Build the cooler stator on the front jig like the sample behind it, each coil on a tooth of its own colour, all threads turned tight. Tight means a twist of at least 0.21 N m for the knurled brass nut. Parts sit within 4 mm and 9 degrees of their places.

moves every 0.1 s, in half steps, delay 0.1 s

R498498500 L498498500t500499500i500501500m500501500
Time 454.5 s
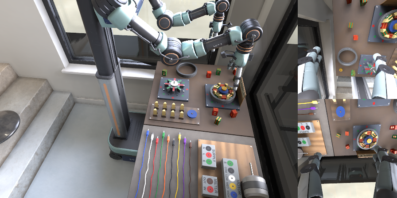C548 R592655423500600500516500599126t500425646i512574647m488574647e517623432 L592668519500600500484500401126t500575645i512426647m488426647e517635532

R493500493499502494500 L498500504500506500500t500491500i500509500m500509500
R483500483499504486500 L499502508500514500500t500488500i500512500m500512500
R464504471498506478500 L501508516500530500500t500489500i500511500m500511500
R447506459495510469500 L502518522500548500500t500492500i500511500m500511500
R431508456491510465500 L502526528500558500500t500493500i500511500m500511500
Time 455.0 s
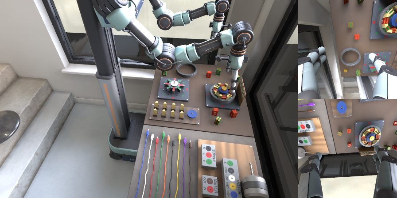C548 R588656418513599498520499598126t500425646i512574647m488574647e511629431 L593670521500600500467500406107t500563646i512439647m488439647e518636534

R423508459489506463500 L501526532500560498500t500494500i500511500m500511500
R417508467489504463500 L502522526500552498500t500494500i500511500m500511500
R412508474489502463500 L500514518500536500500t500494500i500511500m500511500
R407510482489500463500 L499506510500520500500t500493500i500511500m500511500
R408510492489496465500 L500500504t500492500i500511500m500511500
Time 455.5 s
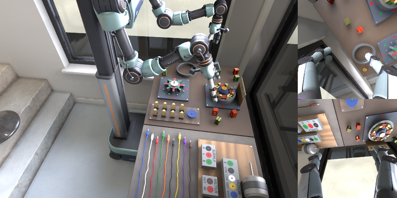C548 R566658409546588488525501597126t500425646i512574647m488574647e475645427 L594676528500600500429500429081t500553646i512455647m488455647e517637540

R409510504491494465500 Lt500491500i500512500m500512500
R412510515493492463500 Lt500491500i500511500m500511500
R422508521495490467500 Lt500491500i500505500m500505500
R438506523498490474500 Lt500491500i500504500m500504500
R462504517499494484500 Lt500489500
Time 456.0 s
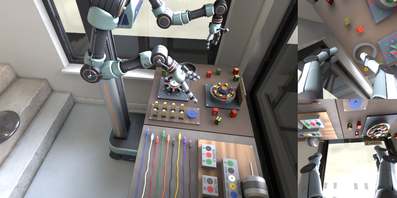C548 R544660412572568487518500598126t500425646i512574647m488574647e428640425 L594676528500600500428500430054t500540646i512469647m488469647e517637541

R487502507499498494500 Lt500495499i500507499m500507499
Lt500497500i500501500m500501500
R500500502 Lt500495499i500503499m500503499
Lt500497500i500498500m500498500
hold
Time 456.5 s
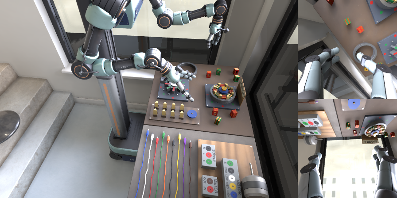C548 R542661413575565488516500599126t500425646i512574647m488574647e419635427 L594677528500600500429500430041t500531645i512473646m488473646e518637540

hold
hold
R496498500 L496496502
L496496502
hold
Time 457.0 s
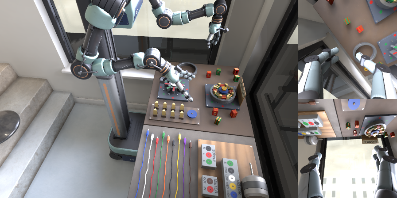C548 R541661413575565488516500599126t500425646i512574647m488574647e419635426 L593676528500600500429500430042t500530646i512471646m488471646e517637541

hold
B498499496
B490494483
B480489465
B474486453
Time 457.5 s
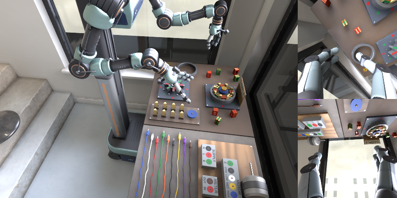C548 R537661410574565485520501598126t500425646i512574647m488574647e415635426 L593677523499600500426500433042t500530646i512471646m488471646e516637539

B473485452
B476487459
R502498502 B486492475
B496497488
B503498487
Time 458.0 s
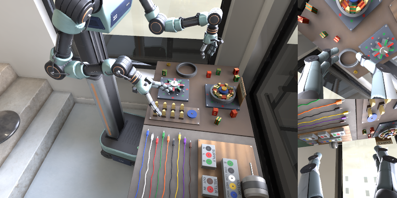C548 R508660393573564475533500594126t500425646i512574647m488574647e392635428 L580675497501600501417501444042t500530646i512471646m488471646e509637524

B504494474
B504490459
B504486447
B504482436
B504480431
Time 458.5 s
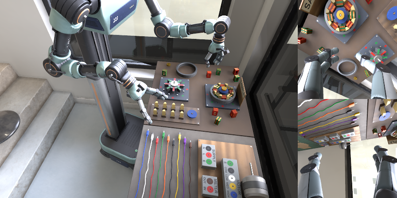C548 R497661380567565464546500589126t500425646i512574647m488574647e386635430 L583676472500600500410500456042t500530646i512471646m488471646e514637511

B504481429
B505482428
B505483432
B504484438
B503487449
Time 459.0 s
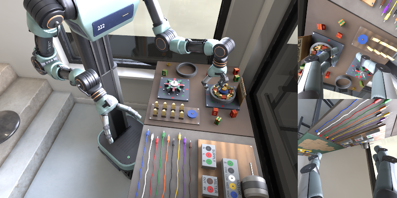C548 R465661357556565448568500573126t500425646i512574647m488574647e371635435 L572676424500600500402500482042t500530646i512471646m488471646e515637479

B503490461
B502493472
B501497488
hold
hold
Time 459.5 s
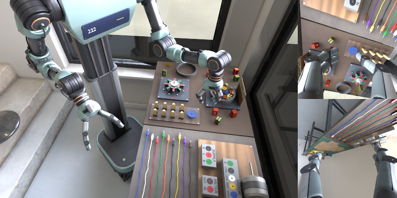C548 R449661351550565442576500565126t500425646i512574647m488574647e364634440 L563676405500600501400500492042t500530646i512471646m488471646e513637464

hold
hold
hold
hold
hold
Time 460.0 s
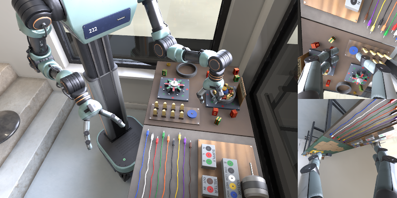C548 R450661351550565442576500565126t500425646i512574647m488574647e364635440 L564676406500600500400500492042t500530646i512471646m488471646e513637464

hold
L508512505500504500500
L519528510500510500500
L533550519500518500500
L546568526500524500500
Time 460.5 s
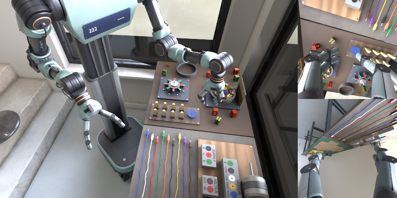C548 R450661351550565442576500565126t500425646i512574647m488574647e364635440 L567681407500600500400500497042t500530646i512471646m488471646e515637465

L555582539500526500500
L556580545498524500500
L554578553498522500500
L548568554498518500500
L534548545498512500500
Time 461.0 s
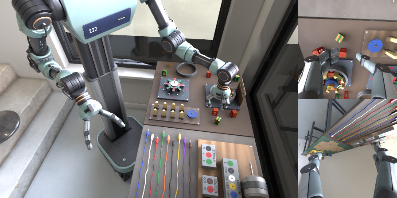C548 R450661351550565442576500565126t500425646i512574647m488574647e364635440 L582702418499600500402499520042t500530646i512471646m488471646e524635472

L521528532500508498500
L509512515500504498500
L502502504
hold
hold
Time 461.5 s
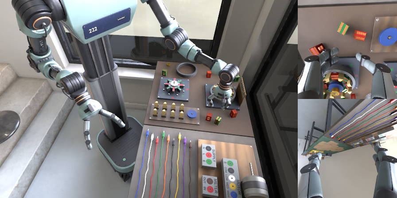C548 R450661351550565442576500565126t500425646i512574647m488574647e364635440 L586709424500600500403500525042t500530646i512471646m488471646e528634475

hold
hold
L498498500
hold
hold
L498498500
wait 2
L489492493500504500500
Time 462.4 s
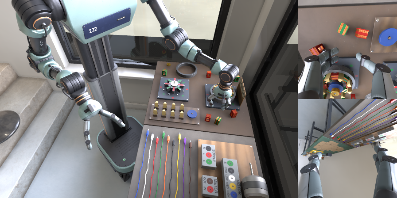C548 R450661351550565442576500565126t500425646i512574647m488574647e364635440 L586709423500600500403500525042t500530646i512471646m488471646e528634475

L475486482500508500500
L457490466500514500500
L443496457500518500500
L451502464500516500500
L468506475500510500500
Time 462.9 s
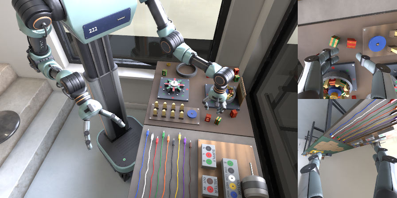C548 R450661351550565442576500565126t500425646i512574647m488574647e364635440 L576707415500600500407500536042t500530646i512471646m488471646e522636472

L485506489500504500500
L496502498
hold
hold
L498510500t500496500i500503500m500503500
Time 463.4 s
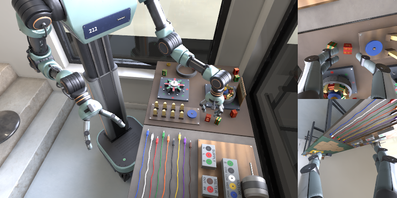C548 R450661351550565442576500565126t500425646i512574647m488574647e364635440 L574708413500600500408500538042t500530646i512471646m488471646e519636470

L496522498i500502500m500502500
L496526498i500503500m500503500
L498528500t500496499i500503499m500503499
L498524502t500497500i500503500m500503500
L500514502t500495500i500504500m500504500
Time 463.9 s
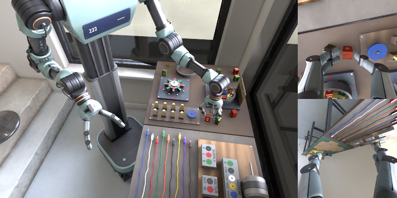C548 R450661351550565442576500565126t500425646i512574647m488574647e364635440 L573715412499600500408499538033t500525645i512475646m488475646e520636468

L500506502i500504501m500504501
Lt500495500i500504500m500504500
Lt500496500i500505500m500505500
Lt500498500i500502500m500502500
Lt500494498i500505499m500505499
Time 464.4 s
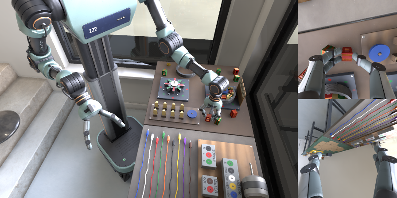C548 R450661351550565442576500565126t500425646i512574647m488574647e364635440 L573717412500600500408500538024t500520646i512479647m488479647e520635467

Lt500489496i500508497m500508497
Lt500488495i500509497m500510497
Lt500487495i500510497m500511497
L498494502
L496482504i500508498
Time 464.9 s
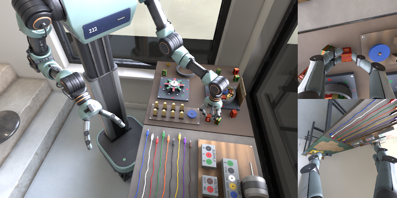C548 R450661351550565442576500565126t500425646i512574647m488574647e364635440 L573717412500600500408500538018t500517644i512484645m488479647e520635467

L489468511i500503499m500514495
L467460529500498498500
L446462550500494498500
L428470568500492500500
L417480579500492500500
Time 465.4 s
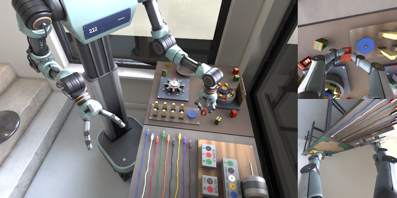C548 R450661351550565442576500565126t500425646i512574647m488574647e364635440 L565708420501600500407501536017t500517644i512486645m488479647e513641477

L413490583500490500500
L415496577500490500500
L415500577502490500500
L413504581502490502500
L417510577500492500500
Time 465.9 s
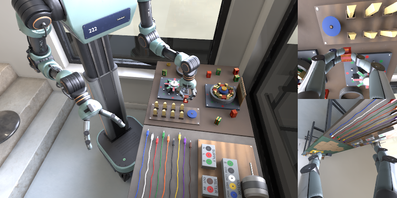C548 R450661351550565442576500565126t500425646i512574647m488574647e365635440 L542707442501600500404501527017t500517644i512486645m488479647e492646501

L424518572500492500500i500501500m500515495
L448522550
L469524530
L489516511502498500500
hold
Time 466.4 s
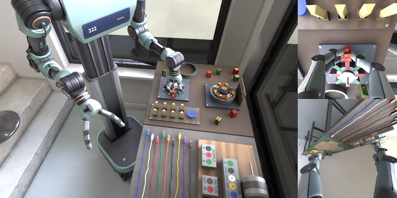C548 R450661351550565442576500565126t500425646i512574647m488574647e365635440 L527712456501600500403501522017t500517644i512486645m488479647e477642516

L500500498
hold
hold
hold
hold
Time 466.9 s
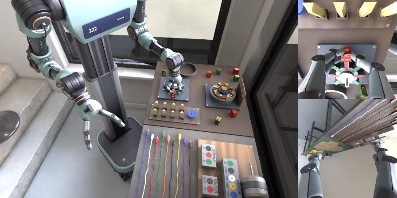C548 R450661351550565442576500565126t500425646i512574647m488574647e365635440 L527713456501600501402501522017t500517644i512486645m488479647e476642516

L502498500
hold
hold
hold
L498504504498512496500
L495506508499520492500
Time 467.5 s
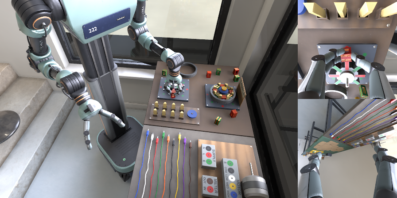C548 R450661351550565442576500565126t500425646i512574647m488574647e365635440 L527712456501600501402501522017t500517644i512486645m488479647e476642516

L495504510501514494500
L499500510500504496500
L501500514
L502500518t500490497i500501500m500516494
L504500520
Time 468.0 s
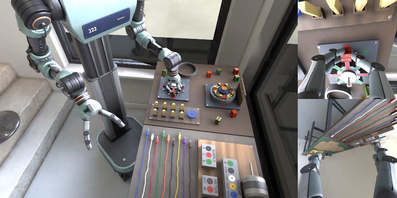C548 R450661351550565442576500565126t500425646i512574647m488574647e365635440 L527713459506600500405506531017t500517644i512486645m488479647e474641518

L504500520
L502500520
L502500520t500493497i500501500m500510496
Lt500498499i500501500m500504499
L500498504t500501500i500499500m500499500
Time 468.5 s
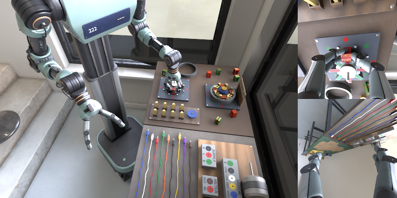C548 R450661351550565442576500565126t500425646i512574647m488574647e365635440 L528713464506600500405505531017t500517645i512486646m488479647e476639525

Lt500502500i500498500m500498500
Lt500503500i500496500m500497500
Lt500504500i500495500m500496500
Lt500506501i500491501
Li500490501m500499500
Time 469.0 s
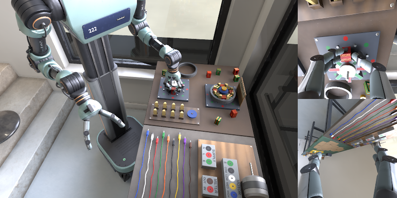C548 R450661351550565442576500565126t500425646i512574647m488574647e365635440 L528713464506600500405505531024t500520645i512483645m488475647e476639525

L502490502t500508501i500486501m500497500
L502472502t500509500i500488500
L507454507t500509500i500495500
L523442516500498502500t500504500i500501500
L546450530500494502500t500501500
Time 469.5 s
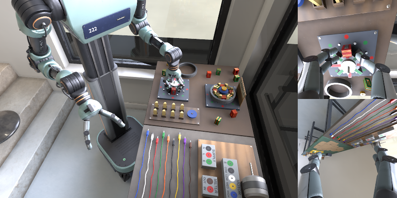C548 R450661351550565442576500565126t500425646i512574647m488574647e365635440 L529708465506600500405505531043t500530645i512468646m488472647e478638527

L571474544498492502500t500499500
L586494551498492502500
L597498560500492504500
L599498563500490504500t500499500
L607498567500488502500
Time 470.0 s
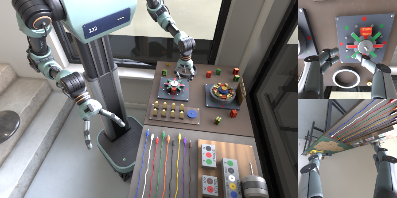C548 R450661351550565442576500565126t500425646i512574647m488574647e364635440 L548701477503600500403503525043t500531645i512471646m488471647e509624545

L608498569500488502500
L610496570498488502500
L609498567498490502500
L603508565500492500500
L597518562500492500500
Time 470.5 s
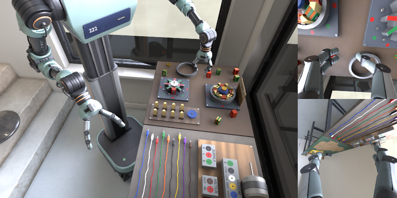C548 R450661351550565442576500565126t500425646i512574647m488574647e364635440 L578701496501600499401501514042t500530645i512471646m488471647e533604549

L567528544500494500500
L534532523500496500500
L509520509
L498506502
hold
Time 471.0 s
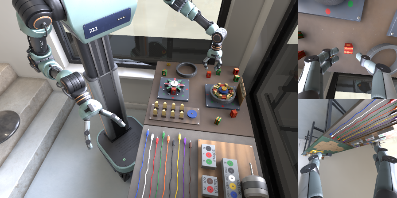C548 R450661351550565442576500565126t500425646i512574647m488574647e364635440 L594708506500600499400500509042t500530645i512471646m488471647e534611542

hold
hold
hold
hold
L496496500
hold
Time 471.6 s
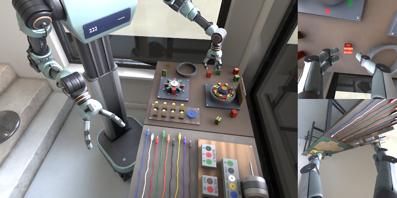C548 R450661351550565442576500565126t500425646i512574647m488574647e365635440 L594708506500600499400500509042t500530645i512471646m488471647e534612542

hold
hold
L496510496502500500500t500499500m500502499
L497522494t500495499i500503500m500505499
L497528494t500497500m500503499
L496528496t500497500i500502500m500503500
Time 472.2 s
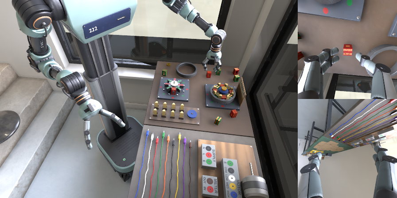C548 R450661351550565442576500565126t500425646i512574647m488574647e365635440 L594711505500600500400500509040t500529645i512471646m488473647e533615540

L496524498t500494499i500505499m500505499
L496516500t500496500i500506500m500504500
L498506500t500496500i500509500m500504500
L498500500t500497501i500503501m500503501
Lt500496501i500504501m500504501
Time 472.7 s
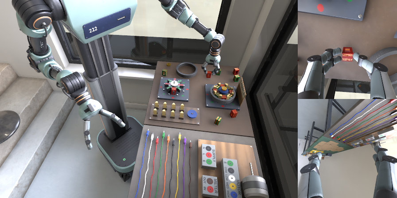C548 R450661351550565442576500565126t500425646i512574647m488574647e365635440 L593717505500600500400500509027t500523645i512478646m488478646e531619536

Lt500498500i500500501m500501500
Lt500496499i500504499m500503499
Lt500491496i500507497m500507497
Lt500488495i500510496m500510496
Li500507498
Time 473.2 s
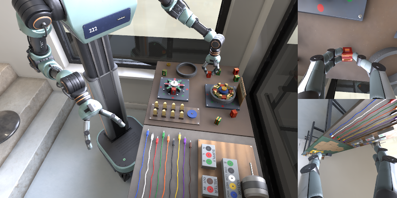C548 R450661351550565442576500565126t500425646i512574647m488574647e365635440 L593717505500600500400500509021t500520645i512482646m488480647e531619536

L498494500t500489496i500505499m500512496
L498478500500504500500i500502500m500513496
L494460499500510500500
L480434496500520498500m500514496
L461416489500532498500
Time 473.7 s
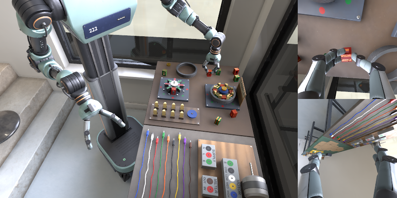C548 R450661351550565442576500565126t500425646i512574647m488574647e365635440 L593713505500600500401500512016t500517644i512487645m488480646e532616539

L433426480500542500500
L412448474500548502500
L400472469500550502500
L394486467500554502500
L396494469500554500500
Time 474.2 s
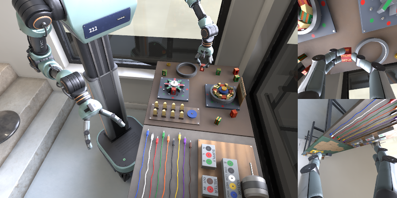C548 R450661351550565442576500565126t500425646i512574647m488574647e364635440 L575697499501600500413501549016t500517644i512487645m488480647e540589551

L398496469500556500500
L402498472500556500500
L402498474500556500500
L398498471500556500500
L400498469500554500500i500501500m500515495
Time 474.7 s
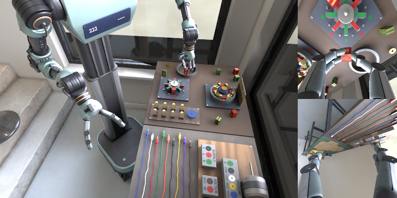C548 R450661351550565442576500565126t500425646i512574647m488574647e365635440 L548697491501600500450501587016t500517644i512487645m488480647e531594556

L406498470500550500500
L406498470500550500500
L412502474502544500500
L418508477502540500500
L432528478500538500500
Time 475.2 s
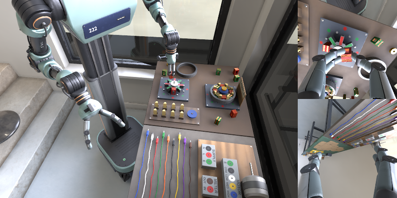C548 R450661351550565442576500565126t500425646i512574647m488574647e365635440 L522697484502600500495500600016t500517644i512487645m488480647e492617555

L451558484500534500500
L469568489500528500500
L486556495500520500500
L498534500500512500500
L502514502
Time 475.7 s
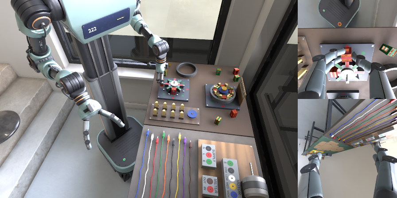C548 R450661351550565442576500565126t500425646i512574647m488574647e365635440 L510710480502600500524500597016t500517644i512487645m488480647e465626541

L500502500
Lt500491497m500516494
hold
hold
Li500500501
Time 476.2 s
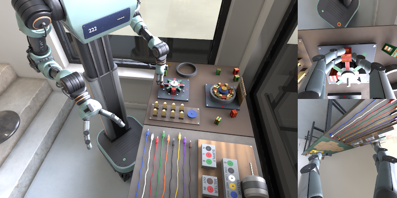C548 R450661351550565442576500565126t500425646i512574647m488574647e365635440 L510712480502600499526500597017t500518644i512487645m488480646e464626540

L502500500
hold
hold
hold
L506504501498506504500
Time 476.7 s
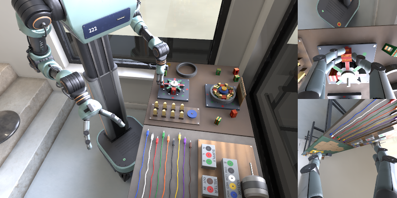C548 R450661351550565442576500565126t500425646i512574647m488574647e365635440 L510712480502600499526500597017t500518644i512487646m488480646e465627540

L510508499495508508500t500492498i500499500m500514495
L512504499496506506500
L510500499
L512500499t500493497i500498500m500511496
L516500497
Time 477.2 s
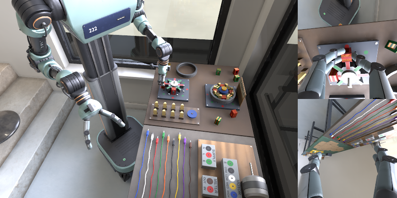C548 R450661351550565442576500565126t500425646i512574647m488574647e365635440 L513713480498600497530504595017t500518645i512487646m488480646e471627543

L518500496t500494498i500497501m500510497
L520500496t500493497i500499500m500513495
L520500498t500491497i500501500m500515495
L518500498t500493498m500511496
L512498499t500498499i500501500m500504499
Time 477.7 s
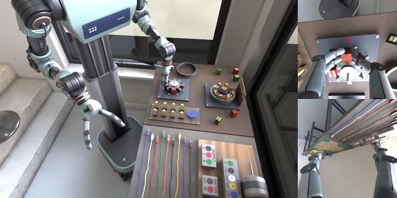C548 R450661351550565442576500565126t500425646i512574647m488574647e365635440 L518713479498600497530504595017t500518644i512486646m488480646e477628543

Lt500501500i500499500m500499500
Lt500503500i500498500m500498500
Lt500504500i500496500m500497500
Lt500504500i500495500m500496500
L502498498i500495500
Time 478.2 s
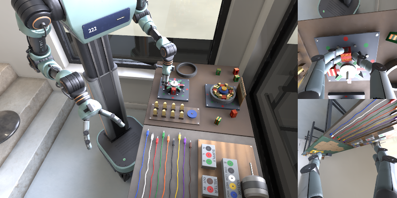C548 R450661351550565442576500565126t500425646i512574647m488574647e365635440 L519713479498600497530503595024t500521645i512483646m488477647e479628543

Li500495500m500499500
L500490496t500506500i500487500m500496500
L500472498t500506501i500486501
L512458503500494500500t500506501i500488500
L531450511500482500500i500497500
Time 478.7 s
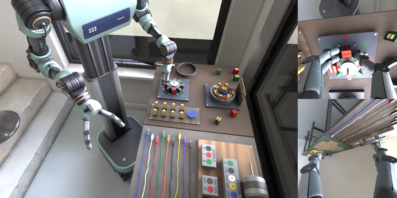C548 R450661351550565442576500565126t500425646i512574647m488574647e365635440 L519709479498600497530504595039t500528645i512470646m488472647e479627545

L554452521502472502500i500502500
L576466529502464502500
L592482532500458500500
L596492532502454500500
L598494532502450500500
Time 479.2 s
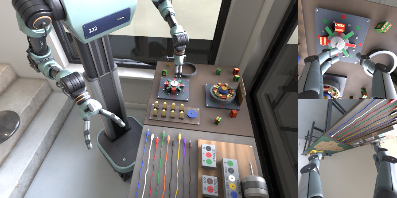C548 R450661351550565442576500565126t500425646i512574647m488574647e364635440 L538700486499600497499503600042t500530646i512471646m488471647e510612555

L598496532502448500500
L593498534502446500500
L591498534500446500500
L593498534500446498500
L592500532502446498500
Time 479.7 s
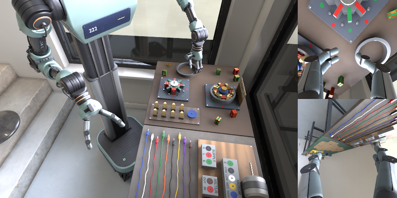C548 R450661351550565442576500565126t500425646i512574647m488574647e365635440 L565700495499600498450501586042t500530646i512471646m488471647e534595553

L592500532502446500500
L591500534502448500500
L593504534502450498500
L595506534502450498500
L595510534502454498500
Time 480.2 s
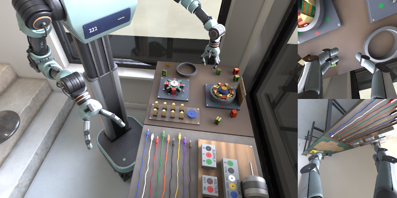C548 R450661351550565442576500565126t500425646i512574647m488574647e365635440 L591701504499600499414500551042t500530646i512471646m488471647e536601547

L590518532502460498500
L576524527502468498500
L551526518502478498500
L525524510502488496500
L508512505502494496500
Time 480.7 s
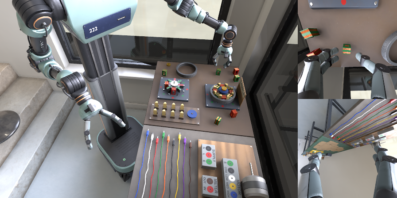C548 R451661351550565442576500565126t500425646i512574647m488574647e365635440 L611707511499600499402499522042t500530646i512471646m488471647e541615530

hold
hold
hold
L498498500
hold
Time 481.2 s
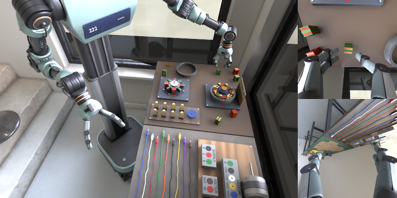C548 R450661351550565442576500565126t500425646i512574647m488574647e365635440 L612708512500600500402500520042t500530646i512471646m488471647e541616527

L496498500
hold
L496496500
hold
hold
L496510500500504500500t500498500i500501500m500502500
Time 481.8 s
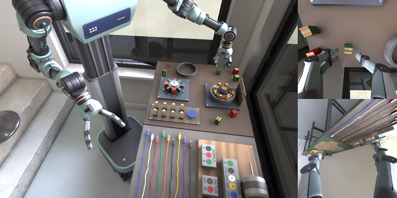C548 R450661351550565442576500565126t500425646i512574647m488574647e365635440 L612708512500600500402500521042t500530646i512471646m488471647e541616528

L496522500500508502500
L494528497500508502500t500493498i500505499m500505499
L496528498500506500500t500494500i500507500m500507500
L496524500i500511500m500510500
L498514502t500497501i500505501m500504501
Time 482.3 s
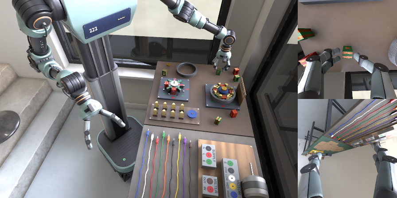C548 R450661351550565442576500565126t500425646i512574647m488574647e365635440 L611715511499600500403499526030t500524645i512476646m488476646e542619522

L498506502t500496500i500504500m500505500
Lt500498499m500502499
Lt500493498i500505498m500506498
Lt500489496i500509497m500509497
Lt500488496i500509497m500509497
Lt500487496i500510497m500510497
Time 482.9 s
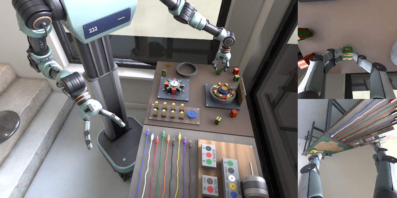C548 R450661351550565442576500565126t500425646i512574647m488574647e365635440 L611717512499600500403499526022t500521645i512481646m488481646e542620519

Lt500488496
hold
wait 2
L496478498
L492456497500504500500
L479440492500508500500
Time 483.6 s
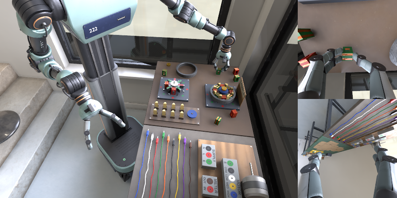C548 R451661351550565442576500565126t500425646i512574647m488574647e365635440 L611714511500600500404500526021t500520645i512481646m488481646e542619521

L463430485500508500500
L448430477500510500500
L429440466498514500500
L410448454498518500500
L396460447500520500500
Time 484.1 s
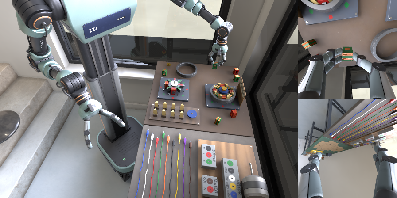C548 R450661351550565442576500565126t500425646i512574647m488574647e364635439 L598697505500600500407500537021t500520645i512481646m488481646e539605542

L390472446500522502500
L384480444498522502500
L386488444498522502500
L386492444500524502500
L386494444500524502500
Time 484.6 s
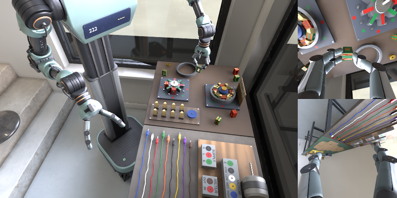C548 R450661351550565442576500565126t500425646i512574647m488574647e365635440 L567692490500600501417500556021t500520645i512481646m488481646e542587550

L394496449500522500500
L398498451500522500500
L406498452500520500500
L412500454500518500500
L417504459500516500500
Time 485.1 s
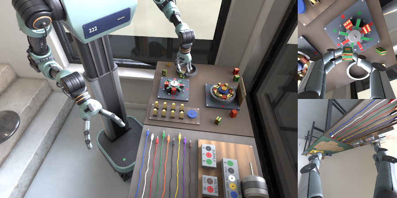C548 R450661351550565442576500565126t500425646i512574647m488574647e365635440 L540692477500600500430500571021t500520645i512481646m488481646e516615551

L425514461500514500500
L429524466500512502500
L432534468500512502500
L438558471500512500500
L448578475500512500500
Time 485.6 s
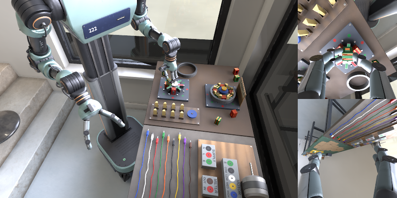C548 R450661351550565442576500565126t500425646i512574647m488574647e365635440 L520699467500600500440500580021t500520645i512481646m488481646e478635534

L469568485500510500500
L488550495500506500500
L502532504
hold
hold
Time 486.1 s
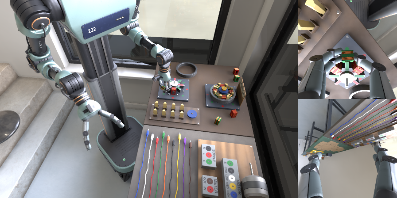C548 R449661351550565442576500565126t500425646i512574647m488574647e365635440 L513712464499600501445499583021t500520645i512481646m488482646e463636523

hold
L504502502498500502500
L500502500495500508500
L496502498491500515500
L494502497484502521500
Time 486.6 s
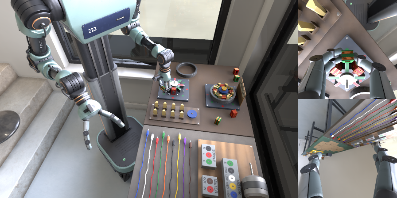C548 R450661351550565442576500565126t500425646i512574647m488574647e365635440 L513712463496600498445499584021t500520645i512481646m488482646e464637523

L494504496482502525500
L494504497482500529500
L498504498479500530500
L500504500479500530500
L502506500479500530500
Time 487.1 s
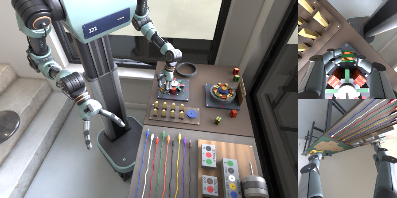C548 R450661351550565442576500565126t500425646i512574647m488574647e365635440 L511713462471594482446500584022t500520645i512481646m488482646e481635533

L500506500477502530500
L500506500480502528500
L500506500480500528500
L500506500484500523500
L500504500489500517500
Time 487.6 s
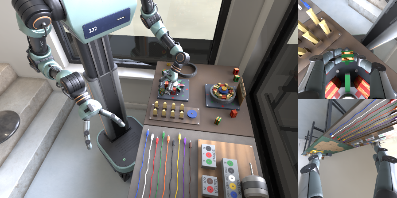C548 R450661351550565442576500565126t500425646i512574647m488574647e365635440 L511715462447578466447501585021t500520645i512481646m488482646e495634536

L498500500493500509500
hold
hold
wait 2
L498500500
L498502500500500498500
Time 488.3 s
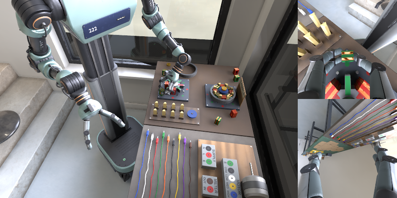C548 R450661351550565442576500565126t500425646i512574647m488574647e365635440 L510715462443573462447502585021t500520645i512481646m488482646e497634535

L498504500503500494500
L498506500505498492500
L498506500505498492500
hold
L500498500500500502500
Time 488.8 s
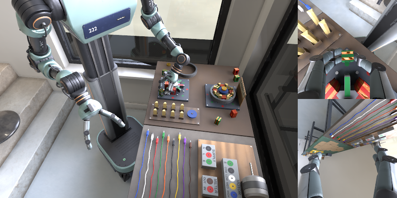C548 R450661351550565442576500565126t500425646i512574647m488574647e365635440 L510717462447576464446502584021t500520645i512481646m488482646e495634535

hold
hold
hold
hold
hold
Lt500492498i500507498m500506499
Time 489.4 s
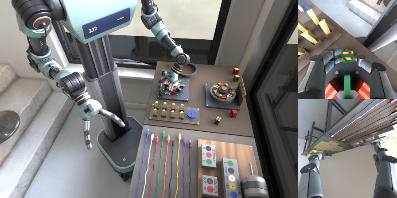C548 R450661351550565442576500565126t500425646i512574647m488574647e365635440 L510717462446576464446502584021t500520645i512481646m488482646e496634535

L500498500t500498500i500502500m500501500
L500496500t500501500i500499500m500499500
Lt500502500i500498500m500498500
L498496500504500494500t500503499i500496499m500496499
L498492500509500487500t500505500i500495500m500494500
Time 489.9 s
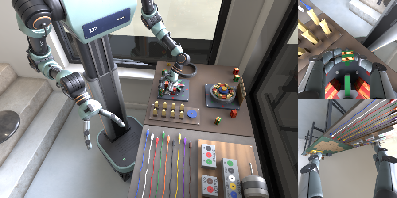C548 R450661351550565442576500565126t500425646i512574647m488574647e365635440 L510716462446576464446502584026t500523646i512479647m488480647e496634535

L496488500516498481500t500507500i500493500m500492500
L494486497520496476500
L496486498520496472500
L496486498521496470500m500498500
L496484498523494470500
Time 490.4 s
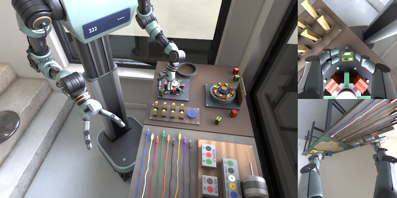C548 R450661351550565442576500565126t500425646i512574647m488574647e365635440 L510714462465591477444500583040t500530645i512472647m488472647e488634536

L496484498523494470500
L498486498522496472500
L498486500520496472500
L498488500518496473500
L498490500516496479500
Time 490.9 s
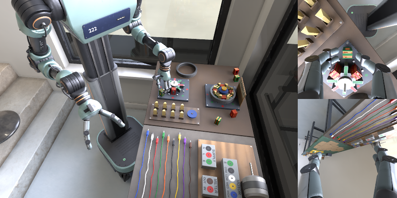C548 R450661351550565442576500565126t500425646i512574647m488574647e365635440 L510710462492600494440500580041t500530645i512471647m488471647e467636526

L500494500509498489500
hold
L502502502500500498500
hold
hold
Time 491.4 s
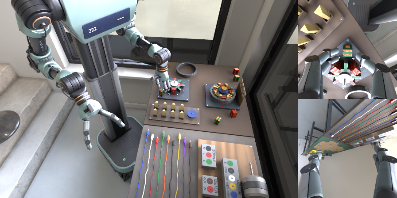C548 R450661351550565442576500565126t500425646i512574647m488574647e365635440 L510709462500600500439500579041t500530646i512471647m488471647e457635519

L500498500
hold
L500502500t500498500i500501500m500501500
L498508498t500494499i500504499m500505499
L498512498500498500500t500498500i500502500m500502500
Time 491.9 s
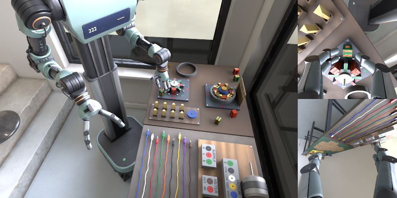C548 R450661351550565442576500565126t500425646i512574647m488574647e365635440 L510710462500600500439500579040t500529645i512472647m488471647e457635519

L498514498t500494498i500505499m500505499
L498512500500498500500t500496500i500506500m500504500
L500510500i500504500m500504500
L500506500t500498501i500503501m500504501
L500502500t500497501i500504501m500504501
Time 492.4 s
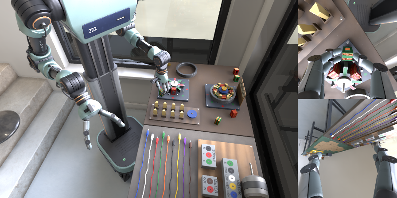C548 R450661351550565442576500565126t500425646i512574647m488574647e365635440 L510713461500600500438500578028t500523645i512478646m488477646e457636518

Lt500496500i500504500m500504500
Lt500498499i500502499m500502499
Lt500493497i500505498m500505498
Lt500489496i500508497m500509497
Lt500488496i500509497m500509497
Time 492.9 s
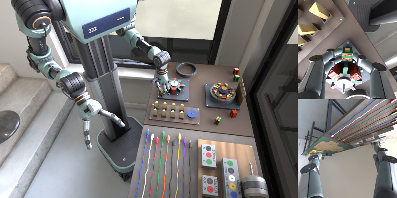C548 R450661351550565442576500565126t500425646i512574647m488574647e365635440 L510713461500600500438500578023t500520645i512480646m488480646e457636518

Lt500488496i500509497m500510497
Li500510497
hold
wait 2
L502500502
hold
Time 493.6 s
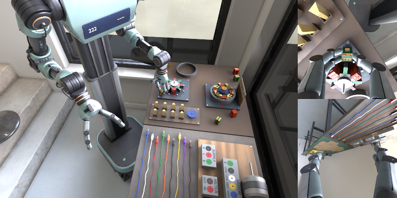C548 R450661351550565442576500565126t500425646i512574647m488574647e365635440 L510713461500600500438500578021t500520645i512481646m488481646e457636518

hold
L500498500
L502498500
L508492505500504500500
L515486511500508500500
L521492516500512500500
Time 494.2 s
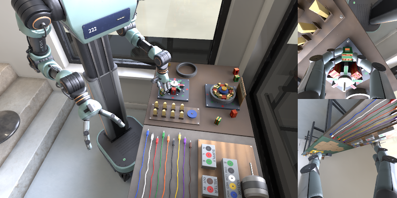C548 R450661351550565442576500565126t500425646i512574647m488574647e365635440 L511712462500600500439500579021t500520645i512481646m488481646e458636519

L521502516500512498500
L513504509500508498500
hold
hold
hold
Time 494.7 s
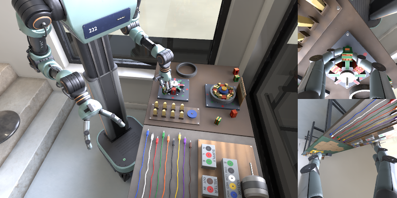C548 R450661351550565442576500565126t500425646i512574647m488574647e365635440 L515712465501600500445501584021t500520645i512481646m488481646e463636523

hold
L502504504
L505508506
L505504506
L507500507
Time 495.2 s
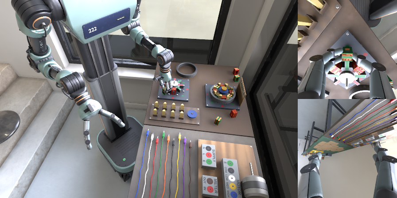C548 R450661351550565442576500565126t500425646i512574647m488574647e365635440 L515713465501600500445501583021t500520645i512481646m488481646e464636524

L507500507
L507500507t500491497i500507498m500507498
L506498504t500497499i500502499m500503499
Lt500501500i500499500m500499500
L500498500t500502500i500498500m500498500
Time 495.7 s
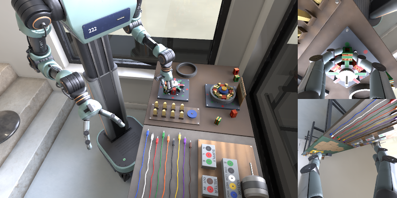C548 R450661351550565442576500565126t500425646i512574647m488574647e365635440 L517713467501600500445501583023t500520645i512480646m488480646e467636526

L498498498500498500500t500500499i500499500m500499500
L491504493500496502500t500501500i500499500m500499500
L483512487500494502500t500504500i500496500m500496500
L481518486500494502500t500509501i500492500m500492500
L485518487i500492500
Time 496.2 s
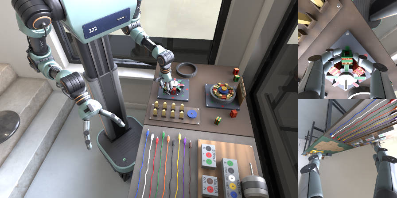C548 R450661351550565442576500565126t500425646i512574647m488574647e365635440 L514715465500600500442500582029t500524645i512477646m488477647e465637524

L497516484m500495500
L510512479
L515506483
L513502491t500501500m500499500
L512500501
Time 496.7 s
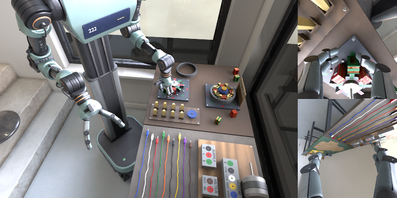C548 R450661351550565442576500565126t500425646i512574647m488574647e365635440 L515719460500600500442500581042t500530646i512470646m488471647e465639518

L513498509
L515498513
L515498511
L515500511
L515500511
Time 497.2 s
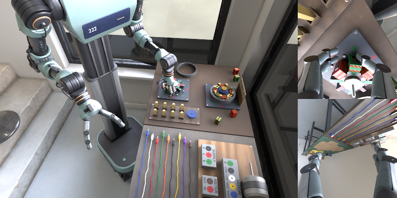C548 R450661351550565442576500565126t500425646i512574647m488574647e365635440 L519718462500600500442500581043t500531646i512470646m488470647e470639521

hold
hold
L494488496t500499500m500501500
L487472491i500501500
L493440489500504500500
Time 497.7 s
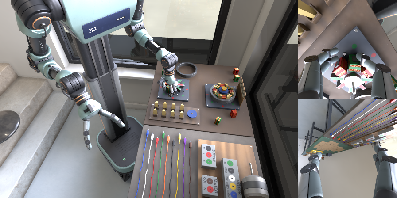C548 R450661351550565442576500565126t500425646i512574647m488574647e365635440 L519717462500600500441500581043t500531646i512470646m488470647e471639522

L509416491500506500500
L534422483500508500500
L559446473500508500500
L586472461500508500500
L607492451502510500500
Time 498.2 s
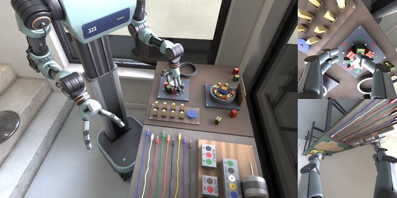C548 R450661351550564442576500565126t500425646i512574647m488574647e365635440 L528700457500600500447501585042t500530646i512471646m488471647e477641521

L615500448502512500500
L617498446500512500500
L615498448498512500500
L615498448498512500500
L613498447500510500500
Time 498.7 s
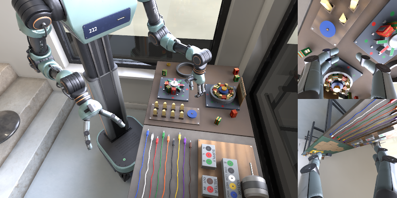C548 R450661351550565442576500565126t500425646i512574647m488574647e365635440 L560700442499600500456499590042t500530646i512471646m488471647e506643505

L611498447500510498500
L607504449500510498500
L598512454498508498500
L569518468498506498500
L538522483500504498500
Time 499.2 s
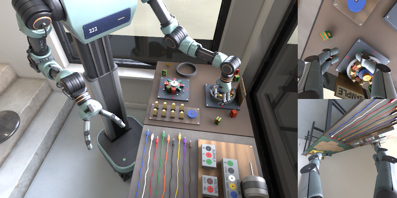C548 R450661351550565442576500565126t500425646i512574647m488574647e365635440 L589702428499600500464500593042t500530646i512471646m488471647e528635482

L514516495
hold
hold
hold
hold
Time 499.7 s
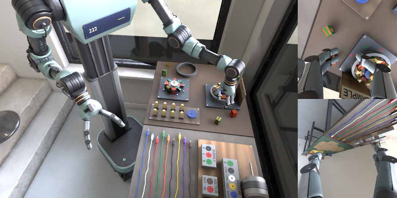C548 R450661351550565442576500565126t500425646i512574647m488574647e364635440 L592704427500600500465500594042t500530646i512471646m488471647e532632476

R498492500e502494498 L498492500e500492498
R498480502e500482500 L498480500e500480498
R498474502e502476500 L498472502e500474498
R498480502e502482500 L498480502e500480498
R498492502
hold
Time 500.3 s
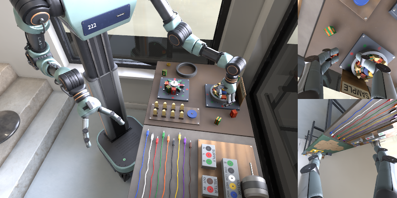C548 R450656351550565442576500565126t500425646i512574647m488574647e364630440 L592700427500600500465500594042t500530646i512471646m488471647e532627476

hold
hold
hold
B500504497
B500515489
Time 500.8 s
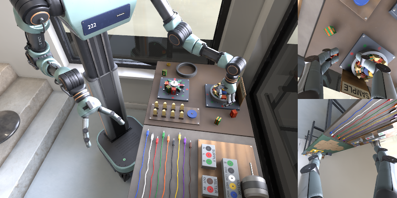C548 R450656351550565442576500565126t500425646i512574647m488574647e365630440 L593700427500600500465500594042t500530646i512471646m488471647e532627476

B501531478
B502545468
B503553462
B503554462
B503550464
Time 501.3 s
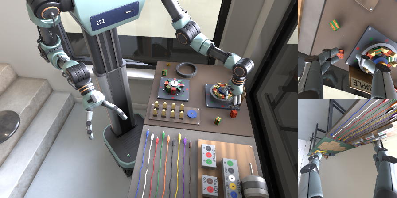C548 R453656361545565438581500558126t500425646i512574647m488574647e377630458 L602700423500600500474500597042t500530646i512471646m488471647e547627478

B502540471
B501524482
hold
hold
hold
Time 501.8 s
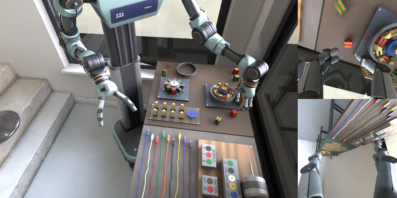C548 R460656371538565434586501550126t500425646i512574647m488574647e389630472 L613701419499600500483500598042t500530646i512471646m488471647e562627479

hold
hold
hold
hold
hold
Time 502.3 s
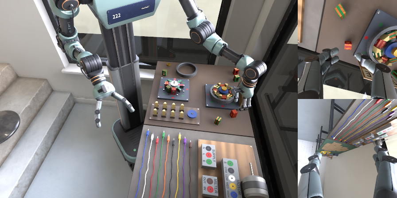C548 R458656370539565434586500551126t500425646i512574647m488574647e390630473 L612700419500600500483500598042t500530646i512471646m488471647e561627479

hold
hold
L496514502t500496500i500504500m500504500
L498532502t500496499i500502499m500503499
L498542502t500497500i500503500m500503500
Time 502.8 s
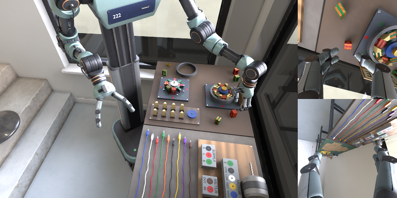C548 R458656370539565434586500551126t500425646i512574647m488574647e390630473 L612702419500600500483500598040t500529646i512472646m488472647e561627478

L496544502t500496500i500502500m500503500
L494542503500502498500t500492498i500506499m500506499
L496536502t500499500i500501500m500501500
L498528502t500496499i500504499m500504499
L500518502t500498501i500503501m500503501
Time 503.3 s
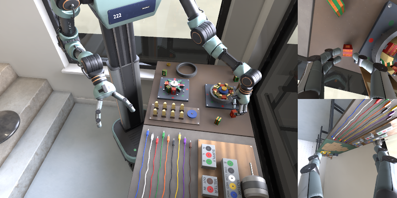C548 R459656370539565434586500551126t500425646i512574647m488574647e390630473 L611714419500600501483499599027t500522644i512477646m488477646e561625474

L500508502
Lt500502501i500503501m500503501
Lt500499500i500501500m500501500
L498498502t500493498i500504499m500504499
Lt500488496i500506498m500507497
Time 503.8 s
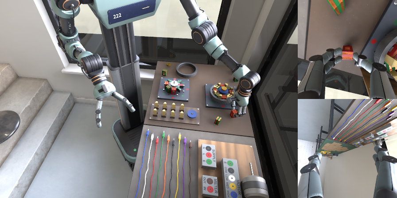C548 R459656370539565434586500551126t500425646i512574647m488574647e390630473 L611716419500600500483500599025t500522645i512479647m488480647e562624472

Lt500487495i500508497m500509497
Lt500487496i500510497m500510497
hold
L498494502
L498480502
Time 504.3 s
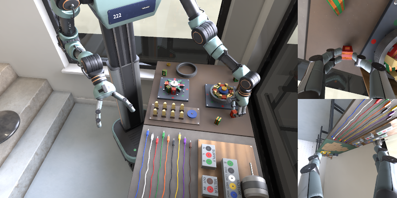C548 R459656370539565434586500551126t500425646i512574647m488574647e390630473 L611717419500600501483500599022t500519645i512480646m488480646e562624472

L496464506498502500500
L485450515498504500500
L472440526500506500500
L454446540500508500500
L437460557500510500500
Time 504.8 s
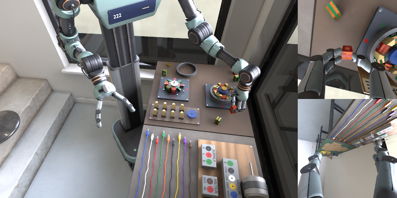C548 R459656370539565434586500551126t500425646i512574647m488574647e390630473 L608707422501600500486500599022t500519645i512480646m488480647e558630482

L422476568500512500500
L417488573500512500500
L411496579500514502500
L411498579500514502500
L411500579500514500500
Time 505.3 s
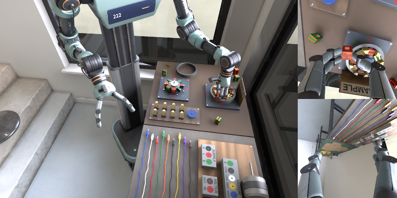C548 R458656370539565434586500551126t500425646i512574647m488574647e390630473 L588701441501600500497501600022t500519645i512480646m488480647e546638509

L411502577500514500500
L413504577500514500500
L415510575500514500500
L417520573500512500500
L424532568500510500500
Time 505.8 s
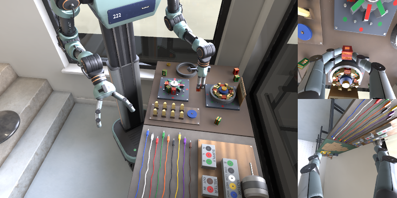C548 R458656370539565434586500551126t500425646i512574647m488574647e390630473 L564702462501600499511501599022t500519645i512480646m488480647e528636534

L437538555500510502500
L465536529
L485530513500502500500
hold
hold
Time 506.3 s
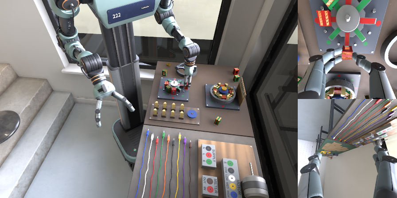C548 R458656370539565434586500551126t500425646i512574647m488574647e390630473 L550711474501600499518501598022t500519645i512480646m488480647e515631543

hold
hold
L498504500502500500500
L496508498
L494504497
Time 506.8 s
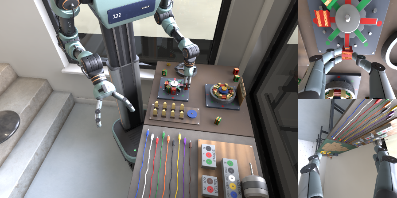C548 R458656370539565434586500551126t500425646i512574647m488574647e390630473 L550713474501600499518501598022t500519645i512480646m488480647e515632542

L492500499
L486500503
L482498504
L482498504
L482498504
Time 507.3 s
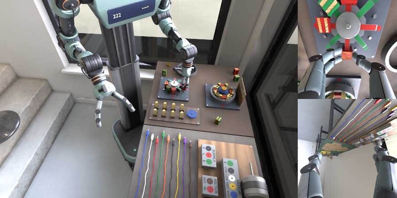C548 R458656370539565434586500551126t500425646i512574647m488574647e390630473 L547713474501600499518500598022t500519645i512480646m488480647e511632541

L482498502
L482500502t500491497i500508498m500508498
L488498501t500497499i500503499m500503499
Lt500501500i500499500m500499500
Lt500502500i500498500m500498500
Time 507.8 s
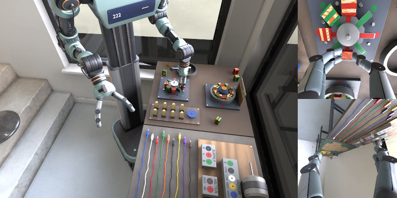C548 R458656370539565434586500551126t500425646i512574647m488574647e390630473 L543713475501600499518500598023t500520645i512480646m488480647e505631541

Lt500503500i500496500m500496500
Lt500503500i500496500
Li500495501
Li500495501
L500490500t500506500i500490501m500495500
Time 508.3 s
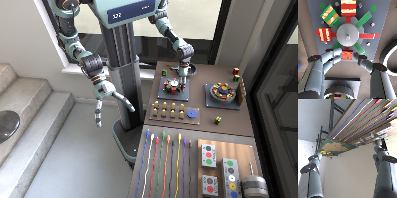C548 R458656370539565434586500551126t500425646i512574647m488574647e390630473 L543713475501600499518500598030t500524646i512478646m488476647e505631541

L498474500i500488501
L512464505500494500500i500493500
L535462513500484500500i500499500
L562468525500472502500i500503500
L585476533500462502500
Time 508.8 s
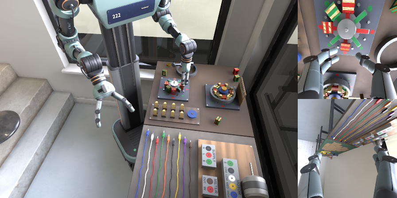C548 R458656370539565434586500551126t500425646i512574647m488574647e390630473 L548705477501600499509501600042t500530646i512469647m488471647e511629545

L593486536500456500500
L593490534500452500500
L593492534500448500500
L590494532500446500500
L590494532500444500500
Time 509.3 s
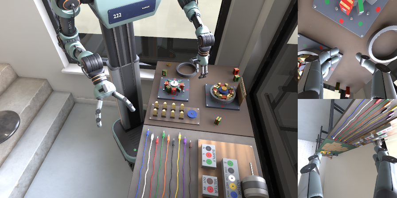C548 R459656370539565434586500551126t500425646i512574647m488574647e390630473 L573702486500600500465500594041t500530646i512471647m488471647e549615556

L587496534500446500500
L587498534500444500500
L587498534500442500500
L585498533500444500500
L584500531500446498500
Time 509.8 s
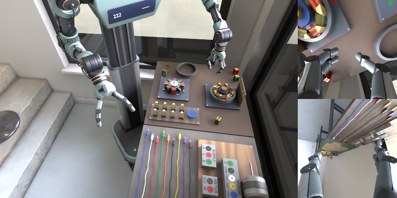C548 R459656370539565434586500551126t500425646i512574647m488574647e390630473 L598701495500600500422500563041t500530646i512471647m488471647e571598555

L589500534500444498500
L587502534500446500500
L587504534500450500500
L589504534500452498500
L589508534500454498500
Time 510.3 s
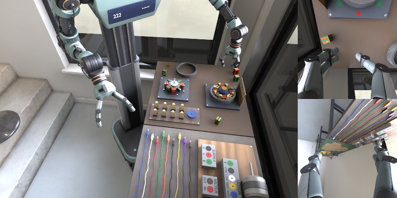C548 R459656370539565434586500551126t500425646i512574647m488574647e390630473 L623702504499600500401500517041t500530646i512471647m488471647e577597550

L589514536500458498500
L570520528502468498500
L543522518502480498500
L519516508500490498500
L506506503
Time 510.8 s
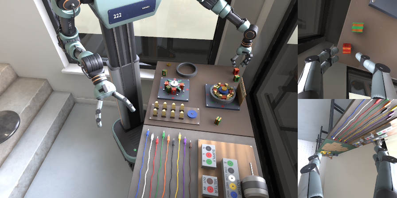C548 R459656370539565434586500551126t500425646i512574647m488574647e390630472 L642708511500600499401499486041t500530646i512471647m488471647e577608537

hold
hold
L496498502502500500500
hold
L498498500500500500500
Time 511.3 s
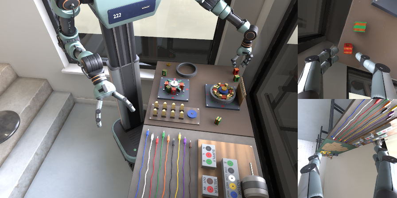C548 R459656370539565434586500551126t500425646i512574647m488574647e390630473 L642708512500600500401500485041t500530646i512471647m488471647e577609535

hold
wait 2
L496496500
hold
L496496500
hold
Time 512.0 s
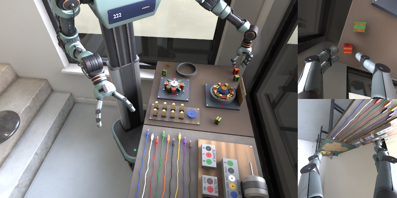C548 R459656370539565434586500551126t500425646i512574647m488574647e390630473 L642708512500600500401500485041t500530646i512471647m488471647e577609536

hold
hold
L498510502t500498500i500502500m500502500
L496522502t500494499i500505499m500505499
L496528502t500498499i500502499m500502499
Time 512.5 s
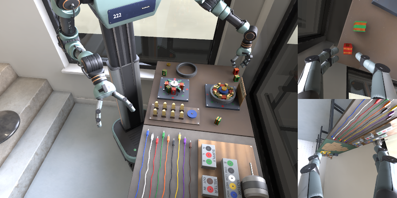C548 R459656370539565434586500551126t500425646i512574647m488574647e390630473 L642710512500600500401500485040t500529646i512472647m488472647e577610535

L498528502t500494499i500505499m500505499
L498522502t500496500i500504500m500504500
L498516500
Lt500497501i500503501m500504501
Lt500496501i500504501m500504501
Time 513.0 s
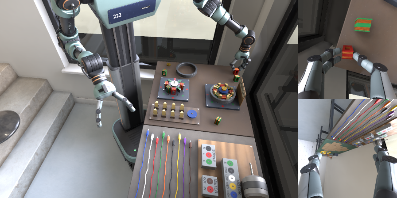C548 R459656370539565434586500551126t500425646i512574647m488574647e390630473 L642717512500600500401500485027t500522645i512478646m488477646e577615528

Li500504500m500504500
Lt500498499i500501499m500502499
Lt500493497i500504498m500505498
Lt500489495i500508497m500508497
Lt500487495i500510497m500510497
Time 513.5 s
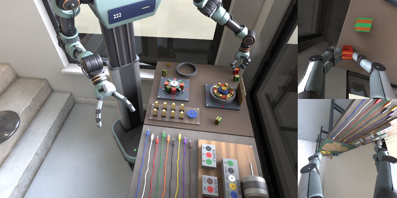C548 R459656370539565434586500551126t500425646i512574647m488574647e390630473 L642717512500600500401500485023t500520645i512479646m488480647e577615528

hold
L496494500m500510497
L492480499
L484466501
L460462497500504500500
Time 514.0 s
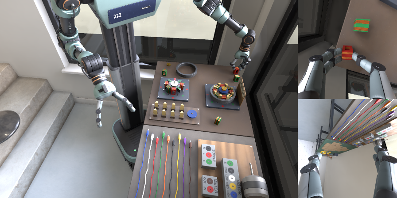C548 R459656370539565434586500551126t500425646i512574647m488574647e390630473 L641714512500600500401500485022t500519645i512480646m488480646e576614530

L435466490
L415468487498506500500
L397474483498508500500
L381482482500508500500
L375486479500510500500
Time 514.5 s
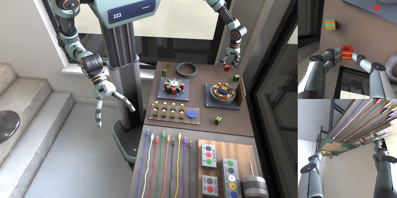C548 R459656370539565434586500551126t500425646i512574647m488574647e390630472 L620707509501600500400501491022t500519645i512480646m488480646e575600550

L377490480500510502500
L377494480500510502500
L375496479500512500500
L377496481500512500500
L377498483500512502500
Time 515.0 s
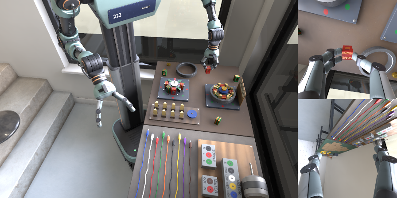C548 R459656370539565434586500551126t500425646i512574647m488574647e390630473 L586705504501600501400501501022t500519645i512480646m488480646e571592559

L377500481500510502500
L379502482500510500500
L385504482502510500500
L387508480502508500500
L393514481500508500500
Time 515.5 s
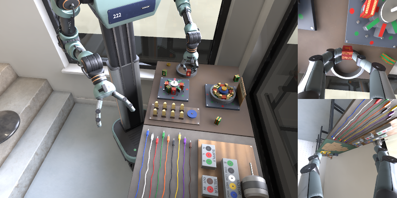C548 R458656370539565434586500551126t500425646i512574647m488574647e390630473 L554706500501600501401501511022t500519645i512480646m488480646e539608566

L399518483500506500500
L425522490502504502500
L456522494
L484514497500502500500
hold
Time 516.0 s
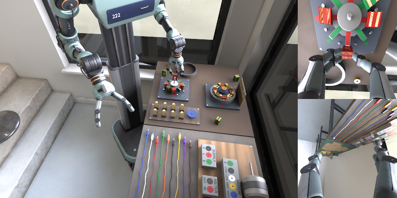C548 R458656370539565434586500551126t500425646i512574647m488574647e390630473 L533711496501600502401501515022t500519645i512480646m488480646e502616559

L500500500
hold
L498500498
L500506496498498500500
L503510494496498500500
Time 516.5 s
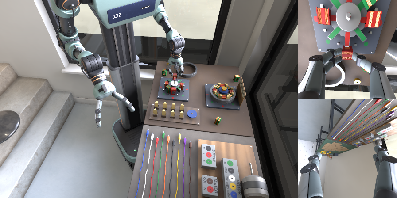C548 R458656370539565434586500551126t500425646i512574647m488574647e390630473 L534712496501600501401501516022t500519645i512480646m488480646e501617558

L501506492
L499502490
L497500486
L497498484
L498498482
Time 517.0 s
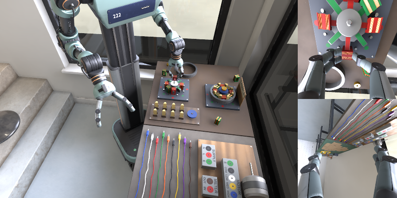C548 R458656370539565434586500551126t500425646i512574647m488574647e390630473 L533713493501600500401501515022t500519645i512480646m488480646e500618556

L498500480
L498500480
L498498482t500491497i500507498m500508497
L499498490t500497499i500502499m500503499
Lt500501500i500499500m500499500
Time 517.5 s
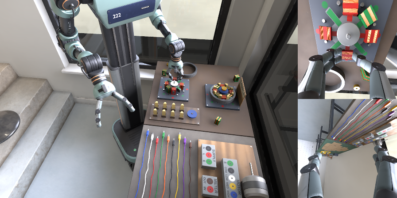C548 R458656370539565434586500551126t500425646i512574647m488574647e390630473 L533713489501600500401501515022t500519645i512480646m488480646e496621551

Lt500502500i500498500m500498500
L500498498t500503500i500496500m500497500
Lm500497500
hold
Li500497501
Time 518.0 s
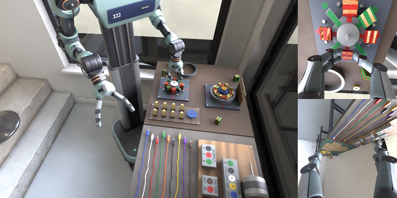C548 R458656370539565434586500551126t500425646i512574647m488574647e390630473 L532713488501600500401501515028t500523645i512478645m488477646e496621551

Li500496501
L500490498t500506500i500490501m500495500
L502474498i500489501
L518462502i500492501
L544460504500498500500i500499500
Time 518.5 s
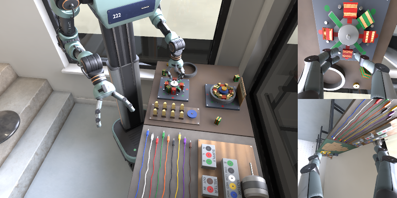C548 R458656370539565434586500551126t500425646i512574647m488574647e390630473 L533709488501600500401501515040t500528645i512470646m488472647e496620551

L572468504500496500500t500501500i500502500
L594478506500494500500
L604486505500492502500i500502500
L614490504500490502500
L620492506500490500500
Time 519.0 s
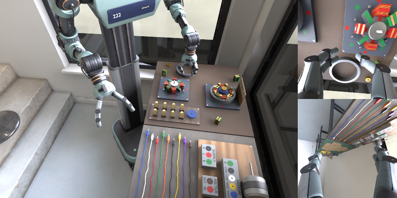C548 R458656370539565434586500551126t500425646i512574647m488574647e390630472 L556703489501600500400501509041t500529645i512470647m488471647e529617560

L620494506500490500500
L622496504500490500500
L622496506500488500500
L624498507500488498500
L620500506500490498500
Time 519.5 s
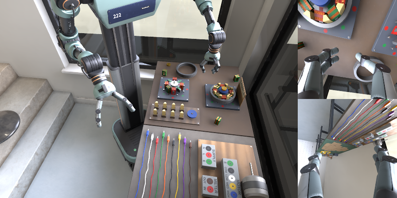C548 R459656370539565434586500551126t500425646i512574647m488574647e390630473 L590702491500600500400500499041t500530645i512471647m488471647e565603556

L620502506500490500500
L622504506500490500500
L620506506500490500500
L614512506500492498500
L600518507500494498500
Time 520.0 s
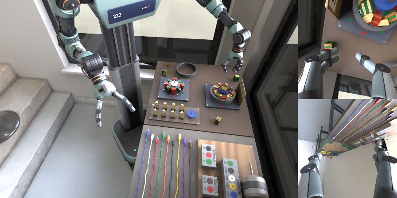C548 R459656370539565434586500551126t500425646i512574647m488574647e390630473 L624703492499600500401499489041t500530645i512471647m488471647e573607544

L570522504500496498500
L536522503500498498500
L512514503
hold
hold
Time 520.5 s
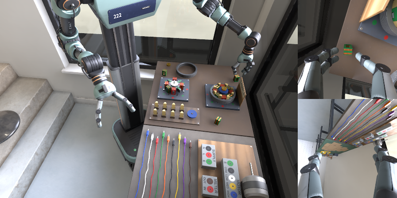C548 R459656370539565434586500551126t500425646i512574647m488574647e390630473 L638708493500600499401499486041t500530645i512471647m488471647e576615530

hold
L498510504
L496522506502500500500t500497499i500503499m500503499
L496528504t500497500i500503500m500503500
L496528504502500498500t500497500i500503500
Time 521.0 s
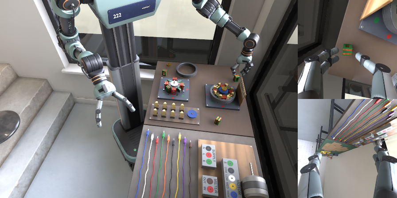C548 R459656370539565434586500551126t500425646i512574647m488574647e390630473 L637712494500600500401500486039t500528645i512472646m488472646e575616528

L496522504m500502501
L498516502t500494500i500510500m500506500
Lt500496500i500505500m500505500
Lt500496501i500505500m500505500
Lt500496501i500504500m500505500
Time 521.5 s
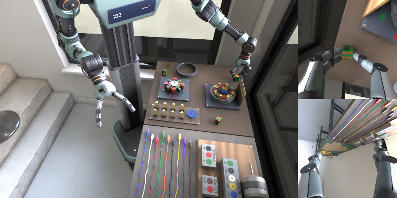C548 R459656370539565434586500551126t500425646i512574647m488574647e390630473 L637717494500600501401500486027t500523645i512479647m488478647e574619524

Lt500496500
Lt500496498i500503499m500503499
Lt500492496i500506497m500506497
Lt500488495i500510496m500509496
Li500509497
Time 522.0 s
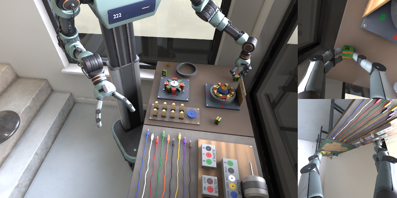C548 R459656370539565434586500551126t500425646i512574647m488574647e390630473 L637717494500600501401500486022t500520645i512481646m488481646e574619524

L496494500t500488496i500510497
L492482499500502500500m500508498
L482468500500506500500
L452462498498514500500
L422464495498522500500
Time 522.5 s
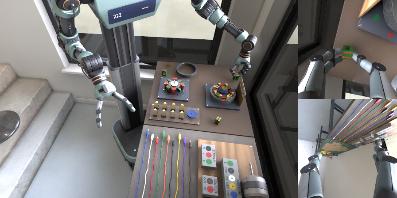C548 R459656370539565434586500551126t500425646i512574647m488574647e390630473 L634713494501600501401501490021t500520645i512481646m488481646e574618528

L400472495500528500500
L388480492500534500500
L384486490498538500500
L384490490498542500500
L388494490500542500500
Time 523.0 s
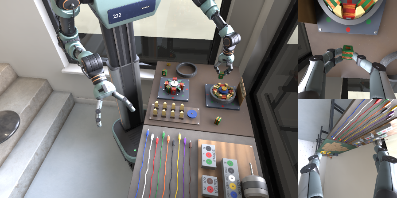C548 R459656370539565434586500551126t500425646i512574647m488574647e390630473 L606707493502600500402502521021t500520645i512481646m488481646e568609548

L388498492500542502500
L388498492500542502500
L386500492500542500500
L384502492500540500500
L386504492500538500500
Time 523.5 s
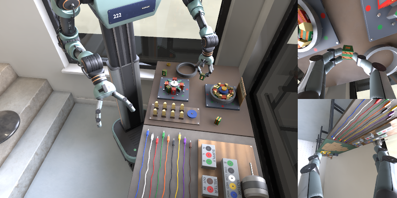C548 R459656370539565434586500551126t500425646i512574647m488574647e390630473 L576707491502600499418502557021t500520645i512481646m488481646e554611557

L388508490500536500500
L394512491500530500500
L420518493500520500500
L448522496500514500500
L478514498
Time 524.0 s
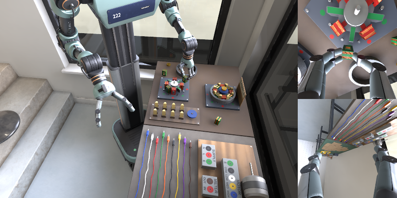C548 R458656370539565434586500551126t500425646i512574647m488574647e390630473 L549711489502600499437502577021t500520645i512481646m488481646e521621557

L494506499500502502500
hold
hold
hold
hold
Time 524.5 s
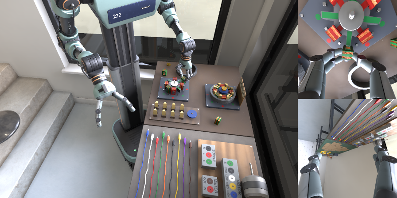C548 R459656370539565434586500551126t500425646i512574647m488574647e390630473 L548712489501600499438502579021t500520645i512481646m488481646e517622556

L500498500
L502500500
hold
hold
hold
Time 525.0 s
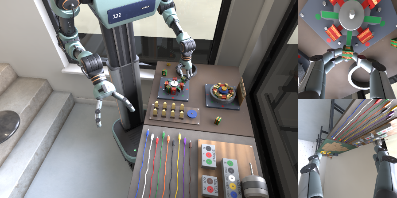C548 R458656370539565434586500551126t500425646i512574647m488574647e390630473 L548712489501600499438502579021t500520645i512481646m488481646e517622556

L496502496500498498500
L493504493
L491502493
L492500495
L492500495
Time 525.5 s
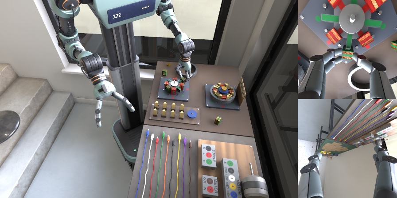C548 R458656370539565434586500551126t500425646i512574647m488574647e390630473 L546713487502600499437502578021t500520645i512481646m488481646e514623554

L493500493t500492497i500508498m500507498
L494498496t500497499i500503499m500502499
L498496500t500501500i500499500m500499500
Lt500502500i500498500m500498500
Lt500500499i500499500m500499500
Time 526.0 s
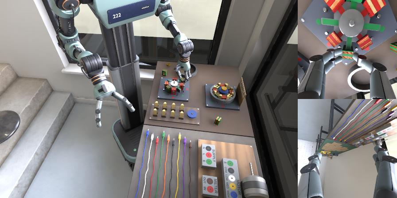C548 R458656370539565434586500551126t500425646i512574647m488574647e390630473 L545713487502600499438503578024t500521645i512480646m488480646e512624553

L510504505502506502500t500501500i500499500m500499500
L517510511502510504500t500503500i500496500m500496500
L519518514502508502500t500508501i500491500m500491500
L519520510
L518516496t500506500
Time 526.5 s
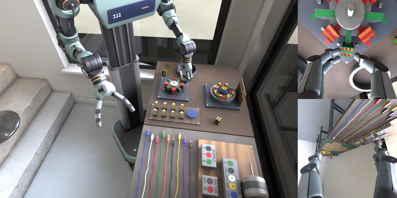C548 R458656370539565434586500551126t500425646i512574647m488574647e390630473 L549716489501600500442500581035t500527645i512474646m488474646e517624554

L515512483t500503500
L510506481
L503500484
L495498490
L489498489
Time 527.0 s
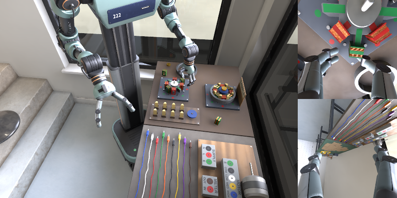C548 R458656370539565434586500551126t500425646i512574647m488574647e390630473 L552718485501600500442500581043t500531645i512470646m488470646e519627550

L485498489
L483500489
L485500489
L487498489
L491498493
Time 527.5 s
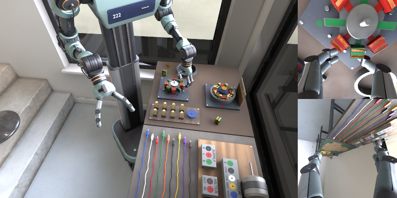C548 R458656370539565434586500551126t500425646i512574647m488574647e390630473 L548718482501600500442500581043t500531645i512470646m488470646e514628547

hold
hold
hold
L508490505t500499500
L517478508500502500500i500501500m500501500
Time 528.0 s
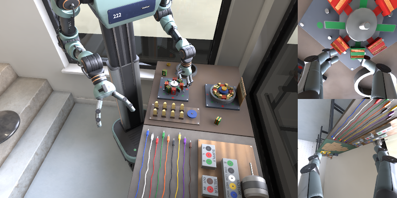C548 R458656370539565434586500551126t500425646i512574647m488574647e390630473 L547718482501600500442500582043t500531645i512470646m488470646e513629547

L521460492500510500500
L521446470500520500500
L529448442500530500500
L539458421500538500500
L544470409500544500500
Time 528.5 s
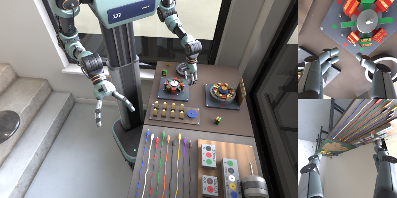C548 R458656371539564434586500551126t500425646i512574647m488574647e390630473 L554707474501600499458501591042t500530645i512471646m488471646e520630546

L544480407500546500500
L544488409500546500500
L544494411500548500500
L544496411500550500500
L542496413500548500500
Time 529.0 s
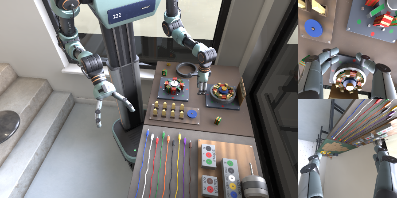C548 R458656370539565434586500551126t500425646i512574647m488574647e390630473 L566703449500600499501501600041t500530645i512471646m488471646e527640521

L542498411500548500500
L544500409500548500500
L544502409500546500500
L544506411498544498500
L544508411498540498500
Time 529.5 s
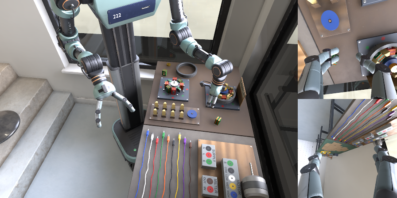C548 R458656370539565434586500551126t500425646i512574647m488574647e390630473 L579703423499600500545500589041t500530645i512471646m488471646e536640494

L539512421498532500500
L529516442498524500500
L513518469500514500500
L505510488
hold
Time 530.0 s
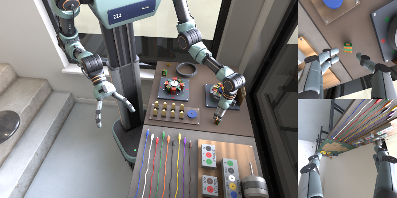C548 R459657370539565434586500551126t500425646i512574647m488574647e390630473 L586708407499600500564501576041t500530645i512471646m488471646e545633473

hold
hold
hold
hold
hold
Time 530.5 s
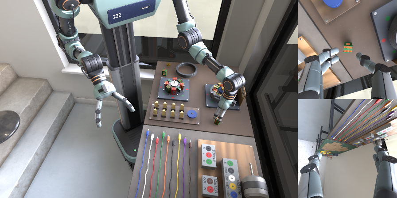C548 R458656370539565434586500551126t500425646i512574647m488574647e390630473 L586708407499600500564501577041t500530645i512471646m488471646e545633473

L500500502
hold
hold
hold
L498510504t500499500i500501500
L498522504500502498500t500495499i500504499m500504499
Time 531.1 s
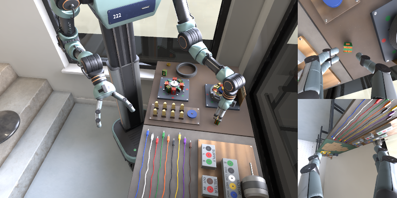C548 R458656370539565434586500551126t500425646i512574647m488574647e390630473 L587708407499600500564501577041t500530645i512471646m488471646e545633473

L498528504t500499500i500501500m500501500
L498528502t500495499i500504500m500504500
L498524502t500498501i500502501m500502501
L500516502t500491500i500510500m500510500
L500508504t500497500i500503500m500503500
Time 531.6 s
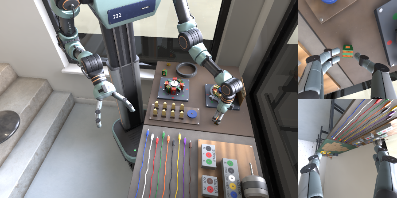C548 R458656370539565434586500551126t500425646i512574647m488574647e390630473 L586715407500600500565500576034t500526645i512475646m488474646e545632471

Lt500498500i500503500m500502500
Lt500499500i500501500m500501500
Lt500494499i500505499m500505499
Lt500489497i500509498m500509498
Lt500488496i500510497m500510497
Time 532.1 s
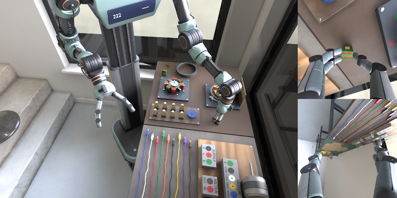C548 R458656370539565434586500551126t500425646i512574647m488574647e390630473 L586717408500600500565500576024t500521645i512480647m488479646e545632471

hold
Lt500487495i500510497m500510497
L498494502
L498476502500504500500
L500454502500508500500
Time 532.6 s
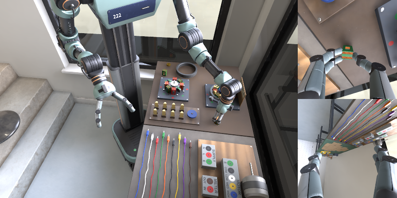C548 R458656370539565434586500551126t500425646i512574647m488574647e390630473 L586716408500600500565500576021t500520645i512481646m488481646e545632471

L504422504500518500500
L507396511500528500500
L514404523500530500500
L523432534500526500500
L529464539500518500500
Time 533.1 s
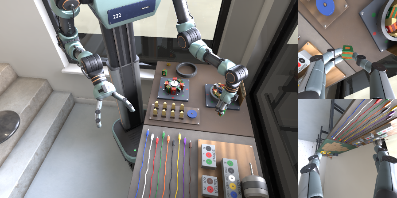C548 R458656370539565434586500551126t500425646i512574647m488574647e390630473 L588696410501600500578500563021t500520645i512481646m488481646e545634477

L527492534500512500500
L516502521
L505500508
hold
hold
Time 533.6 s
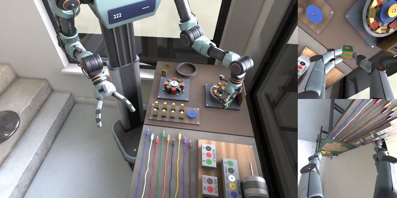C548 R459656370539565434586500551126t500425646i512574647m488574647e390630473 L594692417501600499584500554021t500520645i512481646m488481646e549635484

hold
hold
B497495501
B491487503
L494496501500500500500 B483476505
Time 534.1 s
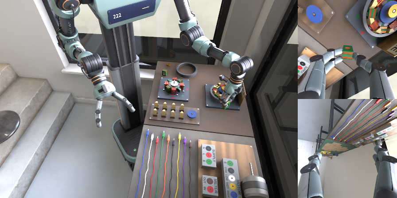C548 R458656370539565434586500551126t500425646i512574647m488574647e389630473 L593692417500600500584500555021t500520645i512481646m488481646e549635484

B477467506
B473460507
B468454509
B465449510
B464447511
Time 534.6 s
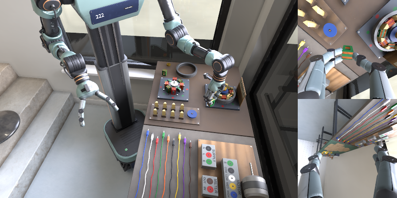C548 R438656372540565435585500553126t500425646i512574647m488574647e366630472 L572692422500600500582500557021t500520645i512481646m488481646e526635487

B464446511
B464447510
B467452509
B470456509
B474462508
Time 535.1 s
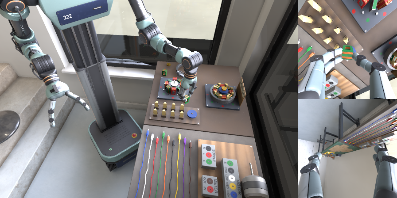C548 R407656373543565437583500556126t500425646i512574647m488574647e333630470 L539692428501600500580500560021t500520645i512481646m488481646e491635492

B479469506
B485478504
B492488503
B497496501
hold
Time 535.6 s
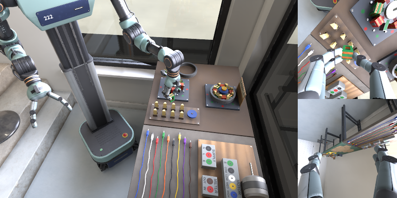C548 R391656372545564438581500558126t500425646i512574647m488574647e316630469 L522692431501600500579499562021t500520645i512481646m488481646e473635493

hold
hold
hold
hold
L496496502
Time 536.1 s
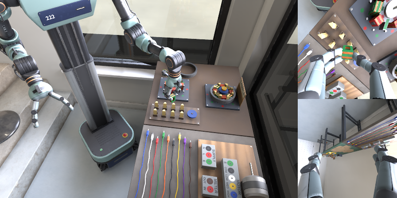C548 R393656373544565438581500558126t500425646i512574647m488574647e315630469 L523692431500600500579500562021t500520645i512481646m488481646e473635493

hold
hold
hold
L509490517
L521484538
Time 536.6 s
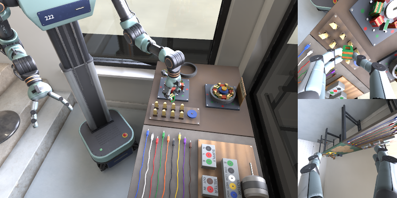C548 R392656373544565438581500558126t500425646i512574647m488574647e315630469 L523692431500600500579500562021t500520645i512481646m488481646e473635493

L542486568
L560494591
L568514598
L561538589
L545570566
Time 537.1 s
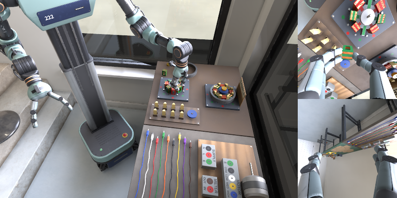C548 R392656373544565438581500558126t500425646i512574647m488574647e315630469 L536692449501600500579500562021t500520645i512481646m488481646e483632509

L528592545
L510578521
L501552506
L498526502
L496506502
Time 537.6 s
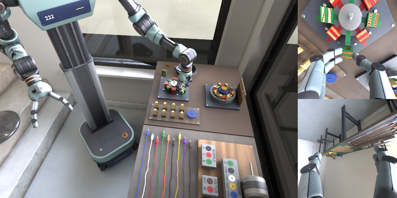C548 R392656372544565438581500558126t500425646i512574647m488574647e315630469 L543711460500600500579500562021t500520645i512481646m488481646e485631510

hold
hold
hold
hold
hold
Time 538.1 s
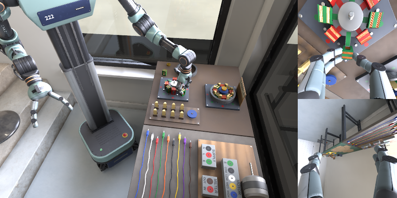C548 R392656373544565438581500558126t500425646i512574647m488574647e315630469 L543712460500600500579500562021t500520645i512481646m488481646e485631510

L498496500
hold
hold
L494502503
L492504505500500502500
L491502507
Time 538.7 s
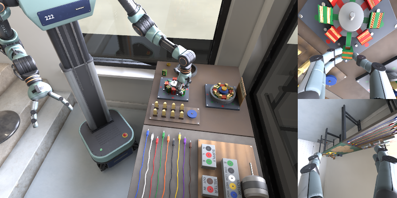C548 R392656373544565438581500558126t500425646i512574647m488574647e315630469 L542713460500600500579500562021t500520645i512481646m488481646e485631510

L493498509
L493498509
L493498509t500491497i500508498m500507498
L494496505t500497499i500503499m500503499
Lt500501500i500499500m500499500
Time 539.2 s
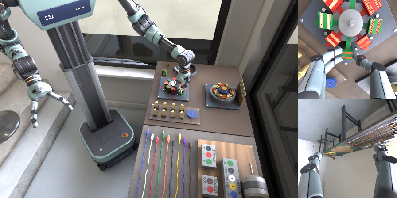C548 R392656373544565438581500558126t500425646i512574647m488574647e315630469 L541713462500600500579501562022t500520645i512481647m488481646e484631512

L498496500t500502500i500498500m500498500
Lt500500499i500499500m500499500
L503502492500504500500t500501500i500499500m500499500
L509512483500508498500t500503500i500496500m500496500
L512518479500506498500t500509501i500491500m500492500
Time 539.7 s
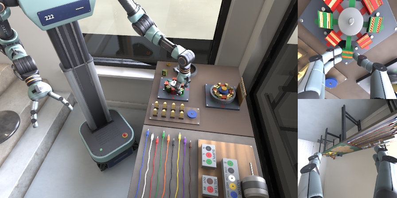C548 R392656373544565438581500558126t500425646i512574647m488574647e315630469 L542714461499600500580501560026t500522645i512479647m488478646e484631512

L509518483
L495514484m500495500
L483510485
L481504490
L482500496m500499500
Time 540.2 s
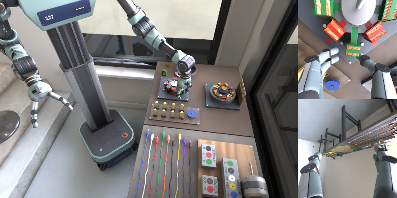C548 R392656373544565438581500558126t500425646i512574647m488574647e315630469 L542718456500600500581500558042t500530646i512470647m488471647e485631504

L485498507
L487498513
L489496515
L489498517
L487498517
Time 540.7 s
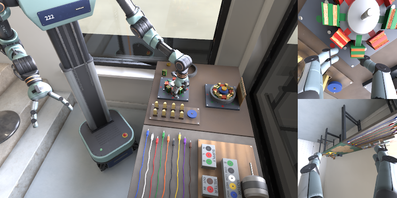C548 R392656373544565438581500558126t500425646i512574647m488574647e315630469 L538718458500600500581500558043t500531646i512470647m488470647e482632507

L487498515
L491498509
hold
hold
L502488496502502500500t500499499i500501500m500501500
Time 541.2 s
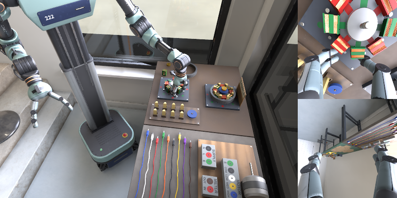C548 R392656373544565438581500558126t500425646i512574647m488574647e315630469 L537718460500600500581500558044t500531646i512470647m488470647e481633511

L509474489502504500500
L504448494500514500500
L497430514498526500500
L484442543500534500500
L474464566500540500500t500500501
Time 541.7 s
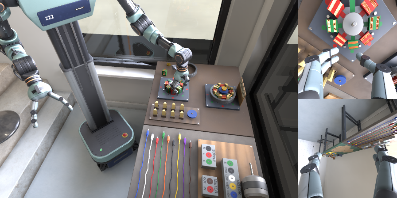C548 R392657372544565438581500558126t500425646i512574647m488574647e315630469 L537707461500600500589500546042t500530645i512471647m488471647e482632515

L467484583500546500500
L464494593500552500500
L464498597500554502500
L464500597500556502500
L461500599500556500500
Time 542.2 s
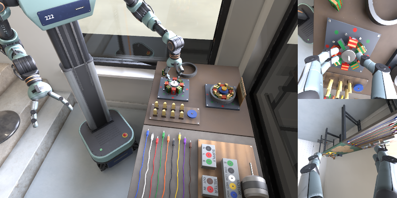C548 R392656373544565438581500558126t500425646i512574647m488574647e315630469 L528704485500600500600500500042t500530646i512471647m488471647e481625542

L462498597500552500500
L461502599500550500500
L462508591500544502500
L472514568500530502500
L484518541500516500500
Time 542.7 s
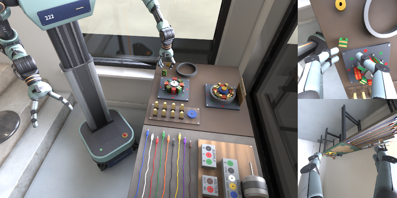C548 R392656373544565438581500558126t500425646i512574647m488574647e315630469 L518705511500600500590500455042t500530646i512471647m488471647e485602566

L492512517500506500500
hold
L498498500502500500500
hold
L498498500500500500500
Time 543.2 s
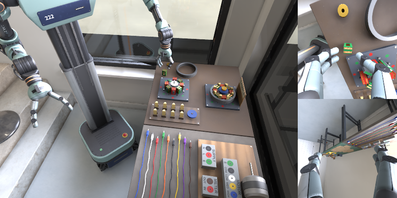C548 R392656373544565438581500558126t500425646i512574647m488574647e315630469 L517708514500600500587500451042t500530646i512471647m488471647e485600568

hold
hold
L500512500t500497500i500504500m500504500
L502526500t500496499i500503500m500502500
L502532500t500497500i500503500m500503500
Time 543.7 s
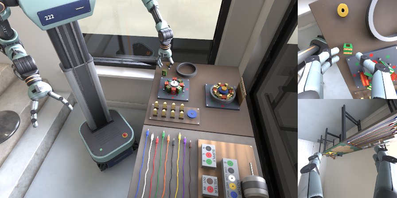C548 R392656373544565438581500558126t500425646i512574647m488574647e315630469 L517710515500600500587500451039t500529646i512472647m488473647e484601568

L502530500t500495499i500503499m500503499
L498524500t500497500i500504500m500503500
L498518500t500495500i500505500m500505500
L498508500t500496500i500504500
Lt500495500i500505500m500504500
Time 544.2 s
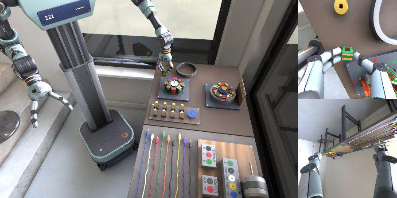C548 R392656373544565438581500558126t500425646i512574647m488574647e315630469 L518717515500600500587500451028t500523645i512478647m488477646e478611564

Lt500496500i500505500m500504500
Lt500499500i500501500m500501500
L498498500500502500500t500494498i500504499m500504499
Lt500489496i500507497m500507498
Lt500487495i500509497m500509497
hold
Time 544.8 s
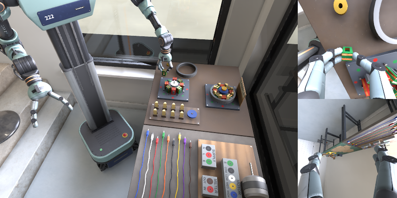C548 R392656373544565438581500558126t500425646i512574647m488574647e315630469 L518717515500600500587500451022t500519645i512480647m488480646e478611564

L498496500500498500500t500488496i500511497m500510497
L498484498500490500500
L501470492500478500500
L502464474500456500500
L502466458500432500500
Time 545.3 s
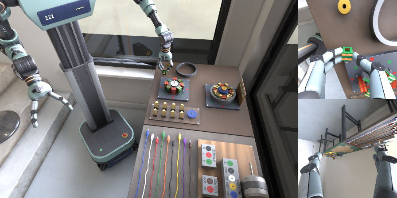C548 R392656373544565438581500558126t500425646i512574647m488574647e315630469 L518713514500600500592500462021t500519645i512481647m488480646e480608565

L501476446500418500500
L501488440500412500500
L503498438500414502500
L503506440500422502500
L500514456500442500500
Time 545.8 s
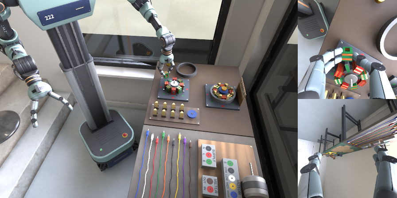C548 R392656373544565438581500558126t500425646i512574647m488574647e315630469 L519709498499600499593501537021t500519645i512481647m488480646e479616559

L498516474500464500500
L499510490500484500500
hold
hold
hold
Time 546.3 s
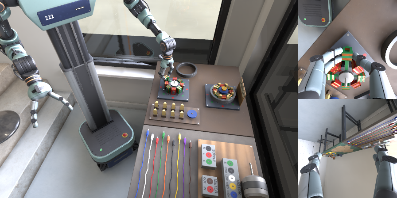C548 R392656373544565438581500558126t500425646i512574647m488574647e315630469 L519712493499600499582501558021t500519645i512481647m488480646e475623552

hold
L500502496
L503504494
L503502492
L505500492
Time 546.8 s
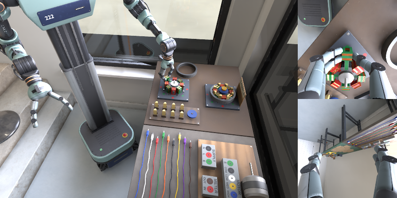C548 R392656373544565438581500558126t500425646i512574647m488574647e315630469 L520713492499600499582501557021t500519645i512481647m488480646e475624551

L505498492
L505498492t500490497i500508498m500507498
L503496494t500497499i500503499m500502499
Lt500501500i500499500m500499500
L498494500t500502500i500498500m500498500
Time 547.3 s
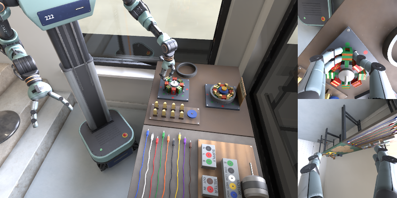C548 R392656373544565438581500558126t500425646i512574647m488574647e315630469 L521713490499600499582501557023t500520645i512480647m488480646e475625548

L498496504t500500499i500500499m500499500
L491504511502498498500t500501500i500499500m500499500
L485512517t500503500i500496500m500496500
L482518519500498498500t500509500i500491500m500491500
L485518517t500509500m500493500
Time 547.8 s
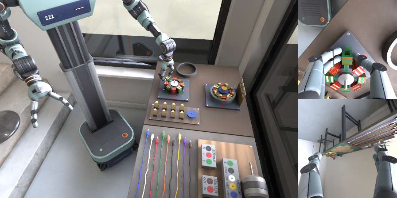C548 R392656373544565438581500558126t500425646i512574647m488574647e315630469 L519715493500600500581500558029t500523645i512477647m488476647e474625550

L480516504
L479512490
L483506487m500499500
L489500485
L499496486
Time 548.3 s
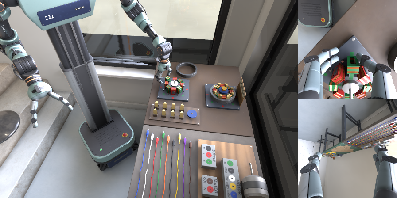C548 R392656373544565438581500558126t500425646i512574647m488574647e315630469 L515718492500600500581500558043t500531645i512470647m488470647e470627549

L505498486
L509500485
L509498485
L509498485
L509498487
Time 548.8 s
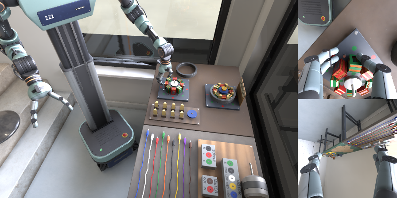C548 R392656373544565438581500558126t500425646i512574647m488574647e315630469 L517718488500600500581500558044t500531645i512470647m488470647e470629546

L505498490
hold
L500498498
hold
L500496500
L493490507
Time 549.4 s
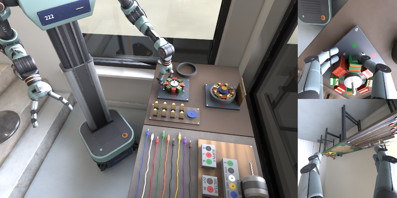C548 R392656373544565438581500558126t500425646i512574647m488574647e315630469 L518718487500600500581500559044t500531645i512470647m488470647e470630544

L489478515500500500500
L500456520500496500500
L516438523500492500500t500504500i500496500m500495500
L541444538500490500500t500513500i500487500m500487500
L562462551500488500500t500521500i500479500m500479500
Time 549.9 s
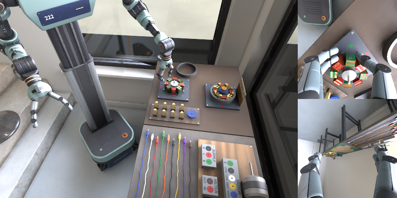C548 R392656373544565438581500558126t500425646i512574647m488574647e315630469 L518709491501600500579499561045t500532645i512469647m488469647e475623552

L577482563500486502500t500525500i500474500m500475500
L585494567500484502500t500525500i500474500m500474500
L586498570500484500500t500524500i500479500m500479500
L586500572500484498500i500487500m500487500
L581502567500486498500i500491499m500491499
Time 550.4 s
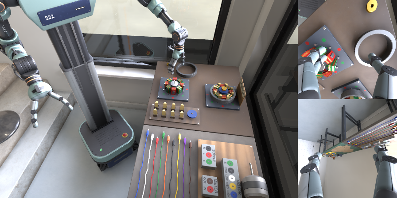C548 R393656373544565438581500558126t500425646i512574647m488574647e315630469 L540705508499600500570500571113t500566646i512435647m488435647e490608557

L575506563500488498500t500503499
L556512545500490498500t500501500
L530514527
L511508511i500499500m500499500
hold
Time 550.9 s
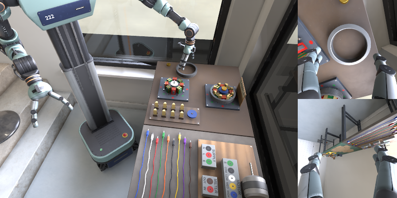C548 R393656373544565438581500558126t500425646i512574647m488574647e315630469 L557708522500600499562500578126t500575646i512427646m488427647e494609551

hold
hold
L498498502
Lt500505497i500495498m500495498
Lt500514492i500486493m500486493
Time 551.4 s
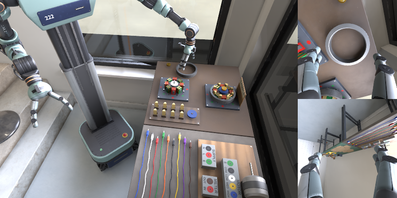C548 R392656373544565438581500558126t500425646i512574647m488574647e315630469 L558708522500600500563500578126t500575646i512426646m488426646e494610550

Lt500522484i500477486m500477486
Lt500523482i500477484m500477484
Lt500515487i500484488m500484488
hold
hold
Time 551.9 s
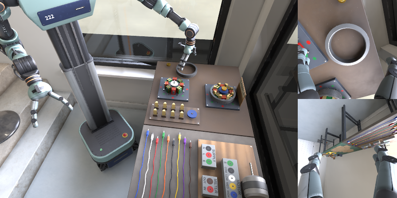C548 R392656373544565438581500558126t500425646i512574647m488574647e315630469 L558708523500600500563500578126t500600628i512401631m488401631e494610550

hold
L498512500t500496504i500505503m500505503
L496526500t500488510i500513508m500513508
L496532498t500495504i500504503m500503503
L498536500t500497503i500502501m500502501
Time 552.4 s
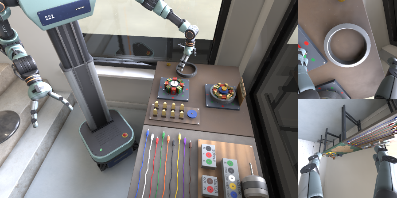C548 R392656373544565438581500558126t500425646i512574647m488574647e315630469 L558711523500600500563500578126t500598630i512404632m488403632e494612548

L498538500t500496503i500504502m500503501
L498538500502500500500t500495504i500504502m500503501
L496534500i500504503m500504502
L496528498500500500500t500495503i500502501
L498518500t500488507i500509505m500509505
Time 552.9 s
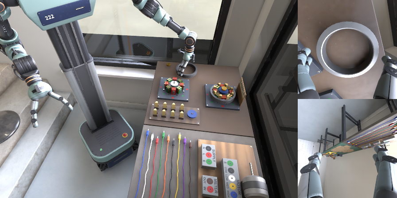C548 R392656373544565438581500558126t500425646i512574647m488574647e315630469 L557722523500600500563500578126t500591635i512409636m488408635e493619538

L498512500t500501500i500501501m500502502
Lt500503498
Lt500506496m500498499
hold
Lt500496503i500505504m500505504
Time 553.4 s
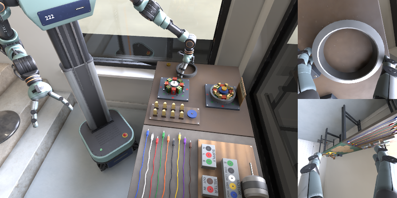C548 R392656373544565438581500558126t500425646i512574647m488574647e315630469 L557725522500600500563500578126t500589636i512411638m488411638e494620534

Lt500489508i500513508m500512508
Lt500489508m500513508
Lt500500499i500508504m500507504
Lt500490504i500508503m500507503
Lt500479508i500516505m500515505
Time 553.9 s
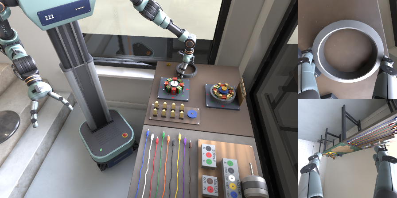C548 R392656373544565438581500558126t500425646i512574647m488574647e315630469 L557725522500600500563500578126t500587639i512418642m488417642e494620534

L500500502t500470511i500521507m500521507
Li500521507m500521507
hold
hold
hold
hold
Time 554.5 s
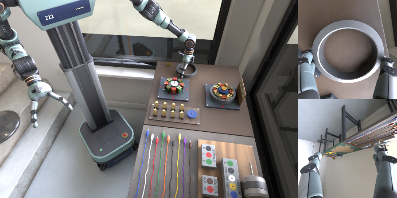C548 R392656373544565438581500558126t500425646i512574647m488574647e315630469 L557725522500600501562499578126t500583640i512420643m488420643e494620534

L498492500
L498482500
L500462500498502500500
L500442496498506500500
L491428489500512500500
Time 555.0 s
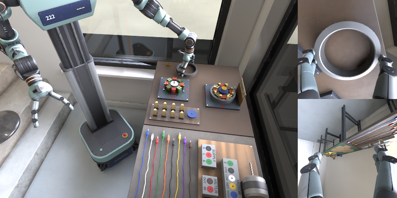C548 R393656373544565438581500558126t500425646i512574647m488574647e315631469 L558721523500600500563500577126t500581641i512422644m488422644e493619539

L484422481500516500500t500473508i500524507m500524507
L479436468500518502500t500514496i500489497m500489497
L475452460500518502500t500520495i500484496m500485496
L482470470
hold
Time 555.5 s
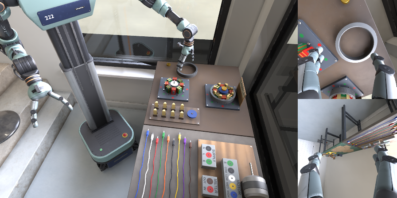C548 R392656373544565438581500558126t500425646i512574647m488574647e315630469 L553704515500600501574499567126t500573646i512428647m488428647e494609552

hold
L505492512
L514490527t500508495i500491495m500491495
L521510536t500514491i500486491m500486491
L523532536t500512492i500488492
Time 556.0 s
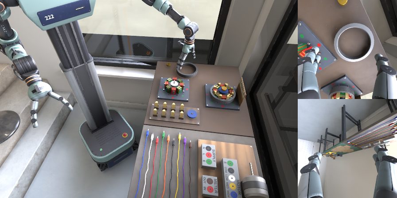C548 R392656373544565438581500558126t500425646i512574647m488574647e315630469 L555703518500600501574499567126t500580642i512421644m488421644e495606553

L514540523
L503536508
L498522500
hold
hold
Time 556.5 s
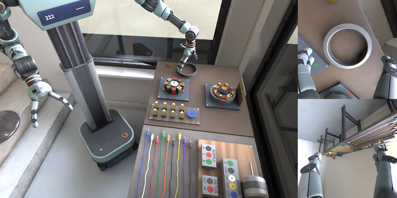C548 R393656373544565438581500558126t500425646i512574647m488574647e315630469 L558712522500600501574500567126t500590636i512411637m488411637e494613547

hold
hold
hold
L498512500498500500500
L498526500
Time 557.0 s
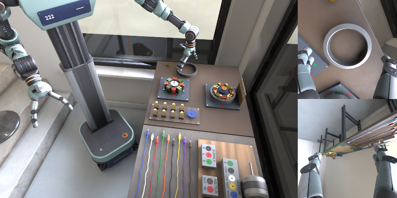C548 R392656373544565438581500558126t500425646i512574647m488574647e315630469 L558712523500600500574500567126t500590636i512411637m488411637e494613547

L498534500
L500536500
L498536500
L498532500
L498524500
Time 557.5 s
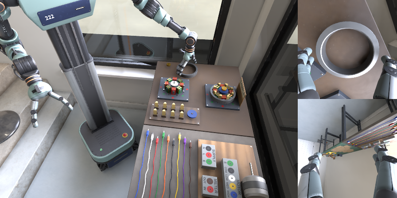C548 R392656373544565438581500558126t500425646i512574647m488574647e315630469 L558722523500600500574501567126t500590636i512411637m488411637e494618537

L498514500
L496506500
hold
hold
Lt500496503i500504503m500503502
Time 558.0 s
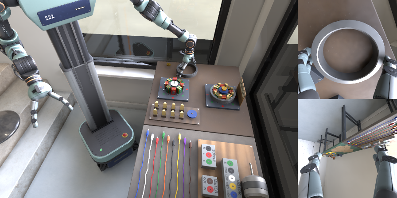C548 R392656373544565438581500558126t500425646i512574647m488574647e315630469 L558726522500600500574500567126t500590636i512411637m488411637e495620532

Lt500488508i500512508m500511508
Lt500488508i500512508
Lt500499501i500505504m500510507
Lt500492504i500507503m500505502
Lt500481507i500515505m500512504
Lt500470510i500521507m500518506
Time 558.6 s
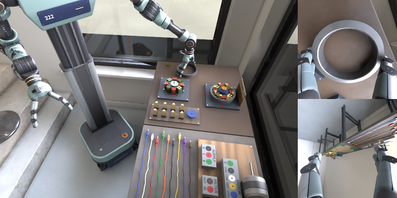C548 R392656373544565438581500558126t500425646i512574647m488574647e315630469 L558725522500600500574500567126t500586639i512416642m488416642e495620533

Li500520507m500518506
Li500521508m500519507
Li500522508
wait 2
L498498500
L498496500
L498492500
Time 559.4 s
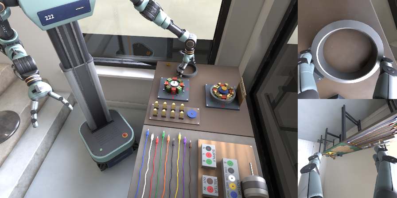C548 R392656373544565438581500558126t500425646i512574647m488574647e315630469 L558725523500600500574500567126t500582641i512418641m488418641e495620533

L496488500
L498484500
L498480500
L498478500
L498478500
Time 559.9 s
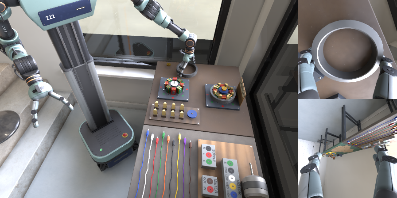C548 R393656373544565438581500558126t500425646i512574647m488574647e315630469 L558724523500600500574500567126t500581641i512418642m488418641e494620535

L500480500
L498478502
Li500523508
hold
hold
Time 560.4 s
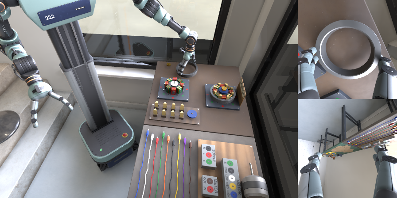C548 R393656373544565438581500558126t500425646i512574647m488574647e315630469 L559720523499600499574501567126t500578643i512420643m488420643e494618539

Lt500475507i500522507m500520507
Lt500476506i500522507m500520507
L492514497500500500500t500484503i500515503m500513504
L492518497498500504500t500494501i500505501m500505502
L490518497495500508500t500501499i500492498m500497499
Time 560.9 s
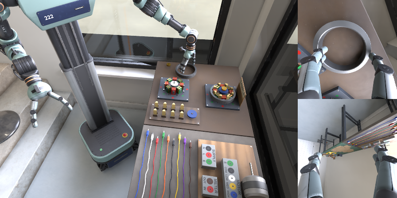C548 R392656373544565438581500558126t500425646i512574647m488574647e315630469 L559718523500600498574501567105t500564648i512444650m488439650e495617539

L490520495493500509500t500514497i500481496m500485496
L492512497493500507500t500513496
L494502497496500504500t500511496m500491497
Lt500502499i500494498m500492497
Li500495498m500492497
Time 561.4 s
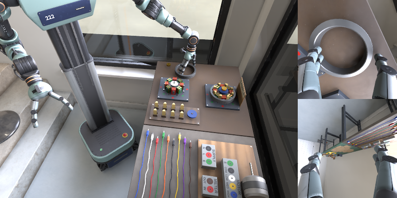C548 R393656373544565438581500558126t500425646i512574647m488574647e315630469 L559722523494600494574508567126t500578644i512428647m488429648e497618532

L498496500i500495498
Li500495498m500493497
L498498500i500496498m500493497
R498502498502502498500t500505500i500495500m500495500 L496494500t500497501i500501500m500499499
R501516494511508493500t500512500i500488500m500488500 L496478500500498500500i500503501
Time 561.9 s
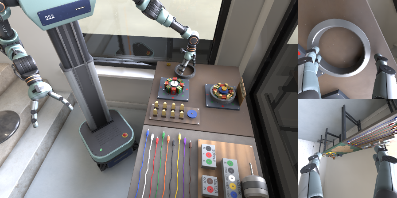C548 R393656373544565438582500558126t500425646i512574647m488574647e315630469 L559722523494600494574508567126t500577645i512423646m488425646e497618532

R507532493523518488500i500489500m500489500 L498466500498490500500t500493501i500506501m500504500
R513548489536528483500t500510499i500490499m500490499 L498466502496466502500t500487501i500512501m500513501
R523556486544536478500t500507500i500489500m500489500 L498470504496442504500t500488500i500513500m500514501
R527558484546540478500t500506500i500489500m500489500 L497472506494428505500t500491499i500511499m500512500
R529554486548540480500t500506500i500488500m500488500 L495476510491422507500t500494500i500511500m500511500
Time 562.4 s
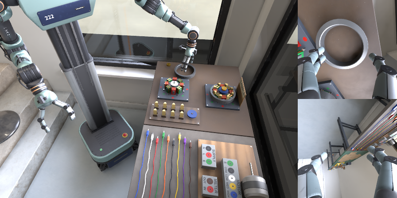C548 R397668370541575448591473533098t500441646i512556647m488556647e323635463 L559714523495599490550511586108t500563646i512438647m488438647e496614542

R531548491548542480500t500506500i500489500m500489500 L494478518491420509500t500495500i500512500m500511500
R533542493548542482500t500507500i500496500m500496500 L492480521491420511500t500495500i500513500m500512500
R537538495548542484500t500508500i500496500m500496500 L492484523491420513500t500494500i500511500m500511500
R538530497545540486500t500509500 L492488523491424513500t500493500i500505500m500505500
R540524499545540488500t500501500i500496500m500496500 L492492525493424515500t500492500i500504500m500504500
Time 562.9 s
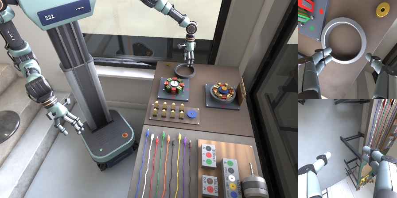C548 R407681368538587469587455479077t500451646i512545647m488545647e337641451 L558710528497598479476520595083t500555646i512454647m488454647e495608551

R542520502545540490500t500509500i500488499m500488499 L492492525491422517500t500491500
R542514504545540492500t500502500i500499500m500499500 L492492525490424519500t500499500i500504500m500504500
R542508504547540496500t500507500i500496500m500496500 L492494527490426521500t500491499i500511499m500511499
R546502506546538498500t500499499i500505500m500505500 L492494527490424523500t500497500i500501500m500501500
R544496508544536500500t500499500i500504500m500504500 L492494525490426523500t500496500i500501500m500501500
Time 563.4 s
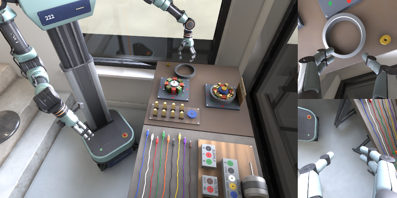C548 R420686369537593495566470431064t500458646i512539647m488539647e351642438 L556709535498595468416516551065t500545646i512462646m488462646e494605556

R543490510544536504500 L490494525490428525500t500501500i500495500m500495500
R541484512542534506500 L490494523490434525500
R533484511534528505500 L492494519492448519500i500497500
R522488506524518504500 L495496514495466512500
R510492503512508503500 L495496508497484506500
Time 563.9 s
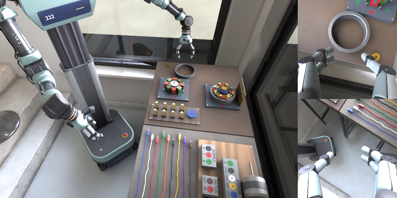C548 R431683373535592518542502409069t500456646i512543647m488543647e363639427 L555708540500592460400497494069t500544646i512458646m488458646e493604558

R500496502
L496496498500500500500
hold
hold
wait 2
R496498498
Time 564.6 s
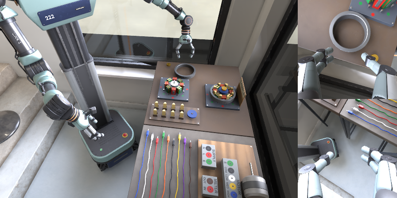C548 R432682373535592520540505409069t500456646i512543647m488543647e365638425 L555707541500591459401495490069t500544646i512457646m488457646e493604558

hold
hold
R498500500
hold
L498498498 B500500501
L496498496 B500501502
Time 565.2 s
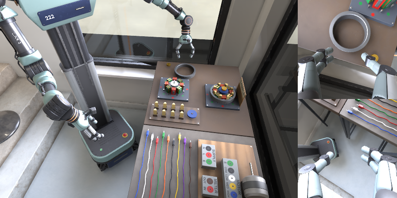C548 R432683372535592520540505409069t500456646i512543647m488543647e365638425 L555707541500591459401495490069t500544646i512457646m488457646e493604558

L497496494500502500500 B501501503
L497496492 B501501504
L499498488500502500500 B501501505
L497498486 B501502506
L497496486500502500500 B502502506
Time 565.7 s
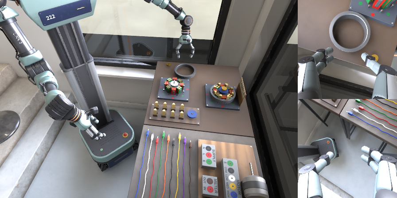C548 R434683373535592520541505409069t500456646i512543647m488543647e366638424 L555707541500591459401495490069t500544646i512457646m488457646e493604559

L497496484500504500500 B502502507
L498498480 B502502508
L496498478500504500500 B501503510
L496496476 B502503511
L496498476500504498500 B502503511
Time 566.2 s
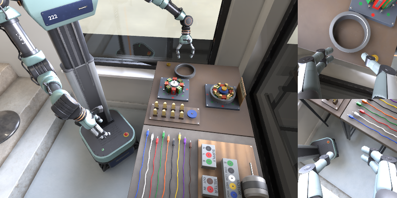C548 R439683374534592522544505410069t500456646i512543647m488543647e370638424 L555707540500591460401495490069t500544646i512457646m488457646e493604562

L498498474500506498500 B503503511
L497496470500506500500 B503504513
L497496466498506500500 B503504514
L497498466500506500500 B502504514
L497498466500506500500 B503504515
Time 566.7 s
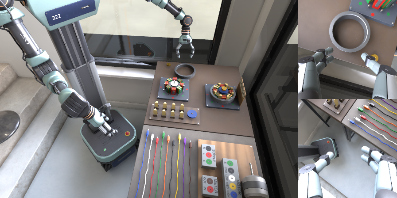C548 R447683377533592523548505412069t500456646i512543647m488543647e375638423 L555707541500591459401496490069t500544646i512457646m488457646e492605566

L497496466500506500500 B503505516
L497496460500506500500 B503505517
L498498458500508500500 B504505517
L498498458500508500500 B504505518
L498498456500508500500 B504505519
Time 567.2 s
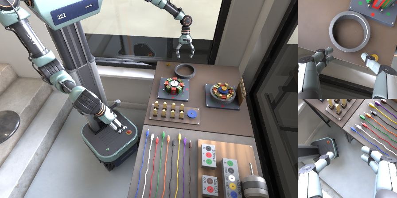C548 R457683381531592525553505416069t500456646i512543647m488543647e383638423 L555707541500591459401495490069t500544646i512457646m488457646e490608570

L496496453500508500500 B504505520
L496496453498508500500 B504506520
L496498453498508500500 B504506520
L496498453500508500500 B504506520
L498498452500508500500 B504506521
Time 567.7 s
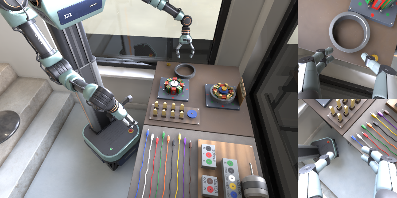C548 R468683387529592527560505420069t500456646i512543647m488543647e391638423 L555707541499591459401495490069t500544646i512457646m488457646e488611574

L496496448500508498500 B504506522
L497496446500508498500 B505506523
L496498448500510500500 B505507523
L497498446500510500500 B505507523
R498498500 L499498446500510500500 B505507523
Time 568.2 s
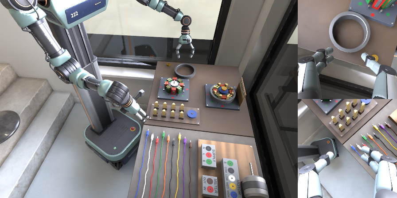C548 R481683395527592530566505425069t500456646i512543647m488543647e401638424 L555707541500591459401496490069t500544646i512457646m488457646e485616577

L497496444500510500500 B505507524
L497496444500508500500 B505507524
L495498443500508500500 B504507524
L495498439500510500500 B505507525
L497496442500510500500 B505507525
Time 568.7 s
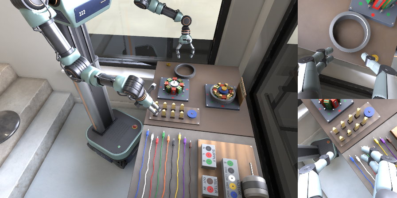C548 R494683404524592532573505432069t500456646i512543647m488543647e412638426 L555707541500591459401495490069t500544646i512457646m488457646e483622578

L499496444500510500500 B505507524
L497498442500510500500 B505507524
L495498439500510500500 B505507525
L497496440500510500500 B505507526
L497496442500510500500 B505507525
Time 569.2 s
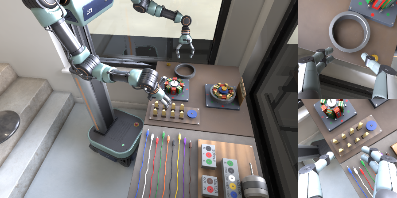C548 R507683415521592534579505439069t500456646i512543647m488543647e423638429 L555707541500591459401495490069t500544646i512457646m488457646e481627578

L497498442500510498500 B505507525
L497498442500510498500 B505507525
L497496442500510500500 B505507525
L497498442500510500500 B505507524
L497498442500510500500 B505507524
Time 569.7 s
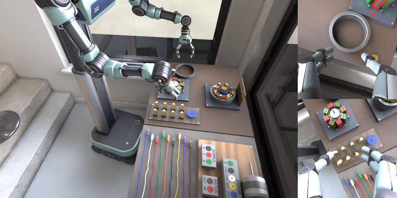C548 R518683427518592536585505447069t500456646i512543647m488543647e433638433 L555707541500591459401496490069t500544646i512457646m488457646e478632576

L497498444500510500500 B505507524
L497498446500510500500 B505507524
L497498446500510500500 B505507524
L497496446500508500500 B504507523
L497496446500508500500 B504507523
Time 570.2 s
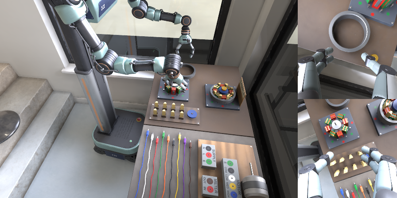C548 R528683440514592538589505455069t500456646i512543647m488543647e443638438 L555707541500591459401495490069t500544646i512457646m488457646e478635573

L496498448500508500500 B505506522
L498498450500510500500 B505506521
L498498448500510500500 B504506522
L498498448500508500500 B504506522
L496498451500508500500 B504506521
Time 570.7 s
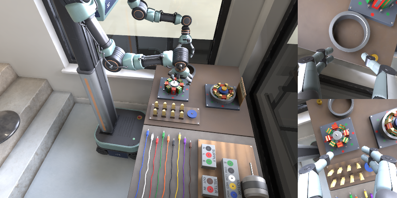C548 R536683452511592539593505463069t500456646i512543647m488543647e451638443 L555707541500591459401495490069t500544646i512457646m488457646e477636571

L496498453500508500500 B504506519
L498498456500508498500 B504505519
L498496456500508498500 B504505519
L498496456500506500500 B504505518
L498498458500506500500 B504505518
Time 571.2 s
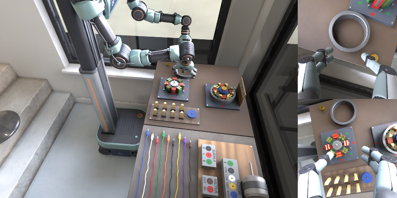C548 R542683464508592539595505470069t500456646i512543647m488543647e459638448 L554707541500591459401496490069t500544646i512457646m488457646e476636569

L497498462500506500500 B503505517
L497498464500506500500 B503505516
L497498466500506500500 B503505515
L499498468500506500500 B503504514
L501496468500506500500 B503503513
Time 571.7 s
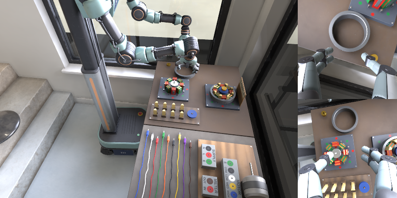C548 R547683474505592540597505476069t500456646i512543647m488543647e464638453 L554707541500591459401495489069t500544646i512457646m488457646e476636567

L499498468500506500500 B503503513
L496498472500504500500 B502504512
L496498474500504500500 B502504511
L496498478500504500500 B502503510
L498498480500504500500 B502502510
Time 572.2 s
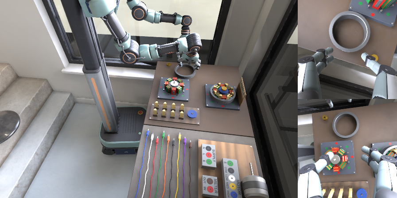C548 R550683482503592540598505481069t500456646i512543647m488543647e468638457 L554707541500591459401495489069t500544646i512457646m488457646e477635566

L500498478500504500500 B502502509
L500496480 B502502508
L499496484500502500500 B501502507
L497498488 B501502506
L497498490500502498500 B501501504
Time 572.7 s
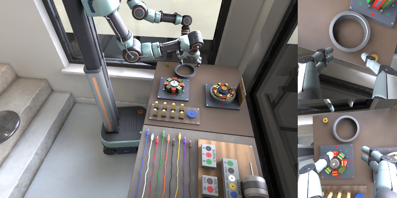C548 R552683487502592540599505484069t500456646i512543647m488543647e471638460 L555707541500591459401495489069t500544646i512457646m488457646e477634566

L497498492 B501501504
L499498494500502500500 B501501503
L499498494 B500501502
hold
hold
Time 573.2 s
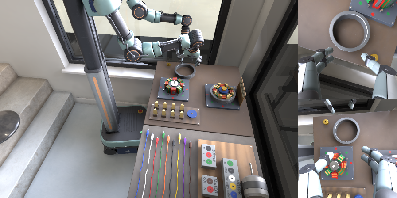C548 R552683489502592540599505485069t500456646i512543647m488543647e472638461 L555707541500591459401496490069t500544646i512457646m488457646e477634566

hold
hold
hold
R500510504 L498502500
R499524510 L498504500
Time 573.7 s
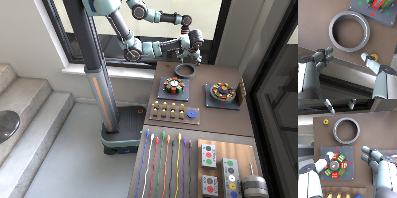C548 R552683489502592540599505485069t500456646i512543647m488543647e472638461 L554707541500591459401495490069t500544646i512457646m488457646e477634566

R498544518 L500510500
R500562522500502500500 L500516500
R502576526 L498522500
R502580528500502498500 L500524498500502500500
R500578524 L500526498
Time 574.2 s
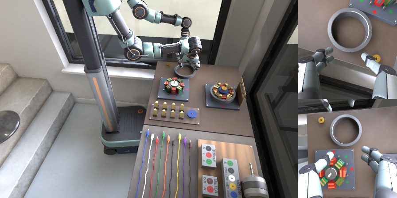C548 R553697494502592540599505484069t500456646i512543647m488543647e473638464 L554711541500591459401495490069t500544646i512457646m488457646e479633566

R499574516 L500526498
R499562508 L498524498
R498554504 L498524498
R498542502 L498522500
R498532504 L496518500
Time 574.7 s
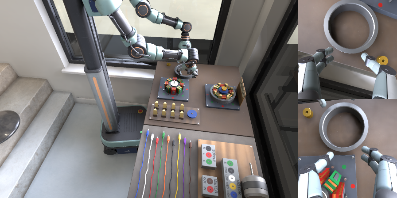C548 R553716498502591540599505484069t500456646i512543647m488543647e477636465 L555719540499591459401495490069t500544646i512457646m488457646e483630567

R498522504 L496512498
R498514502 L498506498
R498506500
hold
hold
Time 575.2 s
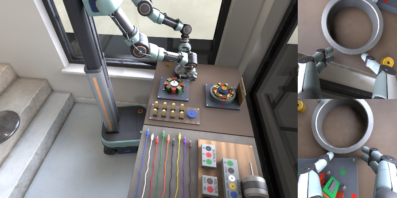C548 R553722499503591540599504484069t500456646i512543647m488543647e480635465 L555722540500591459401495490069t500544646i512457646m488458646e486629567

Lm500499501
hold
R498498502
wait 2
Lm500498500
L496500500
hold
R499498506 L497498494
R499498512 L497498490
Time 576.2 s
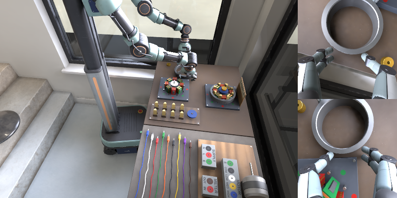C548 R553722499503591540599504484070t500456646i512543647m488543647e480635465 L555722540500591460401496490069t500544646i512457646m488458646e486629567

R499498514 L495498486
R499498516 L495498484
R498498522 L496498482
R500498526 L498498478
R500498528t500501499 L498498474
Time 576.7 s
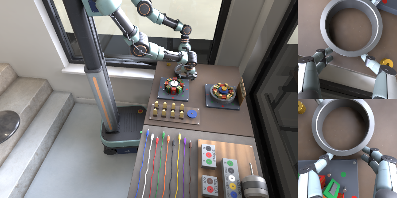C548 R553723501503592539599504484072t500455646i512545646m488543646e481635467 L555722539500592460400496491070t500544645i512457646m488456647e486629566

R499498530i500499500m500499500 L498498472
R499498530t500506500i500495500m500496500 L497498470m500500501
R500496528t500511500i500490500m500493500 L496498472i500503501m500501501
Rt500516499i500485500m500489500 L496498472t500490500i500509501m500506500
Rt500514499m500491500 Lt500482499i500517500m500512499
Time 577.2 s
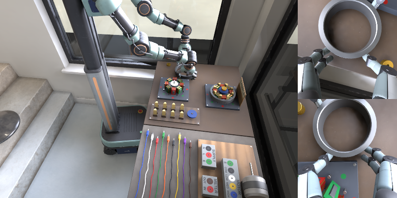C548 R553723502503592538599504484073t500456645i512549646m488542646e481634468 L555722538500592461401496491076t500547645i512450646m488457647e486629565

Rt500510499i500486500m500496500 Lt500473496i500524498m500518497
Rt500505500i500488500m500502500 Lt500476496i500524499m500514498
R498496526t500502500i500489500m500505500 Lt500485498i500520500m500503500
R498496528t500500501i500490501m500506501 L497496470t500493500i500516501m500493502
R497496532i500490501 L497496468t500496500i500514501m500490502
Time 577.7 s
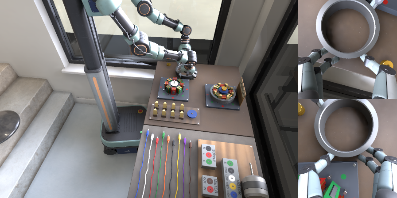C548 R554723502503592539599504484068t500459645i512553646m488535646e481634468 L555723538500592461401496490064t500541645i512446646m488473645e486629565

R497494532t500499500i500491501m500505500 L497494466t500498500i500513501m500490501
R497492534m500505500 L495492465t500499500i500512501m500493500
R497490534t500501500i500489501m500504500 L495490465t500500501i500511501m500495500
R497484532t500506500i500486501m500499500 L495486463i500510501m500496500
R497480532t500511500i500482501m500495500 L495480463t500497500i500512501m500499500
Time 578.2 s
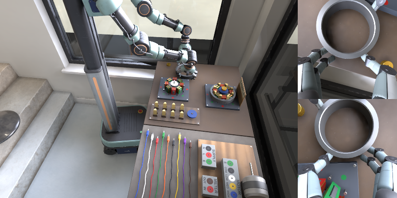C548 R554723503503592538599504483076t500455645i512555645m488540646e480634468 L555722537500592462401496490073t500544645i512446646m488461647e485629565

R497476534t500517498i500477500m500490499 L495478465t500491500i500516501m500503500
R497476534t500520498i500474500m500489499 L495478465t500483498i500523500m500509499
R497478534t500516498i500475500m500494499 L493480463t500475496i500530499m500516498
R499482534t500511499i500478500m500501500 L495484463m500513498
Rt500506500i500480501m500506501 Lt500483497i500528500m500504499
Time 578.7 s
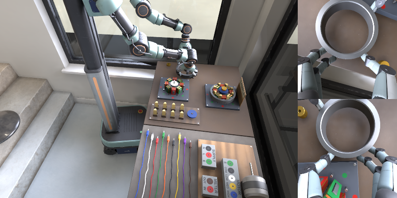C548 R553720503503593538598504483068t500459645i512558645m488530645e479635469 L555720537500592462401495489070t500542645i512442645m488467646e483630564

Rt500504500i500481501m500507501 Lt500490499i500524501m500497501
Rt500502500i500482501m500507501 Lt500494500i500521501m500494501
R499486534t500501500i500484501m500506500 Lt500498500i500518501m500492501
R501484534t500499500 L499486466t500499500i500517501m500492500
R507480537t500503500i500483501m500501500 L505482466t500499500i500516501m500494500
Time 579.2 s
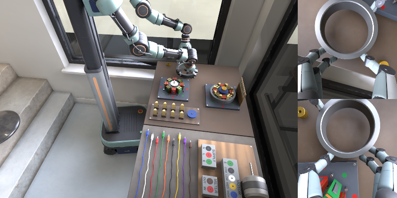C548 R554720503502593538598504483074t500457645i512558645m488538646e479635469 L555720537500593462401495490072t500542645i512441645m488465646e483630564

R515474535508496499500t500507500i500481501m500497500 L511476467494500499500t500497500i500516501m500497500
R519468536t500514499i500476501m500492500 L513470465494498499500t500493500i500519501m500502500
R523460534506496499500t500520497i500472500m500488499 L517462465t500487499i500523501m500507500
R525452534506496499500t500519498m500491499 L521456466492498499500t500482498i500527500m500510499
R527448536506494499500t500514498i500475500m500497499 L521452466t500484498i500526500m500507499
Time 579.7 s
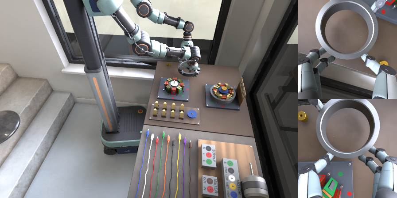C548 R558716503502593538599505485072t500457645i512558645m488534646e482633469 L559715537500593462401495488074t500543645i512442645m488462646e485629564

R525448536t500509499i500477501m500503500 L519450465494498497500t500488499i500524501m500502500
R523450536508496499500t500506500i500480502m500506501 L519450465494498497500t500492499i500521501m500496500
R523450534508494499500t500503500i500481502m500507501 L519452465t500495500i500519502m500494501
R519452534t500502500i500482501m500506500 L517452465494500499500t500498500i500518501m500493500
R515456535t500502500i500483501m500504500 L513456465494498499500t500499500i500517501
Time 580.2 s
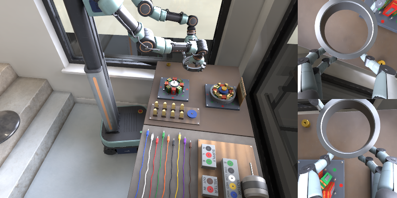C548 R565705503501592538599504488073t500457645i512559645m488536647e488630469 L565705537502592462401496485072t500542645i512441645m488465646e487628564

R511460535506496501500t500506500i500481501m500500499 L511462465t500497500i500518501
R507464535t500510499i500478501m500496500 L507468464t500493500i500520501m500501500
R503472534t500515499i500475501m500493500 L503474466t500488499i500523501m500506500
R499480536508498499500m500494500 L501480466t500485499i500525501m500508500
Rt500512499i500476501m500497500 Lt500486499
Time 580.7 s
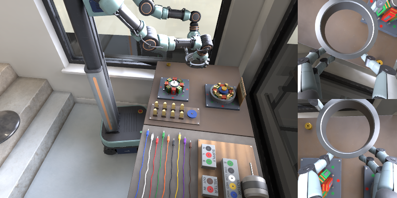C548 R569699503499593538599505489073t500457645i512558645m488536646e491628469 L568699537502593462402495483074t500543645i512441645m488462646e488627563

R497486534t500508499i500478501m500502500 L497488464492502497500t500489499i500524501m500502500
Rt500505499i500480501m500504500 Lt500493499i500522501m500497500
Rt500503500i500481501m500506500 Lt500496500i500519501m500495500
Rt500502500i500483501m500506500 Lt500499500i500517501m500493500 B499500499
Rt500504500i500482501m500503500 Lt500499500 B492497492
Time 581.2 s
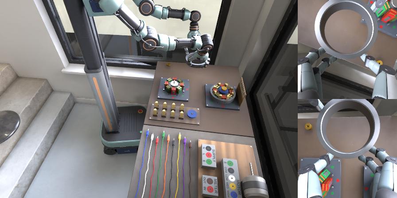C548 R569699503500593538599505490074t500457645i512559645m488536646e492628469 L568698537502592462402495483072t500542645i512441645m488465646e488627563

Rt500508500i500480501m500499500 Lt500497500i500518501m500498500 B479492480
Rt500513499i500477501m500494500 L493484461t500492500i500521501m500502500 B464488467
Rt500515499i500475501m500492500 Lt500487499i500525501m500507500 B453485458
Rt500514499m500494500 Lt500484499i500527501m500508500 B447483452
Rt500511499i500476501m500499500 Lt500486499i500526501 B449483453
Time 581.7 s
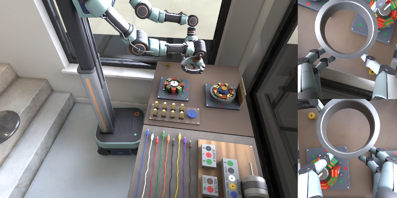C548 R556699486503593538598505480072t500457645i512559645m488535646e473629458 L558699520498592462400495492074t500543645i512441645m488463646e478627552

Rt500507499i500479501m500503500 Lt500489499i500524501m500501500 B453484457
Rt500504500i500481501m500505500 Lt500493499i500522501m500497500 B465488467
Rt500503500i500482501m500506500 Lt500496500i500520501m500495500 B479493479
Rt500502500m500505500 Lt500499500i500518501m500494500
Rt500505500i500481501m500502500 Lt500498500
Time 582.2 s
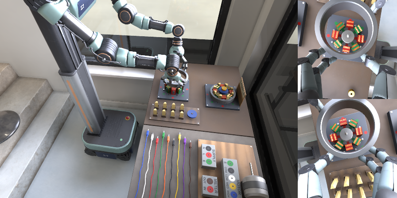C548 R525698459509592537594504467074t500457645i512559645m488537646e444628444 L532698492494593463400496506073t500543645i512441645m488465646e463626537

Rt500509499i500479501m500497500 Lt500494500i500519501m500499500
Rt500515499i500475501m500493500 Lt500489499i500522501m500504500
Lt500485499i500526501m500508500
Rt500513499i500476501
Rt500509499i500477501m500501500 Lt500488499i500525501m500503500
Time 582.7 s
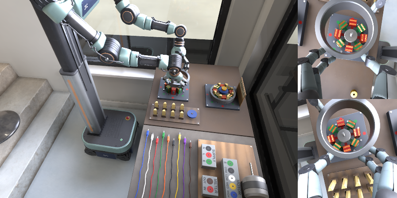C548 R528699460508593537594505467072t500458645i512559645m488534646e444628445 L535699493493592462400495506073t500543645i512441645m488464646e463627537

Rt500506500i500480501m500504500 Lt500492500i500523501m500498500
Rt500503500i500481501m500506500 Lt500495500i500520501m500496500
Rt500502500i500483501m500506500 Lt500497500i500518501m500494500
R503488534t500503500 L489490467t500498500m500494500
R497490536t500507500i500480501m500499500 L485492467t500496500m500497500
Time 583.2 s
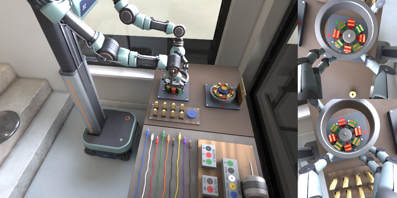C548 R528699460508593537594505467075t500456645i512559645m488538646e444628444 L534699493493592462400495506074t500543645i512441645m488464646e463626537

R495496536t500512499i500477501m500495500 L481496468t500492500i500521501m500502500
R495504538t500516498i500474500m500491499 L480504470t500486499i500525501m500507500
R495512538t500515498m500493499 L480512470t500484498i500527500m500508499
R497514538t500513499i500476501m500498500 L482516470t500486499i500526501
R499512538t500508499i500478501m500503500 L485514469t500490499i500524501m500501500
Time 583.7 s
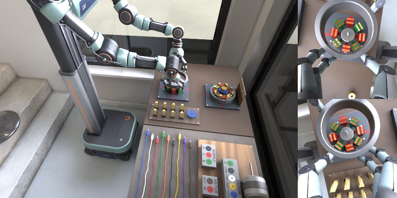C548 R526702460509592537594504467071t500458645i512559645m488532646e443629445 L532702494493592462400495506072t500542645i512441645m488466646e462627537

R501506536t500505500i500480502m500505501 L487506467t500494499i500521501m500497500
R501498534t500503500i500482502m500507501 L489498467t500496500i500519502m500495501
R501492534t500502500i500483501 L489492467t500498500i500518501m500493500
Rt500504500i500482501
Rt500507500i500479502m500498500 Lt500495500i500519501m500499500
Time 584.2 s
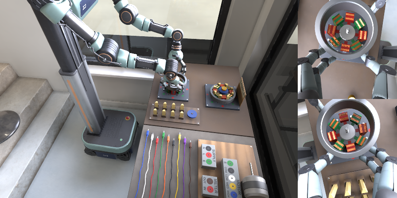C548 R525706461509592537594505467075t500457645i512559645m488538647e443629444 L532706494493592462400495506074t500543645i512441645m488463646e462627538

Rt500512499i500476501m500494499 Lt500490499i500522501m500504500
Rt500514499i500475501m500493499 L489490467t500484499i500526501m500509500
R503492532t500513499i500476501m500496499 L489494467t500485499
R501498530t500510499i500477501m500499500 L489498467t500488499i500525501m500503500
R501502530t500507499i500479501m500503500 L489502467t500492499i500523501m500498500
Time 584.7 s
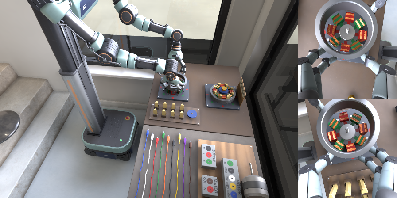C548 R525707461509592537594505467071t500458645i512559645m488533646e443629444 L532707494493592462400495506071t500542645i512440645m488466646e462627538

R501504532t500504500i500481502m500505501 L489506467t500495500i500520501m500496500
R503506532t500503500i500483501m500506500 L491506469t500498500i500518501m500494500
R503508532i500482501 L491506469t500498500m500494500
R503506532t500506500i500480501m500501500 L491508469t500497500m500497500
R503506532t500511499i500478501m500496500 L491508469t500492500i500521501m500502500
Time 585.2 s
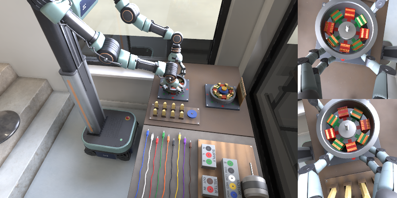C548 R525711461509592537594505467075t500456645i512558645m488538646e445627443 L531711494493592462400495506075t500544645i512441645m488462646e465625538

R503504532t500515499i500475501m500493500 L491506469t500487499i500524501m500506500
R503502532 L489504469t500484498i500526500m500508499
R503500532t500512499i500476501m500497500 L489500469t500486499i500525501
R503496532t500509499i500478501m500502500 L489496467t500489499i500524501m500501500
R503494532t500506499i500480501m500505500 L491494467t500493500i500521502m500497501
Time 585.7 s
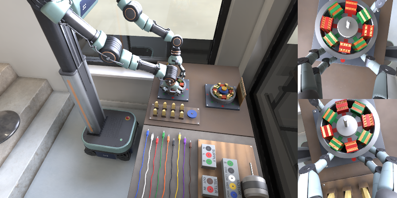C548 R525716461508592538594505467071t500457645i512559645m488533646e448625442 L531716494493592462400495506071t500542645i512441645m488467646e469622538

R503492534t500504500i500482502m500506501 L491492469t500496500i500519502m500494501
Rt500503500i500483501m500505500 Lt500497500i500517501m500494500
Rt500505500i500482501m500502500
Rt500509499i500479501m500498499 L489492469t500494500i500519501m500499500
Rt500513499i500476501m500494499 Lt500489500i500522502m500504500
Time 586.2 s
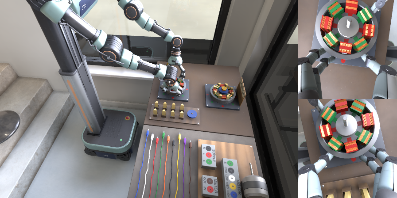C548 R525717460509592538594504467076t500456645i512558645m488539646e449624442 L532716494493592462400495506075t500544645i512442645m488461646e471621537

R501490532 L488492471t500492500i500515502m500503500
R500490524t500507500i500481501m500501500 L490492477t500498500i500503501m500500499
R499490516t500498501i500488502m500511501 L491492487t500502500i500499500m500496500
R497488506t500493500i500492501m500516501 L494488497t500503500i500498500m500495500
R494482496t500492500i500491501 L497482508t500505500i500498500m500494500
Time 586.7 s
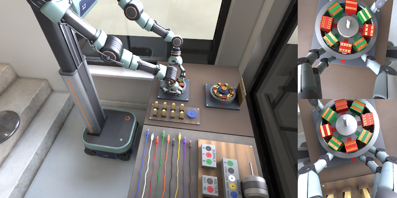C548 R525716460509592538594504467075t500456645i512558645m488537646e449625441 L532716494493592461400495506076t500544645i512440645m488462646e470621538

R491468489t500494500i500491501 L499468514i500498500m500495500
R489456487t500497500i500491501 L499456516t500503500
R493444491t500499500i500496501 L497442512t500503500i500503501m500493500
R493436485496496496500t500501500i500501500 L497440510t500494501i500511502m500507501
R487438463487486485500 L493454509502502500500t500489500i500516501m500513500
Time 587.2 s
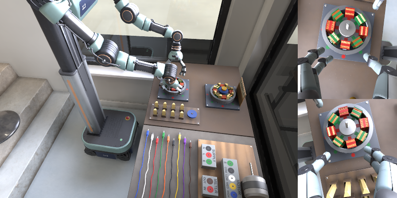C548 R524707458509591540594504467084t500448646i512548647m488550647e442629442 L532707496493591460400496507086t500550645i512438645m488455646e463627540

R477440440480478476500 L489466511504502498500t500490500i500515501m500512500
R466436429474470472500 L472470528506504497500i500513500m500512500
R457428420469462467500 L449470552508508495500i500513500m500512500
R450422422463456467500 L432474570512512495500t500496500i500512500m500512500
R444422427459452466500 L425482582517516493500t500489500i500512500m500512500
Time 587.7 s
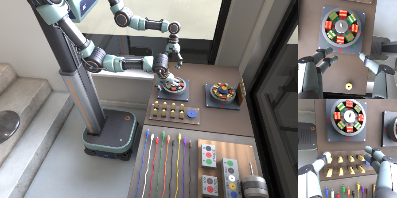C548 R517690441523594525597478492084t500449646i512550646m488550647e425638440 L526697504494593464401498510058t500540645i512458646m488471647e451634542

R439422435453446466500 L420488592519518492500t500488500i500512500m500505500
R440428449450444470500 L418494591521520492500t500488500i500512500m500505500
R439432463450444472500 L418498591523520494500t500488500i500512500
R438440477450446474500 L420500590521520494500t500498500i500501500m500502500
R437446489448446473500 L418504589520518496500t500492498i500506499m500508498
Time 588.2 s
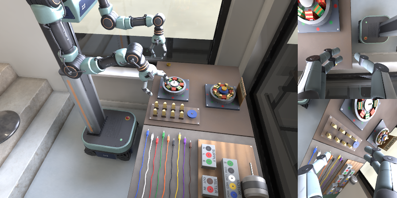C548 R502670425545589501576461552084t500449646i512550646m488550647e400642436 L504695528497598482404502527029t500525645i512476647m488482647e428642552

R436452501446446475500 L418510587518516498500t500496500i500505500m500501500
R439458509448448477500 L431514576514514497500i500505500m500499500
R445468513452454480500 L453518554510510499500t500499500i500501500m500499500
R453480514457464482500 L473516530506504501500t500490497i500507498m500507498
R463490511465472487500 L489510511t500500501i500501500m500499500
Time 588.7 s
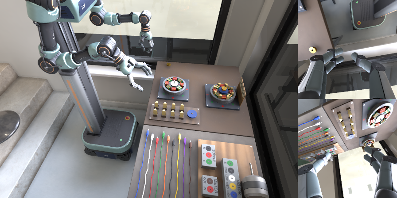C548 R485657425567574489532485593084t500449646i512550646m488550647e372638444 L486698550499600497409500541019t500519645i512481646m488484646e409641567

R475494508477482490500 Lt500502501m500497501
R490498503488492495500
hold
R500500500
hold
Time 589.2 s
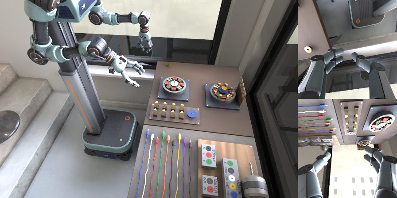C548 R480656427574566486518501598084t500449646i512550646m488550647e361632452 L484699551499600498409499541018t500518645i512483646m488483647e407640568

B500498499
B503492495
B507483489
B511473484
B514463478
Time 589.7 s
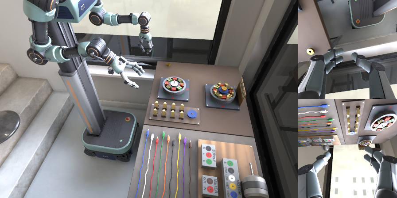C548 R479655423573566484519502598084t500449646i512550646m488550647e361632449 L485699547499600498409500542019t500519645i512483646m488483647e409640564

B517454472
B519448469
B521442465
B522439464
B522440463
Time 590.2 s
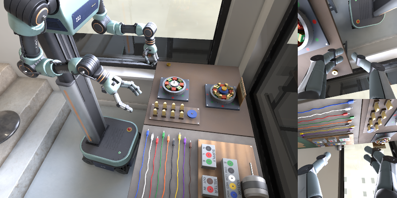C548 R475656386571566477530501595084t500449646i512550646m488550647e359632425 L494699508498600498414499552019t500519645i512483646m488483647e420641534

B522440463
B522441464
B520445467
B518451470
B516457473
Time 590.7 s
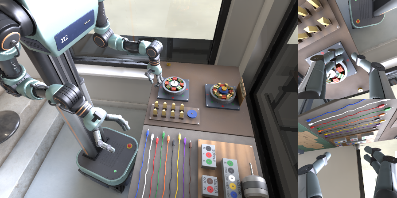C548 R463656340567567468543501590084t500449646i512550646m488550647e354632396 L499699459498600499422499563019t500519645i512483646m488483647e429641496

B513465479
B509475485
B506485490
B502495496
hold
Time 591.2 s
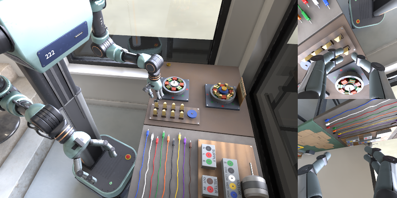C548 R453656317565566463549501587084t500449646i512550646m488550647e350632382 L498699433498600499427499569019t500519645i512483646m488483647e432640475

hold
hold
hold
hold
hold
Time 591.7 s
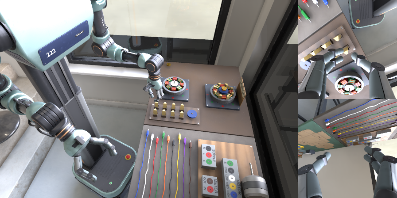C548 R454656318565566462549501587084t500449646i512550646m488550647e350632381 L499699434498600499427499569019t500519645i512483646m488483647e432641475

hold
hold
hold
L503510506500498498500
L507524513502494498500
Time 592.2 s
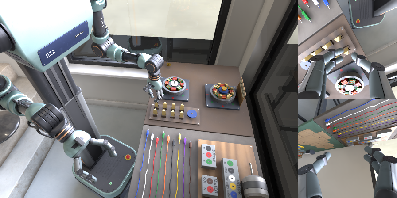C548 R454656318565566462549501587084t500449646i512550646m488550647e350632381 L499699434498600499427499569019t500519645i512483646m488483647e432641475

L509530515502494498500
L509532515500494498500
L505530508500496498500
L502528504t500496500i500503500m500504500
L500520502t500495500i500504500m500505500
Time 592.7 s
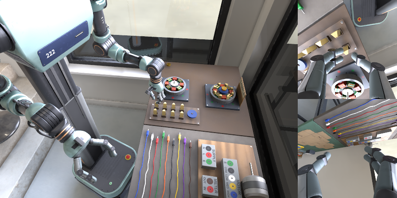C548 R454656318565566463549501587084t500449646i512550646m488550647e350632381 L501708437500600500424500565019t500519645i512483646m488483647e433640477

L498514500t500495500i500504500m500505500
L498506500t500495500i500504500m500505500
Lt500495500i500504500m500505500
Lt500495500i500504500m500505500
Lt500497500i500504500m500505500
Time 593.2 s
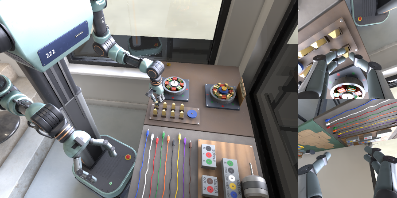C548 R454656318565566463549501587084t500449646i512550646m488550647e350632381 L501711437500600500424500565006t500512646i512488646m488489647e433640477

Lt500498499i500501500m500502499
Lt500494497i500504498m500505497
Lt500490495i500506497m500507496
Lt500489495i500507497m500508497
L500496500i500507497m500508497
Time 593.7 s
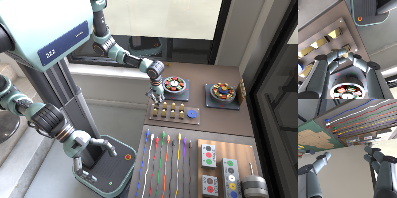C548 R454656318565566463549501587084t500449646i512550646m488550647e350632381 L501711437500600500424500565002t500509645i512490646m488491646e433640477

L500482500
L500464500
L503448506500492500500
L515440513500480500500
L536446529500466498500
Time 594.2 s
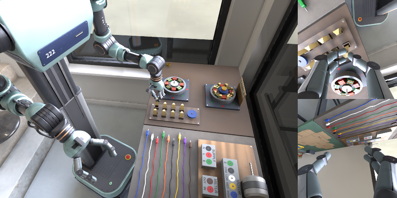C548 R454656318565566463549501587084t500449646i512550646m488550647e350632381 L502702438500600500421500561001t500509645i512490646m488491647e434640479

L557460543502454498500
L566476550500446498500
L568486554500442498500
L566492554500440496500
L566496552500440496500
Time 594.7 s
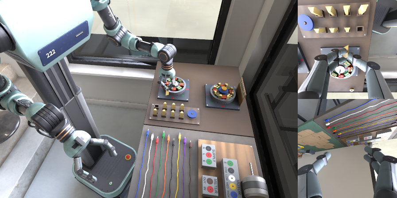C548 R454656318565566463549501587084t500449646i512550646m488550647e350632381 L518694450502600501402502519001t500509645i512490646m488491647e449635492

L566500552500440496500
L566500550498442496500
L566504552498446496500
L560506549500456496500
L543510536500470496500
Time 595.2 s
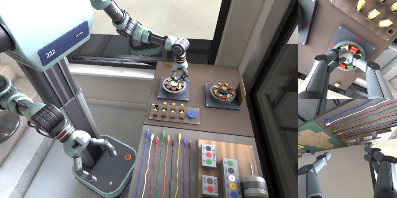C548 R454656318565566463549501587084t500449646i512550646m488550647e350632381 L537696465504600502406504466001t500509645i512490646m488491647e463628499

L526512520500482498500
L509506509500492498500
L500500502
L496498500
hold
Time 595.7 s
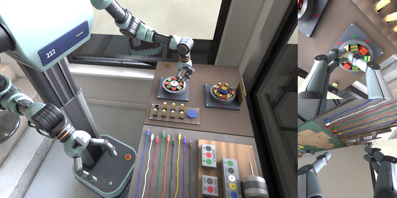C548 R454656318565566463549501587084t500449646i512550646m488550647e350632381 L543698469505600503411506454001t500509645i512490646m488491647e468627499

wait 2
L496500498
L494504497502502500500
L494508499502504502500
L494508499
L494508499
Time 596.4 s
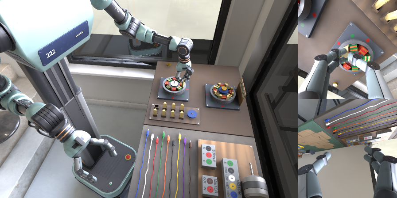C548 R454656318565566462549501587084t500449646i512550646m488550647e350632381 L542699469504600503410505456001t500509645i512490646m488491647e467628498

L494508501
L494508503
L496508502
L496508500
L498508498
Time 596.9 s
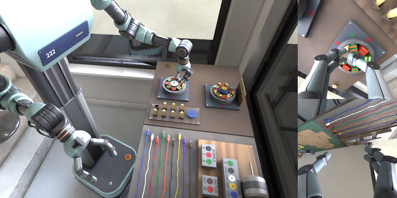C548 R454656318565566462549501587084t500449646i512550646m488550647e350632381 L541702469504600503410505456001t500509645i512490646m488491647e467628497

L498510500
L498510500
L498508500
L498508500t500491496m500509496
L498508500
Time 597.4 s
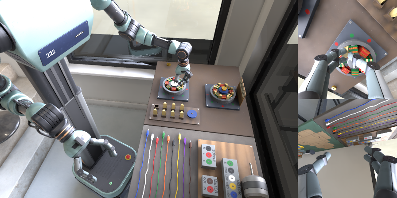C548 R454656318565566462549501587084t500449646i512550646m488550647e350632381 L541705469504600503410505456001t500509645i512490646m488491647e466629495

L498508500
L498508498
L498508500
L498508500
L496508500t500495498i500503499m500505498
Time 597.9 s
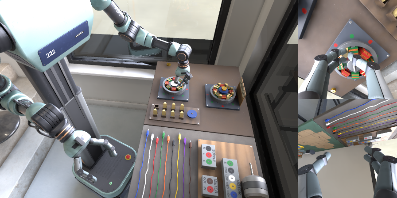C548 R454656318565566462549501587084t500449646i512550646m488550647e350632381 L541708469504600503410505456001t500509645i512490646m488491646e466630494

L496506500t500499500i500501500m500501500
Lt500502500i500498500m500498500
Lt500503500i500497500m500497500
L498498500t500504500i500496500m500497500
L498498500t500508501i500494500m500494500
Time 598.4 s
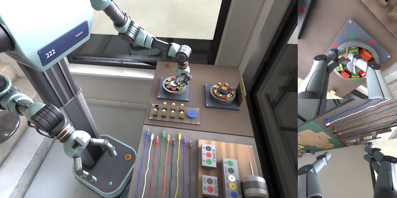C548 R454656318565566463549501587084t500449646i512550646m488550647e350632381 L541710469504600503410505456004t500510645i512488646m488489647e466630493

Lt500509501i500493500m500493500
Lt500509501i500497500m500496500
Lt500508501
L498490500
L498474500
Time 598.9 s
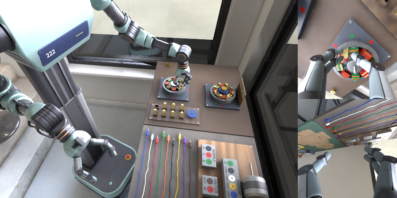C548 R454656318565566462549501587084t500449646i512550646m488550647e350632381 L541709469504600503410505456019t500519645i512482646m488483647e467630493

L491464491502508500500t500499500
L476464474502522500500t500497500
L462472455500540502500
L453484444500554504500t500498500
L449490437500564504500
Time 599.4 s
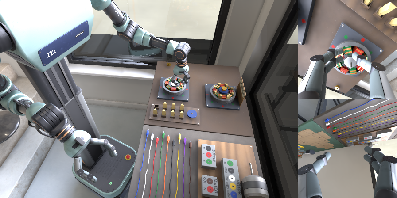C548 R454656318565566462549501587084t500449646i512550646m488550647e350632381 L537702464504600503404505472020t500520646i512482646m488483647e463630495

L449494437500566504500
L449498439500568504500
L449500439500568504500
L449502439500566504500
L449504439500560504500
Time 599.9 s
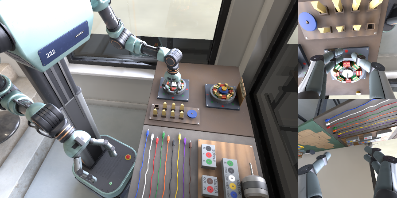C548 R454656318565566462549501587084t500449646i512550646m488550647e350632381 L523701447502600501406501534019t500519646i512482646m488483647e453637485

L456508448500548502500
L471512463498532500500
L484510481498516500500
L493504493500506502500
L498500500
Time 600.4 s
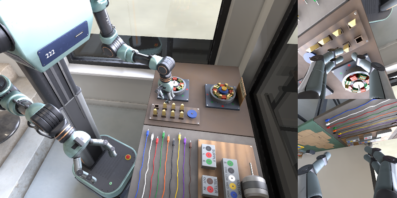C548 R454656318565566463549501587084t500449646i512550646m488550647e350632381 L513704435501600500426500567019t500519646i512482646m488483647e444641475

hold
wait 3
L498498502
hold
hold
hold
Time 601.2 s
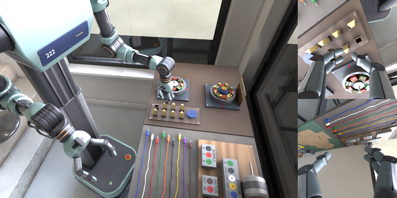C548 R454656318565566463549501587084t500449646i512550646m488550647e350632381 L513704435500600500426500567019t500519646i512482646m488483647e445641474

L498510502500498498500
L498520502500496498500
L498524500500496500500
L500524498t500495500i500503500m500505500
L500520500500498500500i500504500
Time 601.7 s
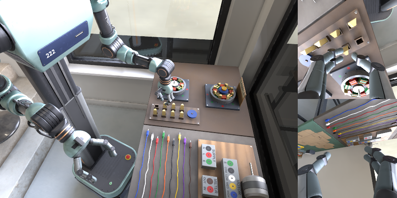C548 R454656318565566463549501587084t500449646i512550646m488550647e350632381 L513709435500600500425500566019t500519646i512482646m488483647e444641474

L500512500t500495500m500506500
L498504500t500495500i500504501m500506500
L498500500t500495500i500504501m500506500
Lt500495500i500505500m500506500
Lt500499500i500506500m500503500
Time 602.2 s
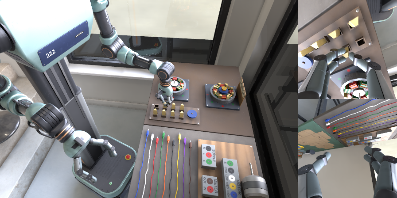C548 R454656318565566463549501587084t500449646i512550646m488550647e350632381 L513711435500600500424500565005t500511646i512488647m488491647e445641473

Lt500497499i500503499m500503499
Lt500493496i500505497m500506497
Lt500488494i500507496m500508495
Lm500508496
L498496500t500489495i500507497m500509496
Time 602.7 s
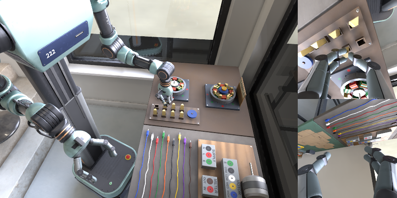C548 R454656318565566463549501587084t500449646i512550646m488550647e350632381 L514711435500600500424500565001t500510645i512490646m488492646e445641473

L498480500
L498462502500502500500
L499446510498512500500
L500440522498526500500
L502450544498542500500
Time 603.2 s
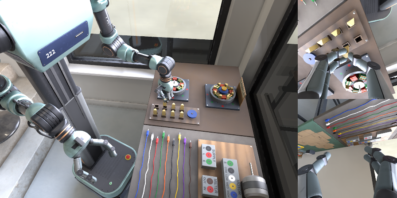C548 R454656318565566463549501587084t500449646i512550646m488550647e350632381 L514702436500600500429500570001t500509645i512490646m488492646e445641475

L504464567498556500500
L506478577498566500500
L507490579496570500500
L505496579496570500500
L506498577496566500500
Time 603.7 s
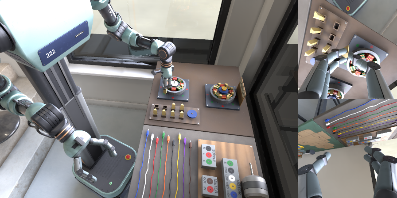C548 R454656318565566463549501587084t500449646i512550646m488550647e350632381 L515695455500600497479503598001t500509645i512490646m488492646e450631500

L506502577496564500500
L506506573496556498500
L503508558498540498500
L501510534500524498500
L499506516500512500500
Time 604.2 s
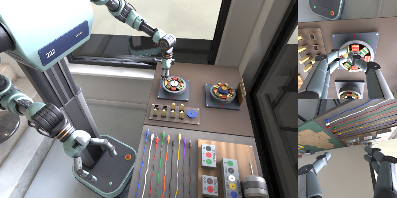C548 R454656318565566462549501587084t500449646i512550646m488550647e350632381 L517697473499600495528506596001t500509645i512490646m488492646e456614519

hold
L498498498
hold
hold
hold
L500500500500502498500
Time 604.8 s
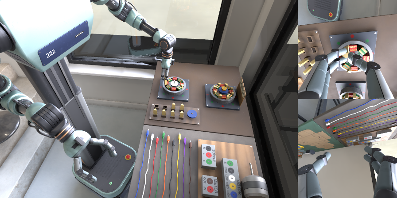C548 R454656318565566462549501587084t500449646i512550646m488550647e350632381 L517698474498600494531506595001t500509645i512490646m488492646e456613520

L500506498500506498500
L498508498500508498500
L500508498
L502508498
L502508498
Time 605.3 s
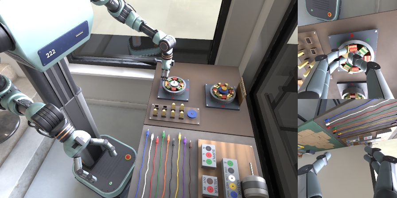C548 R454656318565566462549501587084t500449646i512550646m488550647e350632381 L518700474500600494535505594001t500509645i512490646m488492646e455615519

L502508500
L502510500
L500510500
L498508500
L498508500
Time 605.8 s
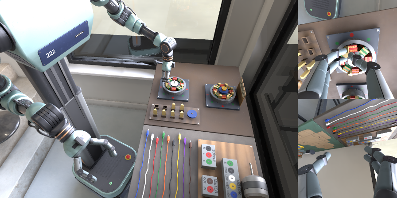C548 R454656318565566462549501587084t500449646i512550646m488550647e350632381 L518703474499600494535505594001t500509645i512490646m488492646e455618516

L498510500
L498510500
L498508498
L498508498
L498510500
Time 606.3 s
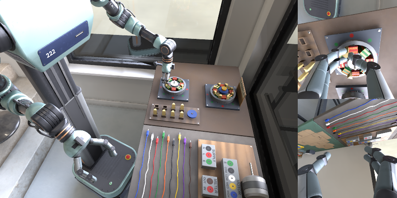C548 R454656318565566462549501587084t500449646i512550646m488550647e350632381 L518706474499600495535505594001t500509645i512490646m488492646e454620514

L498510500
L500508498
L500508498
L498508500t500495498i500503499m500505498
L496506500t500501500i500501500m500501500
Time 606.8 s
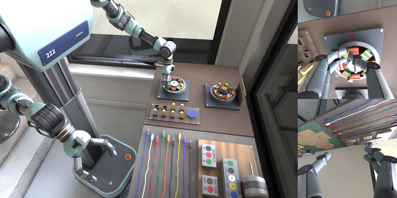C548 R454656318565566462549501587084t500449646i512550646m488550647e350632381 L519709474500600494535505594001t500509645i512490646m488492646e453622512

Lt500502500i500498500m500498500
L498498500t500503500i500497500m500497500
Lt500504500i500496499m500496499
Lt500507501i500493500m500492500
Lt500507501
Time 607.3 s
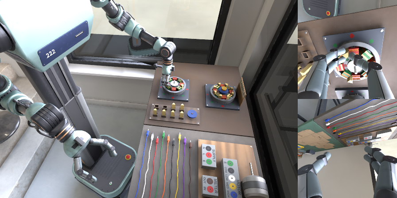C548 R454656318565566462549501587084t500449646i512550646m488550647e350632381 L519710474500600495535505594008t500513645i512487646m488488646e453622512

Lt500508501i500497501
Lm500498500
Lt500505500
L498494500
L498478500t500503501
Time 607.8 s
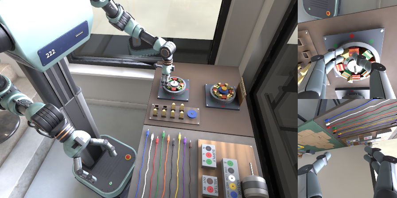C548 R454656318565566462549501587084t500449646i512550646m488550647e350632381 L518709474500600495535505594021t500521645i512482647m488482647e453622512

L501464490500504500500t500499501
L507462464500518498500t500497500
L511472437500532498500
L515484417504548498500
L518490407504558498500
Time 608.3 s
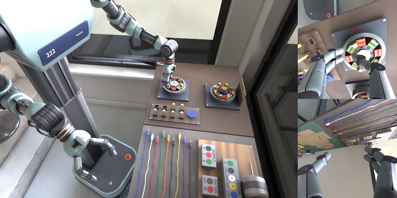C548 R454656318565566462549501587084t500449646i512550646m488550647e350632381 L520702465500600495551504586020t500520646i512483647m488482647e454624510

L518496403504562498500
L518500403504562496500
L516502405504560498500
L515504415504550498500
L512510435502536498500
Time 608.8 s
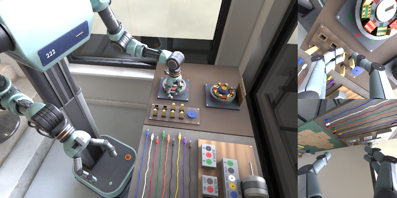C548 R454656318565566462549501587084t500449646i512550646m488550647e350632381 L526702439499600499589501546019t500519645i512483647m488482647e456638481

L505512462500520500500
L501506486500508500500
hold
L498498502
hold
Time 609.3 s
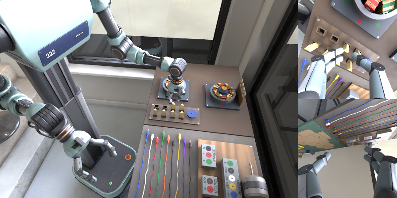C548 R454656318565566463549501587084t500449646i512550646m488550647e350632381 L527704432499600500594500533019t500519645i512483647m488482647e457640469

L498502500
L498510502
L498518504500498498500
L498524504
L498522504t500495500i500506500m500505500
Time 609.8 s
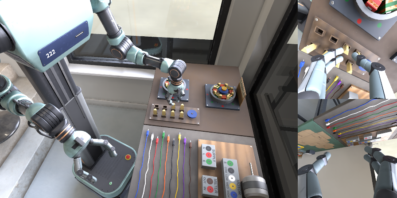C548 R454656318565566463549501587084t500449646i512550646m488550647e350632381 L527707432500600500594500534019t500519645i512483647m488482647e457640469

L498518502
L498510500t500495500i500506500m500505500
L498504500t500495500i500506500m500505500
Lt500495500i500506500m500505500
Lt500495500i500506499m500505500
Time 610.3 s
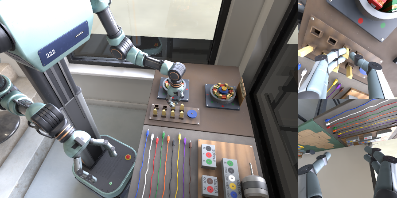C548 R454656318565566463549501587084t500449646i512550646m488550647e350632381 L527711433500600500594500534006t500513645i512490647m488488647e457640468

Lt500501500i500502499m500503500
Lt500496498i500504498m500503498
Lt500492496i500507497m500505497
Lt500488494i500509496m500507496
Lt500489495
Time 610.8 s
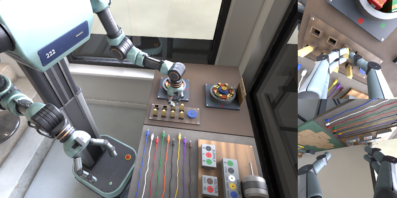C548 R454656318565566463549501587084t500449646i512550646m488550647e350632381 L527711433500600500594500534002t500511645i512492647m488491646e457640468

L498492500
L498474500m500506498
L500456502498494500500
L501440510498478500500
L506436525500462500500
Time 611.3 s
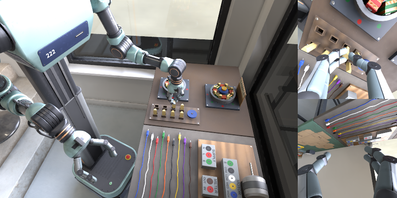C548 R454656318565566463549501587084t500449646i512550646m488550647e350632381 L527704433500600499592500538001t500510645i512492647m488492646e457640470

L512446543500444500500
L519460560498430500500
L522474566498426500500
L522484568498422500500
L522492566498420500500
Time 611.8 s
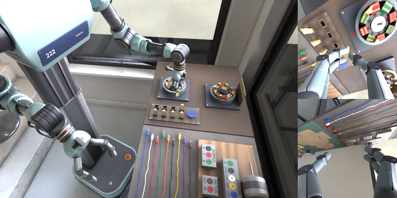C548 R454656318565566463549501587084t500449646i512550646m488550647e350632381 L532693447501600499555500583001t500510645i512492647m488492646e461635484

L522494566498418500500
L520496566498418500500
L520498566496420500500
L522498568496420500500
L522500566498424500500
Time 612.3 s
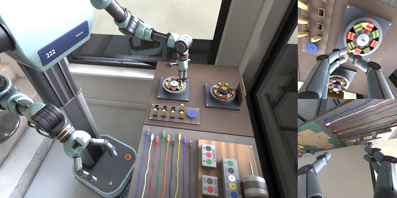C548 R454656318565566463549501587084t500449646i512550646m488550647e350632381 L539693465502600498482503598001t500510645i512492647m488492646e467626501

L522508568498428500500
L521516562496436500500
L513520541498456500500
L504520520500474500500
L499510506500488500500
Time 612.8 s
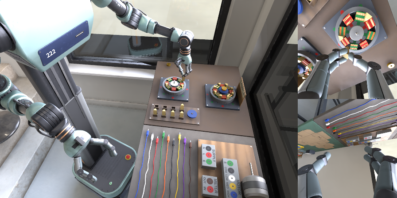C548 R454656318565566462549501587084t500449646i512550646m488550647e350632381 L544697480503600497433504574001t500510645i512492647m488492646e470619508

hold
L498498498
hold
hold
L496502500498500500500
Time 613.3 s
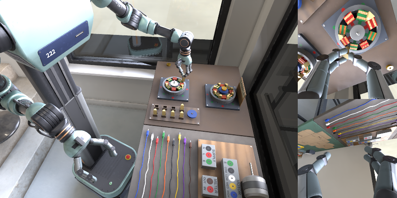C548 R454656318565566462549501587084t500449646i512550646m488550647e350632381 L545698481503600497431504572001t500510645i512492647m488492646e470620507

L496508498496498500500
L494510497
L494508497
L492508497
L494508497
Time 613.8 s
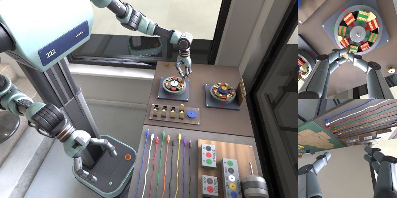C548 R454656318565566462549501587084t500449646i512550646m488550647e350632381 L544701480503600495430506571001t500510645i512492647m488492646e469621507

L496508500
L498508500
L498508500
L496508498
L496508498
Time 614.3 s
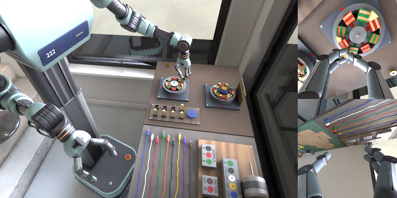C548 R454656318565566462549501587084t500449646i512550646m488550647e350632381 L544704480503600495430506571001t500510645i512492647m488492646e469622505

L498508500
L498508500
L498508500
L498510500
L496510498
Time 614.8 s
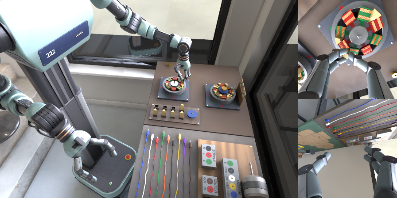C548 R454656318565566462549501587084t500449646i512550646m488550647e350632381 L544707480503600495430506571001t500510645i512492647m488492646e469623503

L496508498
L498508500
L498506500t500495498i500505498m500503499
L498504500t500500499i500501500m500501500
Lt500502500i500498500m500498500
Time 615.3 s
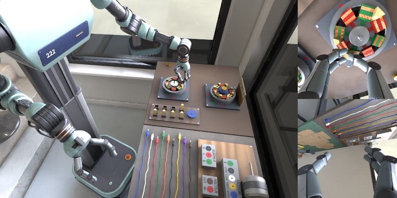C548 R454656318565566462549501587084t500449646i512550646m488550647e350632381 L543710480503600495430506571001t500510645i512492647m488491646e469625501

Lt500503500i500497500m500497500
L498498500t500504501i500496500m500496500
Lt500507501i500491500m500493500
Lt500509501m500493500
Lt500509501i500495500m500495500
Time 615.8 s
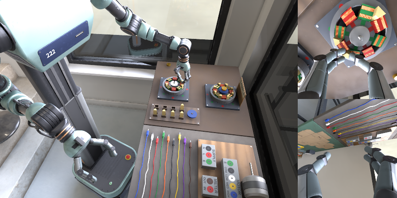C548 R454656318565566462549501587084t500449646i512550646m488550647e350632381 L544710480503600495430506571012t500515645i512485647m488486646e469625501

Lt500508501
L496490500
L498474500
L497462486t500498500
L494462457t500496500
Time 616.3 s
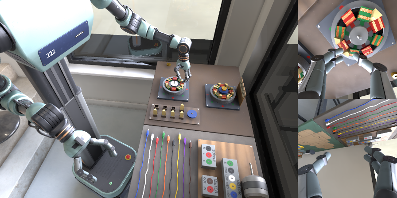C548 R454656318565566462549501587084t500449646i512550646m488550647e350632381 L544706480503600495430506571024t500523646i512482647m488482646e469624503

L490472427502498502500t500496500
L489482399504496502500t500497500
L488490381504494502500
L486494376504494502500
L486498380504496502500
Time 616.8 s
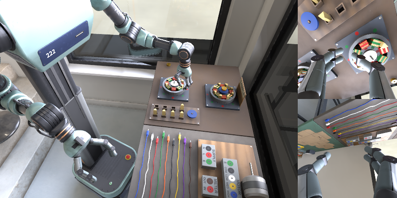C548 R454656318565566462549501587084t500449646i512550646m488550647e350632381 L541701455502600498428503569019t500519645i512482647m488482646e468631491

L486504386504496502500
L488508409
L491514441
L495512469
L497504490500500500500
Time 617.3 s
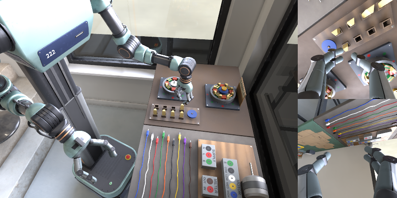C548 R454656317565566463549501587084t500449646i512550646m488550647e350632381 L538704431500600500426500567019t500518645i512482647m488482646e467637466

L498500500
hold
hold
L498508502500498500500
L498518504500496500500
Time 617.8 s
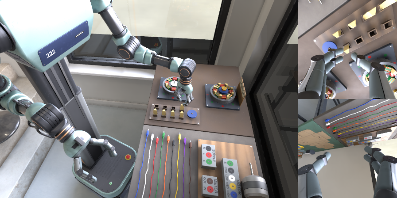C548 R454656318565566463549501587084t500449646i512550646m488550647e350632381 L538704430500600500426500567019t500518645i512482647m488482646e467637464

L498522504500496500500
L498524504t500496500i500505499m500504500
L498520502500498498500t500495500i500506499
L498512500t500495500i500506500m500504500
L498506500t500495500i500505500m500504500
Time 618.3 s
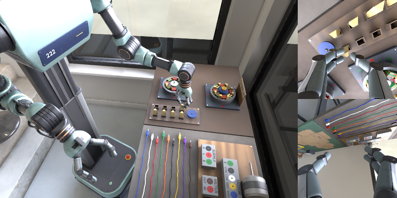C548 R454656318565566463549501587084t500449646i512550646m488550647e350632381 L538710431500600500424500565012t500515645i512486646m488485646e467637464

Lt500495500i500504500m500504500
Lt500495500i500505500m500504500
Lt500499500i500505500m500505500
Lt500498499i500502499m500502499
Lt500493497i500504498m500504498
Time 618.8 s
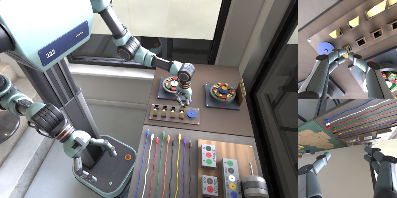C548 R454656318565566463549501587084t500449646i512550646m488550647e350632381 L538711431501600500424500565004t500511646i512491647m488489647e467637463

Lt500488495i500505497m500506497
Lt500489495i500506497m500507497
L498494502t500489495i500508497m500508497
L498482502m500509497
L498466502
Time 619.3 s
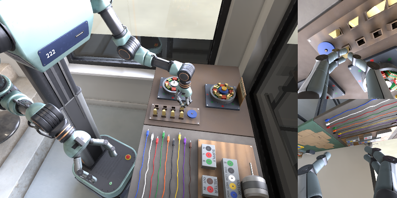C548 R454656318565566463549501587084t500449646i512550646m488550647e350632381 L538710431500600500424500565001t500509645i512492646m488489646e467637464

L493448507498504500500i500507497
L490436519498510500500
L478444546498518500500
L466462573498524498500
L458478591496528498500
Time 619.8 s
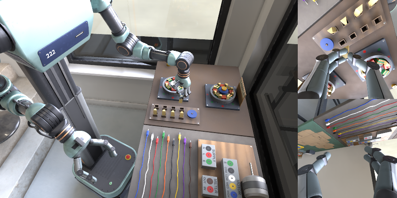C548 R454656318565566463549501587084t500449646i512550646m488550647e350632381 L535697438501600499431502572001t500509645i512492646m488489647e464637472

L458490597496530498500
L458500591496530498500
L463504581498526498500
L471508560498516498500
L483510535498508500500
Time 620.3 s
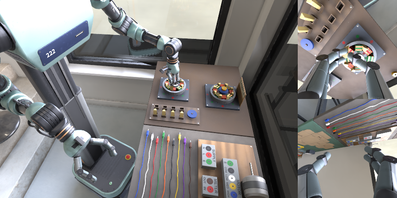C548 R454656318565566462549501587084t500449646i512550646m488550647e350632381 L525696462503600496452505587001t500509645i512492646m488490647e457627505

L491508515500504500500
hold
hold
hold
hold
L498502500500500498500
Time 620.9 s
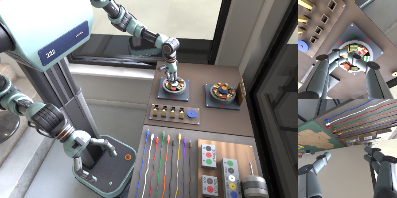C548 R454656318565566462549501587084t500449646i512550646m488550647e350632381 L523698465503600495454506589001t500509645i512492646m488490647e456623510

L496506500500500496500
L496510502501500494500
L498508502
L500508502
L500508504
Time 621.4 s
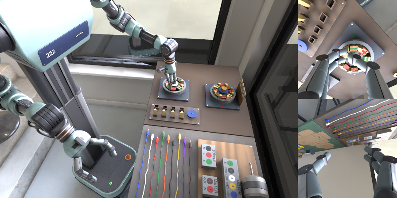C548 R454656318565566462549501587084t500449646i512550646m488550647e350632381 L523700465506600495454507589001t500509645i512492646m488490647e454624510

L500510502
L500510500
L498508498
L498508500
L498510500
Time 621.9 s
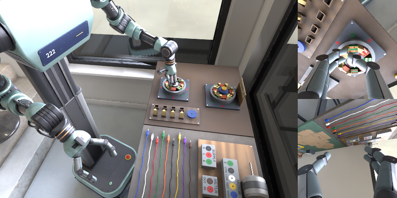C548 R454656318565566462549501587084t500449646i512550646m488550647e350632381 L523703466506600495454507589001t500509645i512492646m488489647e453625508

L498510500
L498508500
L498508500
L498510500
L498510500
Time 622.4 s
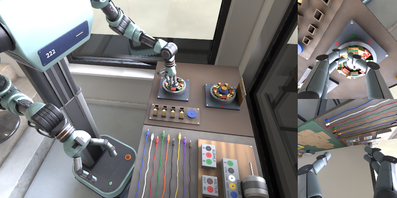C548 R454656318565566462549501587084t500449646i512550646m488550647e350632381 L523706466506600495454507589001t500509645i512492646m488489647e453626507

L498508498t500491496m500510496
L498508498
L498510500t500493497i500505498m500507497
L500508500t500498499i500502499m500502499
L500504500t500501500i500499500m500499500
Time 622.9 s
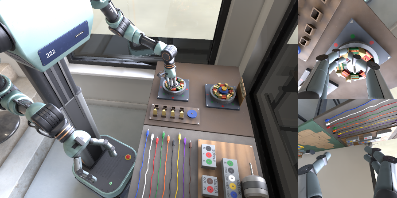C548 R454656318565566462549501587084t500449646i512550646m488550647e350632381 L523709466506600495454507589001t500509645i512492646m488490647e452628505

L498498500t500502500i500498500m500498500
Lt500504500i500497500m500497500
Lt500504500i500496500m500496500
Lt500508500i500491500m500493500
Lt500509501i500493500m500495500
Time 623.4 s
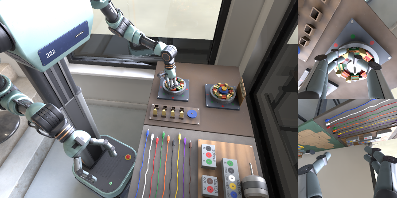C548 R454656318565566462549501587084t500449646i512550646m488550647e350632381 L523709466506600495454507589007t500512645i512489646m488486647e452628504

Lt500509501m500498500
L498494500t500507501i500499500
L498478500
L495464492t500500501
L483464468500494502500t500497500
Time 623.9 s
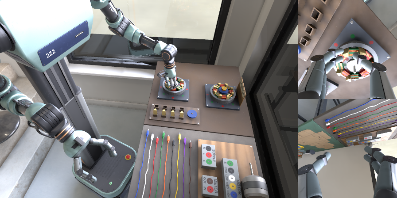C548 R454656318565566463549501587084t500449646i512550646m488550647e350632381 L523707466506600495454507589023t500522646i512483646m488482647e453627506

L467472443500488504500
L453480416502482504500t500497499
L442488399504478504500
L441494395504476504500t500499500
L443498397502474504500
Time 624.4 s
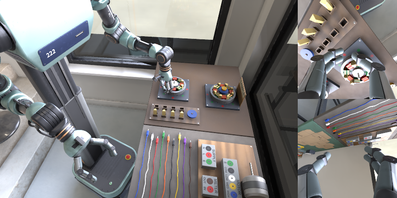C548 R454656318565566462549501587084t500449646i512550646m488550647e350632381 L513701449504600497443505582019t500519645i512483646m488482647e445635493

L442504401501476506500
L451508414504482504500
L465514439502488502500
L479514466500494502500
L491508487
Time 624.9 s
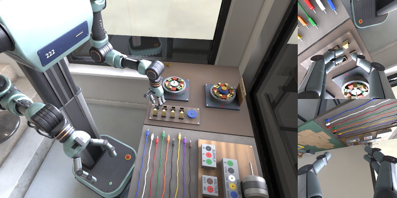C548 R454656317565566463549501587084t500449646i512550646m488550647e350632381 L500703424500600500428501570019t500519646i512483646m488482647e430642464

L498502498
hold
hold
L498508502500496498500
L498518502502492498500
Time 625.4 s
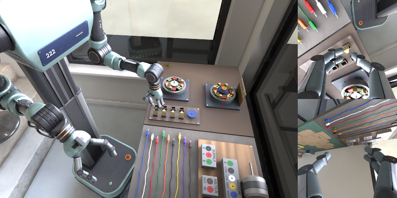C548 R454656318565566463549501587084t500449646i512550646m488550647e350632381 L499704423500600499428500569019t500519646i512483646m488482647e430642461

L498524502500492500500
L500524502t500495500i500504500m500505500
L500520502500498500500
L500514502t500495500i500505500m500506500
Lt500495500i500505500m500506500
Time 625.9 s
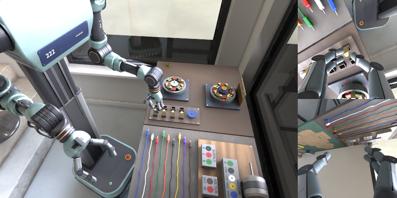C548 R454656318565566463549501587084t500449646i512550646m488550647e350632381 L499710423500600500424500565013t500515646i512485646m488485647e430642461

Lt500495500i500505500m500506500
Lt500495500i500505500m500506500
Lt500499500i500502500m500501500
Lt500495498i500503499m500504498
Lt500491495i500505497m500506496
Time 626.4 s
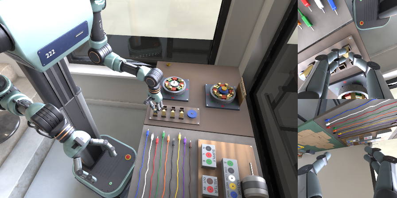C548 R454656318565566463549501587084t500449646i512550646m488550647e350632381 L499711423500600500424500565004t500511646i512490647m488491648e430642461

Lt500488494i500508496m500509496
hold
L498496500
L498482500
L500462502500502500500
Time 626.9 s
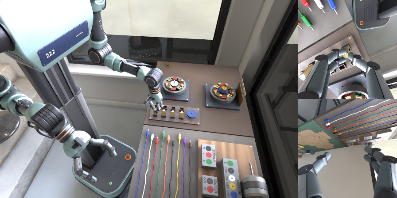C548 R454656318565566463549501587084t500449646i512550646m488550647e350632381 L499711423500600500424500565001t500509645i512491646m488491647e430642461

L501444508500512500500
L504436520500526500500
L512440543500542502500
L521452564498556502500
L524470572498564502500
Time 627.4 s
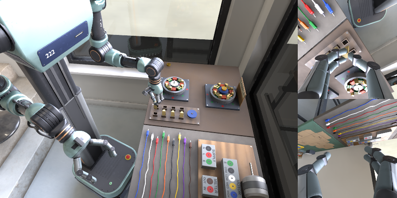C548 R453656317565566463549501587084t500449646i512550646m488550647e350632381 L500697428500600500438500579001t500509645i512491646m488491647e432642468

L526482576498568502500
L524488574498568502500
L524492574498570502500
L524494570498570500500
L522498570498570500500
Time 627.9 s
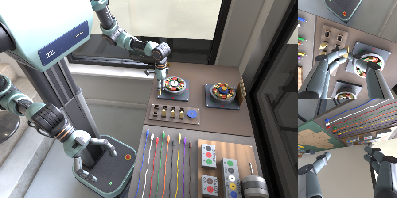C548 R454656318565566463549501587084t500449646i512550646m488550647e350632381 L507692448498600499498501600001t500509645i512491646m488491647e445634497

L522500572498570502500
L522500574496570502500
L526502576496568500500
L526506576496566500500
L524510574496562500500
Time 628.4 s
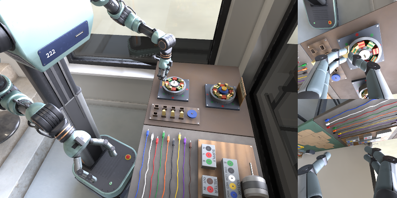C548 R454656318565566463549501587084t500449646i512550646m488550647e350632381 L514692469496600498560504580001t500509645i512491646m488491647e456616518

L520516568498552498500t500491496m500510496
L516520552498540498500
L508520529498524500500
L503512512500512500500
hold
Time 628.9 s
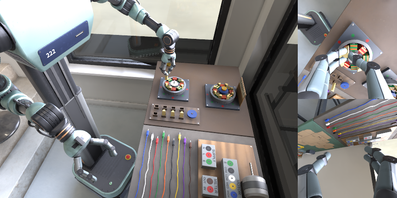C548 R454656318565566462549501587084t500449646i512550646m488550647e350632381 L520697485495600497588506547001t500509645i512491646m488491647e460607524

L496498498
hold
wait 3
L498498498
hold
hold
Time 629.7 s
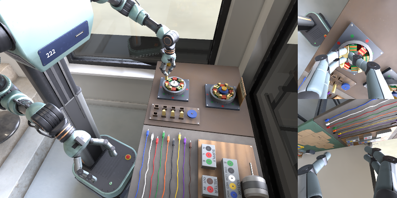C548 R454656318565566462549501587084t500449646i512550646m488550647e350632381 L520698485495600497589506546001t500509645i512491646m488491647e460607524

hold
L498502498496502502500
L498506498492504501500
L498508498
L500508498498502500500
L502510496
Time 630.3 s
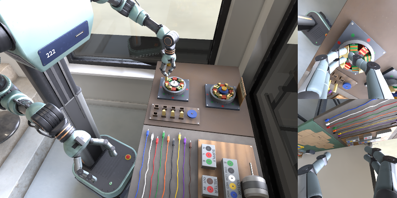C548 R454656318565566462549501587084t500449646i512550646m488550647e350632381 L520700484494600493589508544001t500509645i512491646m488491647e460608523

L502508496
L500508498
L498508500
L498510498
L498510498
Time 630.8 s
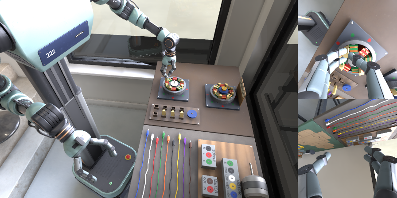C548 R454656318565566462549501587084t500449646i512550646m488550647e350632381 L520703484494600493590509544001t500509645i512491646m488491647e459612521

L498508498
L498508500
L498508500
L498510498
L498510498
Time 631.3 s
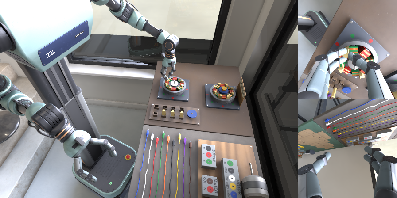C548 R454656318565566462549501587084t500449646i512550646m488550647e350632381 L520706484494600493590509544001t500509645i512491646m488491647e458614519

L498508498
L498508498
L498508500
L498508500t500494498i500504499m500506498
L498506500t500499500i500501500m500502500
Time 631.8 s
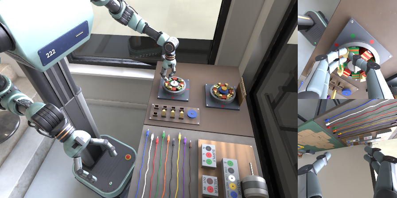C548 R454656318565566462549501587084t500449646i512550646m488550647e350632381 L520709484494600493590509544001t500509645i512491646m488491647e457617516

L498504498t500501500i500499500m500499500
L498500498t500503500i500498500m500498500
L498498500t500504500i500497499m500497499
Lt500506500i500495499m500494499
Lt500508500i500492500m500493499
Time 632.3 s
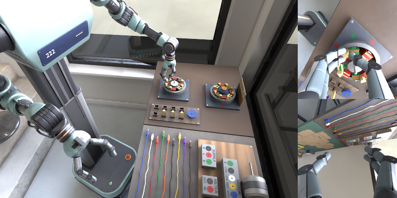C548 R454656318565566462549501587084t500449646i512550646m488550647e350632381 L520709484494600493590508544007t500512645i512488646m488488647e457618516

Lt500508501i500495501m500495500
Lt500508501
hold
hold
L500486498t500503501
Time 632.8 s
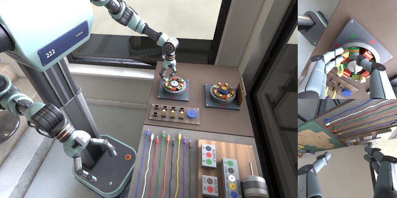C548 R454656318565566462549501587084t500449646i512550646m488550647e350632381 L520709484494600493590508544020t500520645i512482647m488483646e457618516

L498468496
L496462476t500498500
L492464447500502500500t500497500
L487472415502504498500t500497500
L483482388502506496500t500498500
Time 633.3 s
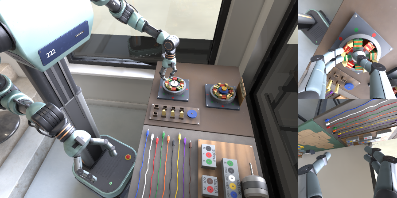C548 R454656318565566462549501587084t500449646i512550646m488550647e350632381 L520702476494600494590508543020t500520646i512482647m488483646e458616517

L484490378504508496500
L484494376504508496500
L485498374504508496500
L484502378504506496500
L482506380504506496500
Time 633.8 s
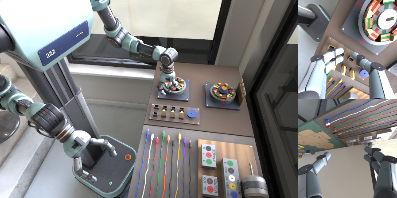C548 R454656318565566462549501587084t500449646i512550646m488550647e350632381 L516700443497600497593503537019t500519646i512482647m488483646e450636490

L483508388502506496500
L487512419502504498500
L492518449
L496514478500502498500
L499504494
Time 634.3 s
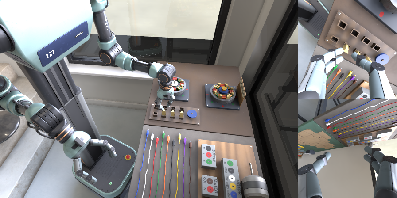C548 R454656317565566463549501587084t500449646i512550646m488550647e350632381 L512704420499600500594501533019t500519646i512482647m488483646e444642460

hold
hold
hold
hold
hold
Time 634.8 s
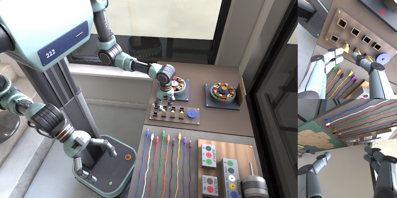C548 R454656318565566463549501587084t500449646i512550646m488550647e350632381 L513704420500600500595500533019t500519646i512482647m488483646e443642459

L498500502
hold
hold
L498508504500498500500
L497518506
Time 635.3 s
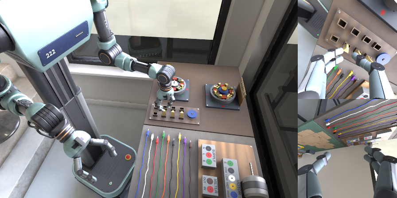C548 R454656318565566463549501587084t500449646i512550646m488550647e350632381 L513705420500600500594500533019t500519646i512482647m488483646e443642459

L497524506500496500500
L500522504t500495500i500504500m500504500
L500518502i500505500
L498512500t500494500i500505500m500505500
Lt500494500i500505500m500505500
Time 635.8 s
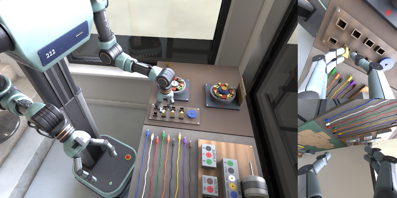C548 R454656318565566463549501587084t500449646i512550646m488550647e350632381 L512711421500600500594501535012t500515646i512486647m488486646e444642460

Lt500495500i500505500m500505500
Lt500495500i500505500m500505500
Lt500499500i500501500m500502500
Lt500495498i500503499m500502499
L500500502t500491496i500506497m500505498
Lt500488494i500509496m500508496
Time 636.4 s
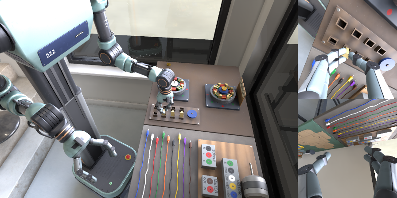C548 R454656318565566463549501587084t500449646i512550646m488550647e350632381 L512711421500600500594500535004t500511646i512489647m488490647e444642460

hold
L498494500i500510496m500508497
L498478500
L500458504
L507440517500494500500
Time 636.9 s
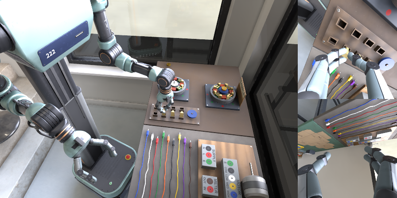C548 R454656318565566463549501587084t500449646i512550646m488550647e350632381 L512709421500600500594500535001t500508645i512490647m488491646e444642460

L515432535500488502500
L533448565498480504500
L548466592498474504500
L557482607498470504500
L557494609498468504500
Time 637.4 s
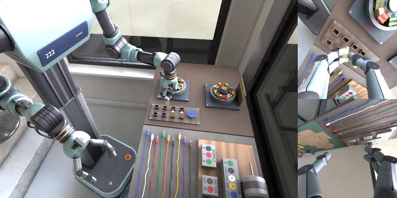C548 R454656317565566463549501587084t500449646i512550646m488550647e350632381 L520695434498600499588502548001t500508645i512490647m488491646e452640476

L553502605498470504500
L550506599498474502500
L538510573498482500500
L520512544500490500500
L508508519500496500500
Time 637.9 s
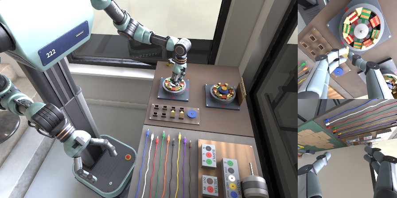C548 R454656318565566463549501587084t500449646i512550646m488550647e350632381 L534697461496600496573506568001t500508645i512490647m488491646e465628498

hold
hold
hold
hold
hold
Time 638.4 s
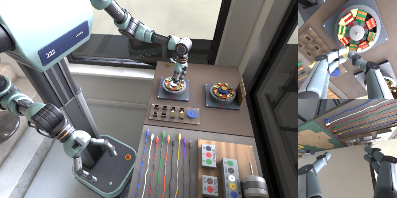C548 R454656318565566462549501587084t500449646i512550646m488550647e350632381 L535698463496600496572506569001t500508645i512490647m488491646e466627499

hold
L496498498
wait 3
L498500500502500500500
L498504500504502502500
L498508498504504504500
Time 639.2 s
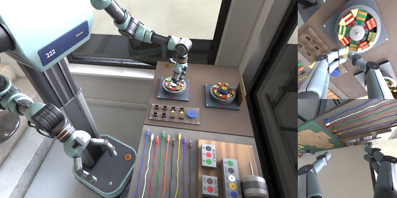C548 R454656318565566462549501587084t500449646i512550646m488550647e350632381 L535698463496600496572506569001t500508645i512490647m488491646e466628498

L498508500
L498508504
L496508504
L496508504
L496508502
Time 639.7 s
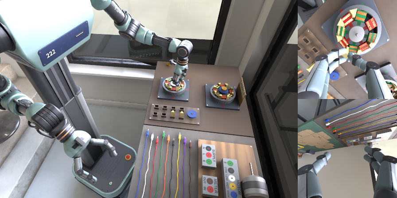C548 R454656318565566463549501587084t500449646i512550646m488550647e350632381 L535701464494600498573506568001t500508645i512490647m488491646e467629496

L498508500
L498508498
L498510498
L498510500
L498508500
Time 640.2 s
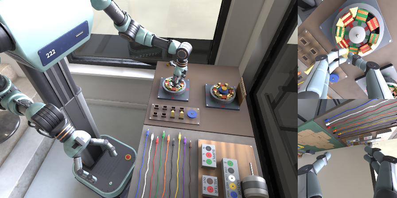C548 R454656318565566463549501587084t500449646i512550646m488550647e350632381 L535704464494600498573506568001t500508645i512490647m488491646e466630495

L498508500
L498508500
L498508500
L496510500
L496510500
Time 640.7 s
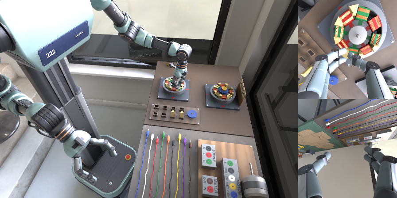C548 R454656318565566462549501587084t500449646i512550646m488550647e350632381 L535707464494600498573506568001t500508645i512490647m488491646e466630493

L498508500t500493497i500509496m500506497
L498506500t500497499i500503499m500502499
L498504500t500501500i500499500m500499500
Lt500502500i500498500m500498500
L498498500t500503500i500497500m500497500
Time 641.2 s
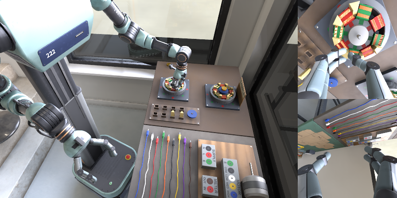C548 R454656318565566463549501587084t500449646i512550646m488550647e350632381 L535709464494600498573506568002t500509645i512489647m488490646e466631492

Lt500505500i500496500m500496500
Lt500509500i500493499m500492500
Lt500510500i500495499m500494500
Lt500509501i500497500m500497500
L498496500t500507500
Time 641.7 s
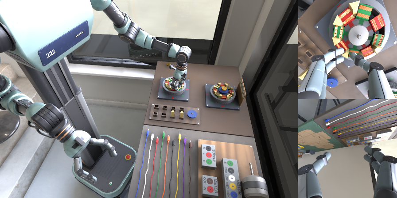C548 R454656318565566463549501587084t500449646i512550646m488550647e350632381 L535709464494600498573506568016t500517645i512483646m488483646e466631492

L498482500t500504501
L496468498t500500501i500501500
L492464477500504500500t500497500
L486466451500512498500t500496500
L481474418500520496500
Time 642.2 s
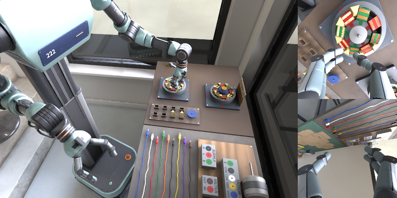C548 R454656318565566462549501587084t500449646i512550646m488550647e350632381 L534704462494600498574506567022t500522646i512482647m488482646e466630493

L475486397500526496500
L473494389500530496500
L473498389501530494500
L475500391501530494500
L476504404502526496500
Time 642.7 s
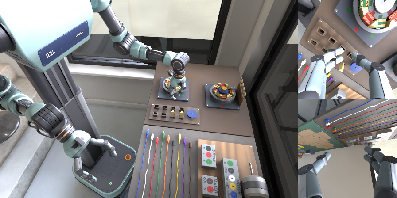C548 R454656318565566462549501587084t500449646i512550646m488550647e350632381 L528701435498600499588502547019t500519646i512482647m488482646e459639473

L480510426500518498500
L488514455500510498500
L494510481
L496502496
hold
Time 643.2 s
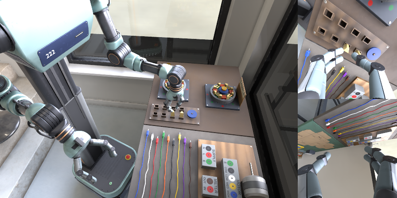C548 R454656317565566463549501587084t500449646i512550646m488550647e350632381 L525704418500600501594500534019t500519646i512482647m488483646e455640456

hold
hold
hold
hold
L500498502
hold
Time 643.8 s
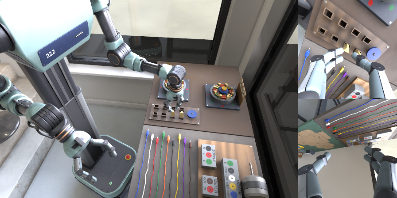C548 R454656318565566463549501587084t500449646i512550646m488550647e350632381 L525704418500600500594500534019t500519646i512482647m488483646e455641456

hold
hold
L498510504
L498520504
L498524504
L498524502498498500500t500496500i500504500m500504500
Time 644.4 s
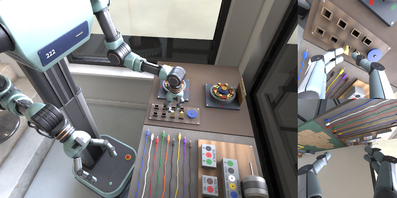C548 R454656318565566463549501587084t500449646i512550646m488550647e350632381 L525707419500600500594500534019t500519646i512482647m488483646e455640457

L498520502t500495500i500505500
L498512502500500500500t500495500i500505500m500504500
L498504500t500495500i500505500m500504500
Lt500495500i500505500m500504500
Lt500495500i500505500m500504500
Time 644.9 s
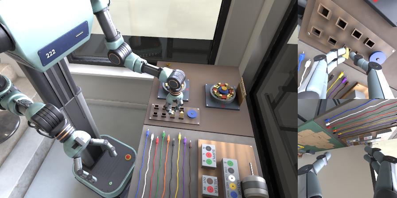C548 R454656318565566463549501587084t500449646i512550646m488550647e350632381 L525711419500600500594500535007t500512646i512488647m488487646e456640456

L498498502t500499500i500505500m500505500
Li500500499m500505500
Lt500496498i500503498m500502499
Lt500490496i500505497m500503498
Li500506498m500503498
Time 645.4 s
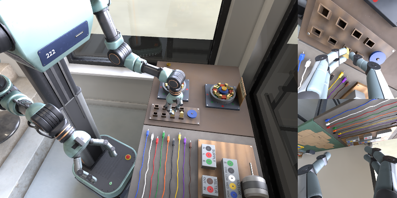C548 R454656318565566463549501587084t500449646i512550646m488550647e350632381 L525711419500600500594500535003t500511646i512491646m488490647e456640457

L498496500i500506498m500504498
L498480500i500507498m500505498
L498462502500498500500
L497448506500484500500
L499440512500468500500t500492496m500506497
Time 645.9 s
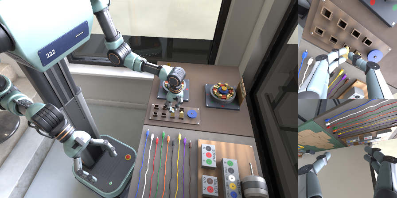C548 R454656318565566463549501587084t500449646i512550646m488550647e350632381 L525706419500600500593500537001t500509645i512491647m488490646e455640457

L500440528500448500500i500508497
L500448546500432498500t500491496
L499460556500424498500i500509496m500506498
L499472558500422500500t500490496
L501482558500420500500
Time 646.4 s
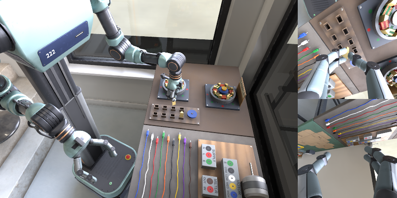C548 R454656318565566463549501587084t500449646i512550646m488550647e350632381 L525692430501600500558499582001t500509645i512491647m488491646e455640467

L499486558500420498500m500507497
L499490558500418498500i500509496
L499492556500418498500
L499494556500418498500
L499496556500416498500
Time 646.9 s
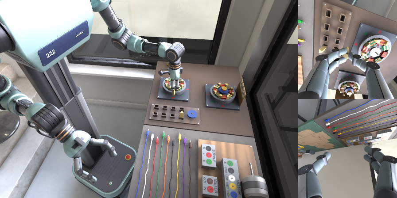C548 R454656318565566463549501587084t500449646i512550646m488550647e350632381 L526690445502600502485499599001t500509645i512491647m488491646e457636485

L501496554498416498500
L499498554498418498500
L499498556500416498500
L499498554500418498500
L499498556498416496500
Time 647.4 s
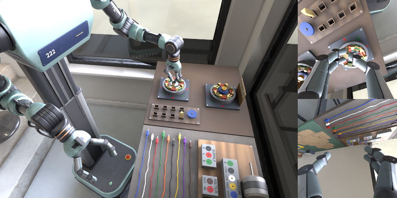C548 R454656318565566463549501587084t500449646i512550646m488550647e350632381 L526689461502600503419500559001t500509645i512491647m488491646e459628502

L499498556498418496500
L499498556498420496500
L499500558498420496500
L499504562498420498500
L501508562498420498500
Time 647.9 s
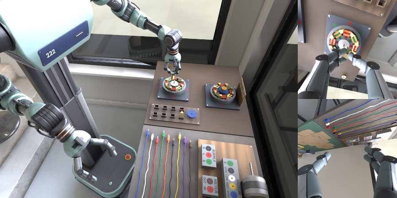C548 R454656318565566463549501587084t500449646i512550646m488550647e350632381 L526690477503600503401504487001t500509645i512491647m488491646e461614518

L501518560498424496500
L500530552498434496500
L497532534500452496500
L497524512500470498500
L498512502
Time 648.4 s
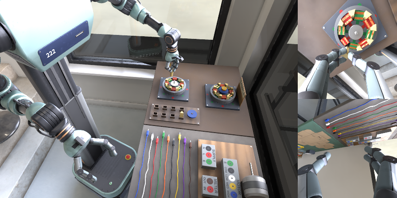C548 R454656318565566462549501587084t500449646i512550646m488550647e350632381 L527697490504600504425506434001t500509645i512491647m488491646e462606524

L498502498500496500500
hold
L498498500
L498498500500500498500
L498502500498498498500
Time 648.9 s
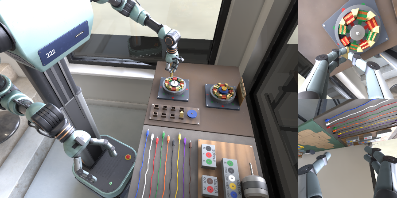C548 R454656318565566462549501587084t500449646i512550646m488550647e350632381 L527698490504600504428505431001t500509645i512491647m488491646e461608523

L496506498494496496500
L498508496
L498508496
L499508494
L501508494
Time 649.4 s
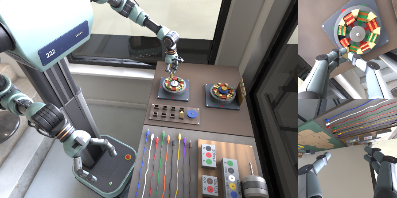C548 R454656318565566462549501587084t500449646i512550646m488550647e350632381 L527701490506600502430505429001t500509645i512491647m488491646e460609523

L500508496
L498508498
L498508500
L498510498
L498510498
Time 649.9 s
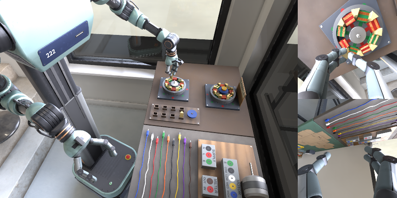C548 R454656318565566462549501587084t500449646i512550646m488550647e350632381 L527704489506600502429505429001t500509645i512491647m488491646e459612520

L498508500
L498508500
L498510498
L498510498
L498508500
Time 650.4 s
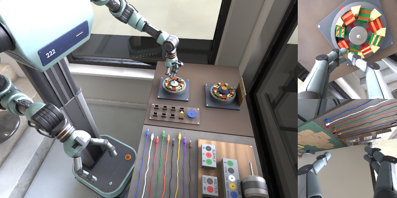C548 R454656318565566462549501587084t500449646i512550646m488550647e350632381 L527707489506600501429505429001t500509645i512491647m488491646e458615518

L498508498
L498508498
L498508500t500495498i500505498m500503499
L498506500500498500500t500499500i500501500m500501500
Lt500502500i500499500m500498500
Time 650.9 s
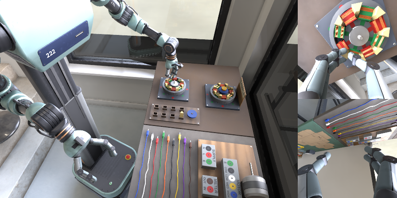C548 R454656318565566462549501587084t500449646i512550646m488550647e350632381 L527709489506600502430505429001t500509645i512491647m488490646e457617516

L498498498500500500500t500503500i500498500m500497500
Lt500505500i500497499m500496499
Lt500508500i500493499m500493500
Lt500509500i500493499m500492500
Lt500509500i500495500m500496500
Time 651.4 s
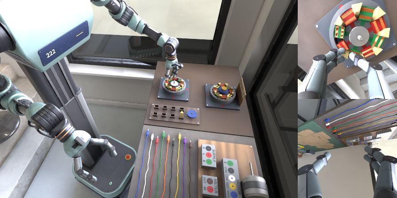C548 R454656318565566462549501587084t500449646i512550646m488550647e350632381 L527709489506600501430505429012t500515645i512485646m488485646e457618516

Lm500499500
L496492500t500504501i500500501
L498476500
L501462490500504500500t500498500
L503460466500516500500t500497500
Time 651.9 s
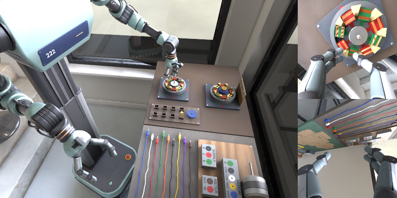C548 R454656318565566462549501587084t500449646i512550646m488550647e350632381 L527706489506600502429505429023t500522646i512482647m488482646e458616517

L505466438502530502500t500497500
L509476414502542502500t500498500
L510486403502550502500
L510492403502556502500
L510494407502558504500
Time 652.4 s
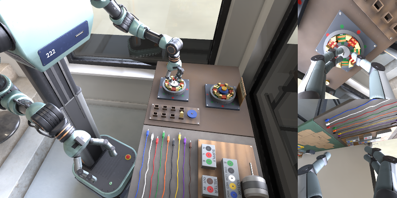C548 R454656318565566462549501587084t500449646i512550646m488550647e350632381 L529700469505600501409504459019t500519646i512482647m488482646e459624508

L510496407502560504500
L510496407502562502500
L510498409502562502500
L510500407500560502500
L510502405500558502500
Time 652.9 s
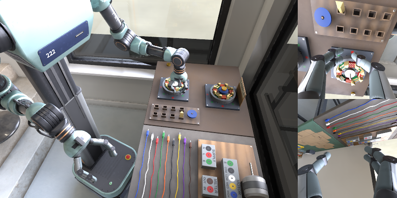C548 R454656318565566462549501587084t500449646i512550646m488550647e350632381 L533700443502600500401501515019t500519646i512482647m488482646e461636482

L510504405500556502500
L510508409500550502500
L507512420500542500500
L505516444500528500500
L501514468500516500500
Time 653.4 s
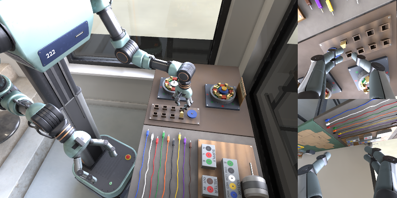C548 R454656318565566463549501587084t500449646i512550646m488550647e350632381 L535702419500600500418500557019t500519646i512482647m488482646e465638457

L499506488
hold
L498498502498500500500
hold
hold
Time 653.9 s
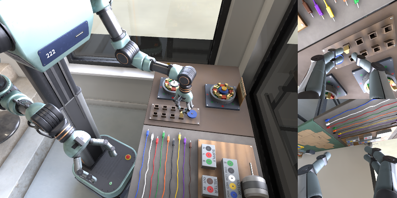C548 R454656318565566463549501587084t500449646i512550646m488550647e350632381 L536704416499600500421500561019t500519646i512482647m488482646e466637453

L500510504500502498500
L499520506500504498500
L497524506
L498522504500502500500t500496500i500505500m500503501
L498518502t500495500i500506500m500504501
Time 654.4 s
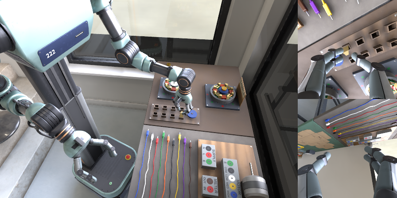C548 R454656318565566463549501587084t500449646i512550646m488550647e350632381 L536709417500600500422500563019t500519646i512483647m488482646e466637453

L500512500t500495500i500506499m500504500
L500506500t500495500i500506500m500506500
Lt500495500i500506500m500506500
Lt500495500i500505500m500505500
Lt500499500i500506500m500506500
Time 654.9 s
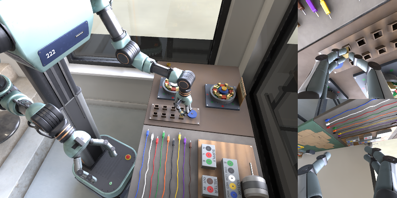C548 R454656318565566463549501587084t500449646i512550646m488550647e350632381 L536711417500600500423500563004t500512646i512491647m488489647e467637453

Lt500496498i500503498m500503498
Lt500492496i500505497m500506497
Lt500488494i500507496m500507496
hold
L498496502m500508496
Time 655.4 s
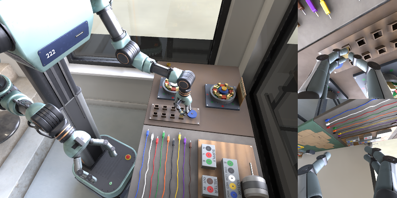C548 R454656318565566463549501587084t500449646i512550646m488550647e350632381 L536711417500600500422500563001t500510645i512493646m488490647e467637453

L498480502t500490496
L498462502
L497446508500486500500
L498438518502470500500
L501442538502452500500
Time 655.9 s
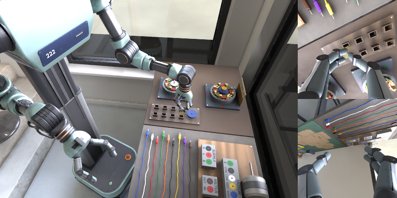C548 R454656318565566463549501587084t500449646i512550646m488550647e350632381 L536702418500600500418500557001t500509645i512493646m488490646e466638455

L501454556500438500500
L500468566500430500500
L500478570502428500500
L502486568502426500500
L502490566502424500500
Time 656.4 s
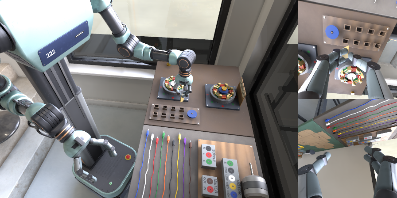C548 R454656318565566463549501587084t500449646i512550646m488550647e350632381 L537693435500600501400500499001t500509645i512493646m488490646e466637469

L501492564502424500500
L501494564502422500500
L501496562502422498500
L501496564502422498500
L499498564502422498500
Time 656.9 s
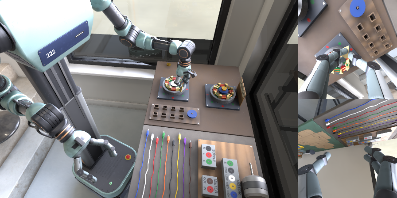C548 R454656318565566463549501587084t500449646i512550646m488550647e350632381 L538691453499600503427501432001t500509645i512493646m488490646e467633486

L501500564502422498500
L500500566502422498500
L500500566502424498500
L500504568502426498500
L500506572504426498500
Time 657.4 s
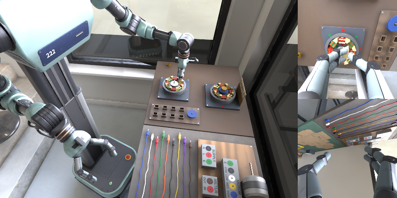C548 R454656318565566463549501587084t500449646i512550646m488550647e350632381 L538692471498600503491503400001t500509645i512493646m488490646e468625502

L500512572504430498500
L502516566502440496500
L500520548502456498500
L498518526502472498500
L497512510
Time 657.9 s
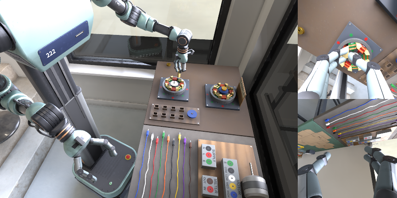C548 R454656318565566462549501587084t500449646i512550646m488550647e350632381 L539697488497600504544505410001t500509645i512493646m488490646e469617511

L498502502500498500500
hold
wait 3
L496496498
hold
hold
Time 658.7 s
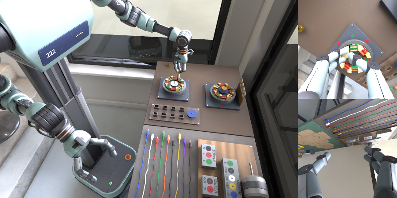C548 R454656318565566462549501587084t500449646i512550646m488550647e350632381 L539698488497600504546505411001t500509645i512493646m488490646e468617511

hold
L498500498500498500500
L498504498
L498508498500498500500
L498508496
L497508494
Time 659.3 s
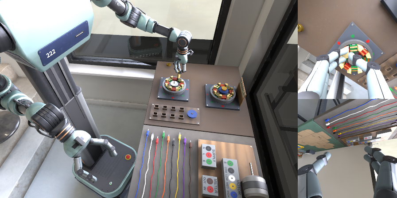C548 R454656318565566462549501587084t500449646i512550646m488550647e350632381 L539699488497600504547505412001t500509645i512493646m488490646e468618510

L496508496
L496508498
L496508498
L496508498
L498508498
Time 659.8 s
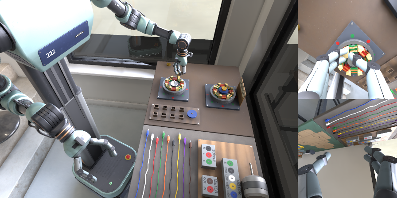C548 R454656318565566462549501587084t500449646i512550646m488550647e350632381 L539702487497600504547505412001t500509645i512493646m488490646e468620508

L498510498
L498510500
L498508500
L496508500
L496508498
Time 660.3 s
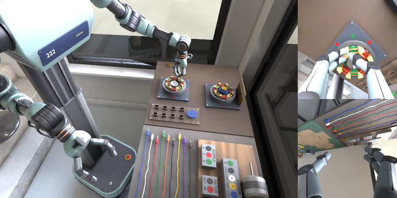C548 R454656318565566462549501587084t500449646i512550646m488550647e350632381 L539705487497600504547505412001t500509645i512493646m488490646e468622506

L498508498
L498508500
L498508500
L498510500t500492497i500506498m500507498
L498508498t500497499i500502499m500503499
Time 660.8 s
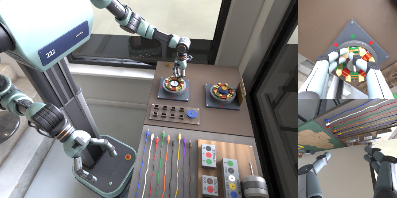C548 R454656318565566462549501587084t500449646i512550646m488550647e350632381 L539708487497600504547505412001t500509645i512493646m488490646e468623504

L498504498t500501500i500499500m500499500
Lt500502500i500498500m500498500
L498498500t500504500i500497500m500497500
Lt500505500i500496500m500497500
Lt500508501i500491500m500494500
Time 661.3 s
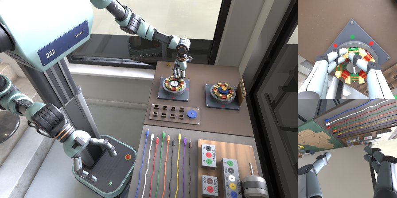C548 R454656318565566462549501587084t500449646i512550646m488550647e350632381 L539710487497600504547505412005t500511645i512491647m488487647e468624503

Lt500508501
L496498500t500508501i500495500m500497500
L496496500t500507501
L498486500
L498470498t500504500i500497500m500497500
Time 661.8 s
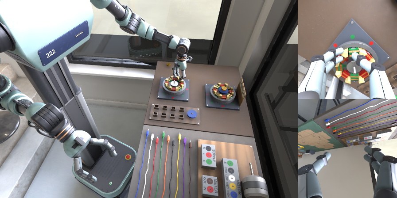C548 R454656318565566462549501587084t500449646i512550646m488550647e350632381 L539709487497600504547505412021t500520645i512483647m488482647e468624503

L502462478498504500500t500509500i500488500m500489500
L508464455498510500500t500516500i500480500m500481500
L514474425498518500500t500517500i500480500m500481500
L518482403498524500500
L521488391498530498500
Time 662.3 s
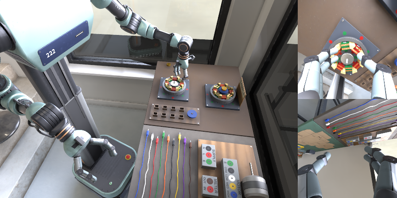C548 R454656318565566462549501587084t500449646i512550646m488550647e350632381 L540702478497600503541504409052t500536646i512466647m488467647e469625501

L521494389498532498500
L519496393498534500500
L519498393498534500500
L519500393498534498500
L519504395498532498500
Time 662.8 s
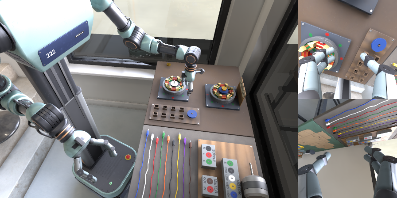C548 R454656318565566462549501587084t500449646i512550646m488550647e350632381 L547701448499600502511502401064t500542646i512460647m488460647e474633476

L521510397498528498500m500499500
L518516405498524498500
L512522431498518498500
L505522462498510498500
L501516484
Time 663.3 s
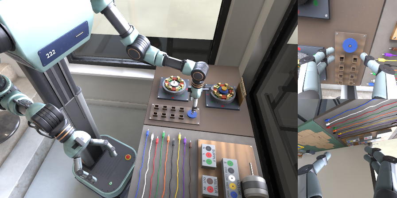C548 R454656318565566463549501587084t500449646i512550646m488550647e350632381 L552705422500600501486501401065t500542646i512460647m488460647e480631453

hold
L498498502500500500500
hold
L498498502t500498500i500501500m500501500
L498510502t500496500i500503500m500503500
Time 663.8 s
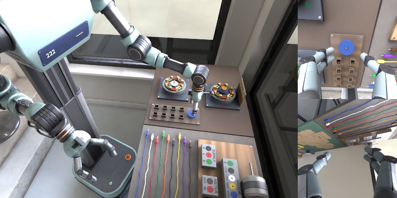C548 R454656318565566462549501587084t500449646i512550646m488550647e350632381 L552707420500600500484500401065t500542646i512460647m488460647e481630451

L498524504500502500500t500498500i500501500m500501500
L496532504
L496536504t500501500
L498536502
L498534500t500497500i500503500m500503500
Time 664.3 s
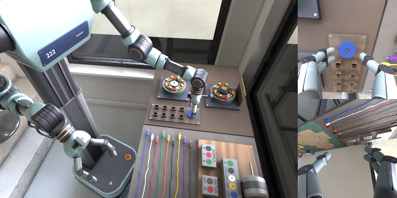C548 R454656318565566463549501587084t500449646i512550646m488550647e350632381 L552714421500600500484500401061t500539646i512461647m488461647e483628450

L498524500t500495500i500505500m500505500
L498516502
Lt500495500i500505500m500505500
L498500500t500499500i500501500m500501500
Lt500495499i500503499m500503499
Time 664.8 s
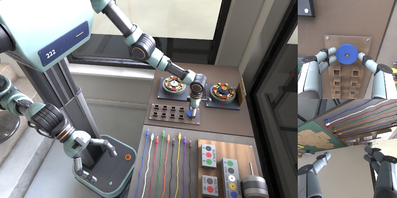C548 R454656318565566463549501587084t500449646i512550646m488550647e350632381 L552720421500600500484500401052t500535646i512466647m488466647e486626447

Lt500492498i500505499m500505499
Lt500491498i500506499m500506499
hold
L498498502t500491498i500507499m500507499
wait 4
L500498504
hold
hold
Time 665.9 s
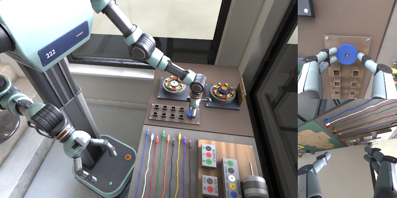C548 R454656318565566463549501587084t500449646i512550646m488550647e350632381 L552721421500600500484500401048t500534645i512468646m488468646e486626447

L498480504
L497460506
L492438519
L485422533
L473428558
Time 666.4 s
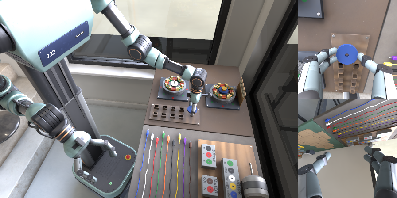C548 R454656318565566463549501587084t500449646i512550646m488550647e350632381 L552711424500600500484500401048t500534645i512468646m488468646e481630452

L465440585
L457460603
L454478613
L454492615
L456498611
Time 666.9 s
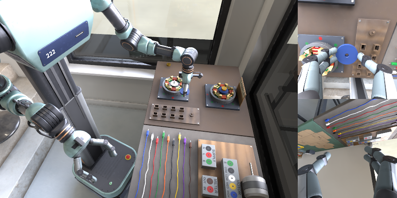C548 R454656318565566463549501587084t500449646i512550646m488550647e350632381 L541699449501600500484500401048t500533645i512468646m488468646e470634479

L455504609
L457508599
L467512578
L480514546
L488510523
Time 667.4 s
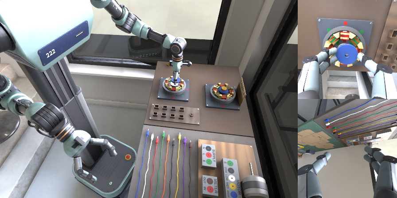C548 R454656318565566462549501587084t500449646i512550646m488550647e350632381 L532702475500600500484500401048t500533645i512468646m488468646e462624507

hold
hold
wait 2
L498498500
hold
L498498498
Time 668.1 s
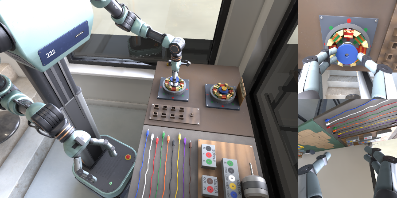C548 R454656318565566462549501587084t500449646i512550646m488550647e350632381 L531703477500600500484500401048t500533645i512468646m488468646e461623509

hold
hold
hold
L498500498
L498502496502500502500
L498506496
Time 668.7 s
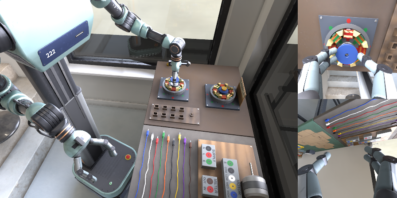C548 R454656318565566462549501587084t500449646i512550646m488550647e350632381 L531704476500600500484500401048t500533645i512468646m488468646e461623508

L498508498
L498510500
L498508500
L496508500
L496510500
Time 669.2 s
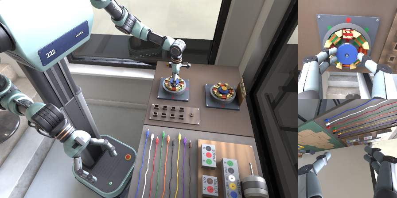C548 R454656318565566462549501587084t500449646i512550646m488550647e350632381 L531706476499600501484501401048t500533645i512468646m488468646e461625506

L498510498
L498508498
L498506500t500494499i500504499m500504499
L498504500t500499500i500501500m500501500
L498502500t500501500i500499500m500499500
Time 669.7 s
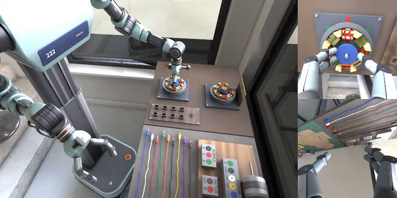C548 R454656318565566462549501587084t500449646i512550646m488550647e350632381 L531709476499600501484501401049t500534645i512467646m488467646e461626504

L498498500t500502500i500498500m500498500
Lt500503500i500496500m500496500
L498496500t500503500
hold
hold
Lm500499500
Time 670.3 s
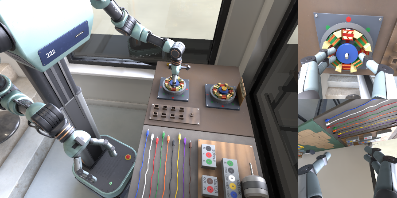C548 R454656318565566462549501587084t500449646i512550646m488550647e350632381 L531709476499600501484501401057t500538645i512463646m488463647e461626504

L498492500
L498478500
L497464506500496500500t500495500i500505500m500505500
L496458528500486500500
L493462554500474500500t500495500m500505500
L491472578500460500500t500495500i500505500m500505500
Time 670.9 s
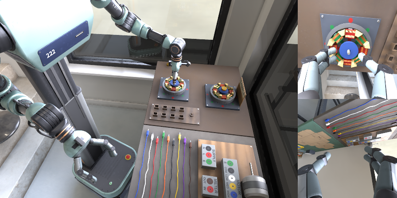C548 R454656318565566463549501587084t500449646i512550646m488550647e350632381 L531703479499600501488501401051t500535645i512466646m488466647e462622509

L492482592500452500500t500495500i500505500m500505500
L492488596500446498500t500497500i500502500m500502500
L492494590500444498500t500499500m500501500
L492496590500442500500t500498500i500502500m500502500
L493498586500442500500t500499500i500501500m500501500
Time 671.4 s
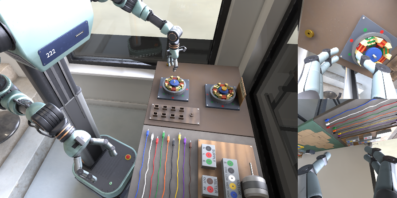C548 R454656318565566462549501587084t500449646i512550646m488550647e350632381 L529699503499600501534501406042t500530645i512471646m488471647e464601526

L491502586500442498500
L490506590500442498500
L492514590500444500500
L493526586500448500500
L494542576502452498500
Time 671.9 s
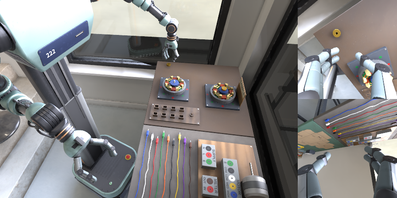C548 R454656318565566462549501587084t500449646i512550646m488550647e350632381 L528701527500600500578500438040t500529645i512472646m488472647e466592530

L493550556502460498500
L493546530500474500500
L495534510502486500500
L498516500502494500500
hold
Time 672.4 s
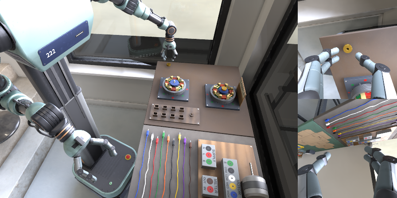C548 R454656318565566462549501587084t500449646i512550646m488550647e350632381 L526713541500600500594500466040t500529645i512472646m488472647e465606523

hold
hold
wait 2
L500496498
hold
hold
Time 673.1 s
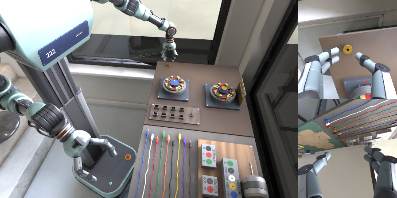C548 R454656318565566462549501587084t500449646i512550646m488550647e350632381 L526713541500600500594500467040t500529645i512472646m488472647e465607522

L500512498t500499500i500501500m500501500
L500528496t500497500i500502500m500502500
L500536496t500499500i500500501m500501500
L500536498t500496499i500503499m500503499
L500530498t500497500i500503500m500503500
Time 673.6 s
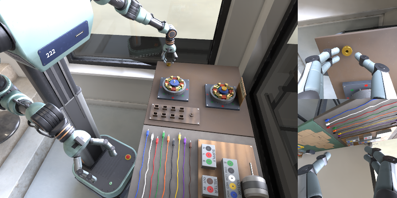C548 R454656318565566462549501587084t500449646i512550646m488550647e350632381 L527718540500600500594500467037t500527645i512473647m488473647e468612517

L498518498t500489500i500512500m500511500
L498508498t500495500i500505500m500505500
Lt500493498i500506499m500506499
Lt500488495i500509497m500508497
Lt500484494i500512496m500511496
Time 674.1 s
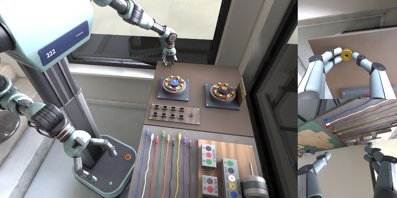C548 R454656318565566462549501587084t500449646i512550646m488550647e350632381 L527724540500600500594500467024t500520645i512479647m488480646e472616511

Lm500511496
Li500514495m500512496
hold
Lt500491497i500510497m500508498
L498494500
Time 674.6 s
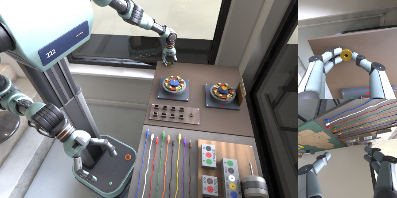C548 R454656318565566462549501587084t500449646i512550646m488550647e350632381 L527724540500600500594500467020t500518644i512480646m488481646e472616511

L498482500500506498500i500509497
L498466498500514498500
L499446490500524500500
L500428482500532500500t500488496i500510497m500509498
L501420460500536500500t500487495i500511497m500510497
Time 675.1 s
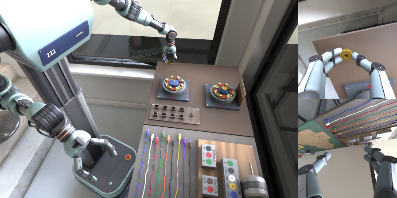C548 R454656318565566462549501587084t500449646i512550646m488550647e350632381 L527717539500600501590500457021t500519645i512480646m488481646e467611518

L501422436500538500500t500485494i500513496m500511496
L503438412500538502500
L505456396498532502500m500511496
L508472388498522500500
L506486384500514500500
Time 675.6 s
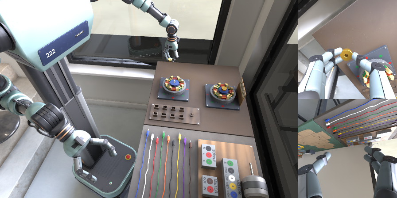C548 R454656318565566462549501587084t500449646i512550646m488550647e350632381 L528700521500600501571500429020t500518645i512480646m488481646e466592530

L506494382
L508498382500498500500
L508504384500494500500
L505508390500490500500
L503512412500488500500
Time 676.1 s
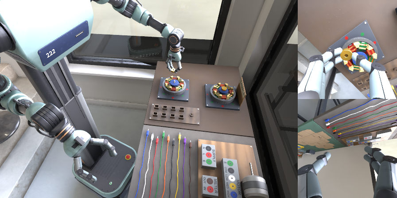C548 R454656318565566462549501587084t500449646i512550646m488550647e350632381 L530699489500600501568501426020t500518645i512480646m488481646e463612519

L503516446500490500500
L500512474t500488496i500510497m500508498
Lt500490496i500509497m500507498
hold
hold
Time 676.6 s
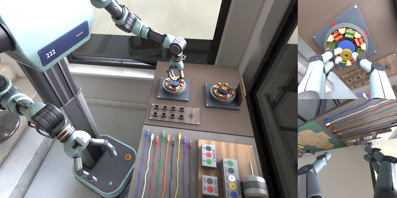C548 R454656318565566462549501587084t500449646i512550646m488550647e350632381 L532702475500600501572501431021t500519645i512480646m488481646e462623507

hold
hold
hold
L496502500
L496506502
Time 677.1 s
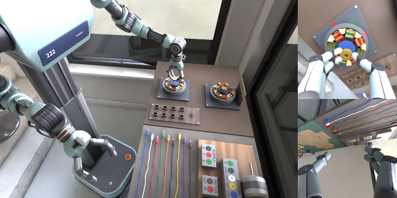C548 R454656318565566462549501587084t500449646i512550646m488550647e350632381 L531702475500600501572501431021t500519645i512480646m488481646e462623507

L496510502500500498500
L498508500
L496508498
L498508498
L498508500
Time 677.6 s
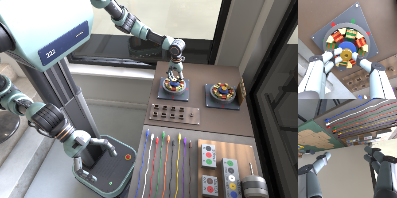C548 R454656318565566462549501587084t500449646i512550646m488550647e350632381 L531705476501600501572501431021t500519645i512480646m488481646e461624506

hold
Lt500488496i500510497m500508498
Lt500486495i500512496m500510497
Lt500485494i500513496m500511496
L498500500500510500500t500480491i500517494m500515495
L498500500498540502500t500477490i500519493m500517494
L498500500498572502500t500477489
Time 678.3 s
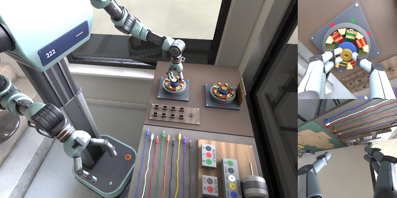C548 R454656318565566462549501587084t500449646i512550646m488550647e350632381 L531706476501600501570501429020t500518645i512480646m488482646e461625506

L498500500498596500500
L498500500498610500500
L498500500500614500500
L498498500500616500500
L498500500500616500500
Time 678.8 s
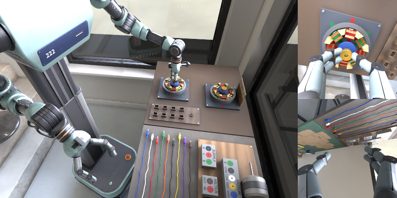C548 R454656318565566462549501587084t500449646i512550646m488550647e350632381 L531706476500600500490500401019t500518644i512480646m488482646e461625506

L498500500498614500500t500479490m500516494
L498498500498616500500
L498500500498618500500
L498500500500614500500
L498500500500616500500
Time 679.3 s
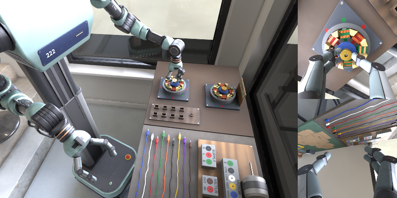C548 R454656318565566462549501587084t500449646i512550646m488550647e350632381 L530706476500600500407500464019t500518644i512480646m488482646e461624507

L498500500500614500500
L498500500500614500500
L498500500500614502500
L498500498500614502500
L498500498500612500500
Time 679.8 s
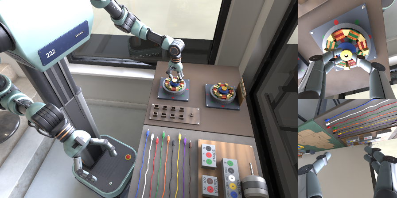C548 R454656318565566462549501587084t500449646i512550646m488550647e350632381 L531706477500600500425500566019t500518644i512480646m488482646e461624507

L498500498500610500500
L498500498500610500500
L498500498500608502500
L498500498502614500500
L498500498502614500500
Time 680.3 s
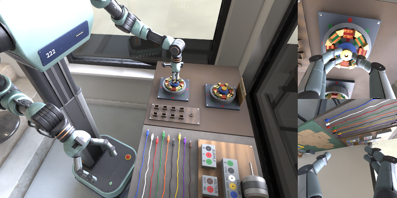C548 R454656318565566462549501587084t500449646i512550646m488550647e350632381 L531706477500600500520500598019t500518644i512480646m488482646e461624507

L498500498500616500500
L498500498500616500500
L496500498500614500500
L496500500500612500500t500484493i500514495m500512496
L496500500500596500500t500495498i500504499m500503499
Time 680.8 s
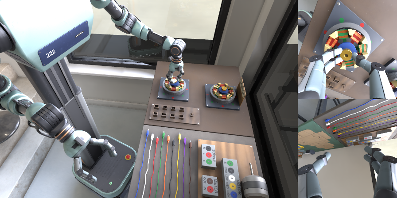C548 R454656318565566462549501587084t500449646i512550646m488550647e350632381 L532706476500600500596500528019t500518644i512480646m488482646e462624506

L498500500500574498500t500501500i500499500m500499500
L498500500500540498500t500502500i500498500m500498500
Lt500503500i500497500m500497500
L500500502502502500500t500503500i500497500m500497500
L500498500i500497500m500497500
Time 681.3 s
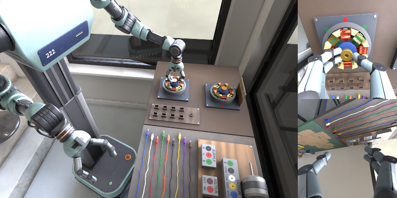C548 R454656318565566462549501587084t500449646i512550646m488550647e350632381 L531706476500600500596500473025t500521645i512478646m488480646e461625506

Lt500502500i500499500
L498496500500492498500t500502500m500498500
L498498500500466498500
L498498502500434500500t500502500i500499500
L498498502500410500500m500499500
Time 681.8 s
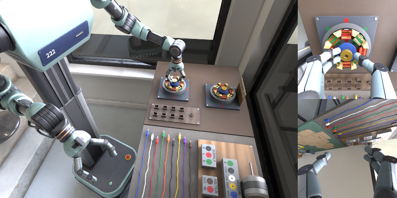C548 R454656318565566462549501587084t500449646i512550646m488550647e350632381 L531706476500600500599500484031t500524645i512476646m488476646e461625506

L498498502500398500500
L498498502500390500500
L496498502500388500500
L496498500500386500500
L496496500500386500500
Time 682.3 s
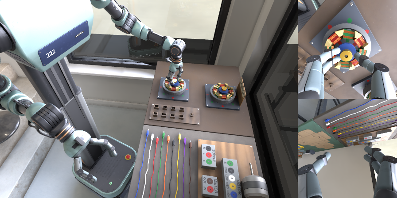C548 R454656318565566462549501587084t500449646i512550646m488550647e350632381 L531707477500600500571500571033t500526645i512475646m488475646e461624506

L496496500500386500500
L496498500500388500500
L494498499500388500500
L494498499500388500500
L496498498500388500500
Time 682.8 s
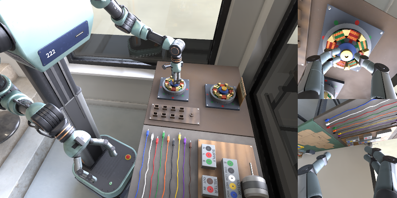C548 R454656318565566462549501587084t500449646i512550646m488550647e350632381 L531706477500600500472500596033t500526645i512475646m488475646e461624507

L496498498500390500500
L496498498500388500500
L496498498502388500500
L498498496502388500500
L498498496500388500500
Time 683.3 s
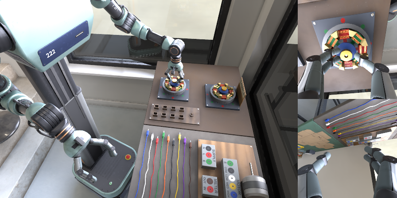C548 R454656318565566462549501587084t500449646i512550646m488550647e350632381 L530706477500600500403500523033t500526645i512475646m488475646e461624507

L498498498500390498500
L498498498500388498500
L498498498500390500500
L500498498500390500500
L500498498500388500500
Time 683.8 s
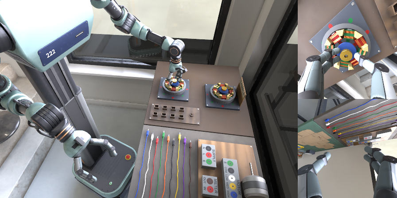C548 R454656318565566462549501587084t500449646i512550646m488550647e350632381 L530706476500600500432500427033t500526645i512475646m488475646e461625506

L500498498500388500500
L500498498500388500500
L500498500500388500500
L502496500500390500500t500498500i500503500m500502500
L502496500500402500500t500490500i500510500m500510500
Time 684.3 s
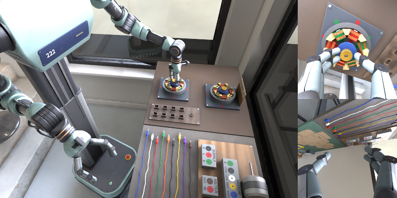C548 R454656318565566462549501587084t500449646i512550646m488550647e350632381 L531707476500600500530500405033t500526645i512475646m488475646e461625506

L500498500502420500500t500496499i500504499m500503499
L498498500502450500500t500500501i500501500m500501500
Lt500497499i500503499m500504499
Lt500487496i500511497m500511497
Lt500484494i500513496m500513496
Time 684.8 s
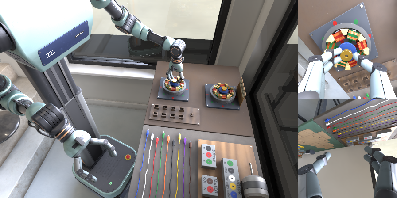C548 R454656318565566462549501587084t500449646i512550646m488550647e350632381 L531706476500600500579500438025t500521645i512479646m488479646e461625506

L498498500500504498500t500484494i500514496m500513496
L498498498500528498500t500484494m500513496
L498498498500560500500t500484493i500514495
L496498498500586500500t500483493m500513495
L496498498500602500500m500514495
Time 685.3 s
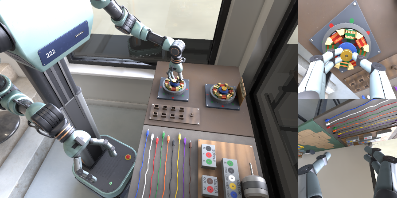C548 R454656318565566462549501587084t500449646i512550646m488550647e350632381 L531706476500600500563500422020t500519645i512481646m488481646e461625506

L496498498500610500500t500482493i500515495
L496498498498610500500t500482492m500515495
L496498500498612500500i500515494
L496498500500614500500t500481492i500516494
L496498500500614500500t500480491i500517494m500517494
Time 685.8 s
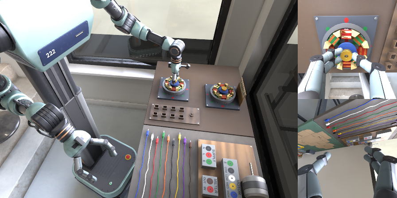C548 R454656318565566462549501587084t500449646i512550646m488550647e350632381 L531707476500600500468500405020t500519644i512481646m488481646e461625506

L496498500500612500500
L496498500500610500500t500479490i500518493
L496498502500614500500t500478490m500518493
L498498502500614500500
L498498502500610500500
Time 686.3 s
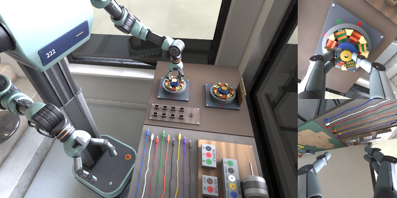C548 R454656318565566462549501587084t500449646i512550646m488550647e350632381 L530707476500600500402500483020t500518644i512481646m488481646e461624507

L498498502500610500500
L498498500500610500500
L498498500500612500500
L500498500500612500500
L500498500502612500500
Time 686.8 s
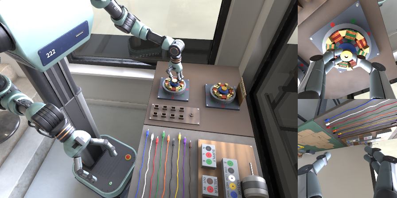C548 R454656318565566462549501587084t500449646i512550646m488550647e350632381 L531707477500600500435500576020t500518644i512482646m488481646e461624507

L500498500502612500500
L500498500500610500500
L500498500500612500500
L500498498500610500500
L500498498500610500500
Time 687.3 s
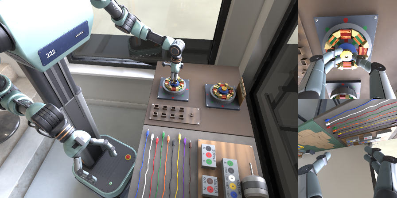C548 R454656318565566462549501587084t500449646i512550646m488550647e350632381 L531707477500600500535500594019t500518644i512481646m488481646e461624506

L498498498500612500500
L498498498500614498500
L498498498500612498500t500480491i500517494m500516494
L498498498500600500500t500491497i500508498m500507498
L498498498502586500500t500501500i500499500m500499500
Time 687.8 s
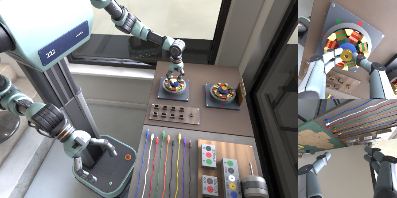C548 R454656318565566462549501587084t500449646i512550646m488550647e350632381 L531707476500600500599500517020t500518644i512482646m488481646e461624506

L498498498500556498500t500502500i500498500m500498500
L498498498500524498500t500502500i500497500m500497500
Lt500503500i500497500m500497500
L498498500500500500500
Lt500502500i500498500m500498500
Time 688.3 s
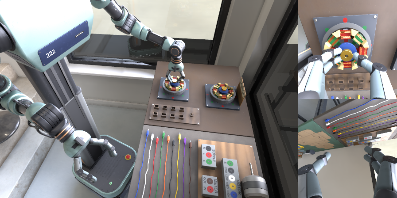C548 R454656318565566462549501587084t500449646i512550646m488550647e350632381 L531707476500600500596500474027t500522645i512478646m488478646e461625506

Lt500502500i500498500m500498500
Lt500502500
L498498500500490500500
L500498500500462500500
L500498500500432500500t500501500
L498498502500408500500
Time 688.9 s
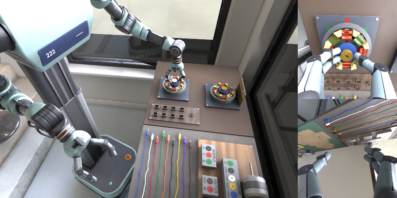C548 R454656318565566462549501587084t500449646i512550646m488550647e350632381 L532707476500600500599500486032t500525645i512475646m488476646e461625506

L496496502500394500500
L496496502500392500500
L496498502500390500500
L496498500500390500500
L496498500500390500500
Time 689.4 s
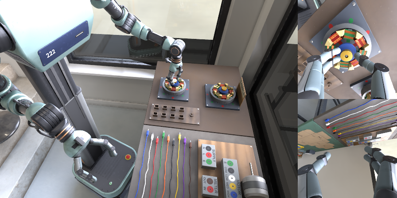C548 R454656318565566462549501587084t500449646i512550646m488550647e350632381 L531707477500600500567500574033t500526645i512475646m488476646e461624506

L496498500500388500500
L496498500500390500500
L496498500500388500500
L496498500500390500500
L496498498500390500500
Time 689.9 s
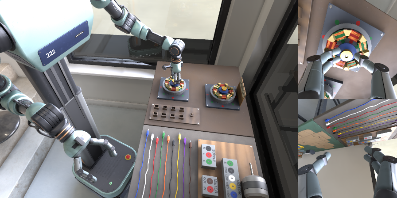C548 R454656318565566462549501587084t500449646i512550646m488550647e350632381 L531707477500600500468500595033t500526645i512475646m488476646e461624507

L496498498500390500500
L496498498500390500500
L496498498500388500500
L496498498500388500500
L498498496500388500500
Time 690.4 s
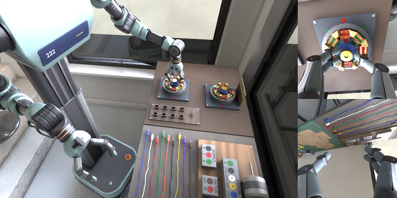C548 R454656318565566462549501587084t500449646i512550646m488550647e350632381 L530707477500600500402500521033t500526645i512475646m488476646e461624507

L498498496500388500500
L498498498500390500500
L500498498500388500500
L500498498500390500500
L500496498500388500500
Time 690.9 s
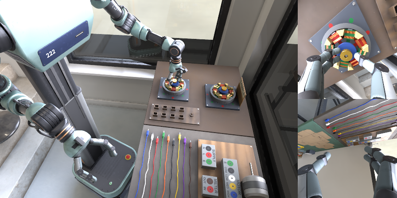C548 R454656318565566462549501587084t500449646i512550646m488550647e350632381 L530707476500600500434500425033t500526645i512475646m488476646e461625506

L500496498500388500500
L500498498502390500500
L500498500502390500500
L500498500500390498500t500497500i500504500m500503500
L500498500500404498500t500493500i500507500m500506500
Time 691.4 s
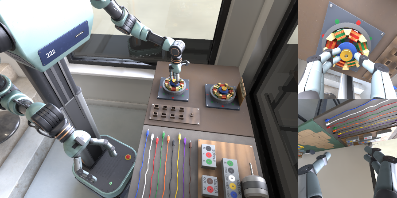C548 R454656318565566462549501587084t500449646i512550646m488550647e350632381 L531707476500600500533500406033t500526645i512475646m488476646e461625505

L500498500500424500500t500495499i500505499m500504499
L500498500500454500500t500499500i500502500m500502500
L498498500500484500500m500499500
Lt500491497i500508498m500507498
Lt500481493i500515495m500515495
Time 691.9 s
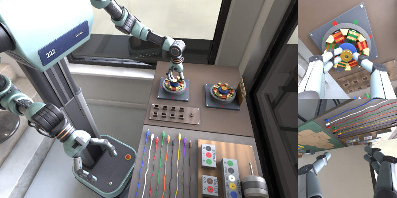C548 R454656318565566462549501587084t500449646i512550646m488550647e350632381 L531707476500600500579500439025t500522645i512480646m488479646e461625506

L498496498500506500500t500476489i500519492m500519493
L498496498500532500500i500518493
L496496498500562500500t500483493i500514495m500514496
L496496498500588500500t500485495i500513496m500512497
L496496498500606500500m500512496
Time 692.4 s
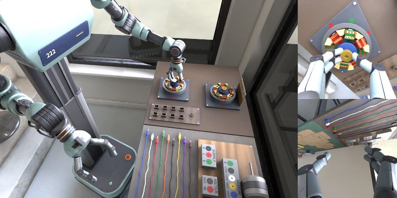C548 R454656318565566462549501587084t500449646i512550646m488550647e350632381 L531707476500600500562500422020t500519644i512482646m488481646e461625505

L496496498498610498500t500485494
L494498497498612500500
L494498499500612500500
L496498500500612500500t500483493i500515494m500514495
L496498500500610500500t500482492i500516494m500515495
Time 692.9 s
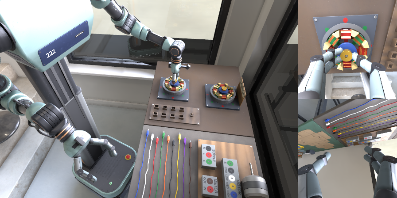C548 R454656318565566462549501587084t500449646i512550646m488550647e350632381 L531707476500600500464500407020t500519645i512481646m488481646e461625506

L496498502500610500500t500485494i500513495m500512496
L496498502500612500500
L496498502500610500500
L496498502500610500500
L498498502500612500500
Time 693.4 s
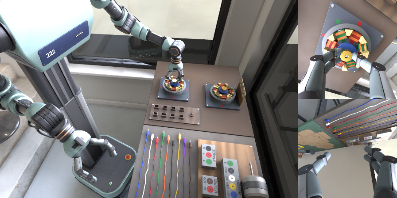C548 R454656318565566462549501587084t500449646i512550646m488550647e350632381 L530707476500600500401500484020t500519645i512482646m488481646e461625506

L498498502500614500500
L498498502500612500500
L498498502500612500500
L500498502500612500500
L500498500500612500500
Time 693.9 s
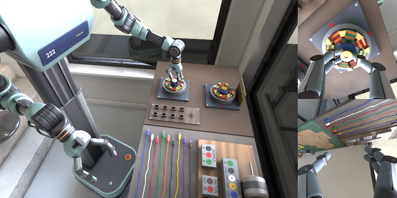C548 R454656318565566462549501587084t500449646i512550646m488550647e350632381 L531707477500600500437500578020t500519645i512482646m488481646e461624507

L500498500500612500500
L500498500500612500500
L500498500500612500500
L500498498500612500500
L500498498500610500500
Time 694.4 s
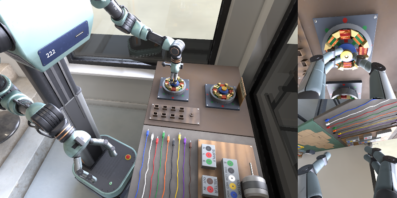C548 R454656318565566462549501587084t500449646i512550646m488550647e350632381 L531707477500600500537500593020t500519645i512482646m488481646e461624506

L500498498500612500500
L500498498500612498500
L498498496500612498500t500487495i500511496m500511496
L498498498500602500500t500494498i500505499m500505499
L498498498500584500500t500501500i500499500m500499500
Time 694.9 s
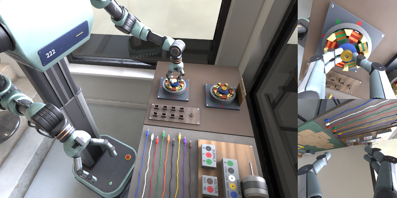C548 R454656318565566462549501587084t500449646i512550646m488550647e350632381 L531707477500600500599500515020t500519645i512482646m488481646e461625506

L498498498500552500500t500502500i500498500m500498500
Lt500503500i500497500m500497500
Lt500503500i500497500m500496500
hold
L498498498500498498500t500502500i500497500
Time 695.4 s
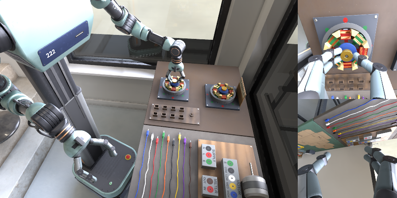C548 R454656318565566462549501587084t500449646i512550646m488550647e350632381 L531707476500600500597500474027t500522645i512478647m488478646e461625505

L498498500500474498500t500502500
L498498502500444500500m500499500
L498496502500418500500t500502500
L498496502500400500500
L498498502500392500500
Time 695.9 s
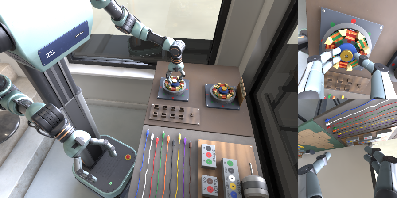C548 R454656318565566462549501587084t500449646i512550646m488550647e350632381 L531707477500600500599500513032t500525645i512476647m488475646e461625506

L498498502500386500500
L496498500500390500500
L496498500500390500500
L496498500500388500500
L496498500500390500500
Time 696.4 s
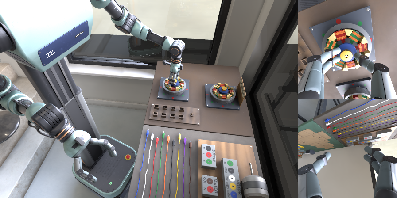C548 R454656318565566462549501587084t500449646i512550646m488550647e350632381 L531707477500600500539500592033t500526645i512475647m488475646e461625506

L494498499500388500500
L494498499500388500500
L496498500500388500500
L496498498500390500500
L496498498500388500500
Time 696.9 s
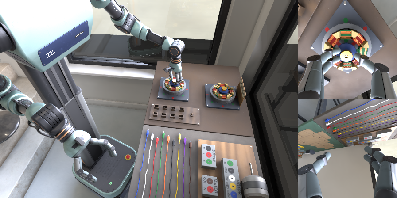C548 R454656318565566462549501587084t500449646i512550646m488550647e350632381 L531707477500600500440500580033t500526645i512475647m488475646e461624506

L496498498500388500500
L496498498500386500500
L498498496500390500500
L498498496500388500500
L498496498500390500500
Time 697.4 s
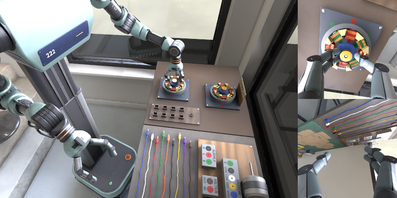C548 R454656318565566462549501587084t500449646i512550646m488550647e350632381 L530707476500600500401500486033t500526645i512475647m488475646e461625506

L500496498500388500500
L500498498500388500500
L500498498500390500500
L500498498500388500500
L500498498502390500500
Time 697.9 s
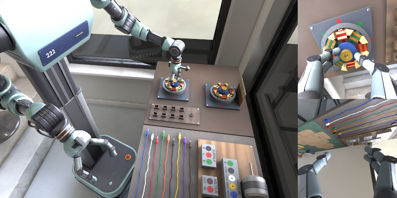C548 R454656318565566462549501587084t500449646i512550646m488550647e350632381 L531707476500600500463499407033t500526645i512475647m488475646e461625506

L500498498502390500500
L500498500500388498500i500501500
L500498500500398498500t500492500i500505500m500509500
L500498500500412500500t500490500m500510500
L500498500500442500500t500494500i500505500m500505500
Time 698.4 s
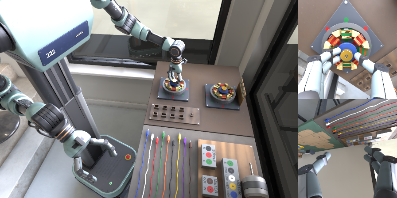C548 R454656318565566462549501587084t500449646i512550646m488550647e350632381 L531707476500600500560500420031t500525645i512477647m488477646e461625505

L498496500500476500500t500501500i500505500m500499500
L498498500t500495498i500504499m500506498
Lt500484494i500511496m500514495
Lt500481492i500513495m500515495
L498496498500520500500t500482493
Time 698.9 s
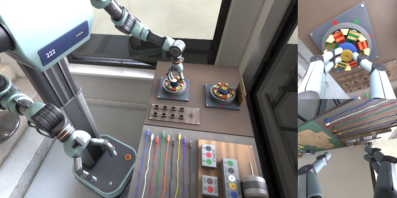C548 R454656318565566462549501587084t500449646i512550646m488550647e350632381 L531707476500600500579500439021t500520645i512481647m488481647e461625505

L498496498500550500500m500514495
L496498498500580498500m500514495
L496496498500598498500
L496496498500608500500
L496498500500612500500
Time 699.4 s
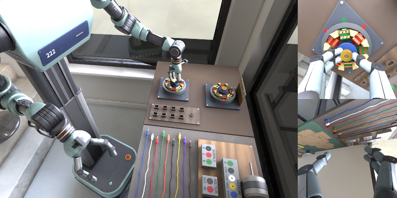C548 R454656318565566462549501587084t500449646i512550646m488550647e350632381 L531707476500600500537500407020t500518645i512481646m488481646e461625505

L496498500500610500500
L496496500500612500500
L496496500500610500500
L496498500500610500500i500513495
L496498500500610500500
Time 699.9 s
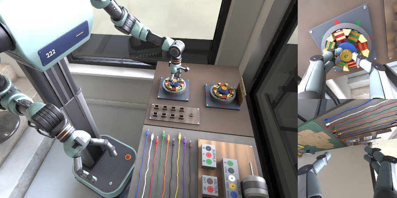C548 R454656318565566462549501587084t500449646i512550646m488550647e350632381 L530707476500600500437500423020t500518645i512481646m488481646e461625506

L496496500500610500500
L498496502500612500500
L498498502500610502500
L498498502500612500500t500482493i500514495m500515495
L498496500500612500500t500483493i500513495m500514495
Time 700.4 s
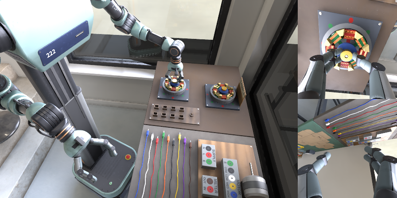C548 R454656318565566462549501587084t500449646i512550646m488550647e350632381 L530707477500600500401500517020t500518645i512481646m488482646e461625506

L498496502500614500500
L498498500500612500500
L498498500500612500500
L500498500500610500500
L500498500500610500500t500480491i500515494m500516494
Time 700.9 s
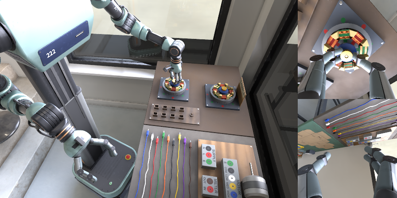C548 R454656318565566462549501587084t500449646i512550646m488550647e350632381 L531707477500600500466500594020t500518645i512481646m488482646e461625506

L500498500500612500500m500517494
L500498498502614500500
L500498498502610500500t500483493i500513495m500514495
L498498498500612500500
L498498498500612500500m500513496
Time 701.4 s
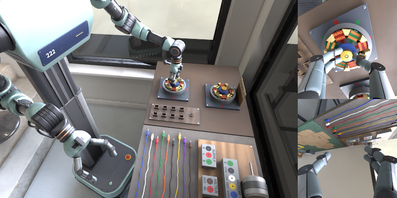C548 R454656318565566462549501587084t500449646i512550646m488550647e350632381 L531707477500600500565500576019t500518645i512481646m488482646e461625506

L498498498500610500500
L498498498500602500500t500490497i500507498m500508498
L498498498500592500500t500499500i500501500m500501500
L498498498500566498500t500501500i500499500m500499500
L498498500500532498500t500502500i500498500m500498500
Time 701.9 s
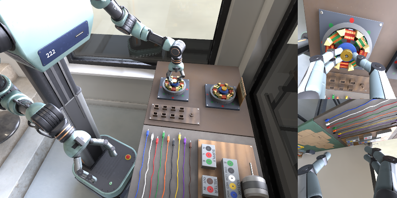C548 R454656318565566462549501587084t500449646i512550646m488550647e350632381 L531707476500600500599500488021t500519645i512481647m488481647e461625505

Lt500503500i500497500m500496500
Lt500504500i500496500m500496500
Lm500496500
Li500497500m500496500
Li500497500
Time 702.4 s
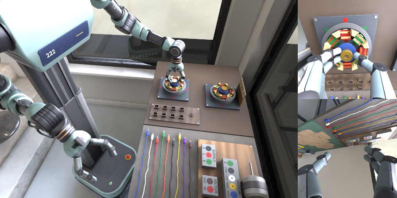C548 R454656318565566462549501587084t500449646i512550646m488550647e350632381 L531707476500600500597500475030t500524646i512477646m488477646e461625506

hold
L496500500i500499500
Li500501500
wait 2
L498500500500470500500
L500500500500436500500m500499500
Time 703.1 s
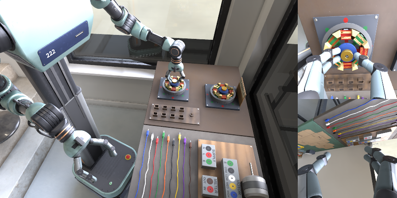C548 R454656318565566462549501587084t500449646i512550646m488550647e350632381 L531707476500600500597500475032t500525645i512475646m488475646e461625506

L500500500500412500500m500501500
L498500500500396500500m500501500
L498498502500390500500
L498498502500386500500m500501500
L496500500500386498500
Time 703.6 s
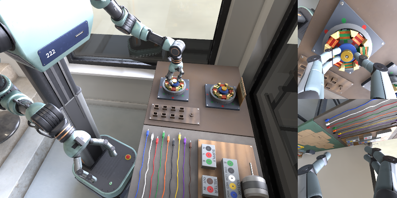C548 R454656318565566462549501587084t500449646i512550646m488550647e350632381 L531707477500600500584500554032t500525645i512476646m488475646e461625506

L496498500500386498500
L496498500500386500500
L496500500500388500500
L496500500500388500500
L496498500500388500500
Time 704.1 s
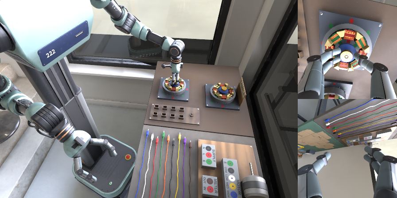C548 R454656318565566462549501587084t500449646i512550646m488550647e350632381 L531707477500600500494500600031t500525645i512476646m488476646e461625506

L496498500500388500500
L496500498500388500500
L498500498500388500500
L498498498500386500500
L498498498500388500500
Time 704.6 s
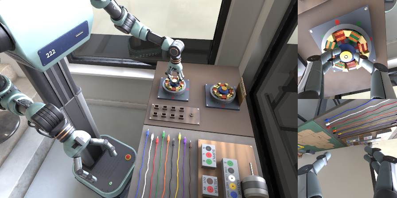C548 R454656318565566462549501587084t500449646i512550646m488550647e350632381 L530707477500600500410500543031t500525645i512476646m488476646e460625506

L498500498500388500500
L498500498500390500500
L498498498500388500500
L498498498500386500500m500499500
L500500498500388500500t500496500i500503501m500503501
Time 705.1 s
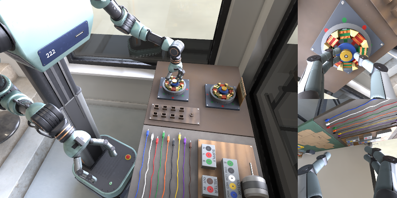C548 R454656318565566462549501587084t500449646i512550646m488550647e350632381 L530707476500600500418500443031t500525645i512476646m488476646e460625506

L500500498500406500500t500495500i500504500m500509500
L498498498500424500500t500495500i500504500m500506500
L498500500500456500500t500499500i500505500m500499500
L498500500t500495498i500503499m500503499
Lt500494498i500504499m500505499
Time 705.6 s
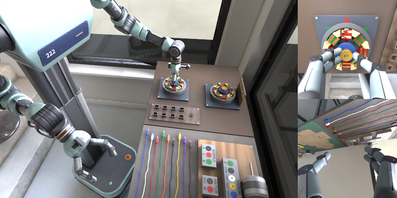C548 R454656318565566462549501587084t500449646i512550646m488550647e350632381 L531707476500600500481500402025t500522646i512480647m488480647e461625506

hold
L496500500500504500500t500494499i500504499m500505499
L496500500500526500500t500493498i500505499
L496500500500554502500t500492497i500506498m500506498
L496500500500578502500t500492497i500508498m500507498
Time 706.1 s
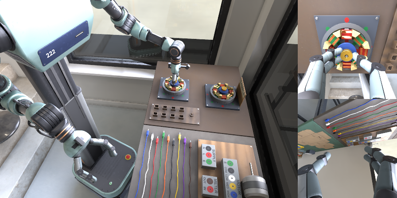C548 R454656318565566462549501587084t500449646i512550646m488550647e350632381 L531707476500600500474500403021t500519645i512480646m488481646e461625506

L496500500500592500500
L496500502498600500500t500490497i500509498m500508498
L496500502498600500500
L496500502500602500500t500489496i500510497m500509497
L496500502500600500500t500488496m500510497
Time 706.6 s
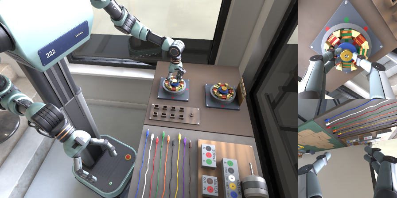C548 R454656318565566462549501587084t500449646i512550646m488550647e350632381 L530707476500600500411500455020t500519645i512481646m488481646e461625506

L496500502500598500500t500487495i500511496
L496500502500596500500t500486495i500512496m500511496
L498500502500580500500
L498500502500564500500t500485494i500513496m500513496
L498500500500556500500
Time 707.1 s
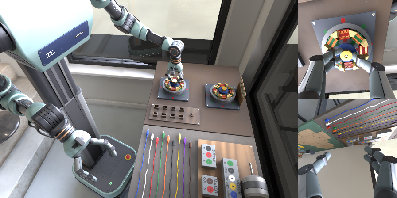C548 R454656318565566462549501587084t500449646i512550646m488550647e350632381 L530707477500600500408500539020t500518645i512481646m488481646e460624507

L498500500502554500500t500483493i500514495m500514495
L498500500502556500500
L496500502500556500500t500482492i500515494m500515494
L496500502500556500500
L498498500500554500500t500480491i500517494m500516494
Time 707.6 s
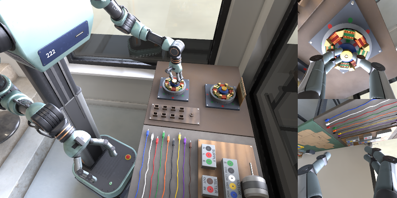C548 R454656318565566462549501587084t500449646i512550646m488550647e350632381 L531707477500600500440500580019t500518645i512481646m488482646e461625506

L498498500500554502500
L498498500500556500500t500479490i500518493m500517493
L496498500500554500500
L498498500500550500500t500477489i500519493m500519493
L498498500500538500500
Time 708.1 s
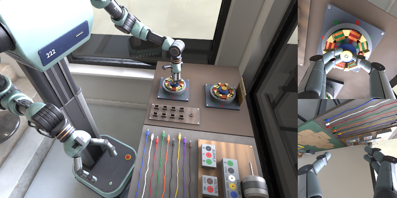C548 R454656318565566462549501587084t500449646i512550646m488550647e350632381 L531708477500600500486500599019t500518645i512481646m488482646e461625506

L496498500500526500500
L498498500500498500500
hold
hold
hold
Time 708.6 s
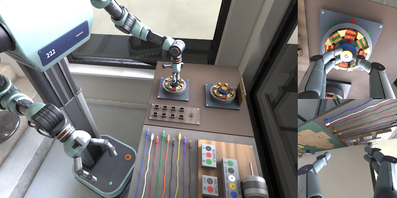C548 R454656318565566462549501587084t500449646i512550646m488550647e350632381 L531708477500600500500500600019t500518645i512481646m488482646e461625506

hold
L498496500500520498500
L498496500502536498500
L496496500502526500500
L496496500500510500500
hold
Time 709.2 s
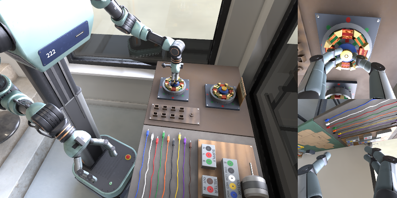C548 R454656318565566462549501587084t500449646i512550646m488550647e350632381 L531707477500600500516500599019t500518645i512481646m488482646e461625506

hold
L496494500t500488496i500510497m500509497
L496490500t500501500i500501500m500501500
L496474500t500502500i500499500m500499500
L494454499t500502500i500498500m500498500
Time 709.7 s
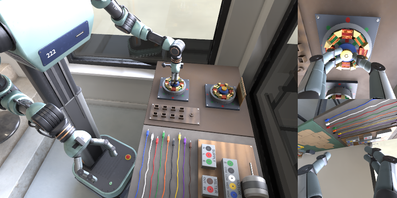C548 R454656318565566462549501587084t500449646i512550646m488550647e350632381 L531707477500600500517500599022t500520645i512480647m488481647e461624507

L480438494t500503499i500496499m500497499
L463432485t500510500i500490500m500489500
L432442470t500515500i500486500m500485500
L405454456
L390458450
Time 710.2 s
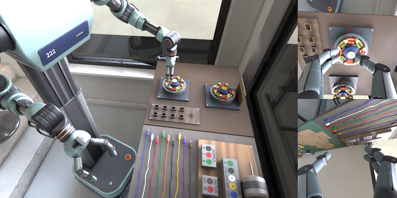C548 R454656318565566462549501587084t500449646i512550646m488550647e350632381 L520691473501600500517500598044t500531645i512469647m488470647e459615518

L394464453
L421474465
L450484478m500499500
L477492488
hold
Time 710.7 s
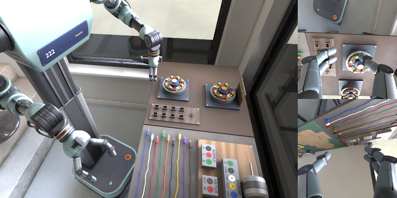C548 R453656318565566462549501587084t500449646i512550646m488550647e350632381 L499684463501600500517500598053t500536645i512465647m488465646e450610524

hold
hold
L498498500
hold
hold
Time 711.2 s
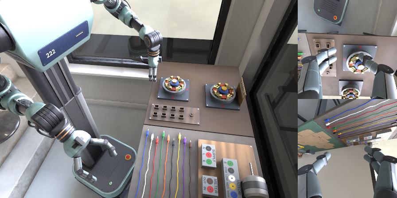C548 R454656318565566462549501587084t500449646i512550646m488550647e350632381 L499684463500600500517500598053t500536645i512465647m488465646e450611524

hold
Lt500501500
hold
hold
hold
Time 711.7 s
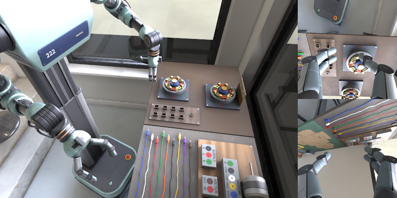C548 R454656318565566462549501587084t500449646i512550646m488550647e350632381 L499684463500600500517500598054t500536645i512465647m488465646e450611524

hold
hold
hold
hold
hold
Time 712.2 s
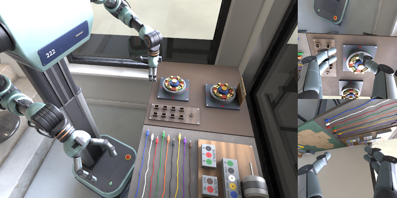C548 R454656318565566462549501587084t500449646i512550646m488550647e350632381 L499684463500600500517500598054t500536645i512465647m488465646e450611524

done
